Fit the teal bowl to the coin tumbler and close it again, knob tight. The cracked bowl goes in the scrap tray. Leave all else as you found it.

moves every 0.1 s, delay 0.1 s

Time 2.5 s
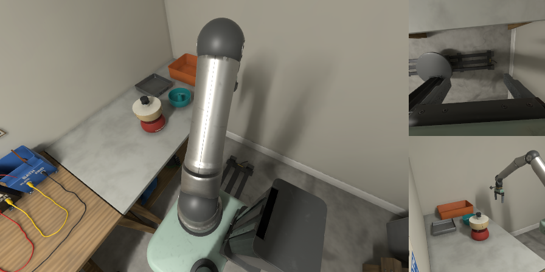C554 R532640410500600500553500585110e510537334

hold
B500497500
B500488500
B500476500
B500465500
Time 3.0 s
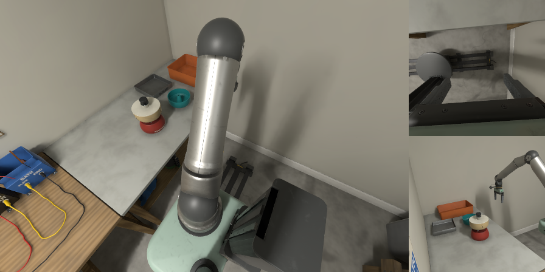C554 R532639410500600500553500585110e509537333

B500455500
B500447499
B500442499
B500438500
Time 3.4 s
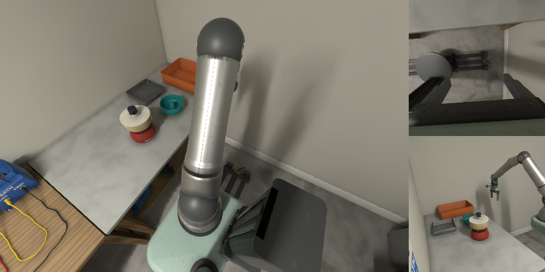C554 R532640410500600500553500585110e508537331

B500436500
B501437500
B501440499
B500445499
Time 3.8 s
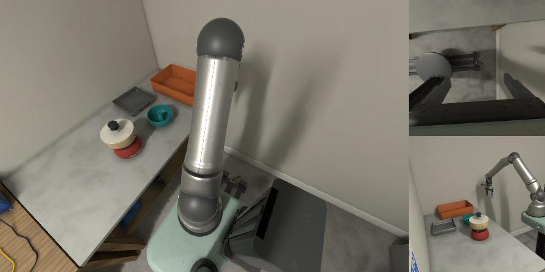C554 R532640410500600500553500585110e508537331

B500452500
B500460500
B500471500
B500482500
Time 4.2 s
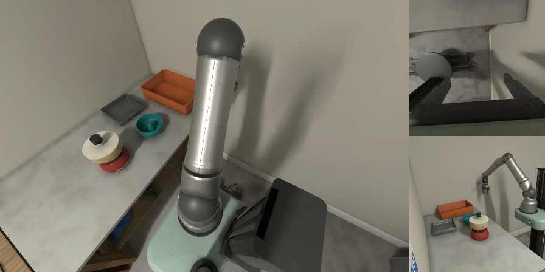C554 R531640410500600500553500585110e509537332

B500493500
hold
hold
hold
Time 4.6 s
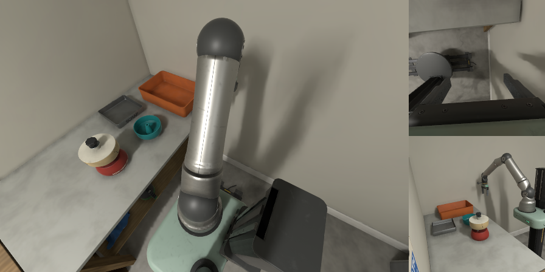C554 R532640410500600500553500585110e510537334

hold
hold
R493499497500503500460
R485497492500508500460
R475495487500513500471
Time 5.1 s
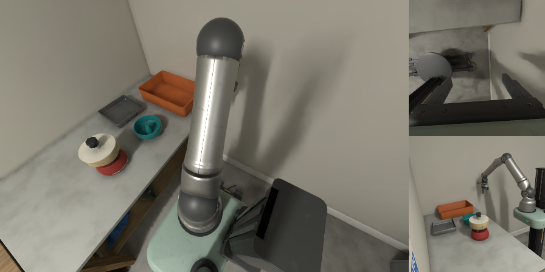C554 R530639409500600500554500584089e509536333

R467494483500517500500
R460493480500520500500
R457493478500522500500
R456493477499523500500
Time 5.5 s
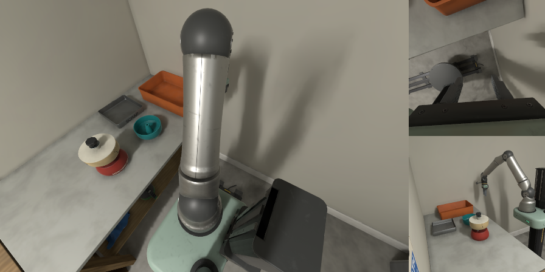C554 R516637402500600501574500568060e501531326

R455492477499523500500
R455492477500523500500
R456492477500523500500
R456492478500523500500
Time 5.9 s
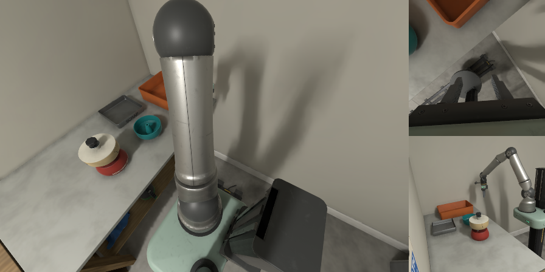C554 R496633392500600500593499538060e492525316

R456492478500523501500
R455492477500523501500
R455493477499523500500
R455493478499523500500
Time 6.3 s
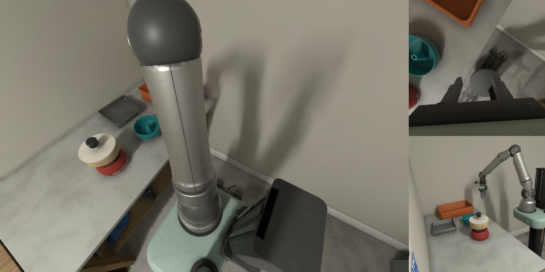C554 R476630383500600501600500503060e487522307

R456492478500523501500
R456492477500523501500
R455493477500523500500
R455493478500523500500
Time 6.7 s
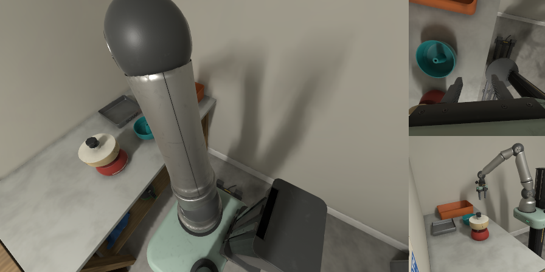C554 R456627373500600500595500468060e484521301

R456493477500524501500
R455494477499525501500
R455495478499525500500
R455496478500525500500
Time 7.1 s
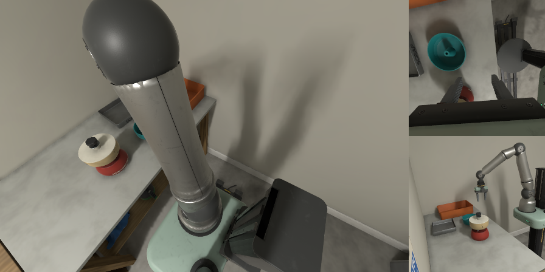C554 R436623363500600500577500436060e480521297

R455496477500526500500
R455498477500527500500
R455500477500528501500
R455499477500529501500
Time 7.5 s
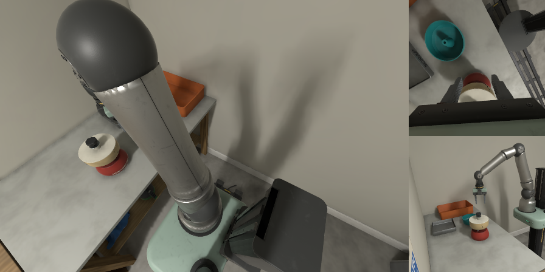C554 R415622353501600500546500411060e472522297

R456499478500528500500
R459501480500526500500
R465501482500523501500
R474500487500517501500
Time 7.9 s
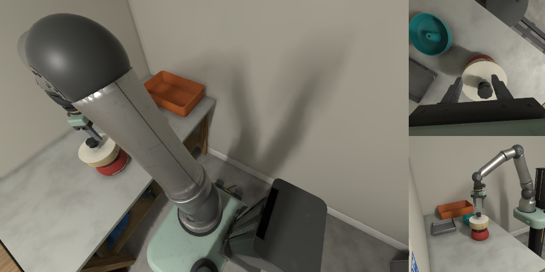C554 R396622344501600500505500400060e463525296

R483500491500511500500
R491500496500505500500
hold
hold
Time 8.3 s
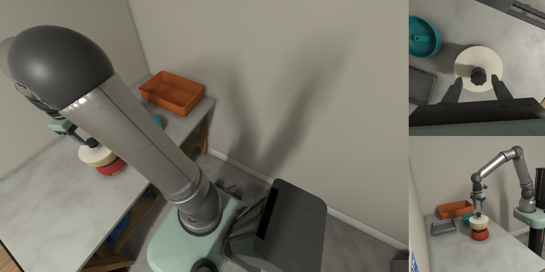C554 R388622340500600500486500401060e457527295

hold
R496504498e499501504
R492509497
R494516499
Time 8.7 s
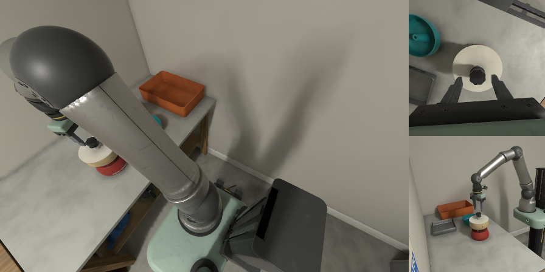C554 R386623339500600500487500401060e457527296

R498521499
R500518500
R500511500
R500505500
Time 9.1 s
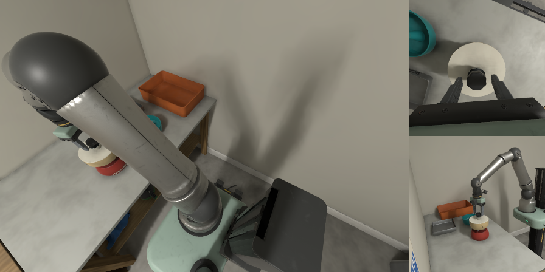C554 R385631339500600500487500401060e454530298

R500502500
hold
R500500500500501500460
R500500500500501500460
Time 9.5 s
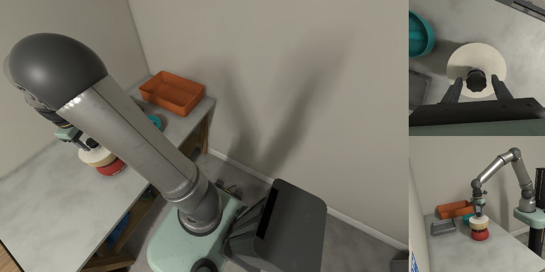C554 R385632339500600500487500401060e453530298

R500500500500500500460
R500500500500500500490
R500500500500487500490
R500500500500465500490
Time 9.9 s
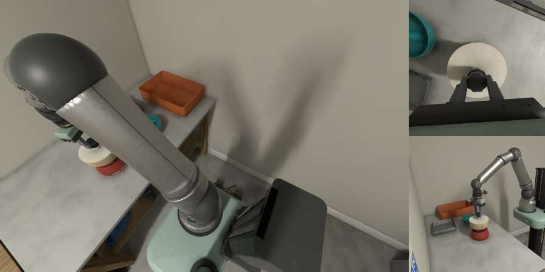C554 R385632339500600500489500401038e453530298

R500500500500450500500
R500500500500446500500
R500500500500446500500
R500500500500446500500
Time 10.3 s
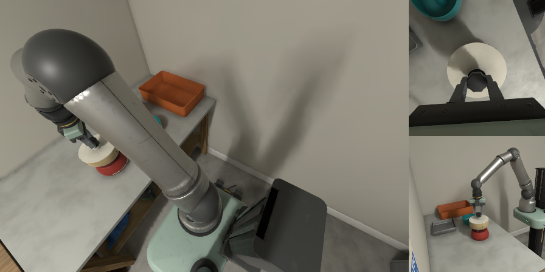C554 R385632339500600500559500419038e455530301

R500500500500446500500
R500500500500446500500
R500500500500445500500e507501512
R500500500500445500500
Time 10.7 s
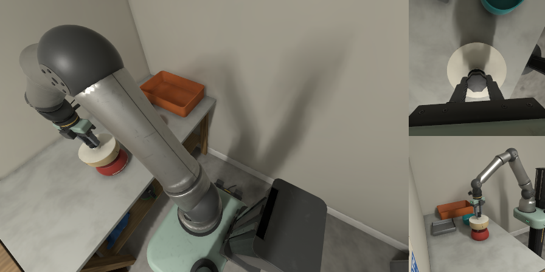C554 R385632339500600500599500490038e457530304

R500500500500446500500
R500500500500446500500
R500500500500446500500
R500500499500446500500
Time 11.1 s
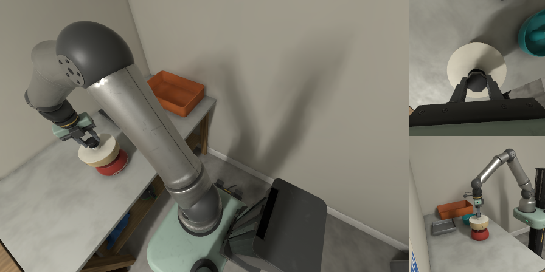C554 R385632339500600500574500567038e460530309

R500500499500445500500
R500500499500445500500e506504515
R500500499500446500500
R500500499500446500500
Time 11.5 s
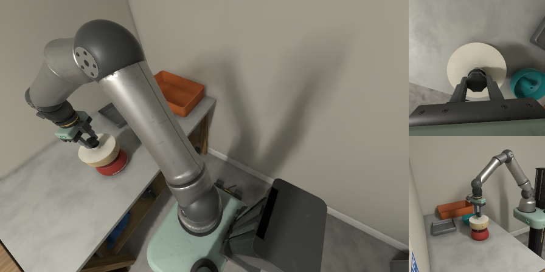C554 R385632339500600500499500600038e462532314

R500500499500446499500
R500500499500446499500
R500500499500446500500
R500500499500445500500e507508518
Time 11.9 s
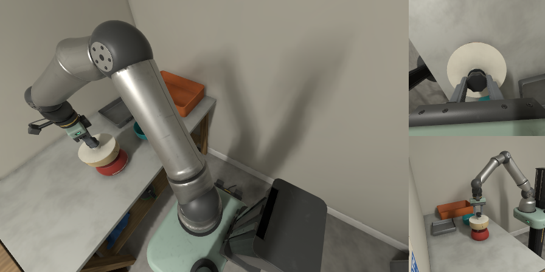C554 R385631339500600500426500567038e465534320

R500500499500445500500
R500500499499446500500
R500500499499446500500
R500500499500446500500
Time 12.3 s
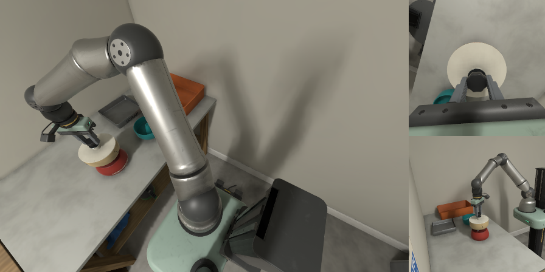C554 R385631339500600500401500489038e468537328

R500500499500446500500
R500500499500446499500
R500499499500458499500e504513518
R500499499500480499500
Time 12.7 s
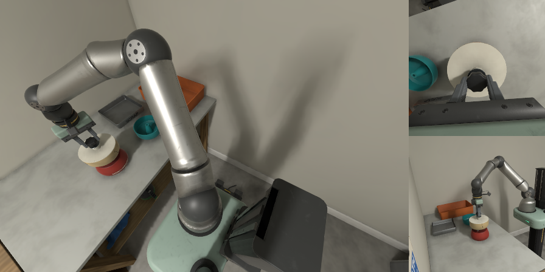C554 R385631339499600500439500421038e470542335

hold
hold
R500500499500500500512
hold
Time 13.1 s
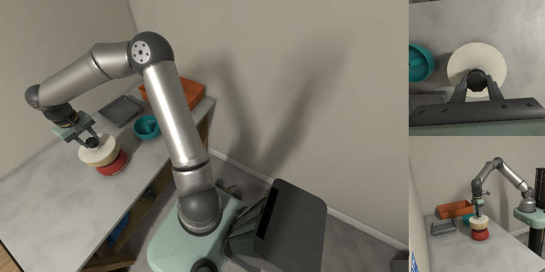C554 R385631339499600500447500415038e471544338

hold
hold
R500500501500504499500
R500500500500523499500
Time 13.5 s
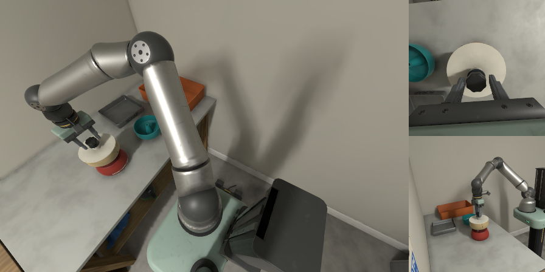C554 R385631339500600500447500415050e471544338

R500500500500543500500
R501499500500552500500
R500500500500553500500
R500500500500553500500
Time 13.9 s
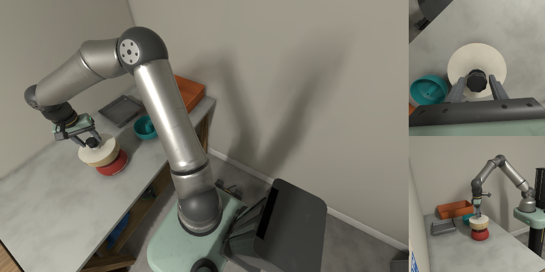C554 R385631339500600500407500465050e469540332

R500500500500553500500
R500500501500553500500
R500500500500553500500
R500499500501553500500e495494486
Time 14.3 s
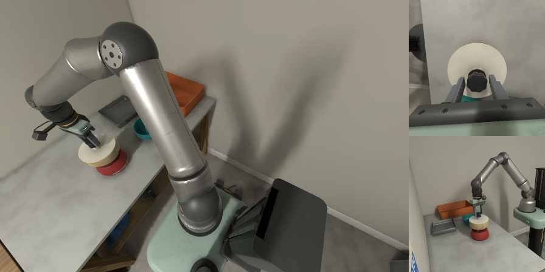C554 R385631339500600500410500544050e466535324

R500500500500553500500
R500500500500553500500
R500500500500553500500
R500500500500553500500
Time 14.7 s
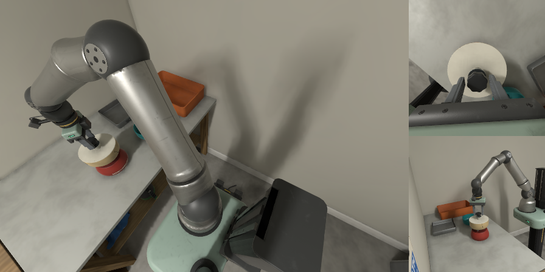C554 R385631339500600500471500596050e464533318

R500500500500553500500
R500500500500553500500
R500499500500553500500
R500500500500553500500
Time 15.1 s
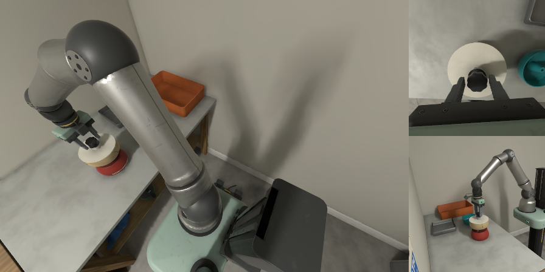C554 R385631339500600500550500586050e461531312

R500500500500553500500
R500500500500553500500e497499493
R500500500500553500500
R500500500500553500500
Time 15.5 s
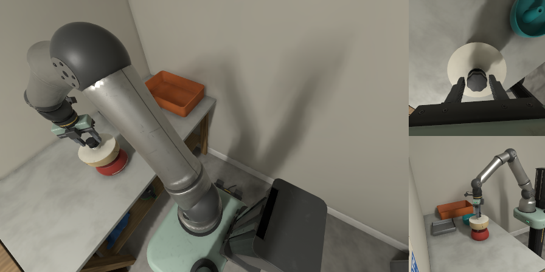C554 R385631339500600500598500522050e459530308

R500500500500553500500
R500500500500553500500
R500500500500553500500
R500500500500553500500
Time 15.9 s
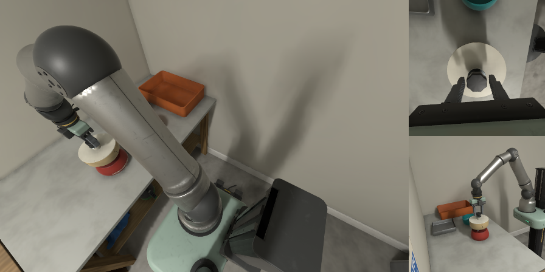C554 R385631339500600500583500444050e457530303

R500500500500553500500
R500500500500553500500
R500500500500549500500
R500500500501530500500
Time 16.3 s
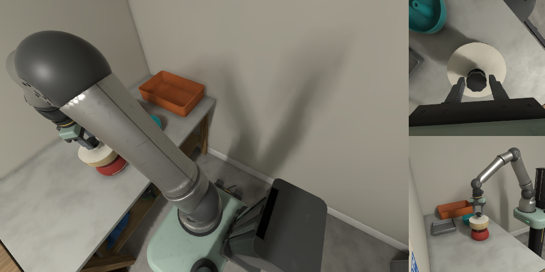C554 R385631339500600500516500401050e454530299

R500500500501510500500
hold
R500500500500500500460
R500500500500500500460
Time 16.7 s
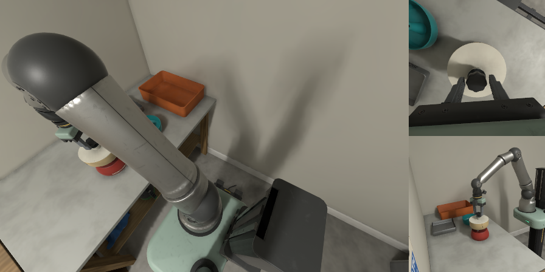C554 R385631339500600500498500400049e453530297

R500500500500500500461
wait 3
R500500500500476500500e504500508
R500501500500453500500
R500501500500447500500
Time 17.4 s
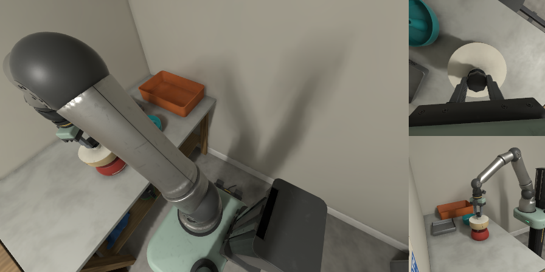C554 R385631339500600500513500401038e454530299

R500501500500446500500
R500501500500446500500
R500501500500446500500
R500501500500446500500
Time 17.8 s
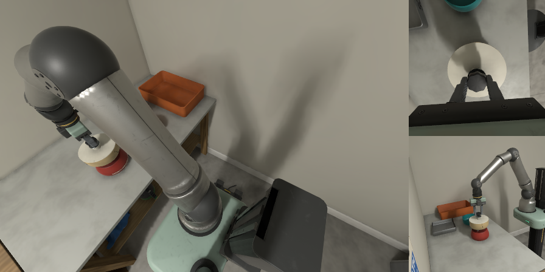C554 R385631339500600500582500442038e456530303

R500501500500446499500
R500501500500446499500
R500501500500446500500e506502513
R500501500500446500500
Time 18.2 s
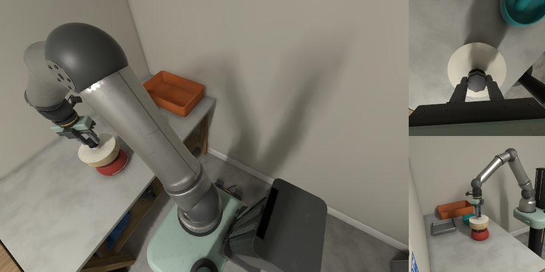C554 R385631339500600500598500522038e458530307

R500501500500445500500
R500501500500446500500
R500501500500446500500
R500501500501446500500
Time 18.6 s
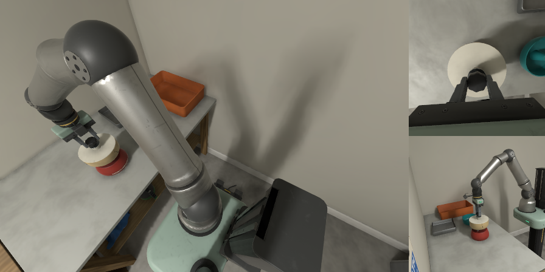C554 R385631339500600500549500587038e461531312

R500501500501446500500
R500501500500446500500e506504515
R500501500501446500500
R500501499501446500500
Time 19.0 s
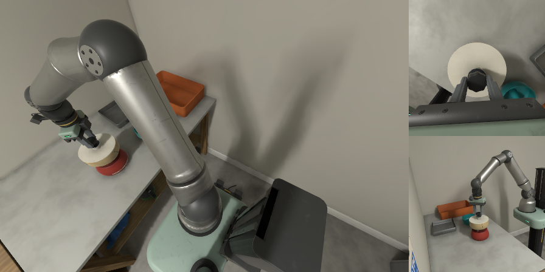C554 R385631339500600500469500595038e464532317

R500501499500445500500
R500501499500445500500e507507517
R500501499500446500500
R500501499500446500500
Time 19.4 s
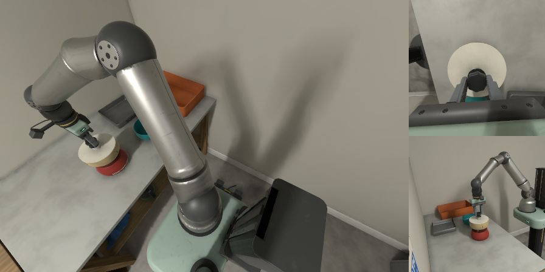C554 R385631339500600500408500540038e466535324

R500501499500446500500
R500501499500446500500
R500501499499446500500e507514522
R500501499499446500500
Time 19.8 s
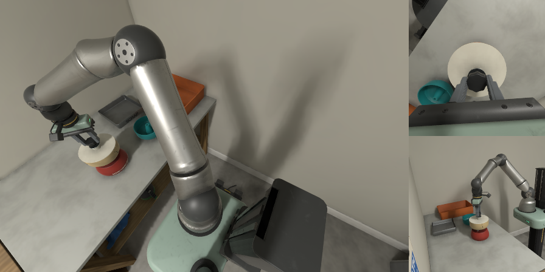C554 R385631339500600501409500459038e469539331

R500501499499450500500
R500501499500469500500
R500501499500489500500
hold
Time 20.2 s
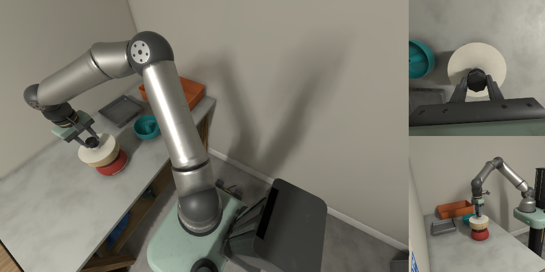C554 R385631339500600501454500411038e471544338

hold
R500501499500500500512
hold
hold
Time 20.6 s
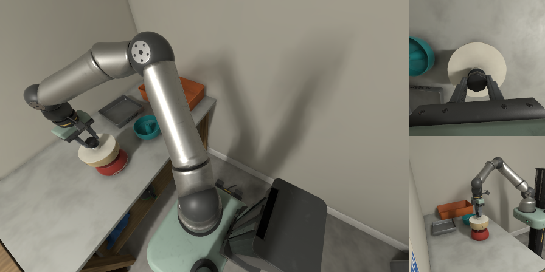C554 R385631339500600500456500410047e471544338

hold
R500500500500505500500
R500500500500524500500
R500499500500544500500
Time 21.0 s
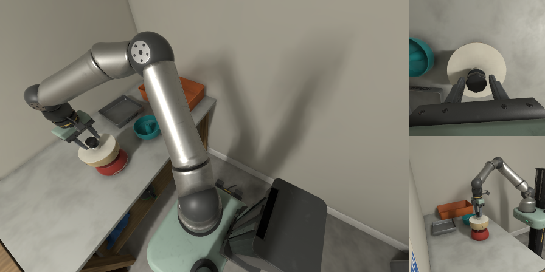C554 R385631339500600500454500411050e471544338

R500499500500552500500
R500500501500554500500
R500500501500554500500e495491485
R500500500500554500500
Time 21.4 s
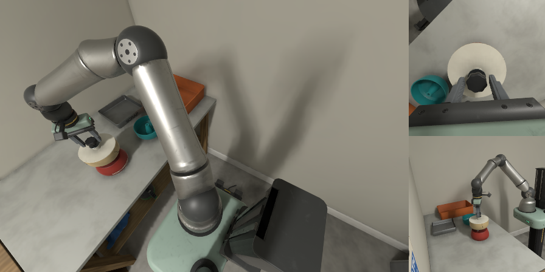C554 R385631339500600500406500466050e469538330

R500500500500554500500
R500499499500554500500
R500500500500554500500
R500500500500554500500
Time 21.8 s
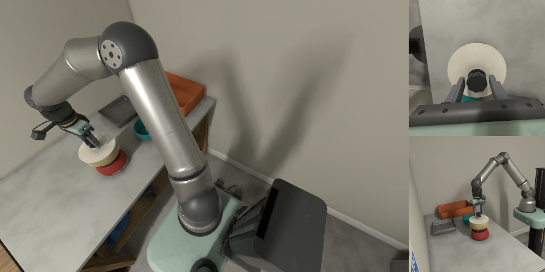C554 R385631339500600500412500547050e466535323

R500500500500554500500
R500500500500554500500
R500500500500554500500
R500500500500554500500e496497490
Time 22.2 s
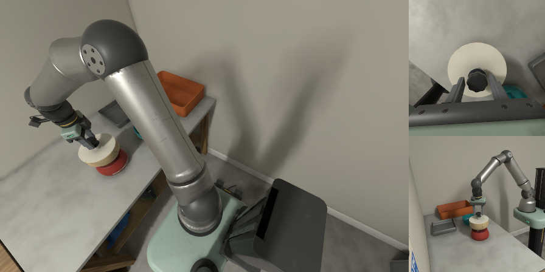C554 R385631339500600500476500597050e463532316

R500500500500554500500
R500500501500554500500
R500500500500554500500
R500500500500554500500
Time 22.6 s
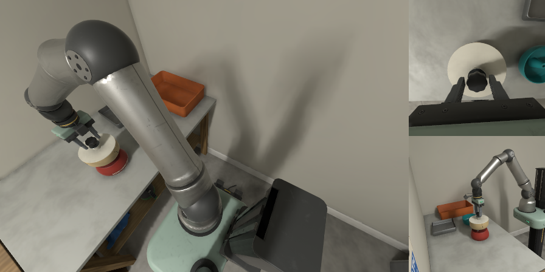C554 R385631339500600500556500583050e461531311

R500500500500554500500
R500500500500554500500
R500500500500554500500
R500500500500553500500
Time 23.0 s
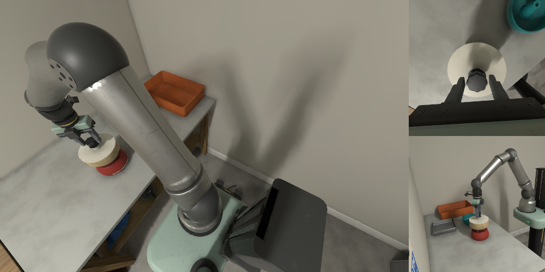C554 R385631339500600500599500514050e458530306

R500500500500554500500e497499494
R500500500500554500500
R500500500500554500500
R500500499500554500500
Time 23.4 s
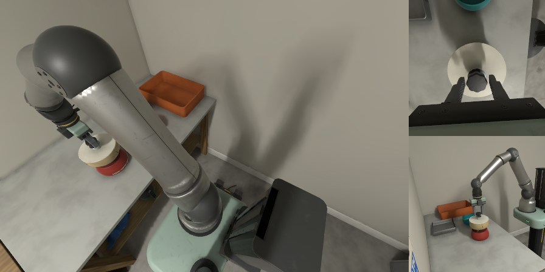C554 R385631339500600500577500436050e456530303

R500500500500554500500
R500500500500550500500
R500500500500531500500
hold
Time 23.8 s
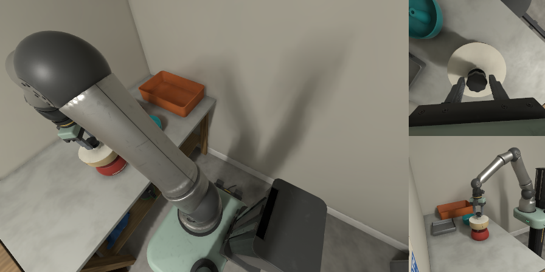C554 R385631339500600500507500400050e454530298

hold
R500500500500500500460
R500500500500500500460
R500500500500500500490
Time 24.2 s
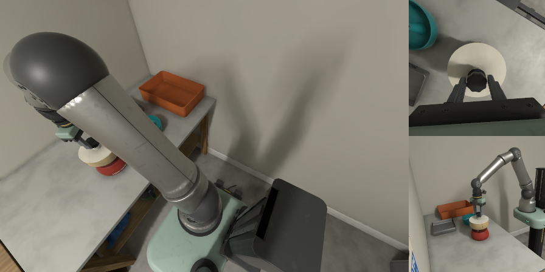C554 R385631339500600500498500400039e454530298

R500500500500500500490
R500500500500500500490
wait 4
R500500500500476500500
R500500500500453500500
R500500500500447500500
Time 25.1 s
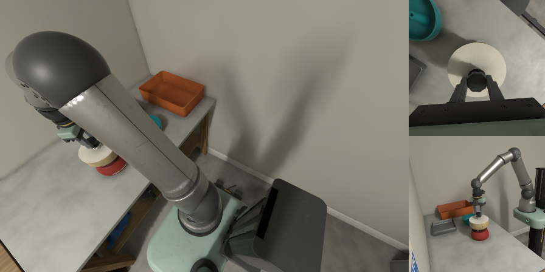C554 R385631339500600500523500403038e454530299

R500500500500446500500
R500500500500446500500e507501511
R500500500500446500500
R500500499500446500500
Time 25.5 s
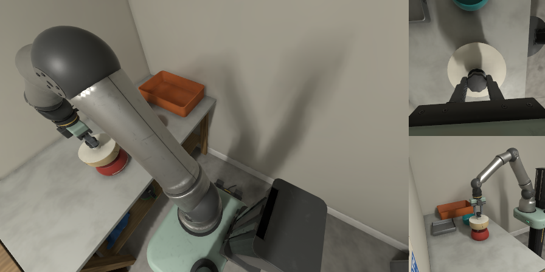C554 R385631339500600500587500451038e456530303

R500500499500446500500
R500500499500446500500
R500500500500445500500
R500500500500446500500
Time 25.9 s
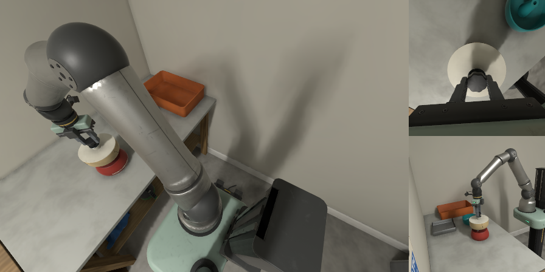C554 R385631339500600500595500532038e459530307

R500500499500446500500e506502513
R500500499500446500500
R500500499500446500500
R500500499500446500500
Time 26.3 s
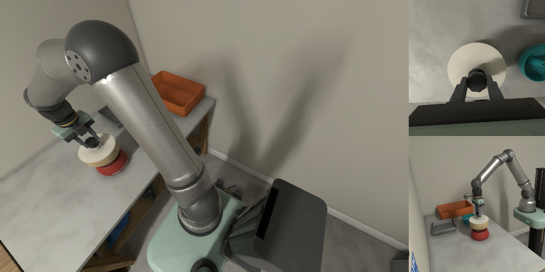C554 R385631339500600500540500592038e461531312

R500500500500446500500
R500500500500446500500
R500500500500445500500
R500500499500446500500e506506517
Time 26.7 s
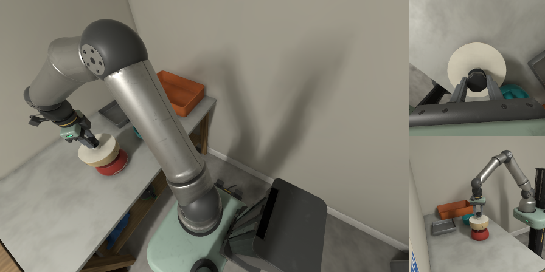C554 R385631339500600500459500591038e463532317

R500500499500446500500
R500500500500446500500
R500500500500446500500
R500500500500446500500
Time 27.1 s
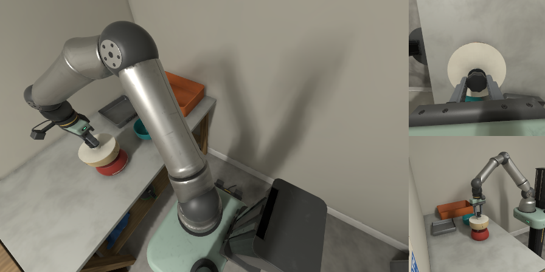C554 R385631339500600500405500531038e466535324

R500500499500446500500
R500500499500446500500e506512520
R500500499500446500500
R500500500500446500500
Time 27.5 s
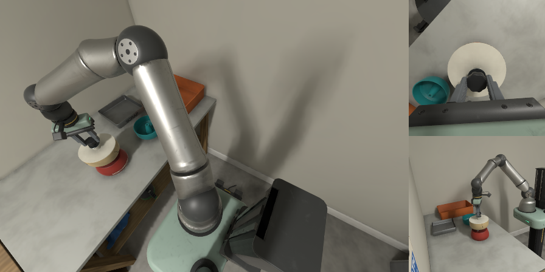C554 R385631339500600500413500450038e469539331

R500500500500449500500
R500500500500469500500
R500500499500490500500
hold
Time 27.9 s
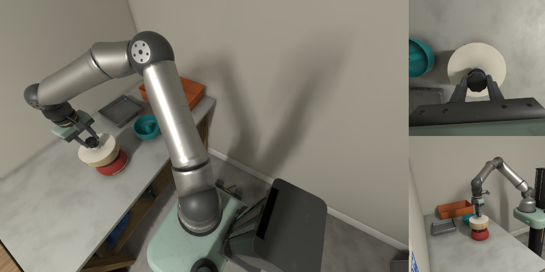C554 R385631339500600500456500410038e471544338

hold
R500500500500500500512
hold
hold
hold
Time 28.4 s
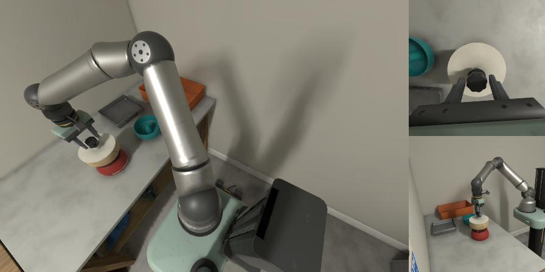C554 R385631339500600500456500410050e471544338

R500500500500513500500
R500500500500535500500
R500500499500549499500
R500500500500553500500e494489484
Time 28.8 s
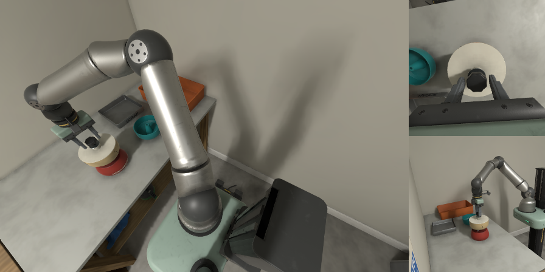C554 R385631339500600500435500424050e471542335

R500500501500554500500
R500500500500554500500
R500500500500554500500
R500500500500554500500
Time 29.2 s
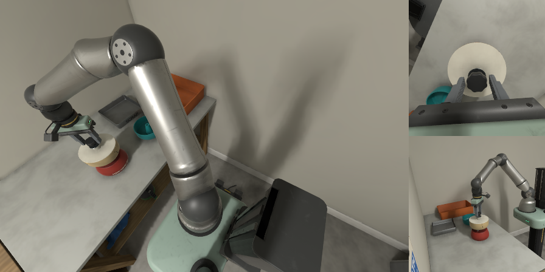C554 R385631339500600500400500497050e468537328

R500500500500554500500
R500499500500554500500
R501499500500554500500
R500500500500554500500e495497489
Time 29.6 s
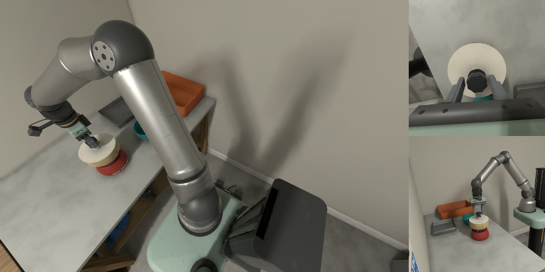C554 R385631339500600500431500572050e465533320

R500500500500554500500
R500500501500554500500
R500500500500554499500
R500500500500554500500
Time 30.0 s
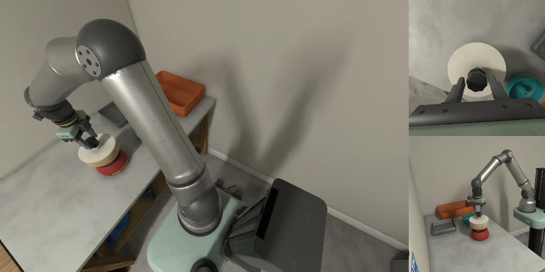C554 R385631339499600500507500600050e463531314

R500500500500554500500
R500500500500554500500
R500500500500554500500
R500500500500554500500
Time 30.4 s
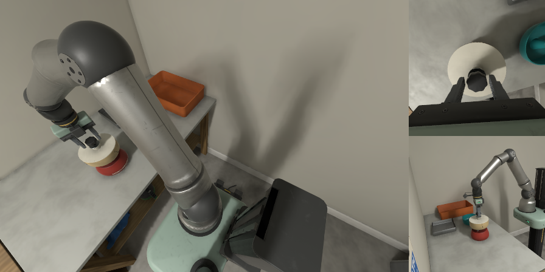C554 R385631339500600500579500562050e460530309

R500500500500554500500
R500500500500554500500e497499493
R500500500500554500500
R500500500500554500500
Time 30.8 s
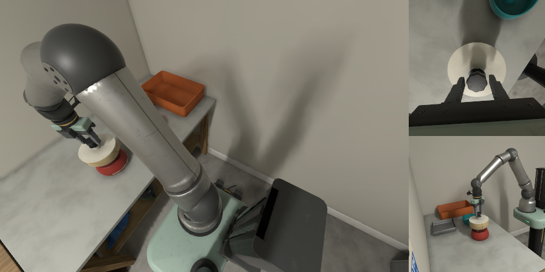C554 R385631339500600500599500483050e458530305

R500500499500554500500
R500500500500554500500
R500500501500554500500
R500500500501554500500
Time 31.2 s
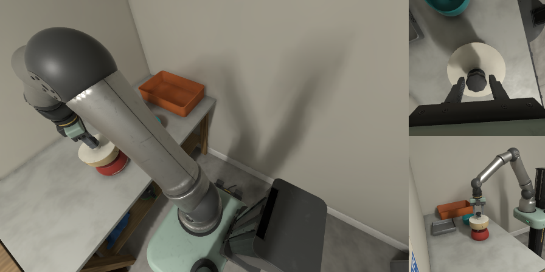C554 R385631339500600500554500416050e455530301

R500500500501542500500
R500500500500520500500
hold
R500500500
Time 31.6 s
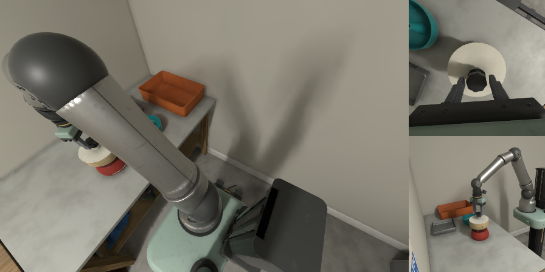C554 R385631339500600500497500400050e454530297

R500500500500499500460
R500500500500499500460
R500500500500500500462
hold
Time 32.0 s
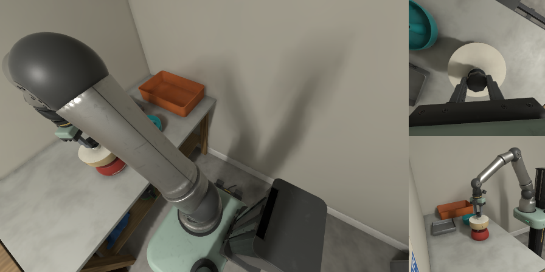C554 R385631339500600500497500400038e454530297

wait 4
R500500500500477500500
R500500500500453500500
R500500500500446500500e507500512
R500500500500446500500
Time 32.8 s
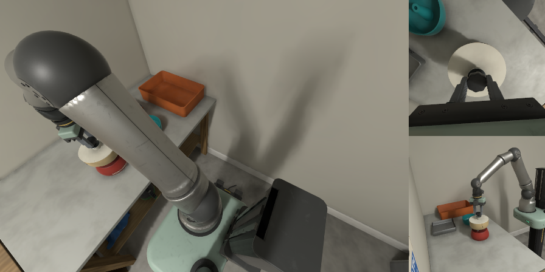C554 R385631339500600500532500405038e454530299

R500500500500446500500
R500500499500446500500
R500500499500446500500
R500500500500446500500
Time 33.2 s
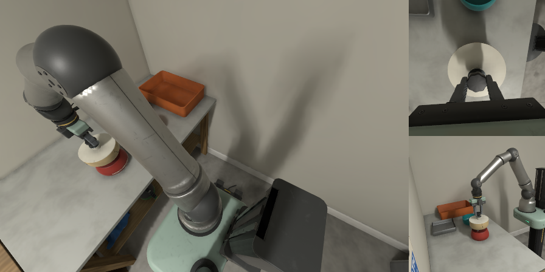C554 R385631339500600500592500460038e457530304

R500500500500445500500
R500500500500445500500
R500500499500446500500
R500500499500446500500e506502514
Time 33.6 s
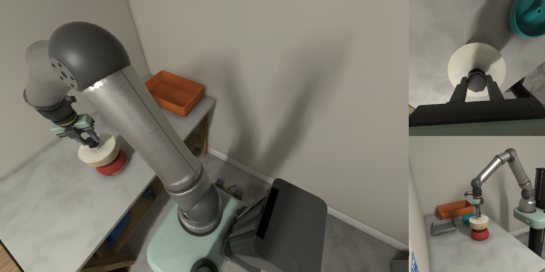C554 R385630339500600500591500542038e459530307

R500500499500446500500
R500500500500446500500
R500500500500446500500
R500500500500446500500
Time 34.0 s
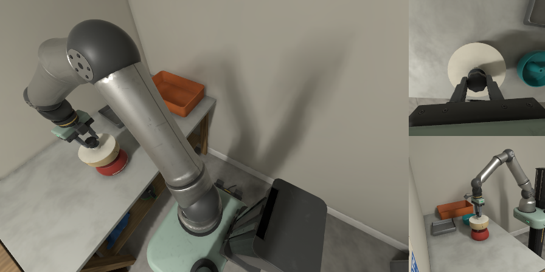C554 R385631339500600500531500595038e462531313

R500500499500446500500
R500500499500446500500
R500500500500445500500
R500500500500445500500e506507518
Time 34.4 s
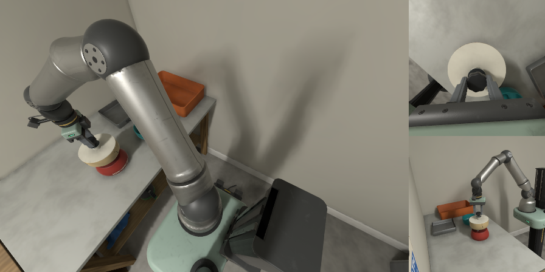C554 R385631339500600500450500587038e464532318

R500500500500446500500
R500500499500446500500
R500500499500446500500
R500500499500446500500
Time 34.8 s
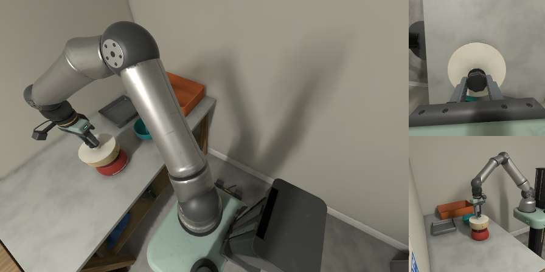C554 R385631339500600500402500520038e467535325

R500500500500446500500e506512520
R500500500500446500500
R500500500500446500500
R500500499500450500500
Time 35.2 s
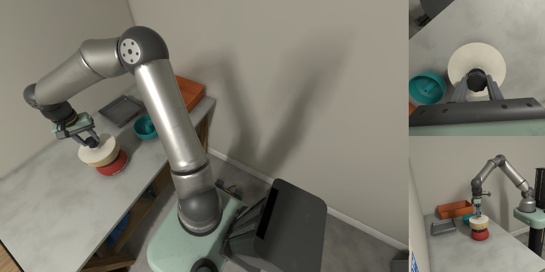C554 R385630339500600500419500441038e470540333

R500500499500469500500
hold
hold
R500500500500500500500
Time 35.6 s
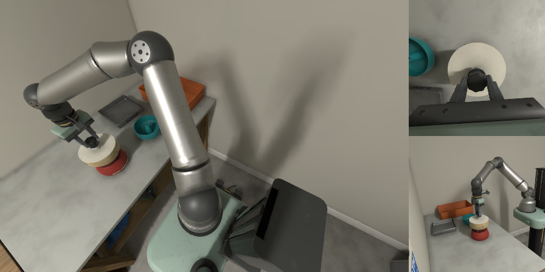C554 R385630339500600500456500410038e471543338

hold
R500500500500500500513
hold
hold
hold
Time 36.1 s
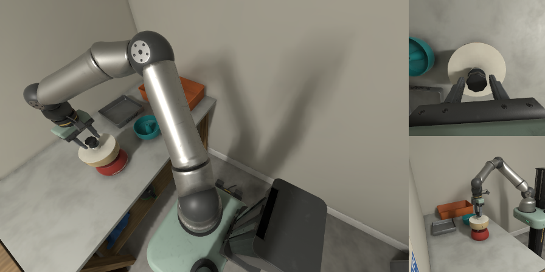C554 R385630339500600500456500410051e471543338

R500500500500503500500
R500500500500520500500
R500500500500538500500
R500500499500545500500
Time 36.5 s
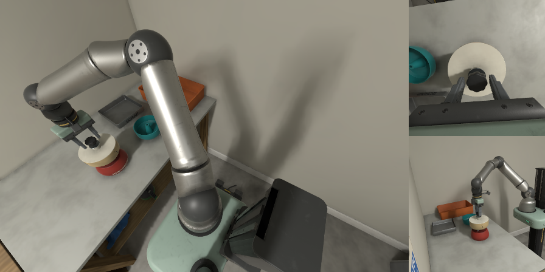C554 R385630339500600500438500422051e471542337

R500500500500546500500e495491486
R500500500500546500500
R500500500500546500500
R500500500500547500500
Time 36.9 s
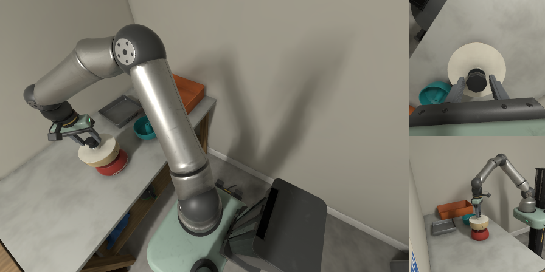C554 R385631339500600500402500481051e469538330

R500500500500547500500
R500500500500546500500
R500499500500546500500
R500500500500546500500
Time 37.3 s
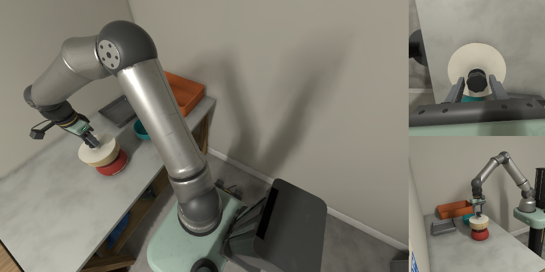C554 R385631339500600500414499551051e466534323

R500500500500543500500
R500500500500526500500
R500500500500508500500
hold
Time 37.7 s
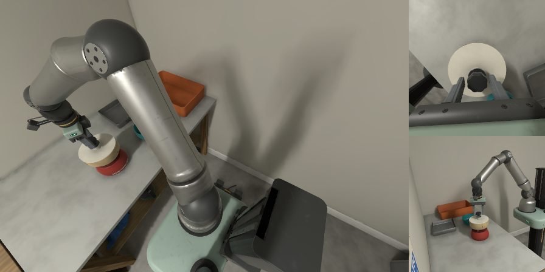C554 R385631339500600500449500586051e464532318

R500500500500500500460
R500500500500500500460
R500500500500500499461
hold
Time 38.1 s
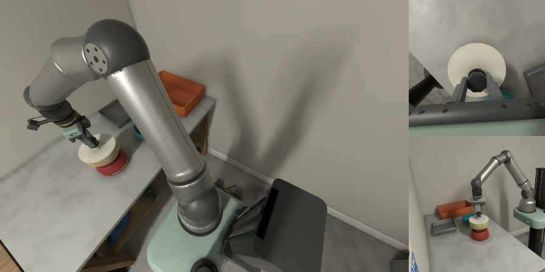C554 R385631339500600500449500586038e464532318

hold
hold
R501500500500485500500e504502508
R501499500500470500500
R501499500500465500500
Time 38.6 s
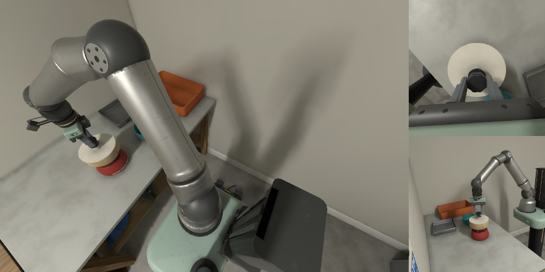C554 R385631339500600500441500581038e465533319

R500499500500465500500
R500499500500465500500
R500499500500465500500
R500498500500465500500
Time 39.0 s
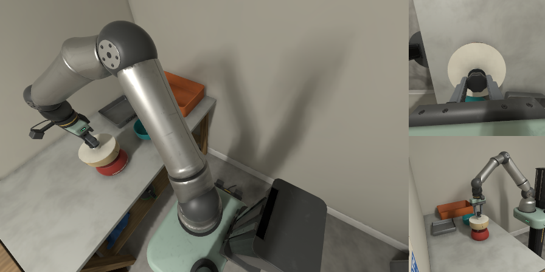C554 R385631339500600500408500540038e466535323

R500498500500465500500
R500498500500466500500
R500498500500466500500
R500498500500465500500
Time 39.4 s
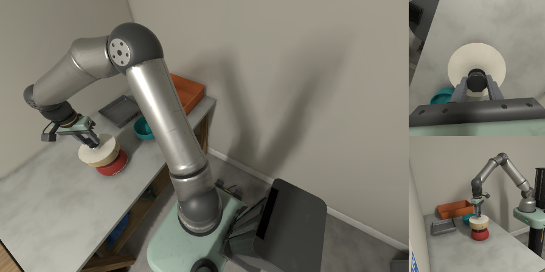C554 R385631339500600500401500487038e468537328

R500498500500465500500e504509514
R500497500500466500500
R500497500500466500500
R500497500500465500500
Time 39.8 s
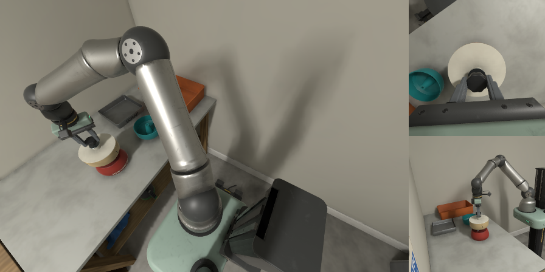C554 R385630339500600500421500438038e470540333

R500500500500468499500
R500501500500480499500
hold
hold
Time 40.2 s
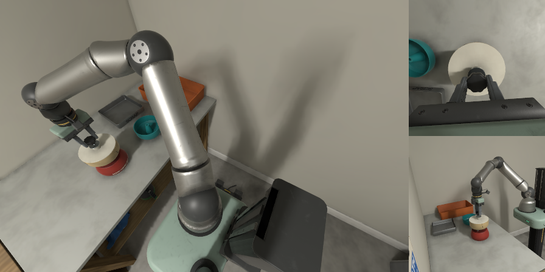C554 R385630339500600500455500410038e471543338

hold
hold
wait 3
R500493500
R498486502500502500500
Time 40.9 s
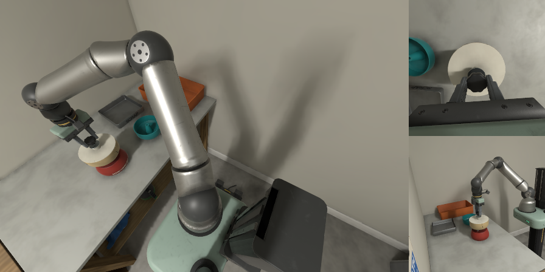C554 R385629339500600500456500410038e471543338

R494486508500509500500
R488490516500516500500
R483494525500524500500
R478498532500531501500
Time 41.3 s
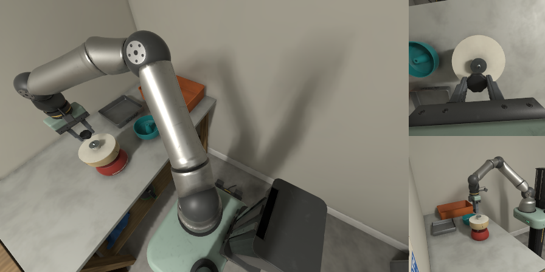C554 R382624344500600500440500420038e470543337

R475500536500535500500
R474500537501537500500e473520505
R474501538501538500500
R474503538501538500500
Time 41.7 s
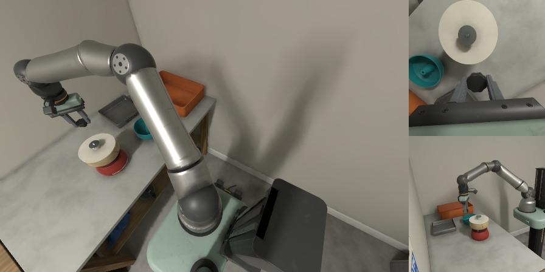C554 R371624360500600500407500463038e459550339

R475510535501537500500
R478519531501537500500
R483530526501536501500
R486540520501534501500
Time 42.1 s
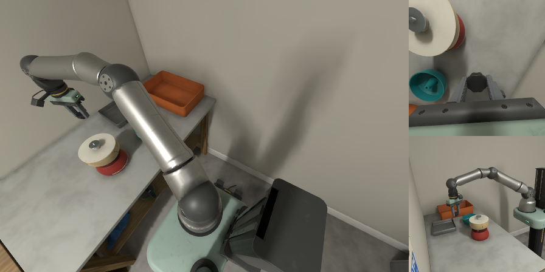C554 R361630375500600500402500520038e445562340

R490546514500530500500
R493549509500526500500
R497549505501522500500
R499549502500519500500
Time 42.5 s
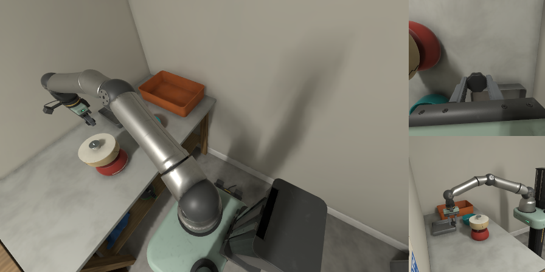C554 R357650381500600500420500560038e437574342

R499547501500517501500e496520507
R500543500500515501500
R501532500500511500500
R500522499500507500500
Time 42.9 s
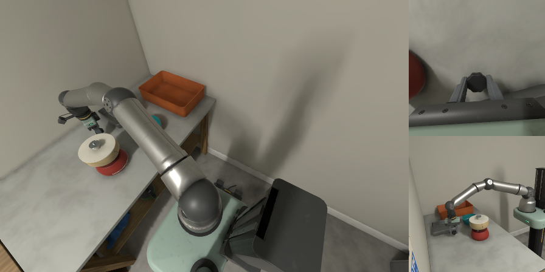C554 R357670381500600500437500578038e435583344

R500514500500504500500
R500509500
hold
R500501500
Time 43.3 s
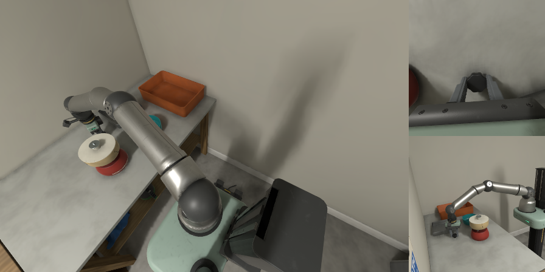C554 R357676381500600500442500581038e434587344

hold
hold
R500501500500500500522
hold
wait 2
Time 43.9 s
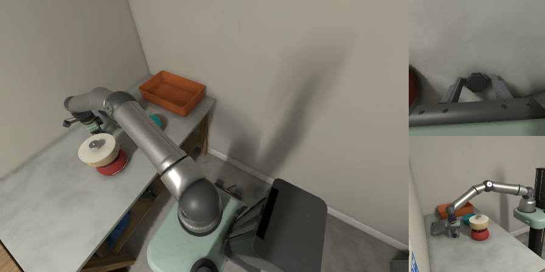C554 R357676381500600500442500581060e434587344

R500495500
R500487500
R500481500
R500480500500502500500
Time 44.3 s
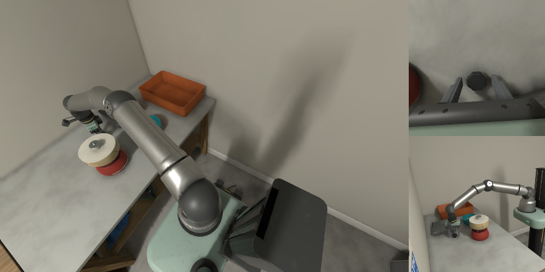C554 R357673381500600500442500581060e434586344

R500475500500505500500
R500467499500509500500
R501458499500512500500
R502452498500515500500
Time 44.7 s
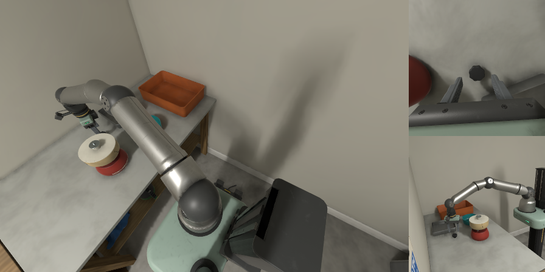C554 R357662381500600500448500585060e435579342

R504450494500518500500
R507451489500520500500
R513455482500521499500e516465489
R518461474500523499500
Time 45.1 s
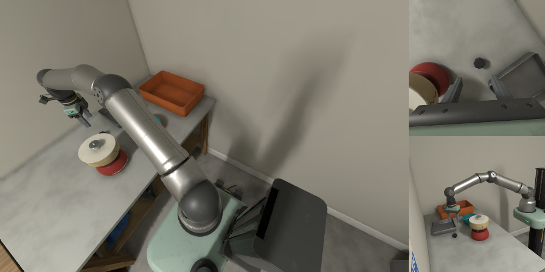C554 R359640378499600500473499596060e439567338

R523471467499524500500
R527481462499524500500
R529491459500523500500
R530498457500521500500
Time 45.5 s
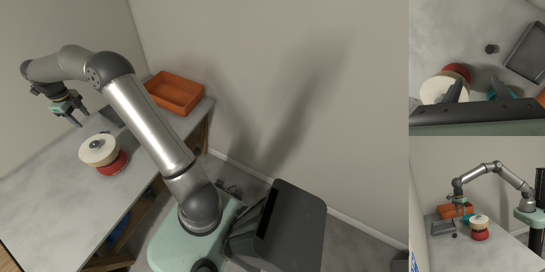C554 R368627364500600500509500600060e449548329

R529501459499520499500
R527502462499518499500
R522502467499515500500
R516501476500511500500
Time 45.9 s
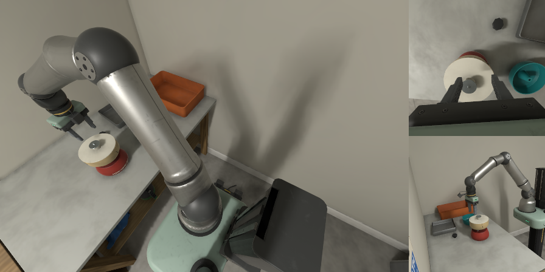C554 R381627346500600500539500592060e459534316

R509501487500506500500
R504501495
hold
hold
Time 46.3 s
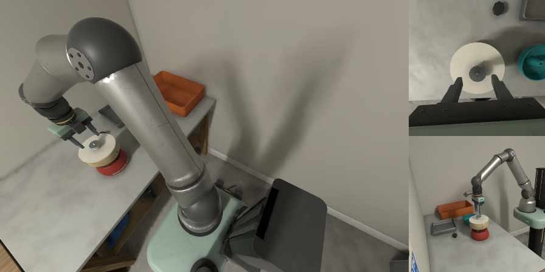C554 R385627339499600500549500587060e463530311

hold
hold
R500505500
R499510501500500499500
R499514501
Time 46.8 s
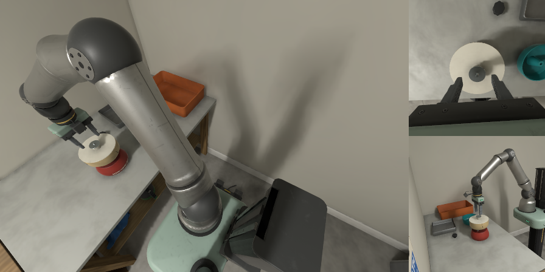C554 R385628339500600500548500587060e462530312

R500516500
R501512499
R500507500
R500503500
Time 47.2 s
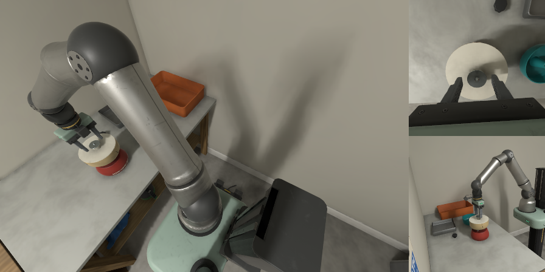C554 R385634339500600500549500587060e460532313

hold
R500500500500500500460
R500500500500500500460
R500500500500500500460
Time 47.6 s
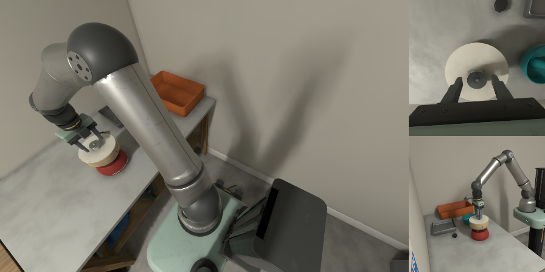C554 R385635339500600500549500587057e460532314

R500500500500500500490
R500499500500500500490
R500491500500500500490
R501483500
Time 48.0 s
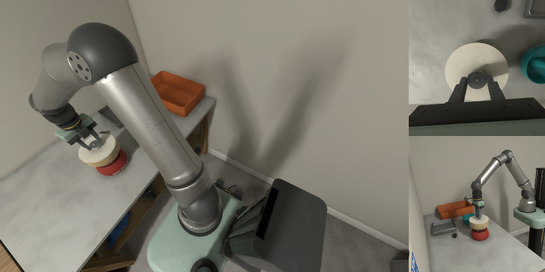C554 R385635339500600500549500587041e460532314

R507481502
R516484504
R530490508
R542495512
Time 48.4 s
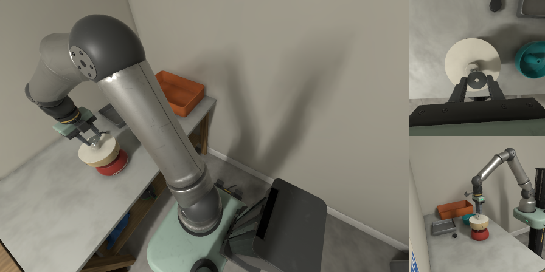C554 R390627340500600500548500587041e465529311

R549498514
R550501515
R550507514
R548514514
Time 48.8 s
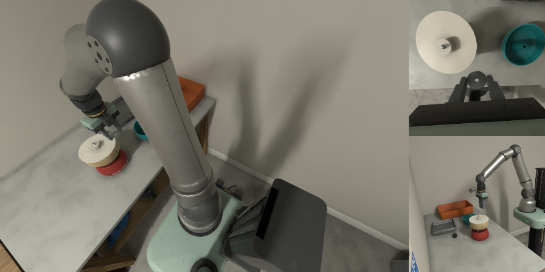C554 R412627346500600500548500587041e476523304

R544523512
R538532510e508502510
R529540509
R521546507
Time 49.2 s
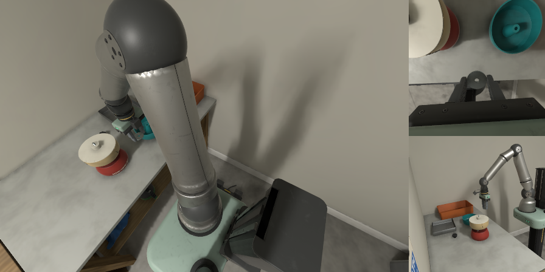C554 R430639351500600500549500587041e482522304

R513550504500500500500
R509551502
R504550501
R501547500
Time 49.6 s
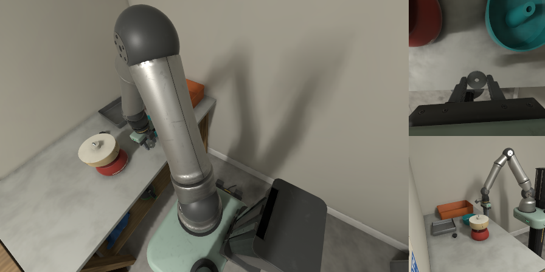C554 R436661352500600500549500587041e478528318

R500538500
R500528500
R500517500
R500510500
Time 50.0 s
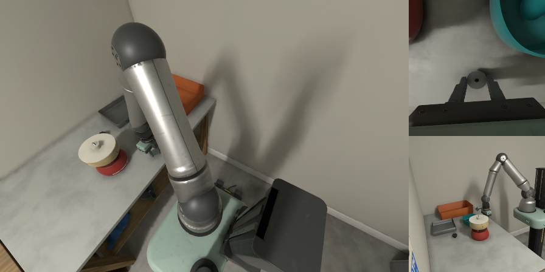C554 R436677352500600500549500587041e469537328

R500504500
hold
R500501500
hold
R500501500500500500519
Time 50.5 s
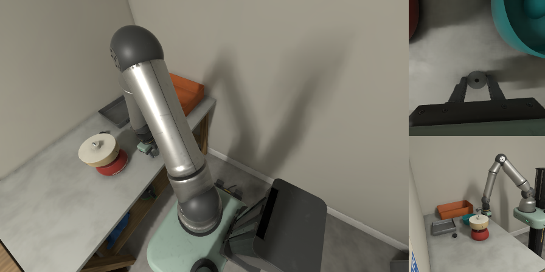C554 R436679352500600500549500587041e467538330

hold
hold
hold
R500500500
R500493500
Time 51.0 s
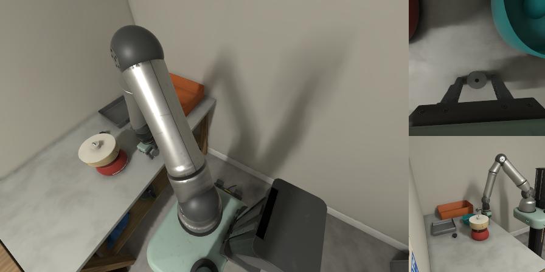C554 R436679352500600500549500587060e467538330

R500483500
R500470500
R500460500
R500455500
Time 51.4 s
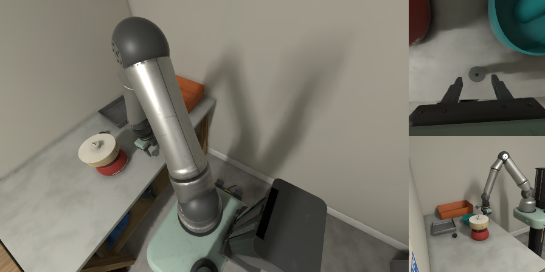C554 R436669352500600500549500587060e472534325

R498453500
R495452499
R491453497
R484456495
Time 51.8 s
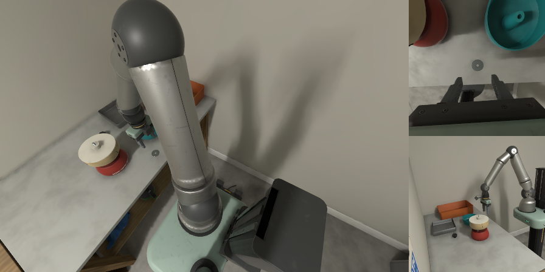C554 R435647352500600500549500587060e481525311

R477459494
R469465492
R463473490
R458483488
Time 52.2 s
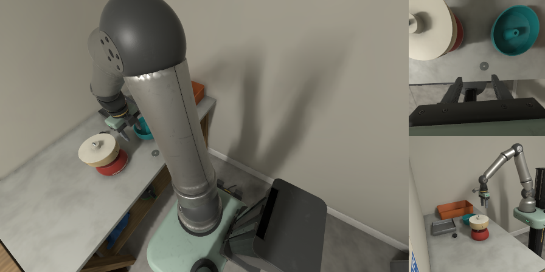C554 R423630349500600500549500587060e482521302

R455490487
R453496487e480510517
R453500487
R456502488
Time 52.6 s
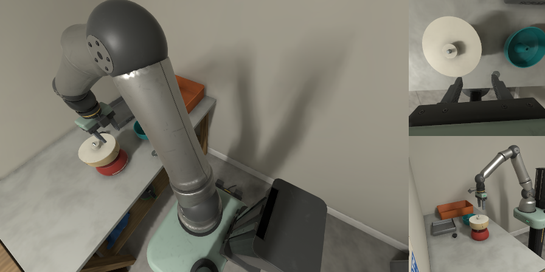C554 R403626344500600500549500587060e475524307

R459503488
R469502491
R479501494
R490501497
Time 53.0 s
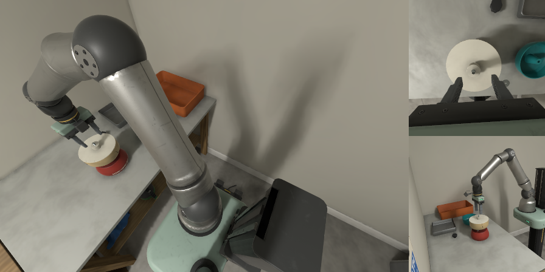C554 R387627339500600500549500587060e465529312

hold
R500500500
hold
R500501500
R500507500
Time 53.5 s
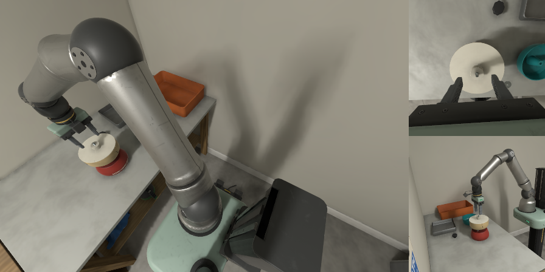C554 R385627339500600500549500587060e463530312

R500515500
R500521500
R500522500
R499518500
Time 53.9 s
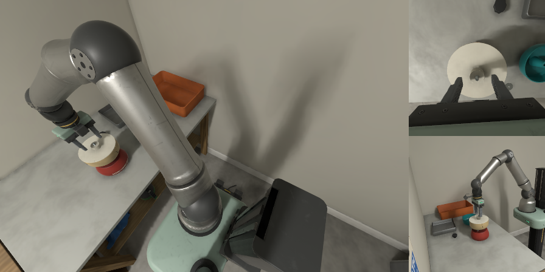C554 R385633339500600500549500587060e461532314

R500512500
hold
hold
R500500501500500500460
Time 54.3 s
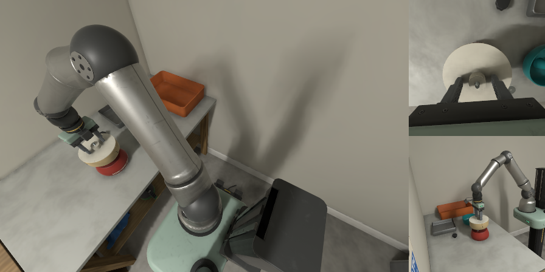C554 R385639339500600500549500587060e459533316

R500500501500500500460
R500500500500500500460
R500500499500500500490
R500498500500500500490
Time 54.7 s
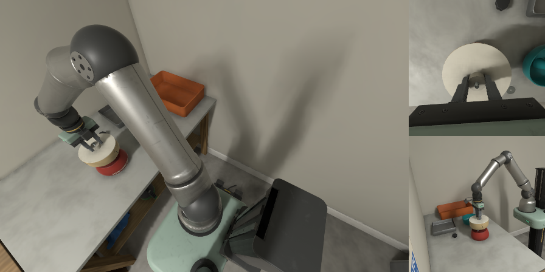C554 R385639339500600500549500587033e459534316

R500491500500500500490
R500483500
R500477500
R500474499
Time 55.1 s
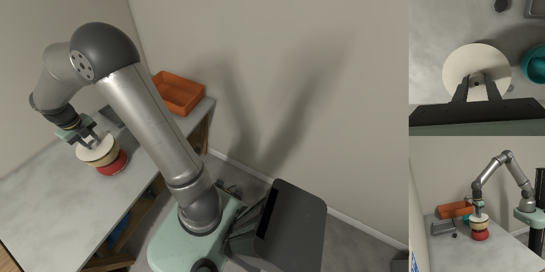C554 R385634339500600500549500587033e460532314

R500478491
R501484480
R501491466
R502496456
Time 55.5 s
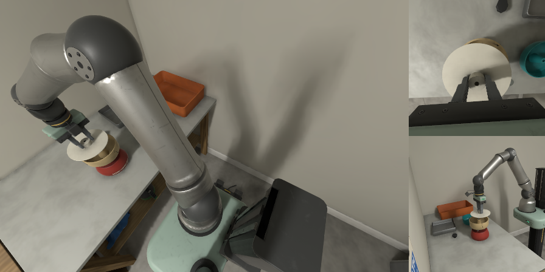C554 R385625333500600500549500587033e464529310

R502500451
R503502450
R503508451
R502515454e497499491
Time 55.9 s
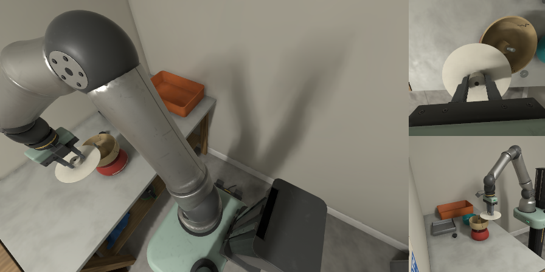C554 R386625311500600500549500587033e465525301

R501526461e490503498
R501537469
R501544480
R501547489
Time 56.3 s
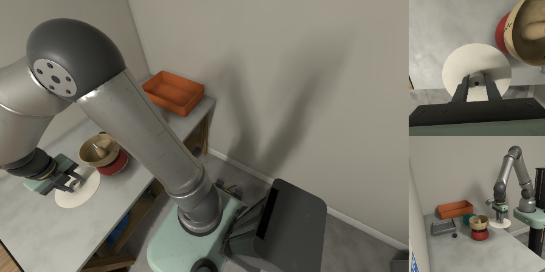C554 R386639295500600500549500587033e461527299

R500549495
R500550499
R500548500
R501544500
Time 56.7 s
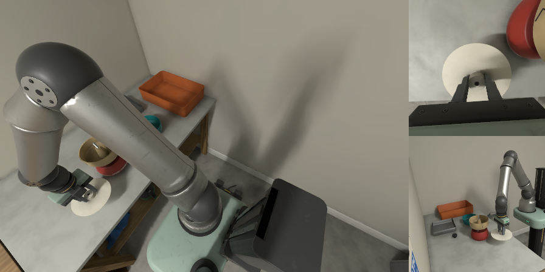C554 R386661293500600500549500587033e448534302

R500535500
R500525500
R500515500
R500509501
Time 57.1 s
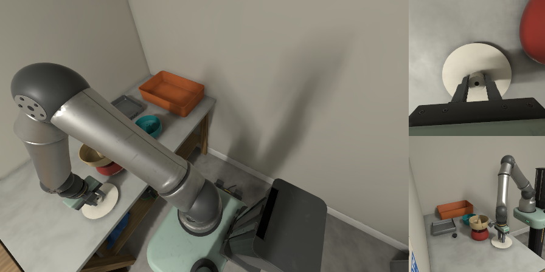C554 R387675293500600500549500587033e438542303

R500504500
hold
hold
R500501500500500500523
hold
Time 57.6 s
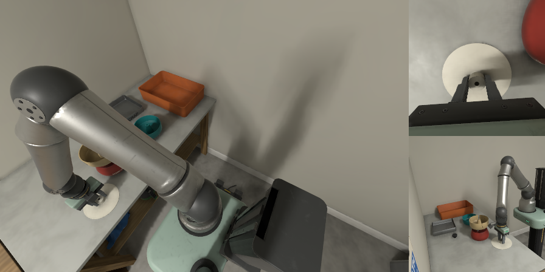C554 R386677293500600500549500587033e436543303

R500501500
hold
R500495500
R500488500
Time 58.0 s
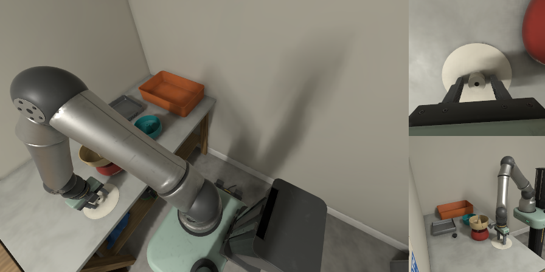C554 R386677293500600500549500587056e436543303

R500481500e513491503
R500478500500501500500
R500473501500502501500
R500464500501503501500
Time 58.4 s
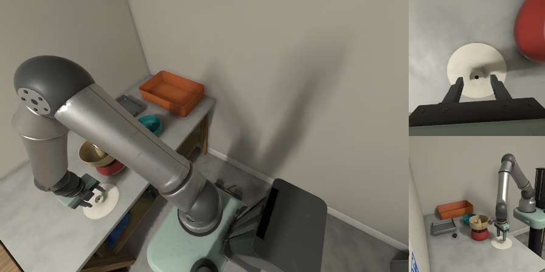C554 R386668293500600500549500587056e441539304

R500457501501504501500
R500454503501505502500
R500453507502506503500
R499454511502506503500
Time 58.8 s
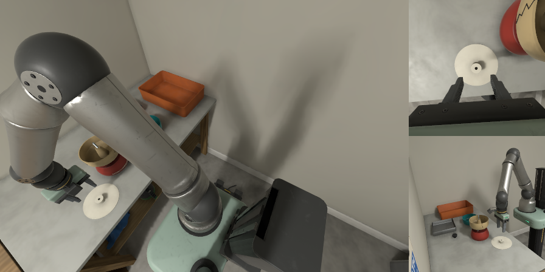C554 R387649294497600502555500583056e453530299

R498457518502506503500
R499462526503507504500
R499470534504508505500
R498479542505508505500
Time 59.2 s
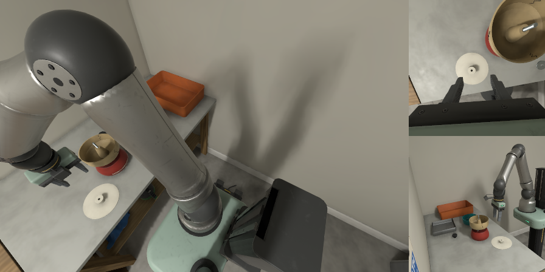C554 R386630304491599507564500577056e466523294

R497490546505508505500
R497497548506507506500
R498501547506507506500
R498502543505506505500
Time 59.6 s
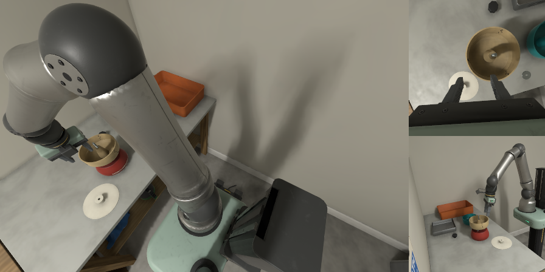C554 R385626324484597517572500569056e470522295

R498502535504505504500
R499502525504503503500
R500501515503502502500
hold
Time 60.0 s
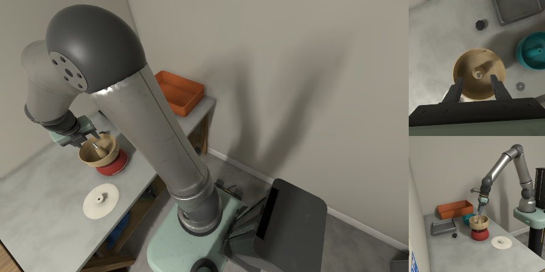C554 R385627338480595523577500564056e469523298

R500500501
hold
hold
R500507500
R500515500e494504509
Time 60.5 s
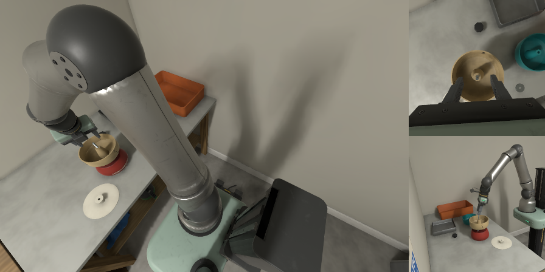C554 R385627339480595524577500564056e469524298

R500523500e490506511
R500528500
R499528499
R500525500
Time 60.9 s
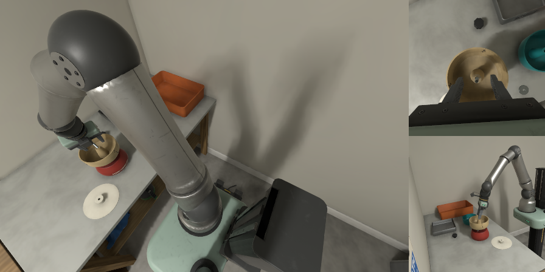C554 R385637339480595524577500564056e465526302

R501518500
R500511500
hold
R500501500
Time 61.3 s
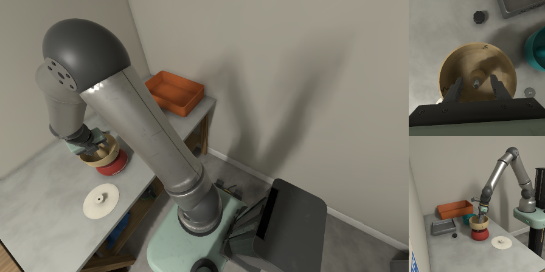C554 R385645339480595524577500564056e460528304

hold
R500500500500500500460
R500500500500500500460
R500500500500500500460
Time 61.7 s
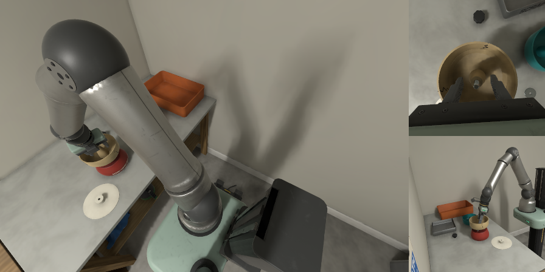C554 R385645339480595524577500564041e460528304

R500500500500500500471
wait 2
R500495500
R500487500
R500477500
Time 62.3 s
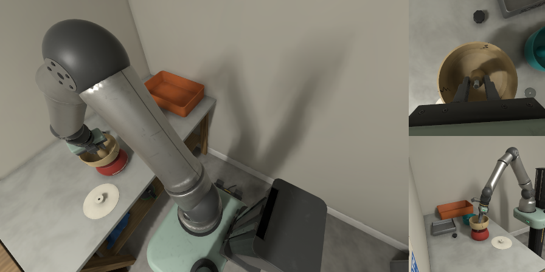C554 R385645339480595524577500564029e461528304

R500468500
R500463500
R500463500
R499466501
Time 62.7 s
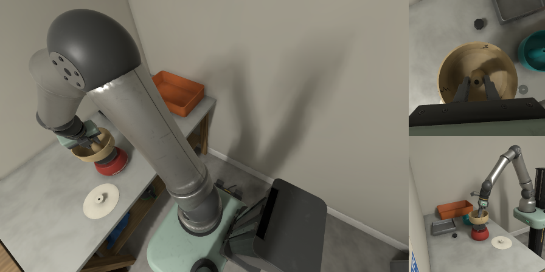C554 R385632339480595524577500564029e467525300

R500470501
R499476509
R496483522
R493491535
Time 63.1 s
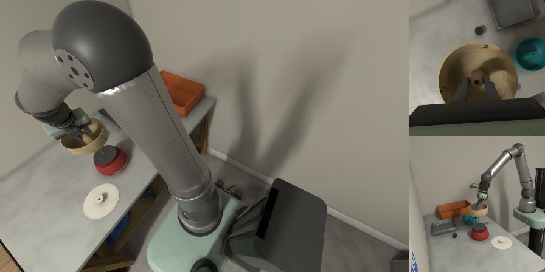C554 R385619341480595524577500564029e472522297

R492497544
R492503548500500500500
R492507550
R492511549
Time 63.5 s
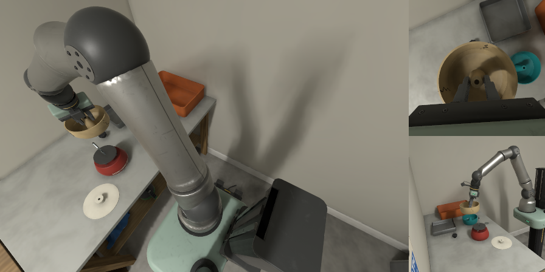C554 R382617359480595523577500564029e468526306

R492515547
R492519546e486523534
R492521545
R492523545
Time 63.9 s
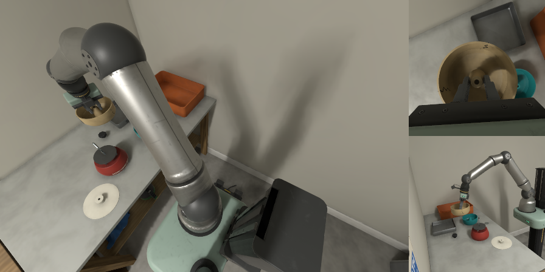C554 R379624380481595523577500564029e461535321

R492523544
R492523544
R492522545
R492523544
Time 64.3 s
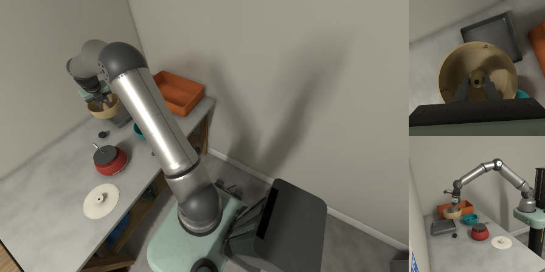C554 R376634400481595523577500564029e455549334

R492524543
R493526541
R493529537
R494527527
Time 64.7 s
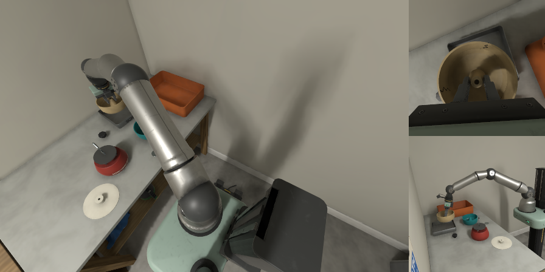C554 R373645420481595523577500564029e449567346

R496523515
R498514506
R499506501
hold
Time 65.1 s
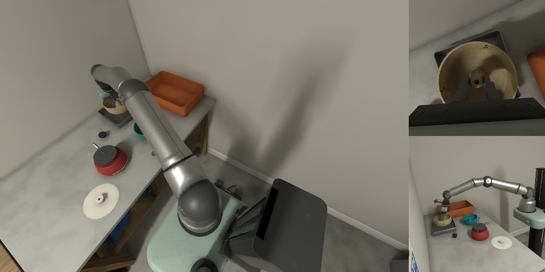C554 R372656428480595524577500564029e445581351

hold
hold
R500508499
R500517500
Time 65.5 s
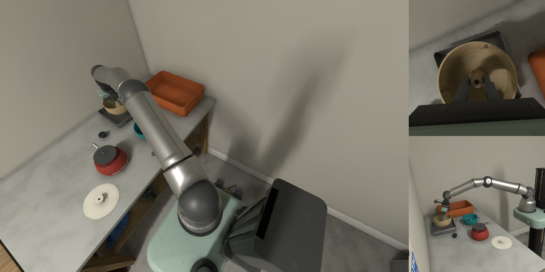C554 R371656428480595524577500564029e445581351

R499523500
R499522500
R500517499
R501511500
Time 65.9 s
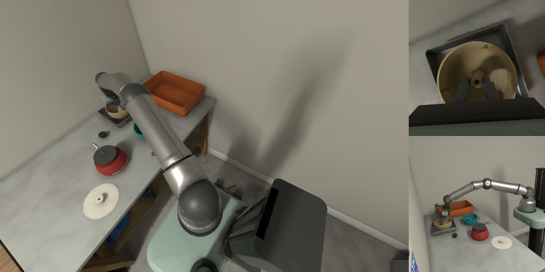C554 R371666428480595524577500564029e444585352

R500504500
hold
hold
R500501500500500500527
hold
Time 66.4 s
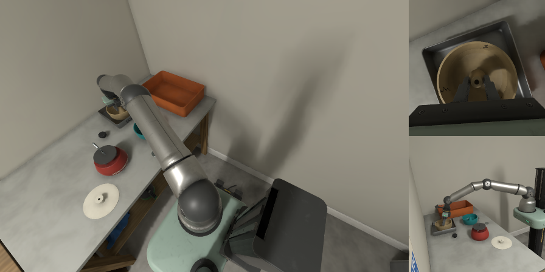C554 R371667428480595524577500564029e444586352

hold
hold
R500495500
R500486500
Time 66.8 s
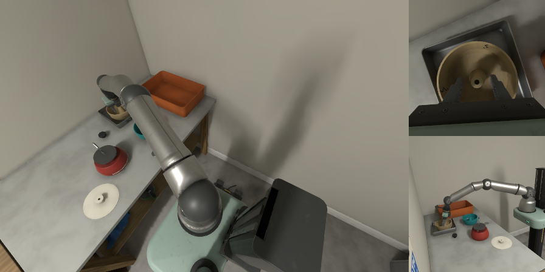C554 R371668428480595524577500564056e444586352

R501476500
R501468500
R505468496499499499500
R514474489498497498500
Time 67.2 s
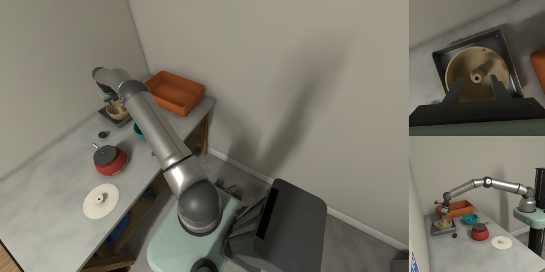C554 R371656428480595524577500564056e445581351

R525483482496495497500e523466498
R535491475495493496500e530463498
R541497471495491495500
R542499469495491494500
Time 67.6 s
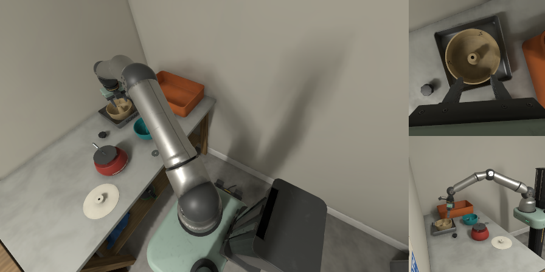C554 R384650418483597517571500570056e454567349

R542500469494491494500
R543501469494491494500
R543501469495491493500
R542501469495491493500
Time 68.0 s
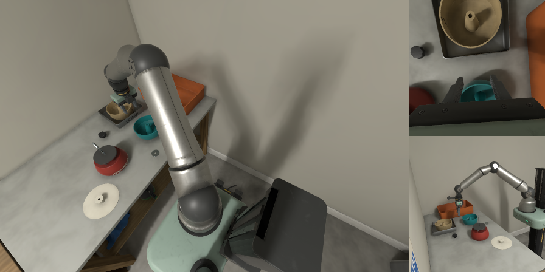C554 R402650404490599508561500580056e466553345

R540505471495492494500
R537511474496493494500e517488494
R528516480497494495500
R515518489
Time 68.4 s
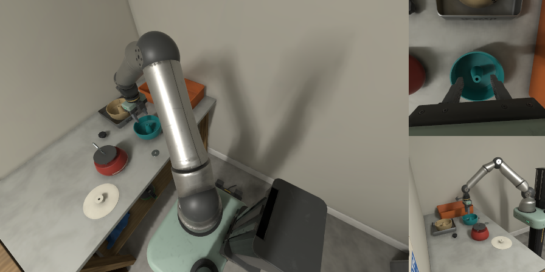C554 R419653392498600501551500586056e474544340

R506515496499499499500
R501508499
hold
hold
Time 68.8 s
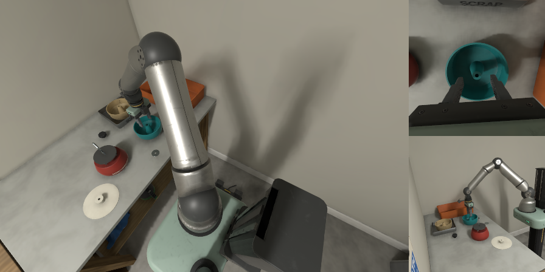C554 R421658390500600500549500587056e475545341

hold
R500506500
R501514500
R501520500
R501521500
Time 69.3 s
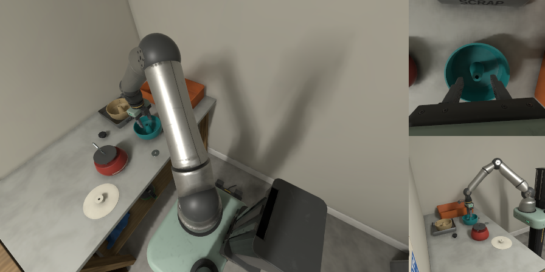C554 R421661390500600500549500587056e474546342

R500516500
R500510500
R500504500
hold
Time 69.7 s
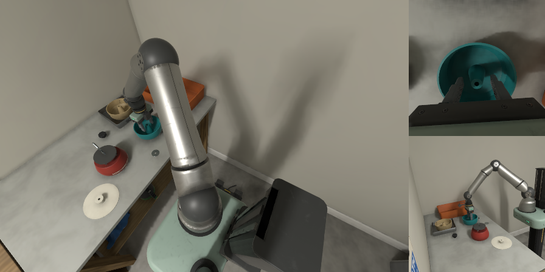C554 R422668390500600500549500587056e473550345

R500500500
R500500500500500500460
R500500500500500500460
R500500500500500500460
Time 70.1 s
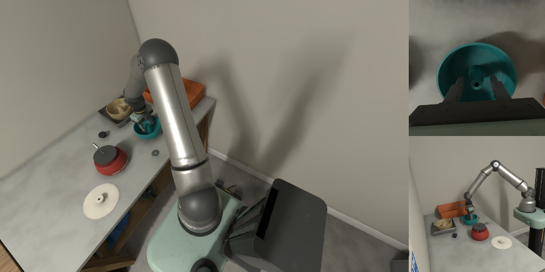C554 R422668390500600500549500587041e473550345

hold
R500498500
R500491500
R499480500
R499465500
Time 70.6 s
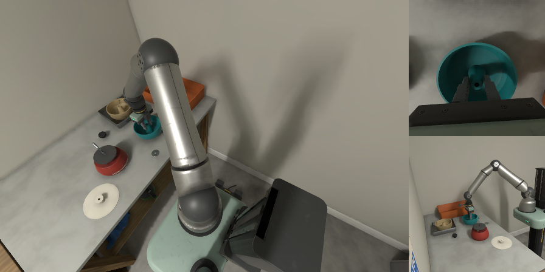C554 R422667390500600500549500587030e473549344

R500454500
R499448498
R497447495
R493448491
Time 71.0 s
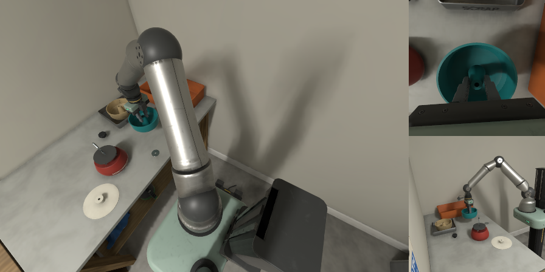C554 R421648390500600500549500587030e477541337

R490450486e505484480
R484456478
R480462472
R475471465
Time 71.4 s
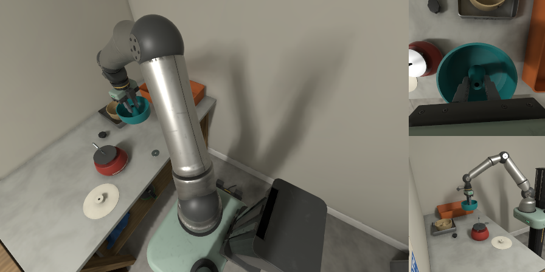C554 R417626383500600500549500587030e478533327

R473480460
R471489457
R470495456
R469499457
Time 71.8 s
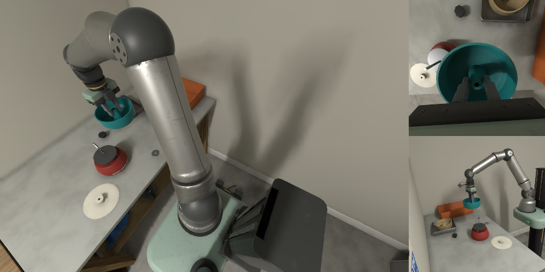C554 R405617366500600500549500587030e475529318

R470500457
R471501458e487501494
R474502461e487503497
R482507473
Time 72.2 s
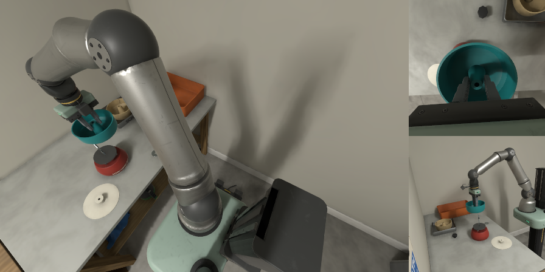C554 R391617347500600500549500587030e469528313

R490510485
R496507494
hold
R500499500
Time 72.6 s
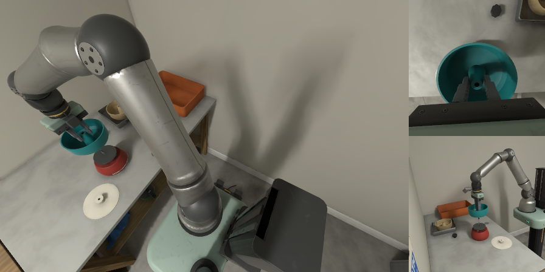C554 R385620339500600500549500587030e466530313

hold
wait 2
R500503500
R501506500
R501507500
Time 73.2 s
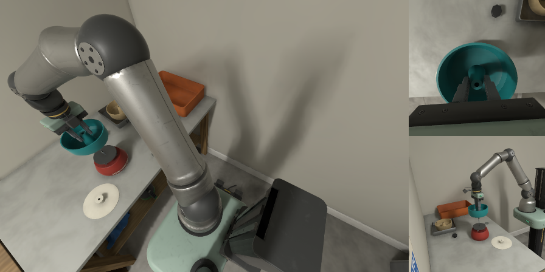C554 R385621339500600500549500587030e466530313

R500505500
R500503500
hold
hold
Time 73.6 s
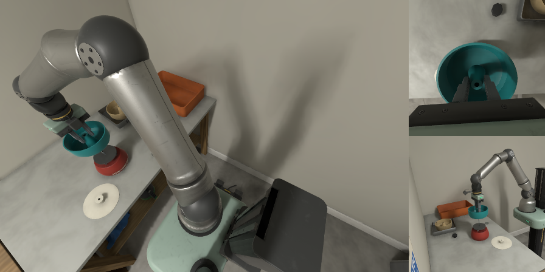C554 R385623339500600500549500587030e465530314

hold
R500508499
R500519499
R500529500
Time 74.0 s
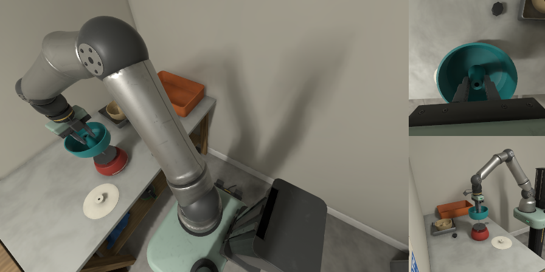C554 R385626339500600500549500587030e465530314

R500534500
R500533500
R500529500
R500520500
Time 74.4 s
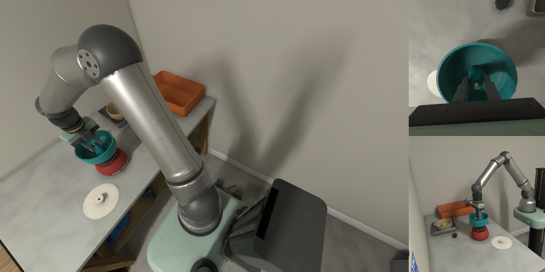C554 R385641339500600500549500587030e460534318

R500512500
R501505500
R500501500
hold
hold
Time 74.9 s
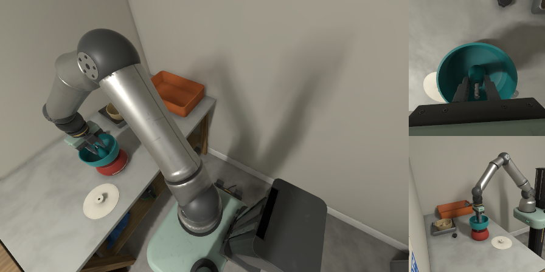C554 R385645339500600500549500587030e458536320

R500501500500500499526
hold
R500501500500500500500
hold
R500495500
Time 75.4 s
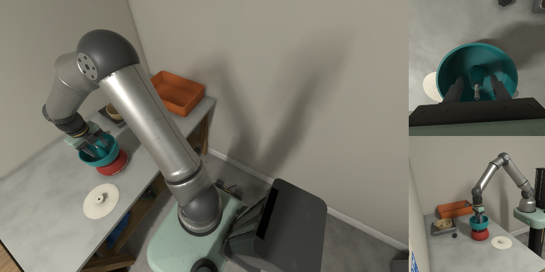C554 R385646339500600500549500587056e458536320

R500486500
R500474500
R500465500
R500464497
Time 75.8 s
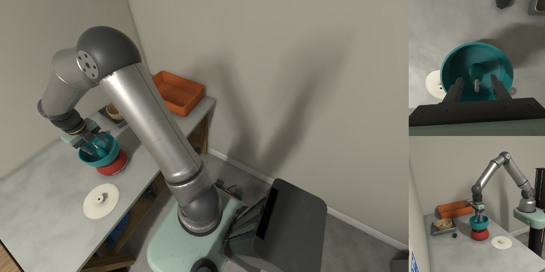C554 R385639339500600500549500587056e460534318

R501471492
R501481480e508492489
R501489465
R502495454
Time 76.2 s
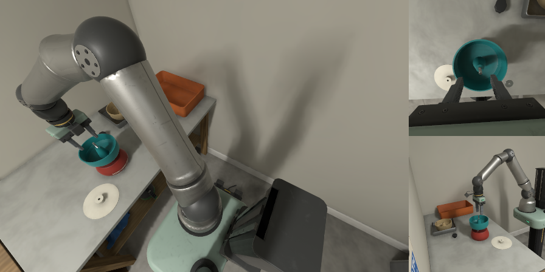C554 R385627334500600500549500587056e464530312

R502500448
R502507449
R502515451
R502525456
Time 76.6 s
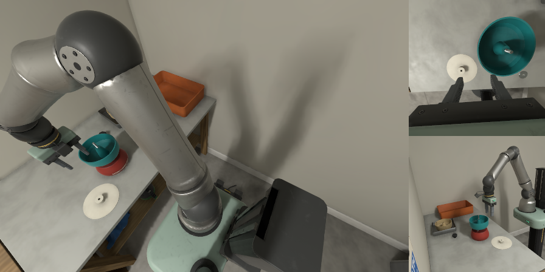C554 R386627313500600500549500587056e465526303

R501535463
R501543473
R501548482
R501549490e472518510
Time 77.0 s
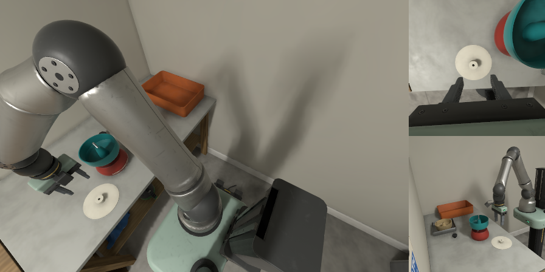C554 R386642296500600500549500587056e458528302

R500549495e471520511
R500542499
R500531499
R500518500
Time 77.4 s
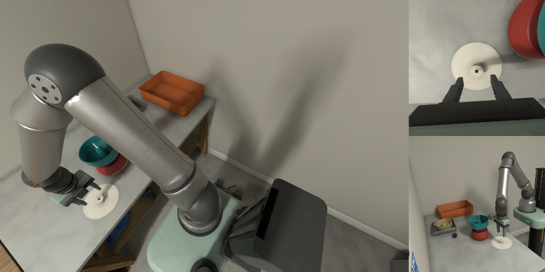C554 R386663293501600500549500587056e446537305

R500507500
hold
hold
hold
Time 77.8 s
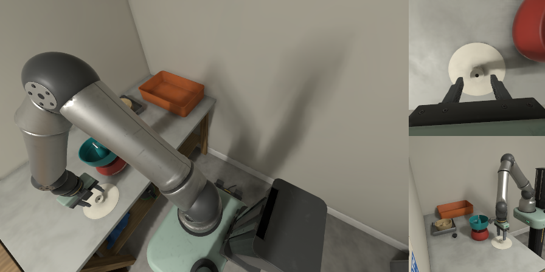C554 R386667293500600500549500587056e443539306

R500506500
R501512500
R501517501
R500518501
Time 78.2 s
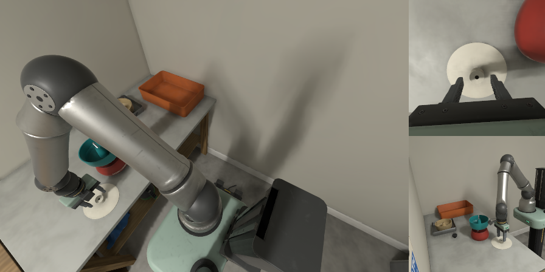C554 R387671293500600500549500587056e441540306

R500515500
R500509500
hold
R500501500
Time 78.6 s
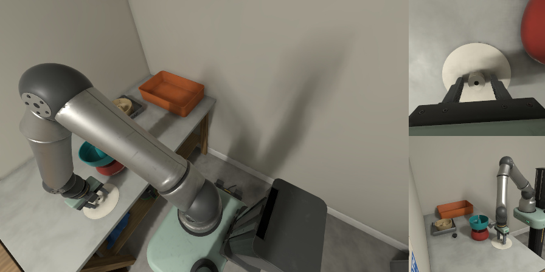C554 R387676293500600500549500587056e437544306

R500500500500500500460
R500500500500500500460
R500500500500500500460
R500500500500500500490
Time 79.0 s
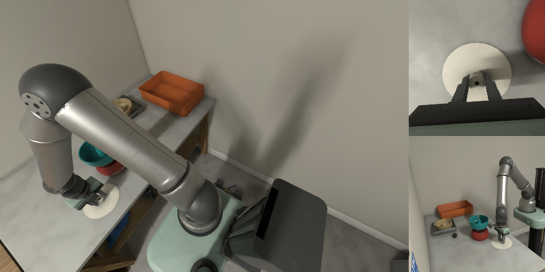C554 R387677293500600500549500587033e437544306

R500498500500500500490
R500491500500500500490
R500480500
R500466500
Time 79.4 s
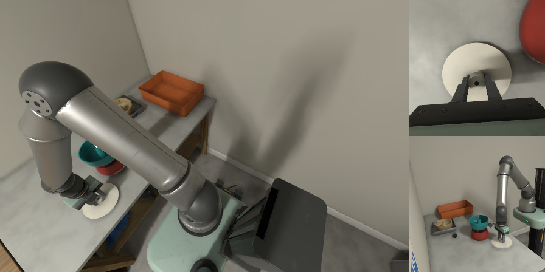C554 R387674293500600500549500587033e438543306

R500455500
R500450500
R500448501e531480495
R499448504e531482495
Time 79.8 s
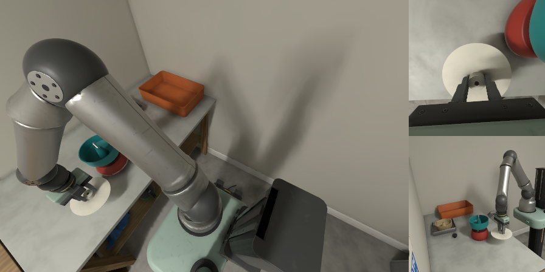C554 R387654294500600500549500587033e450534304

R499449509e529484493
R499453518
R499460529
R498471540
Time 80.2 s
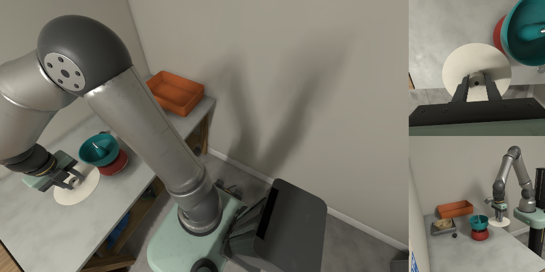C554 R386632300500600500549500587033e462526301

R497482548
R497492552
R498499552
R498502550
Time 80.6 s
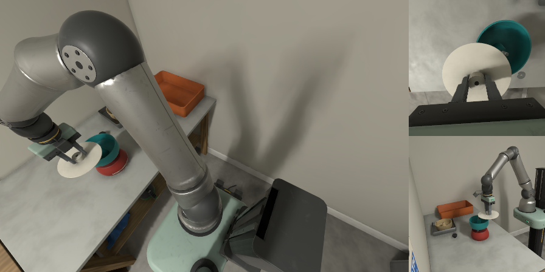C554 R386625321500600499549500587033e466526305

R498503546
R498507533
R499510518
R500507507
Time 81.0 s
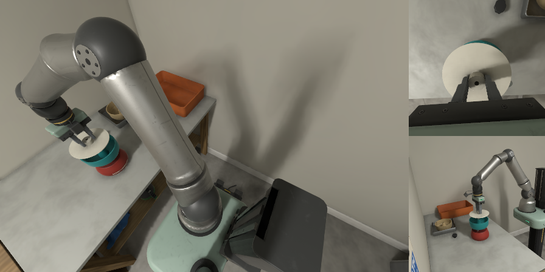C554 R385627338500600499549500587033e464530313

R500502502
R500500500
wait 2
R500503499
R500506499e500502505
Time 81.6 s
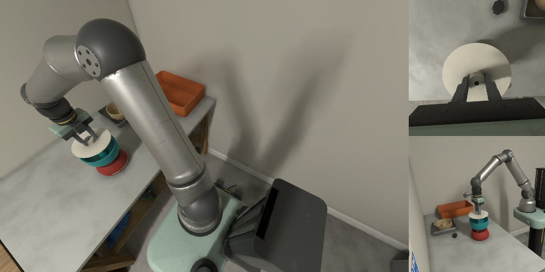C554 R385628339500600500549500587033e463531315

R500508500
R500507500
R500504499
hold
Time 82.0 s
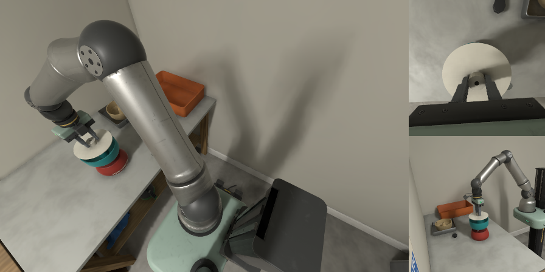C554 R385632339500600500549500587033e463532316

hold
hold
R500508500
R500516500
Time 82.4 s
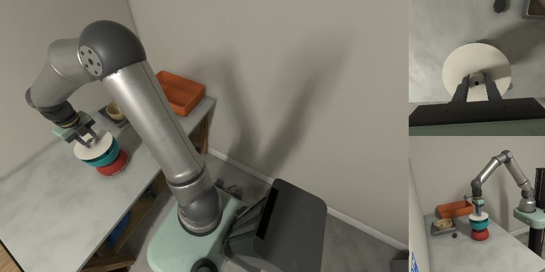C554 R385632339500600500549500587033e463532317

R500517500
R500512500500500500523
R500506500
hold
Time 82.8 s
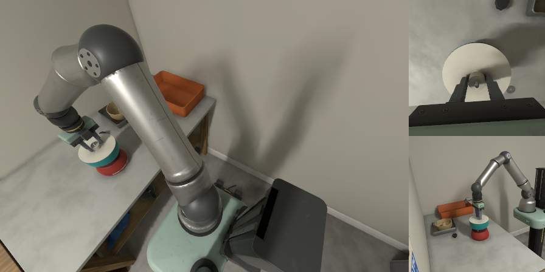C554 R385639339501600500549500587053e460534318

hold
R500498500
R500491500
R500482500
R502476500
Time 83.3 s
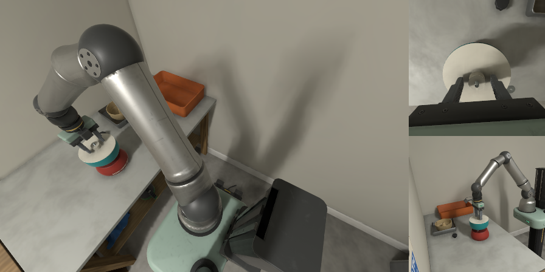C554 R385637339500600500549500587056e461534318

R506474502
R520479506
R534487510500500500504
R544494512
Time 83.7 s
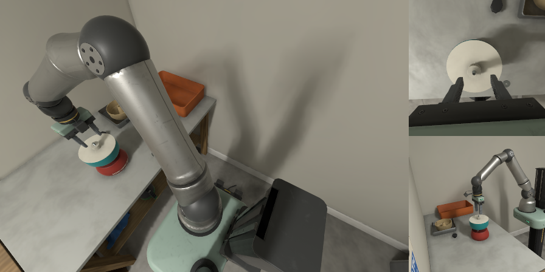C554 R389627340500600500549500587056e467529314

R548499514
R550503514
R550508514
R548516513
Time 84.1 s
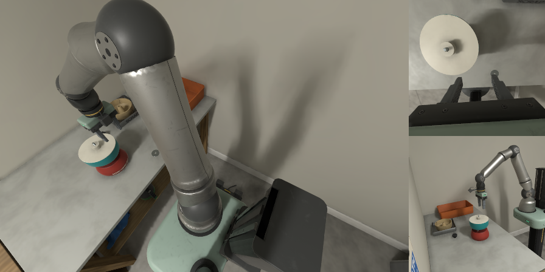C554 R410626346500600500549500587060e479523306

R544524513
R537533511
R529540508
R520546505e498510528
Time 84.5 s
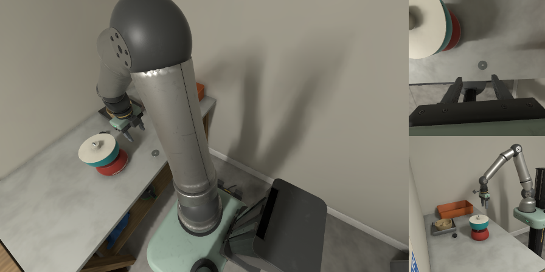C554 R430636351500600500549500587060e484522305

R513550504
R506550502
R501547500
R500537500
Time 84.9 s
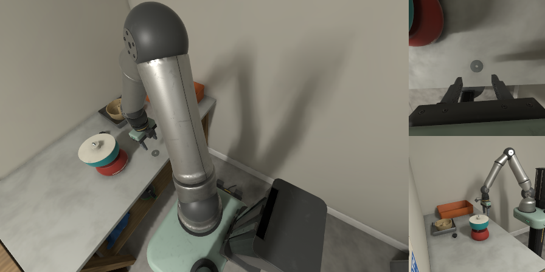C554 R436658352500600499549500587060e481528319

R500524500
R500511500
R500503500
R500500500
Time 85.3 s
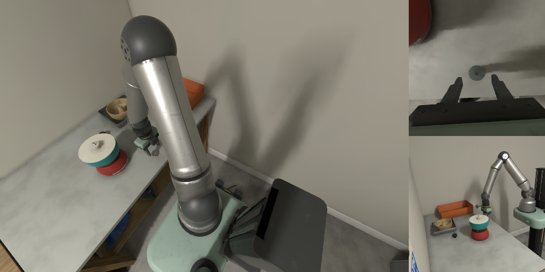C554 R436670352500600500549500587060e475534327

hold
R500501500
R500505500
R500511500
R500516500
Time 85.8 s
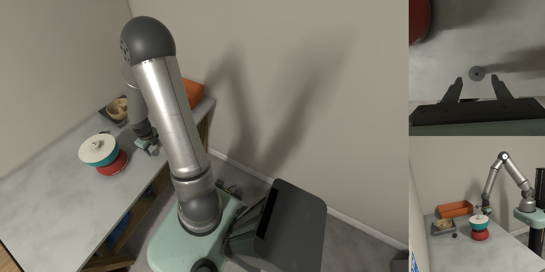C554 R436671352500600500549500587060e474534327

R499517500
R500513500
R500508500
hold
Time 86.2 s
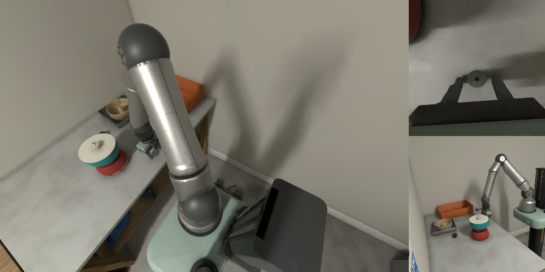C554 R436678352500600500549500587060e470538331

hold
R500500501500500500460
R500500500500500500460
R500500500500500500460
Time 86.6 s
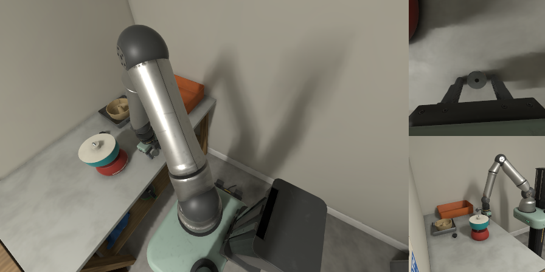C554 R436678353500600500549500587045e470539331

R500500500500500500490
R500499500500500500490
R500491500500500500490
R500482500
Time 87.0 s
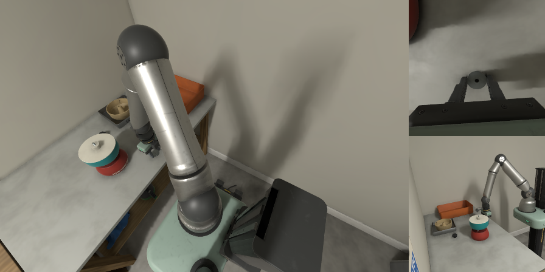C554 R436678352500600500549500587041e470539331

R500470500
R500460500
R499454499
R497452499
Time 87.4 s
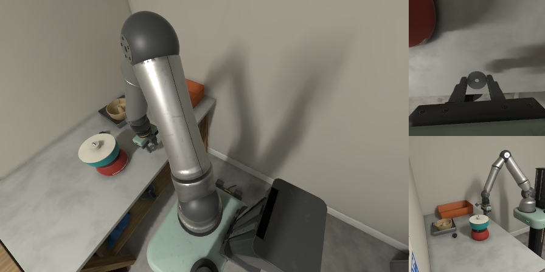C554 R436663353500600500549500587041e477531324

R493452499
R489453497
R483456495
R477459493
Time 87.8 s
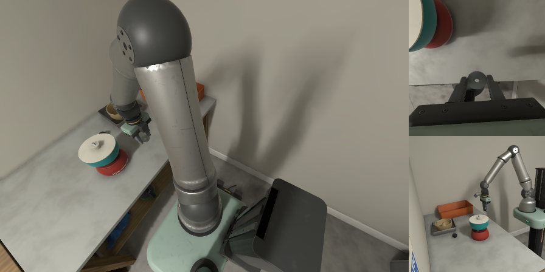C554 R432642351500600500549500587041e484524309

R468466491
R461475490e493502502
R456485488e488506512
R454493487
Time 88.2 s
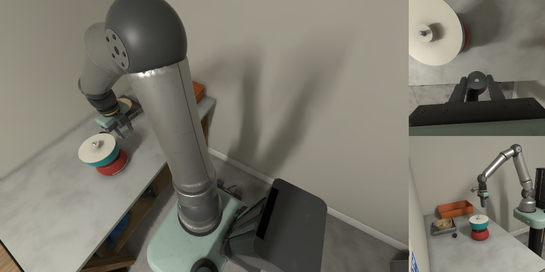C554 R417628348501600500549500587041e482522305

R452498487
R452500487
R455502488
R461504488
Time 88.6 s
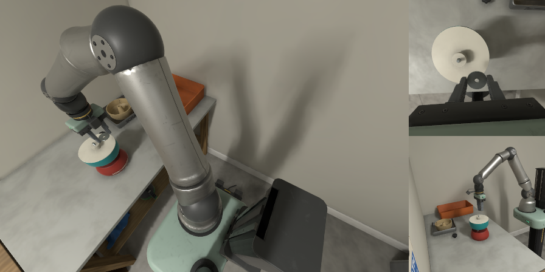C554 R396627342501600500549500587041e472527312

R473508492
R485510496
R493506499
hold
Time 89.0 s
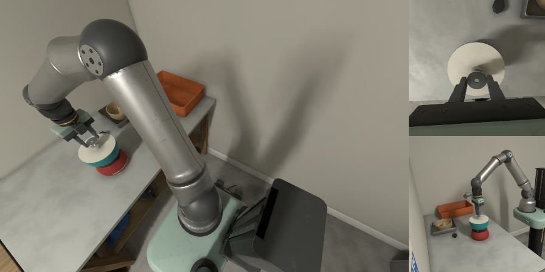C554 R385630339501600500549500587041e463532316

hold
R501504499
R502507499
R501508500
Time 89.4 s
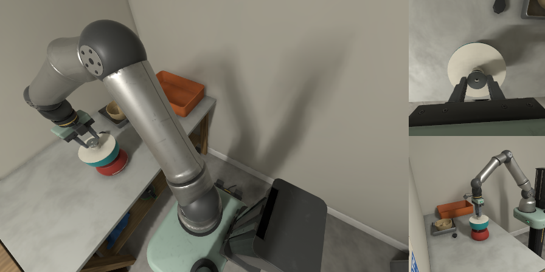C554 R385631339500600500549500587041e463532316

R500507500
R501507499
R501506500
R501504500
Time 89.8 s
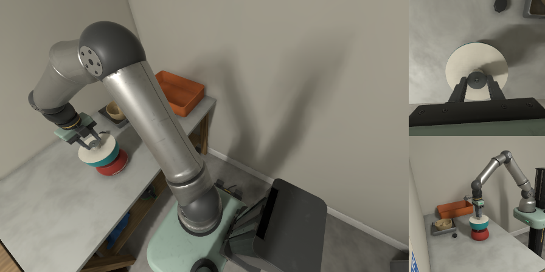C554 R385634339500600500549500587041e462533317

hold
hold
R501501499500500500519
hold
R500500500
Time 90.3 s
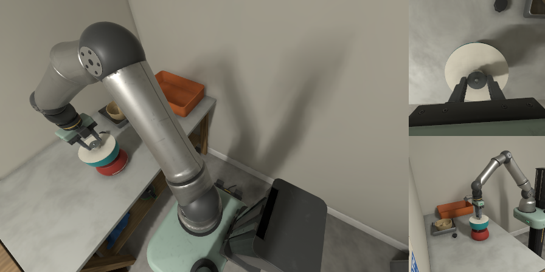C554 R385635339500600500549500587053e462533317

hold
R500495500
R500488500
R498482503500498500500
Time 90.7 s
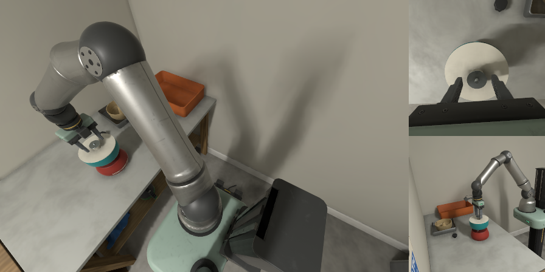C554 R386634339500600500549500587060e462533317

R495480507500496500500
R489484515500492500500
R482490525500486500500
R476496534500482500500
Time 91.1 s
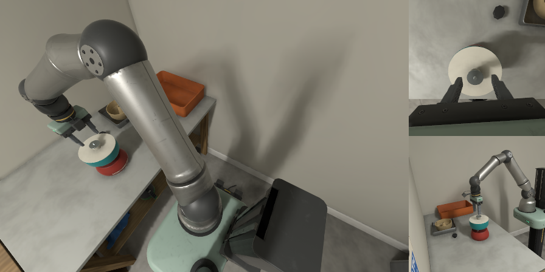C554 R383626342500600500543500590060e463533318

R473499539500479500500
R472502540500478500500e478533530
R472505540500477500500
R473510539501477500500
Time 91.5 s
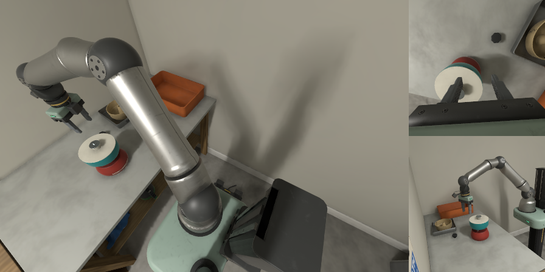C554 R372625359500600499513500599060e454545329

R473518536501476501500
R477528531500476501500
R482537526500477500500
R486544518501480500500
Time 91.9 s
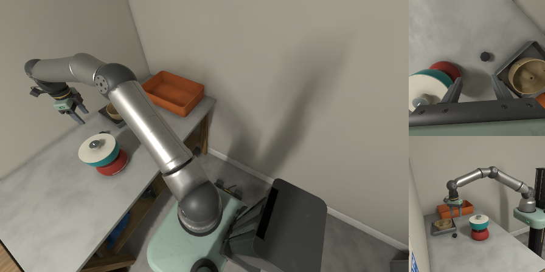C554 R361633375500600499477501597060e443563339

R491548511501483501500
R495547505501485501500
R498545502500488501500
R499538500500491501500
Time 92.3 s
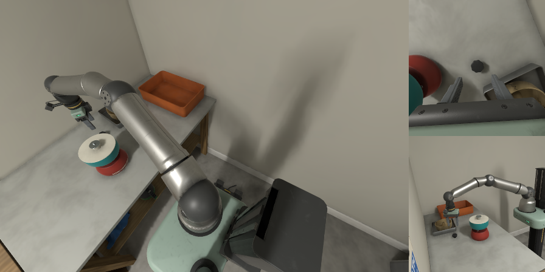C554 R357653381500600500451500587060e437577343

R500527500501493500500
R500515500501496500500e501509505
R500506500e501505504
hold
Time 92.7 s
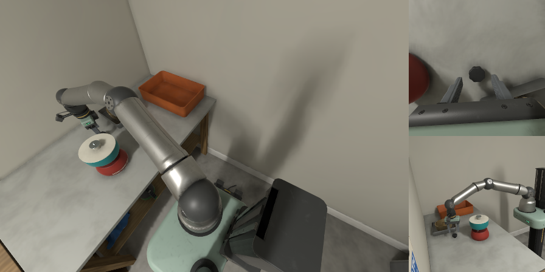C554 R357666381500600500441500581060e436583345

hold
R500500500
R500503500
R500509500
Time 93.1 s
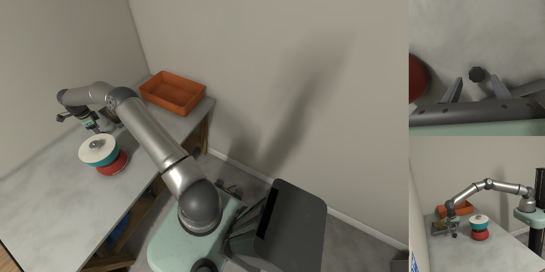C554 R357666381500600500442500581060e436584345

R500515500
R500519500
R500518500
R500513500
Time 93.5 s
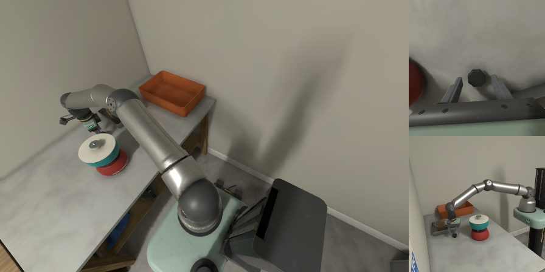C554 R357672381500600500442500581060e436586346

R500506500500500500460
R500502500500500500460
R500500500500500500461
hold
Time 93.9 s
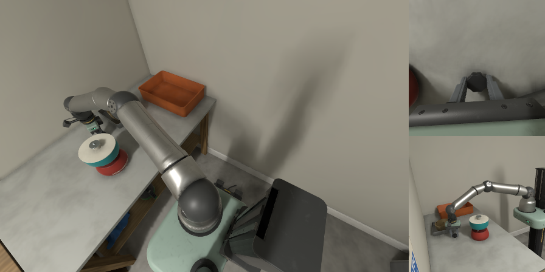C554 R357676381500600500442500581038e435588346

R500497500
R500492500
R500486500500497500500
R500481500500492500500
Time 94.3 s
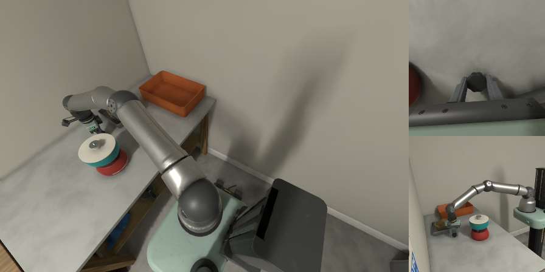C554 R357674381500600500441500581038e435587346

R500473500500487500500
R500464500500482500500
R500457500500478500500
R501453499499476500500
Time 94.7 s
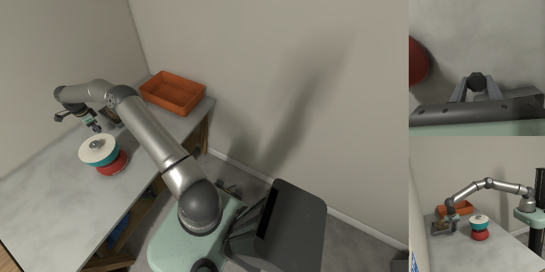C554 R357660381500600500424500565038e437582345

R503452497499474500500
R505452493500471500500
R508455488500468500500e514477498
R512458482500466499500e519475499
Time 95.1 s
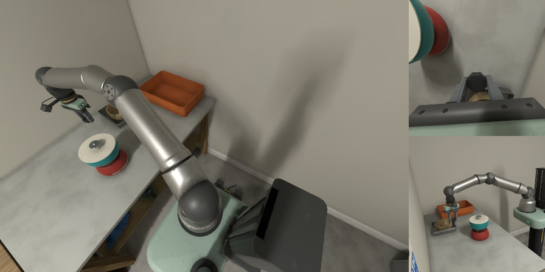C554 R359639379500600500404500527038e441573343

R518466475500464500500
R522475468500464500500
R526485464500466500500
R527494460499469499500
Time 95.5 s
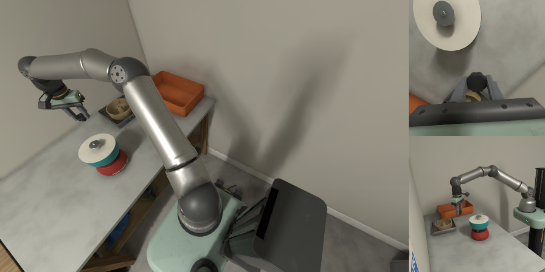C554 R367625367500600501404500473038e452559343

R528498459499470499500
R528500460499471500500e529481498
R526501462499473500500e526486498
R523503467499476500500
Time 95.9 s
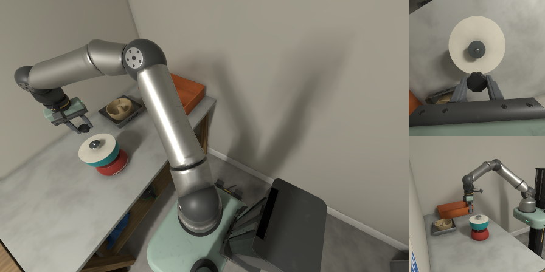C554 R379624349500600501426500433038e466548341

R517506476499483499500
R510509486499490500500
R504510493499495500500
hold
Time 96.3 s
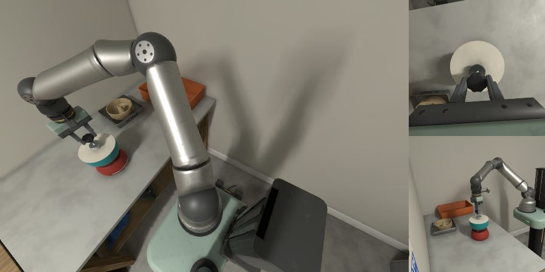C554 R385627339500600500443500418038e472545340

hold
hold
R501503500
R501507499
R501507499
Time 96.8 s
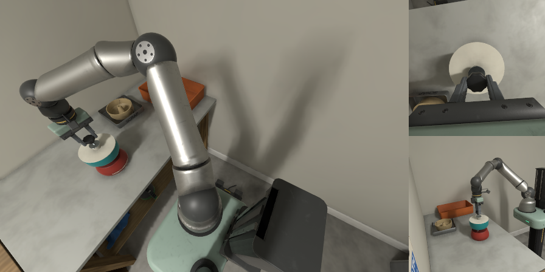C554 R385628339500600499444500417038e472545340

R500506500
R500504500
hold
hold
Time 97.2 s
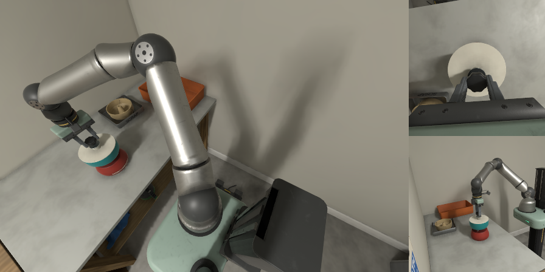C554 R385630339500600500444500417038e472546341

R500502500500522500500
R500502500500545500500
R500502500500552500500
R500502500500553500500e495488484
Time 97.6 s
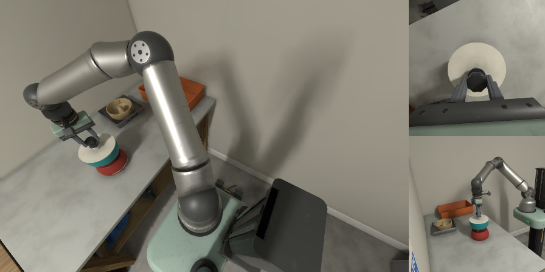C554 R385630339500600500420500440038e471543337

R500502500500553500500
R501502500500553500500
R501502500500553500500
R501502500500554500500
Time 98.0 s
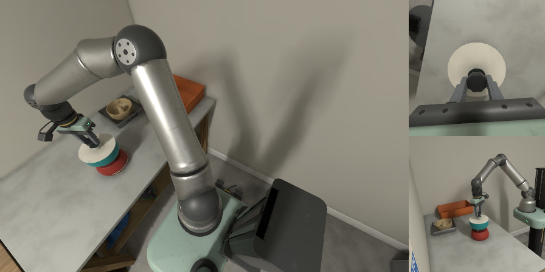C554 R385631339500600500401500516038e468538329

R501502500500554500500
R501502500500553500500
R501502500500553500500e494496488
R501502500500553499500
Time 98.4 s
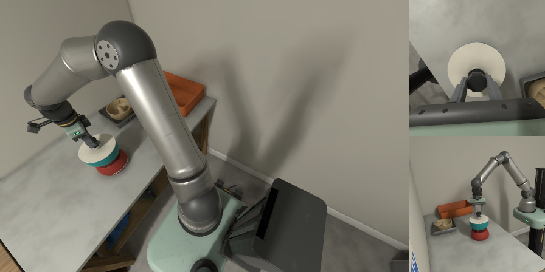C554 R385631339500600500444500583038e466534321

R501502500500553499500
R501502500500553500500
R501502500500554500500
R501502500500554499500
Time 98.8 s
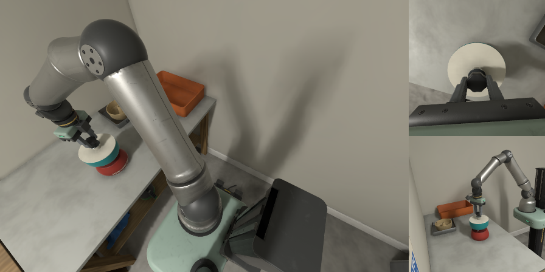C554 R385631339499600500521500598038e463532316

R501502500500553500500
R501502500500553500500
R501502500499553500500e495499493
R501502500499553500500
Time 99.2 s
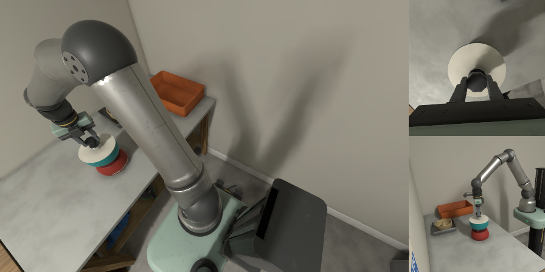C554 R385631339500600500586500552038e460530310

R501502500499553500500
R501502499500553500500
R501502500500554500500
R501502500500554500500
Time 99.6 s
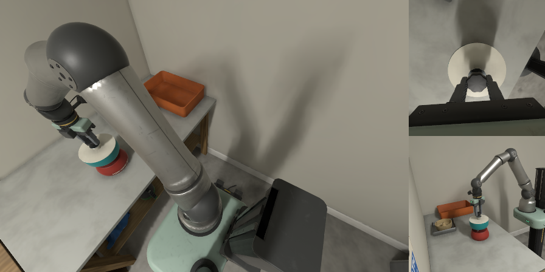C554 R385631339500600500597500474038e458530306

R501502500500553500500
R500502500500553500500e496500494
R500502500500553500500
R500502500500550500500
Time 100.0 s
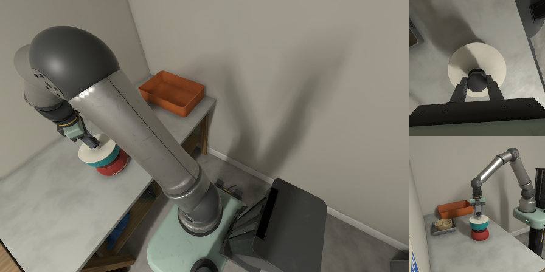C554 R385631339500600500547500412038e456530302

R500502500500531500500
R500502500500511500500
hold
hold
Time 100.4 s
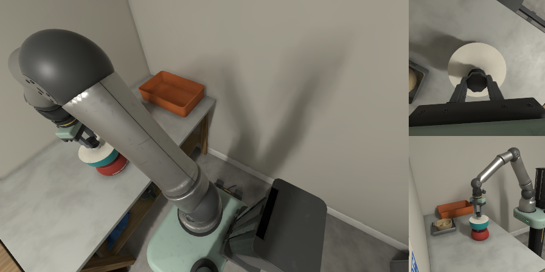C554 R385631339500600500502500400038e455530300

R500502500500500500513
hold
hold
hold
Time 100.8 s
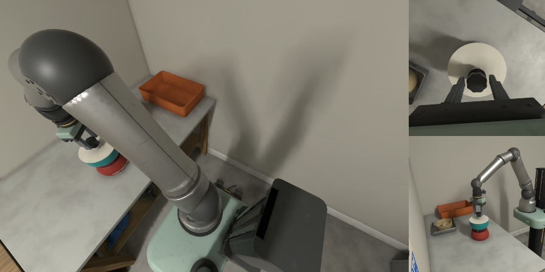C554 R385631339500600500501500400051e455530300

R500500500500496500500
R500500500500477500500
R500500500500456500500
R500500500500447500500
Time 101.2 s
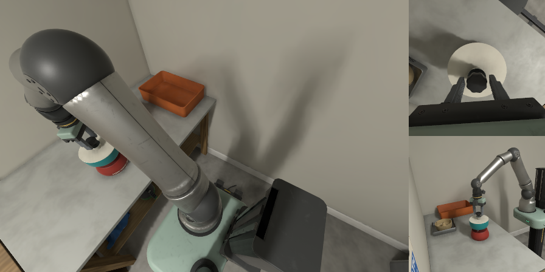C554 R385631339500600500517500401051e455530301

R500500500500446500500
R500500500500446500500
R500500500500446500500e506502512
R500500500500446500500
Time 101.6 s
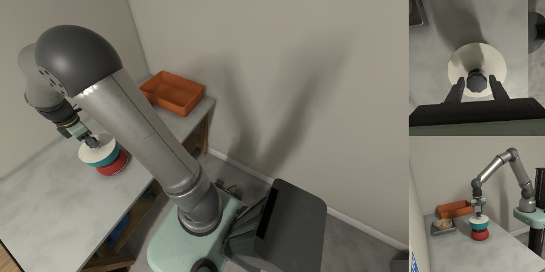C554 R385631339500600500584500445051e457530304

R500499501500446500500
R500499500500446500500
R500500500500446500500
R500500500500446500500
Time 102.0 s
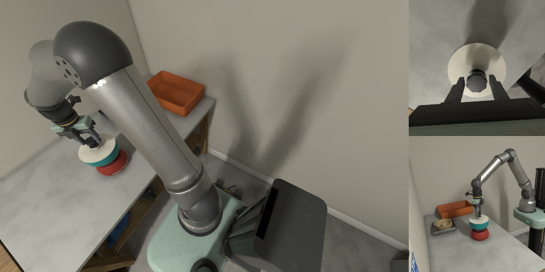C554 R385631339500600500597500525051e460530309

R500500500500446499500e505503514
R500500500500446499500
R500500500499446500500
R500500500499446500500
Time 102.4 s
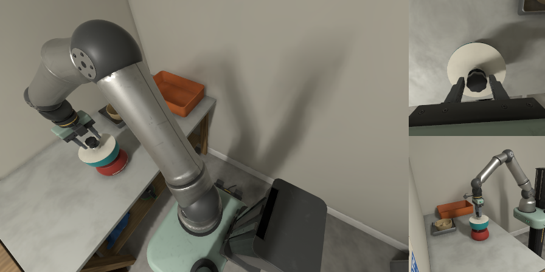C554 R385631339500600500546500589051e462531314

R500500501500446500500
R499500500500446500500
R500500499500446500500e507506516
R500500500500446500500
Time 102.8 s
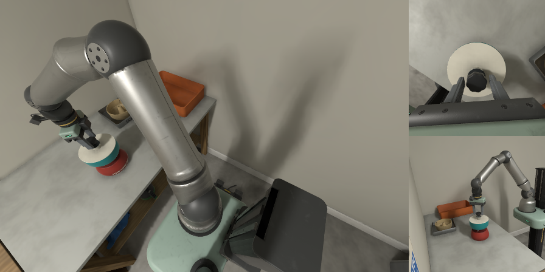C554 R385631339500600500465500594051e464533320

R500500501500447500500
R500500500500446500500
R500500500500446500500
R500500500500446500500e507511520
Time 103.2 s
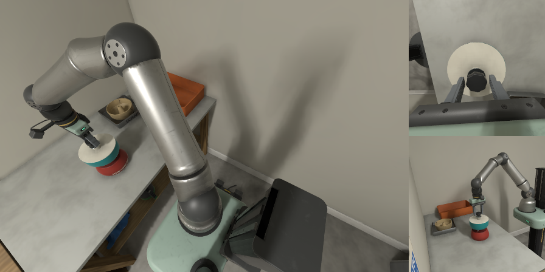C554 R385631339500600500407500537051e467536327

R500500500500446500500
R500500500499446500500
R499500499499446500500
R499500500500446500500
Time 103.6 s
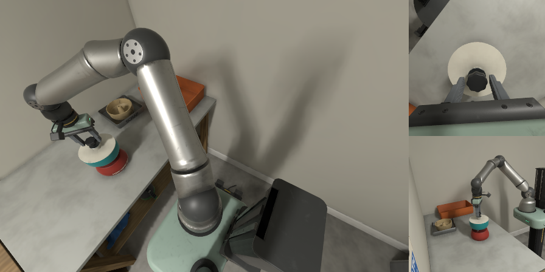C554 R385631339500600500410500456051e470542335

R500500500500450500500e505516519
R500500500500469500500
hold
hold
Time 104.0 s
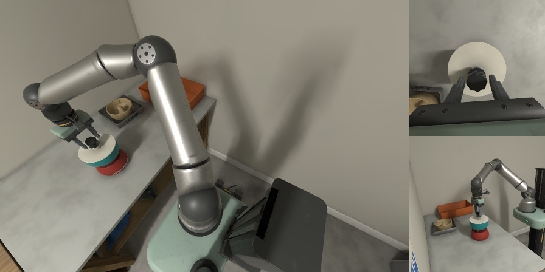C554 R385631339500600500458500409051e472547342

R500500500500500500460
R500500500500500500460
R500500500500500500462
hold
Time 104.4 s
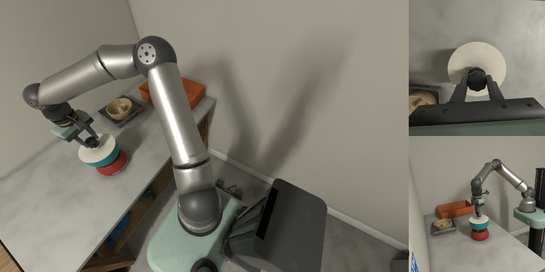C554 R385631339500600500459500409038e472547342

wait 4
R501501500500524500500
R501501500500547500500
R500501500500554500500
R500501500500554500500
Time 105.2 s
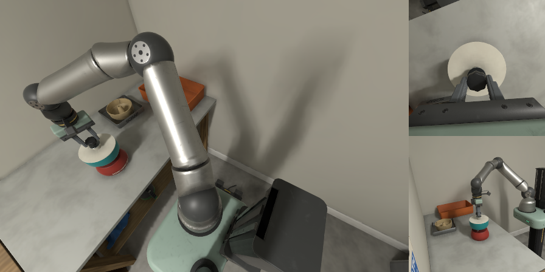C554 R385631339500600500423500436038e471544339

R500501499500554500500
R500501499500554500500e496489483
R500501499500554500500
R499501499500554500500
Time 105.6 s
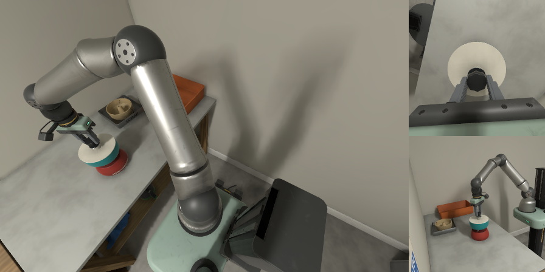C554 R385631339500600500401500514038e468538330

R499501499500554500500
R499501499500554500500
R499501500500554500500
R499501500500554500500e494495488
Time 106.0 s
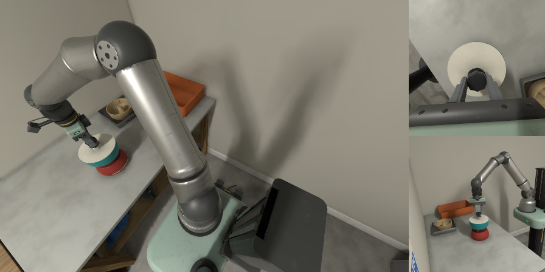C554 R385631339500600500444500583038e466534322

R498501500500554500500
R498501500500554500500
R498501500500554500500
R498501501500554500500
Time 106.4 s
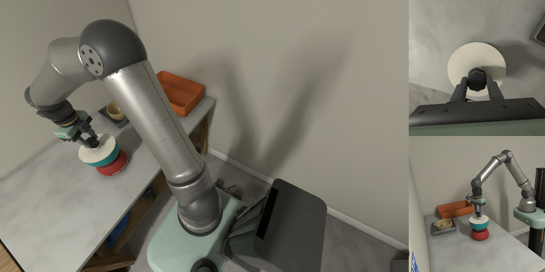C554 R385631339500600500524500597038e463532316

R498501501500554500500
R498501501500554500500e495499491
R498501501500554500500
R499501502500554500500
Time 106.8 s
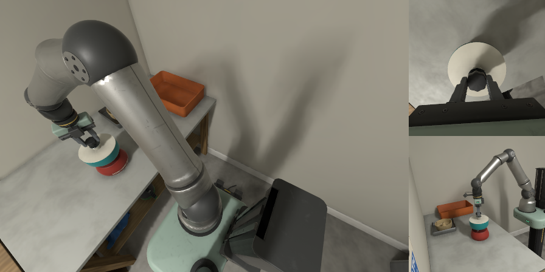C554 R385631339500600500588500548038e461531311

R499501502500554500500
R499501502500554499500
R499501502500554499500
R500501502500555499500
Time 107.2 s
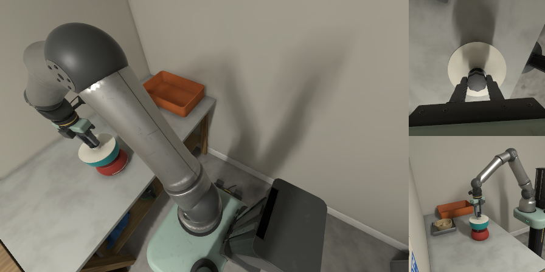C554 R385631339500600500594500467038e458530306

R500501502500555499500e495500493
R500501502500554499500
R500501501500554499500
R501501501500550499500
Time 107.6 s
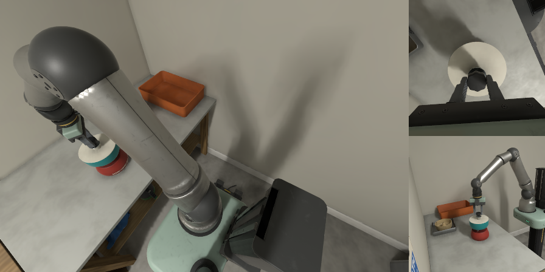C554 R385631339499600500539500408038e456530302

R501501501500531499500
hold
hold
hold
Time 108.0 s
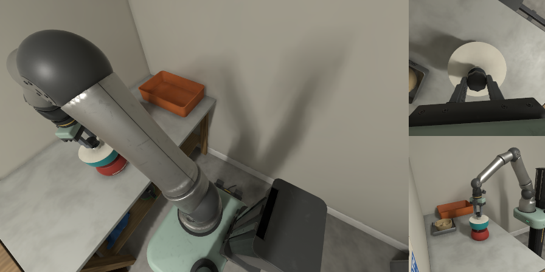C554 R385631339500600500502500400038e455530299

R501501501500500499512
hold
hold
hold
R500500499500487500500
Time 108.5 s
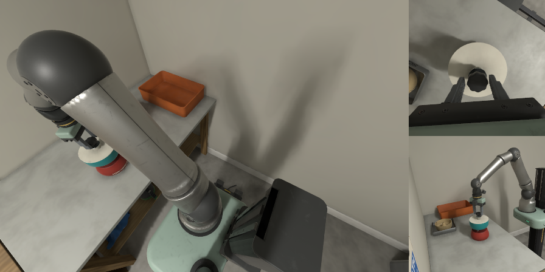C554 R385631339500600500501500400050e454530299

R500500500500465500500
R500500500499451500500
R500500500499447500500e506501513
R500500500500446500500
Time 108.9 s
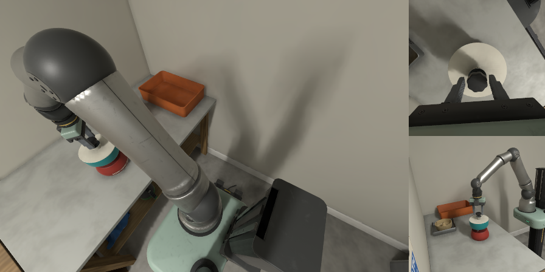C554 R385631339500600500545500411050e455530302

R500500500500446500500
R499500499500446500500
R500500500500446500500
R500500500500446500500
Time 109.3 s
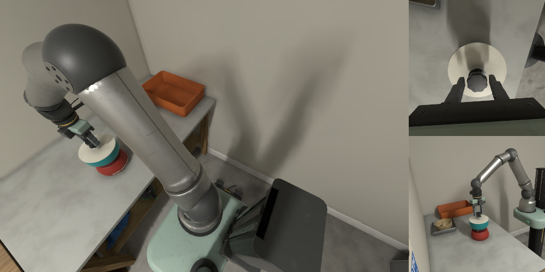C554 R385631339500600500596500473050e458530306

R500500500499446500500
R500500500499446500500e506503514
R500500500500446500500
R500500500500446500500
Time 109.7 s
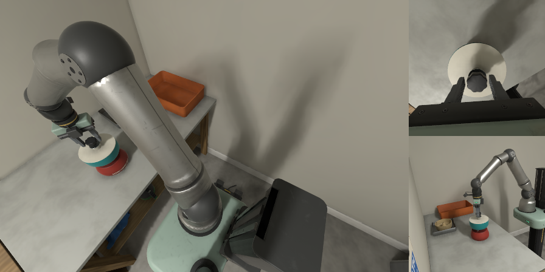C554 R385631339500600500584500554050e460531311

R500500500500446500500
R500500501500447500500
R500500500500447500500e506504515
R500501500500446500500
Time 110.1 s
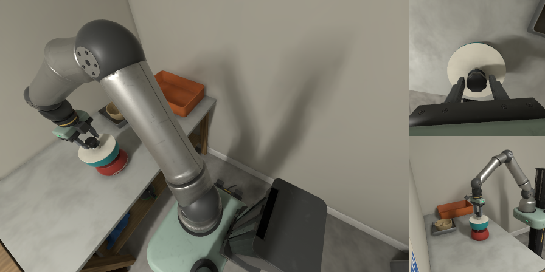C554 R385631339500600500517500598050e463532316

R500501500500446500500
R500500499500446500500
R500500500500446500500
R500500501500446500500e507509519
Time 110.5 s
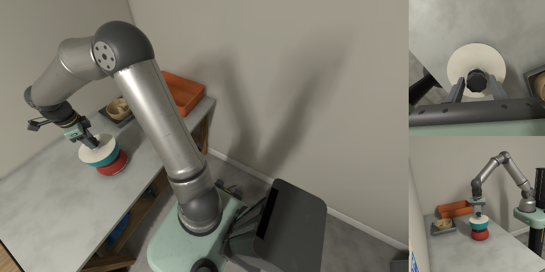C554 R385631339500600500439500579050e465534322

R500500500500446500500
R500500500500446500500
R500500500500446500500
R500501500500447500500
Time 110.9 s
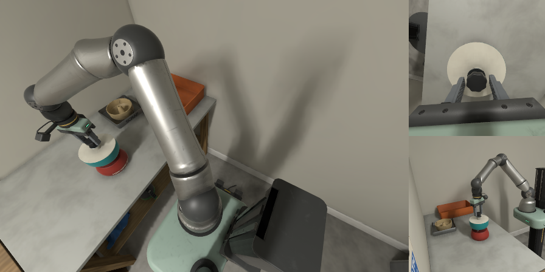C554 R385631339500600500400500507050e468538330

R500500500500447500500
R500500500500446500500e506516521
R500500500500446500500
R500500500500459500500
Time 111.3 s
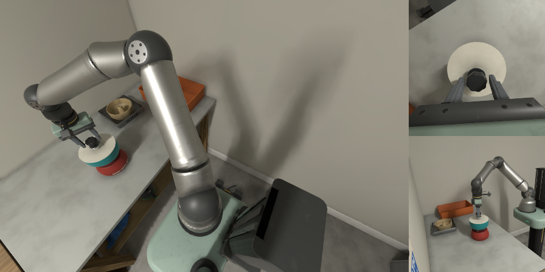C554 R385631339500600500427500431050e471544338

R500500500500481500500
hold
hold
R500500499500500500460
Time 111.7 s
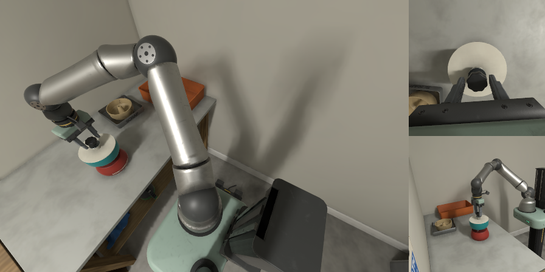C554 R385631339500600500458500409050e472547342

R500500500500500500460
R500500500500500500460
R500500500500500500490
R500500500500500500490
R500500500500500500490
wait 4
R500500500500523500500
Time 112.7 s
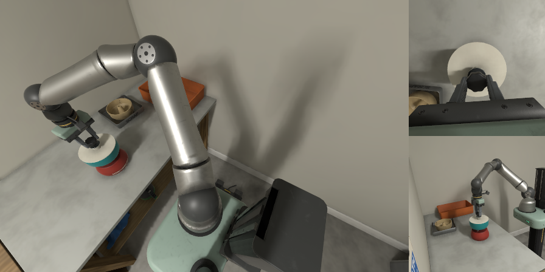C554 R385631339500600500458500409038e472547342

R500500500500546500500
R500500500500554500500
R500500500500554500500e495488484
R500500500500554500500
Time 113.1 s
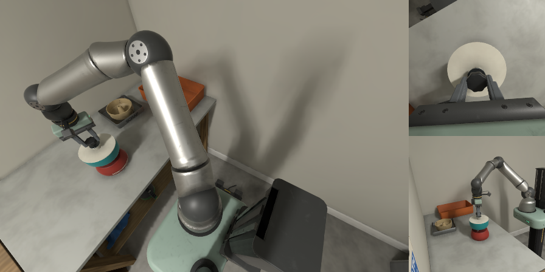C554 R385631339500600500416500445038e470542336

R500500500500554500500
R500500500500554500500
R499500500500554500500
R499500500500554500500
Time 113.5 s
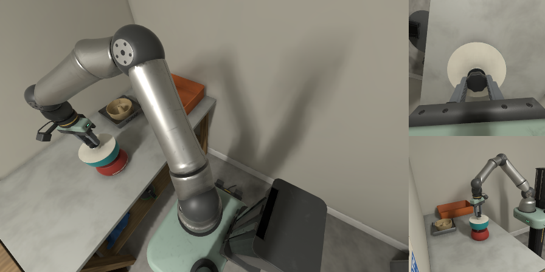C554 R385631339500600500403500525038e468537328

R499500500500554500500
R499500500500554500500
R499500500500554500500e495496488
R499500500500554500500
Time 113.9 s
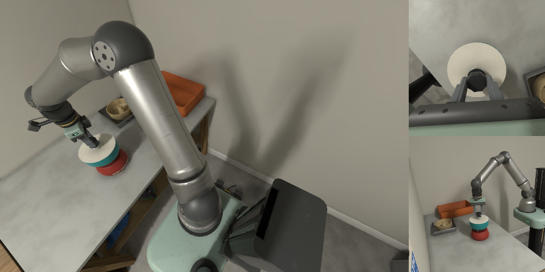C554 R385631339500600500454500589038e465534321

R499500500500554500500
R499500500500554500500
R499500501500554500500
R499500501500554500500
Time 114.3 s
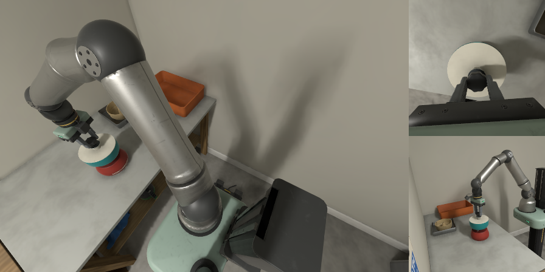C554 R385631339500600500535500594038e462532315

R499500501500554500500
R499500501500554500500
R499500501500554500500e495499493
R499500501500553500500
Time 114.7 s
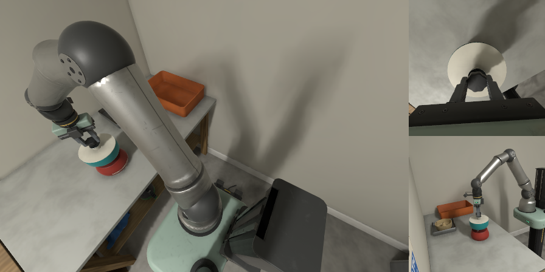C554 R385631339500600500593500537038e460530309

R499500501500553500500
R500500501500554499500
R500500501500554499500
R500500501500554499500
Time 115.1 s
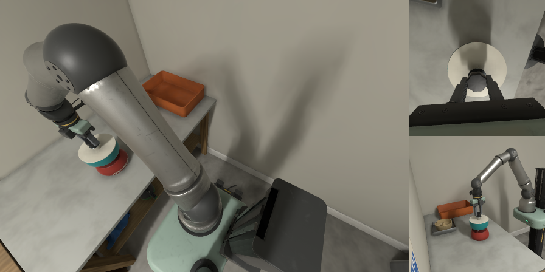C554 R385631339499600500590500457038e458530305

R500500501500554499500
R500500501500554499500
R500500501500550499500e496501495
R500500501500531499500
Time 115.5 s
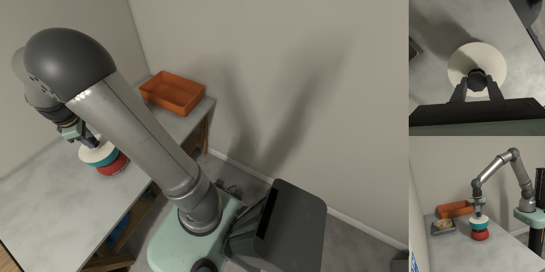C554 R385631339499600500529500404038e455530300

hold
hold
R500500501500500500500
hold
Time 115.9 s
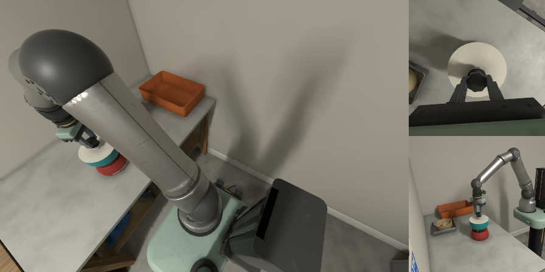C554 R385631339500600500501500400038e455530300

R500500501500499500512
hold
hold
hold
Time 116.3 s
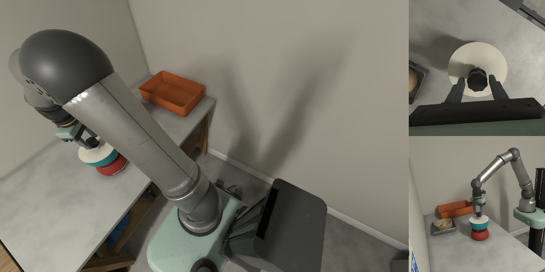C554 R385631339500600500501500400050e455530300

R500501499500496500500
R500501499500477500500
R500500500500457500500
R500500501500447500500
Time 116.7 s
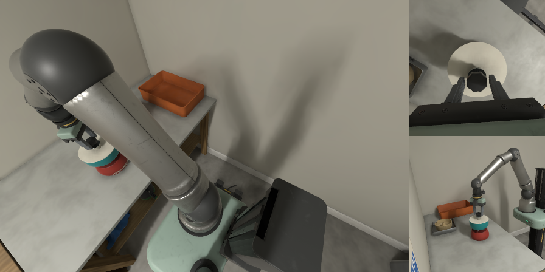C554 R385631339500600500517500401050e455530301

R500500500500446500500
R500500500500446499500
R501500500500446499500
R500500500500446500500
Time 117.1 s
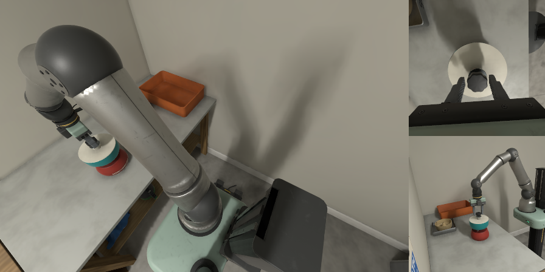C554 R385631339500600500584500445050e457530304

R500500500499446500500e506501513
R500500500499446500500
R500500501500446500500
R500500499500446500500
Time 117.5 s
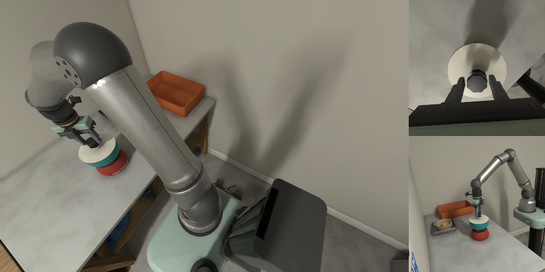C554 R385632339500600500597500525050e459531309

R500500500500446500500
R500500500500446500500e507504514
R500500500500446500500
R500500501500446500500
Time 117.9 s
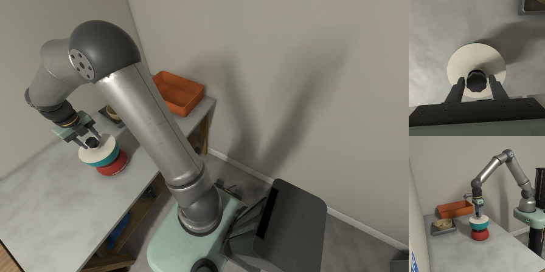C554 R385631339500600500546500589050e462532314

R500500500500446500500
R500500500500446500500
R500500500500446500500
R500500499500446500500
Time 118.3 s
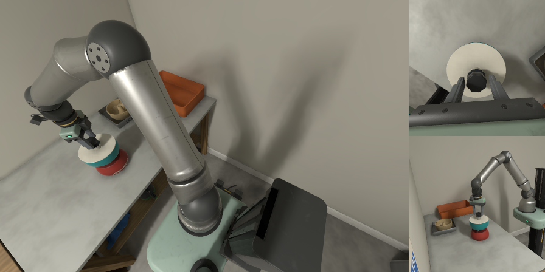C554 R385631339500600500465500594050e464533320

R500500500500446500500e507508519
R500500500500446500500
R500501501500446500500
R500501499500446500500
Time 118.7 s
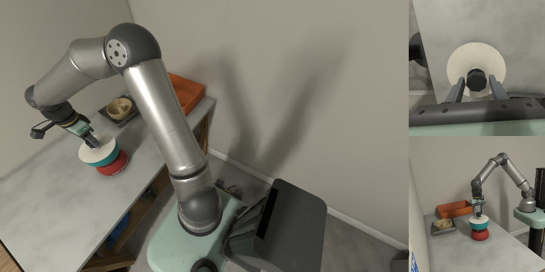C554 R385631339500600500407500537050e467537327

R500500500500446500500
R500500500500446500500
R500500500500446500500e506516522
R500500500500446500500
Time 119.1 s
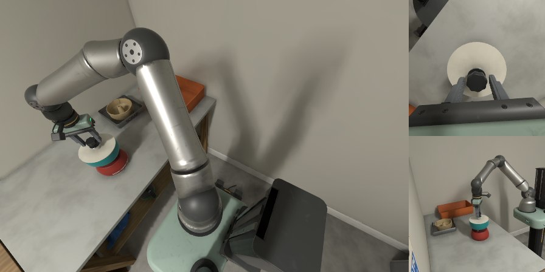C554 R385631339500600500410500456050e470541335

R500500500500450500500
R500500500500469500500
hold
R499500500500499500500
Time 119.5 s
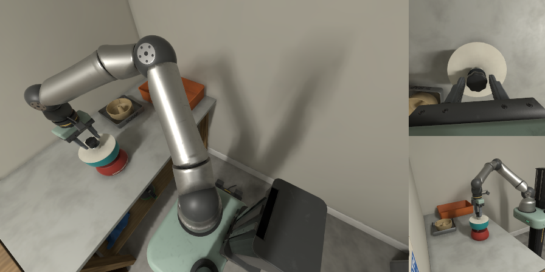C554 R385631339500600500458500409050e472547342

R499500499500500500460
R500500499500500500460
R501500500500500500462
hold
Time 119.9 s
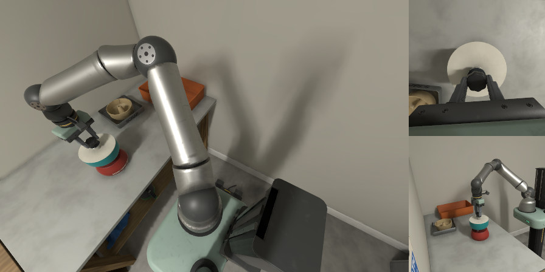C554 R385631339500600500460500409038e472547342

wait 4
R501500500500523500500
R501500500499547500500
R501500500499555500500
R500500499500555500500
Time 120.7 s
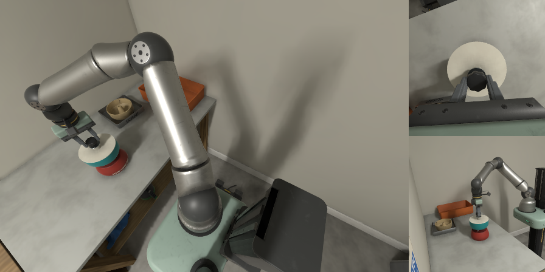C554 R385631339500600500424500435038e471544339

R500501499500554500500e495489483
R500501499500554500500
R500501499500555500500
R500501499500555500500
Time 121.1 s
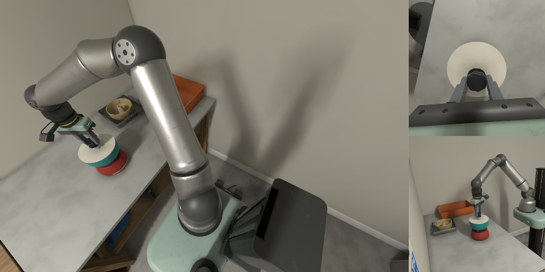C554 R385631339500600500401500513038e468539331

R499501499500554500500
R499501499500554500500
R499501499500554500500
R498501500500554500500e495495488
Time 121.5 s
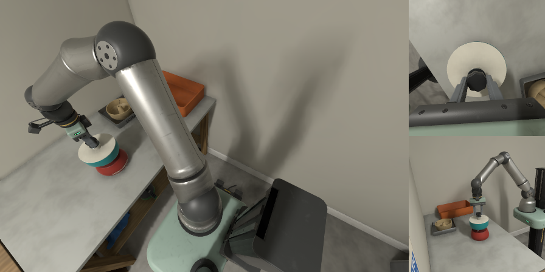C554 R385631339500600500444500583038e465534322

R498501500500554500500
R498501500500555500500
R498501500500555500500
R498501501500554500500
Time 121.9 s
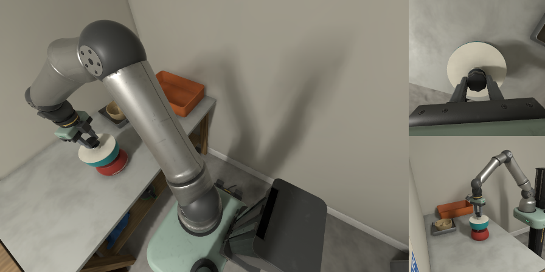C554 R385631339500600500524500597038e463532316

R498501501501554500500
R498501501501554500500
R498501501501554500500e496498492
R499501502501554500500
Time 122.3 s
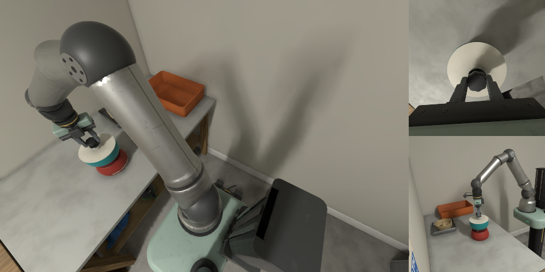C554 R385631339500600499588500548038e460531311

R499501502501554500500
R499501502501554500500
R499501502501555499500
R500501502501555499500
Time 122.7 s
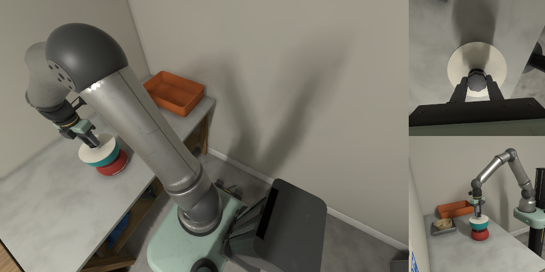C554 R385632339500600499594500467038e458530307

R500501502500554499500
R500501502500554499500
R501501501500554499500
R501501501500551499500e496501494
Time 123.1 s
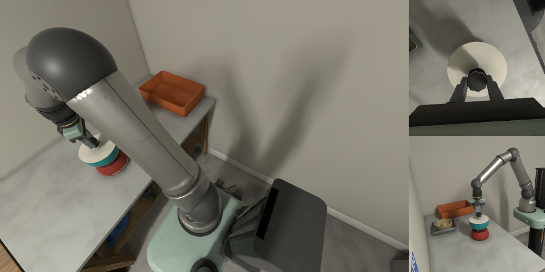C554 R385632339499600500539500408038e455530302

R501501501500531499500
R501501501500510499500
hold
hold
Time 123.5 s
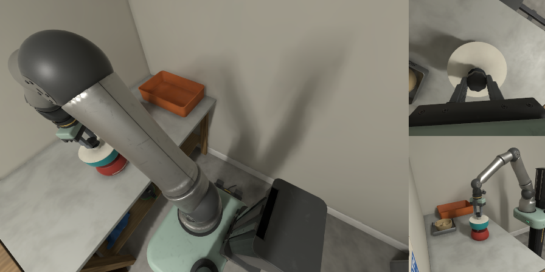C554 R385632339500600500501500400038e455530300

R501501501500500499513
hold
hold
hold
R500500499500487500500
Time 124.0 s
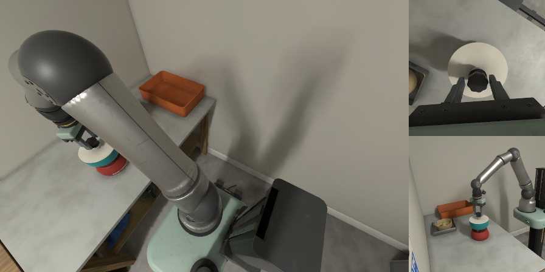C554 R385632339500600500501500400051e454530300

R500500499500465500500
R500499500500450500500
R500500501499446500500
R500500500499446500500
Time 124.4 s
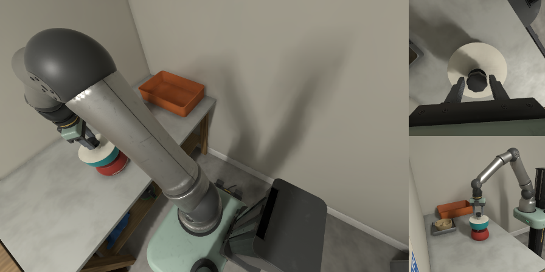C554 R385632339500600500545500411051e455530302

R500500500500446500500
R500500500500446500500
R500500500500446500500e506501513
R500500500500446500500
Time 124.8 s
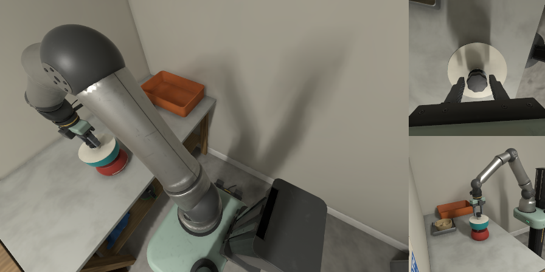C554 R385632339500600500597500474051e457530306

R500500500500445500500
R500500500500445500500
R500500500500446500500
R500500500500446500500
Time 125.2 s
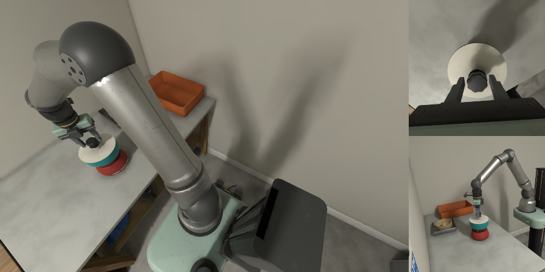C554 R385632339500600500584500555051e460531311

R500501500500446500500
R500500500500446500500e506505516
R500500500500446500500
R500500501500458500500
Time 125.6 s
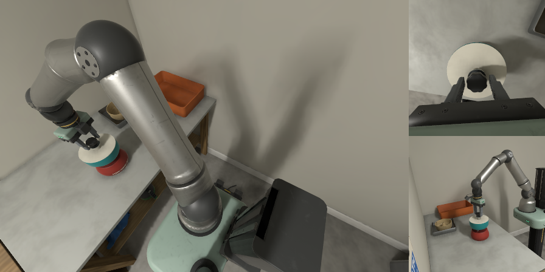C554 R385632339500600500516500599051e463532316

R500500500500481500500
R500500500500496500500
hold
R500500499500500500460
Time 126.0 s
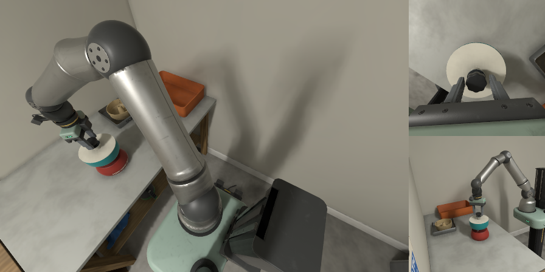C554 R385632339500600500478500597051e464533319

R500500499500500500460
R500500500500500500460
hold
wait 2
R499500500500521500500
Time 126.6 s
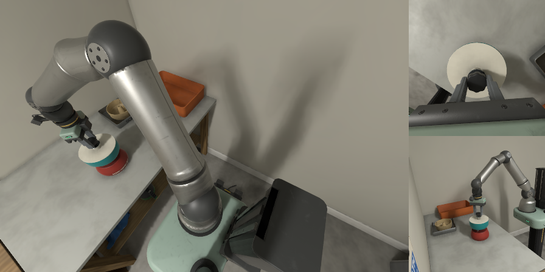C554 R385632339500600500477500597038e464533319

R499500500500543500500
R500500501500549500500
R500500501500549500500
R500500501500550500500
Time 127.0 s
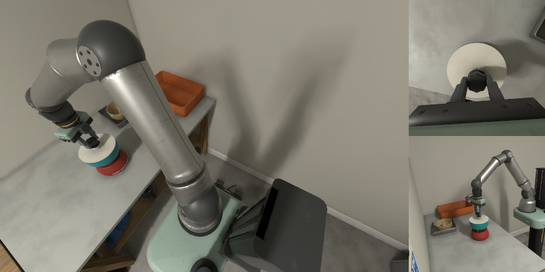C554 R385632339500600500527500596038e462532315

R499500500500550500500
R499500500500550500500
R500500501500550500500e496499493
R500500501500549500500
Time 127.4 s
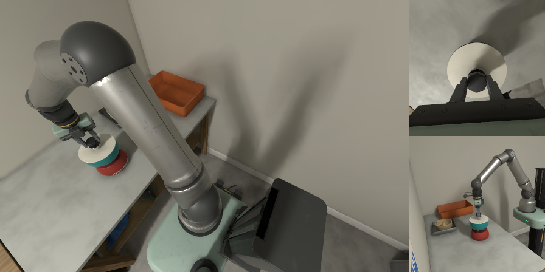C554 R385632339500600500586500550038e460531310

R500500501500548500500
R499500500500544500500
R499500500500539500500
R499500501500537500500
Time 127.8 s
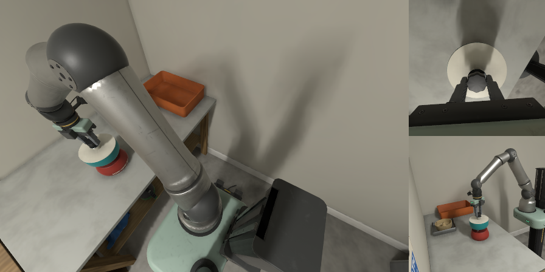C554 R385632339500600500598500481038e458530307

R500500501500536500500
R500500501500537500500
R499500501500535500500
R499500500500522500500
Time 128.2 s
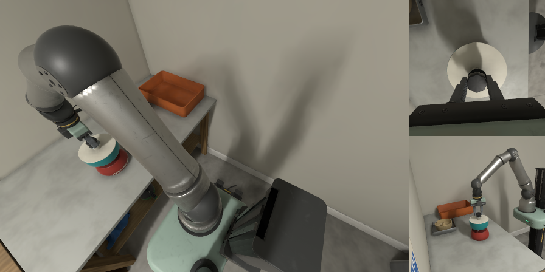C554 R385632339500600500574500432038e456530303

R499500501500509500500
hold
R500500501
R500500501500502500522
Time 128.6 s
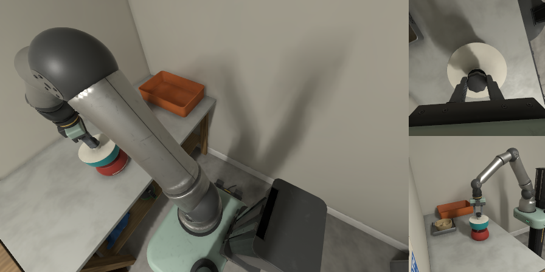C554 R385632339500600500560500420038e455530302

hold
R500500500
hold
R500498499
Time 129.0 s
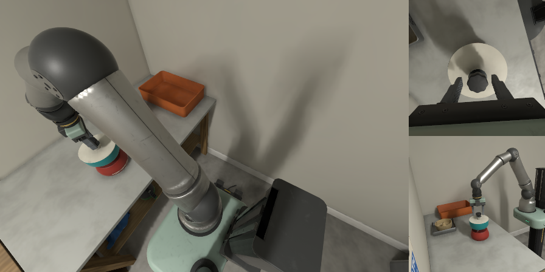C554 R385632339500600500559500419060e455530302

R500492500
R500484500
R501475499
R504470497
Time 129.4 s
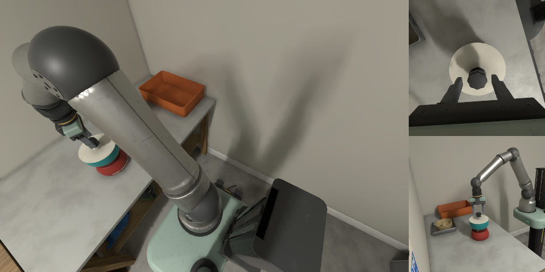C554 R385628339500600500559500419060e457529301

R514473492
R525479487
R535486482
R540491479
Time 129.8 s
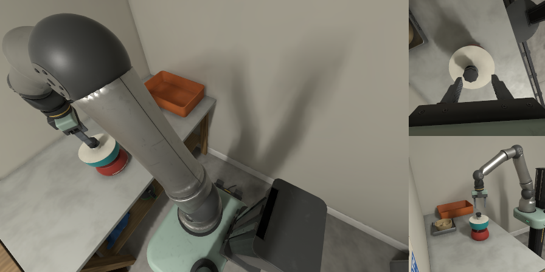C554 R391617336500600500559500419060e465524296

R540494478
R537495480
R529497485
R520498490
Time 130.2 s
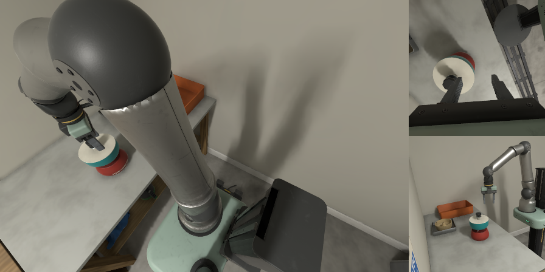C554 R408613326500600500559500419060e481519286

R509499495
hold
hold
R500500500
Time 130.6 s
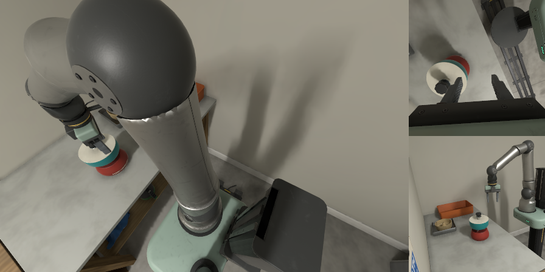C554 R413613323500600500559500419060e486518283

hold
hold
hold
hold
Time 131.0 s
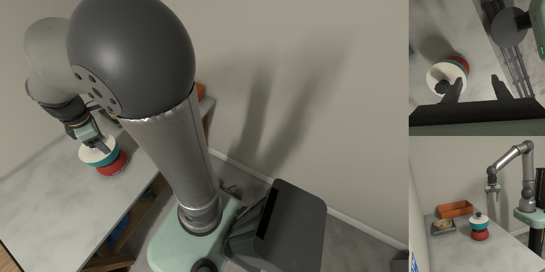C554 R414613323500600500559500419060e486518283

hold
hold
hold
hold
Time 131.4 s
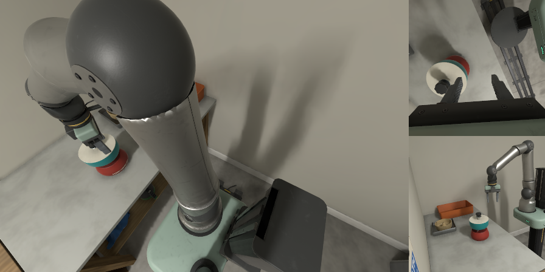C554 R414613323500600500559500419060e486518283

done
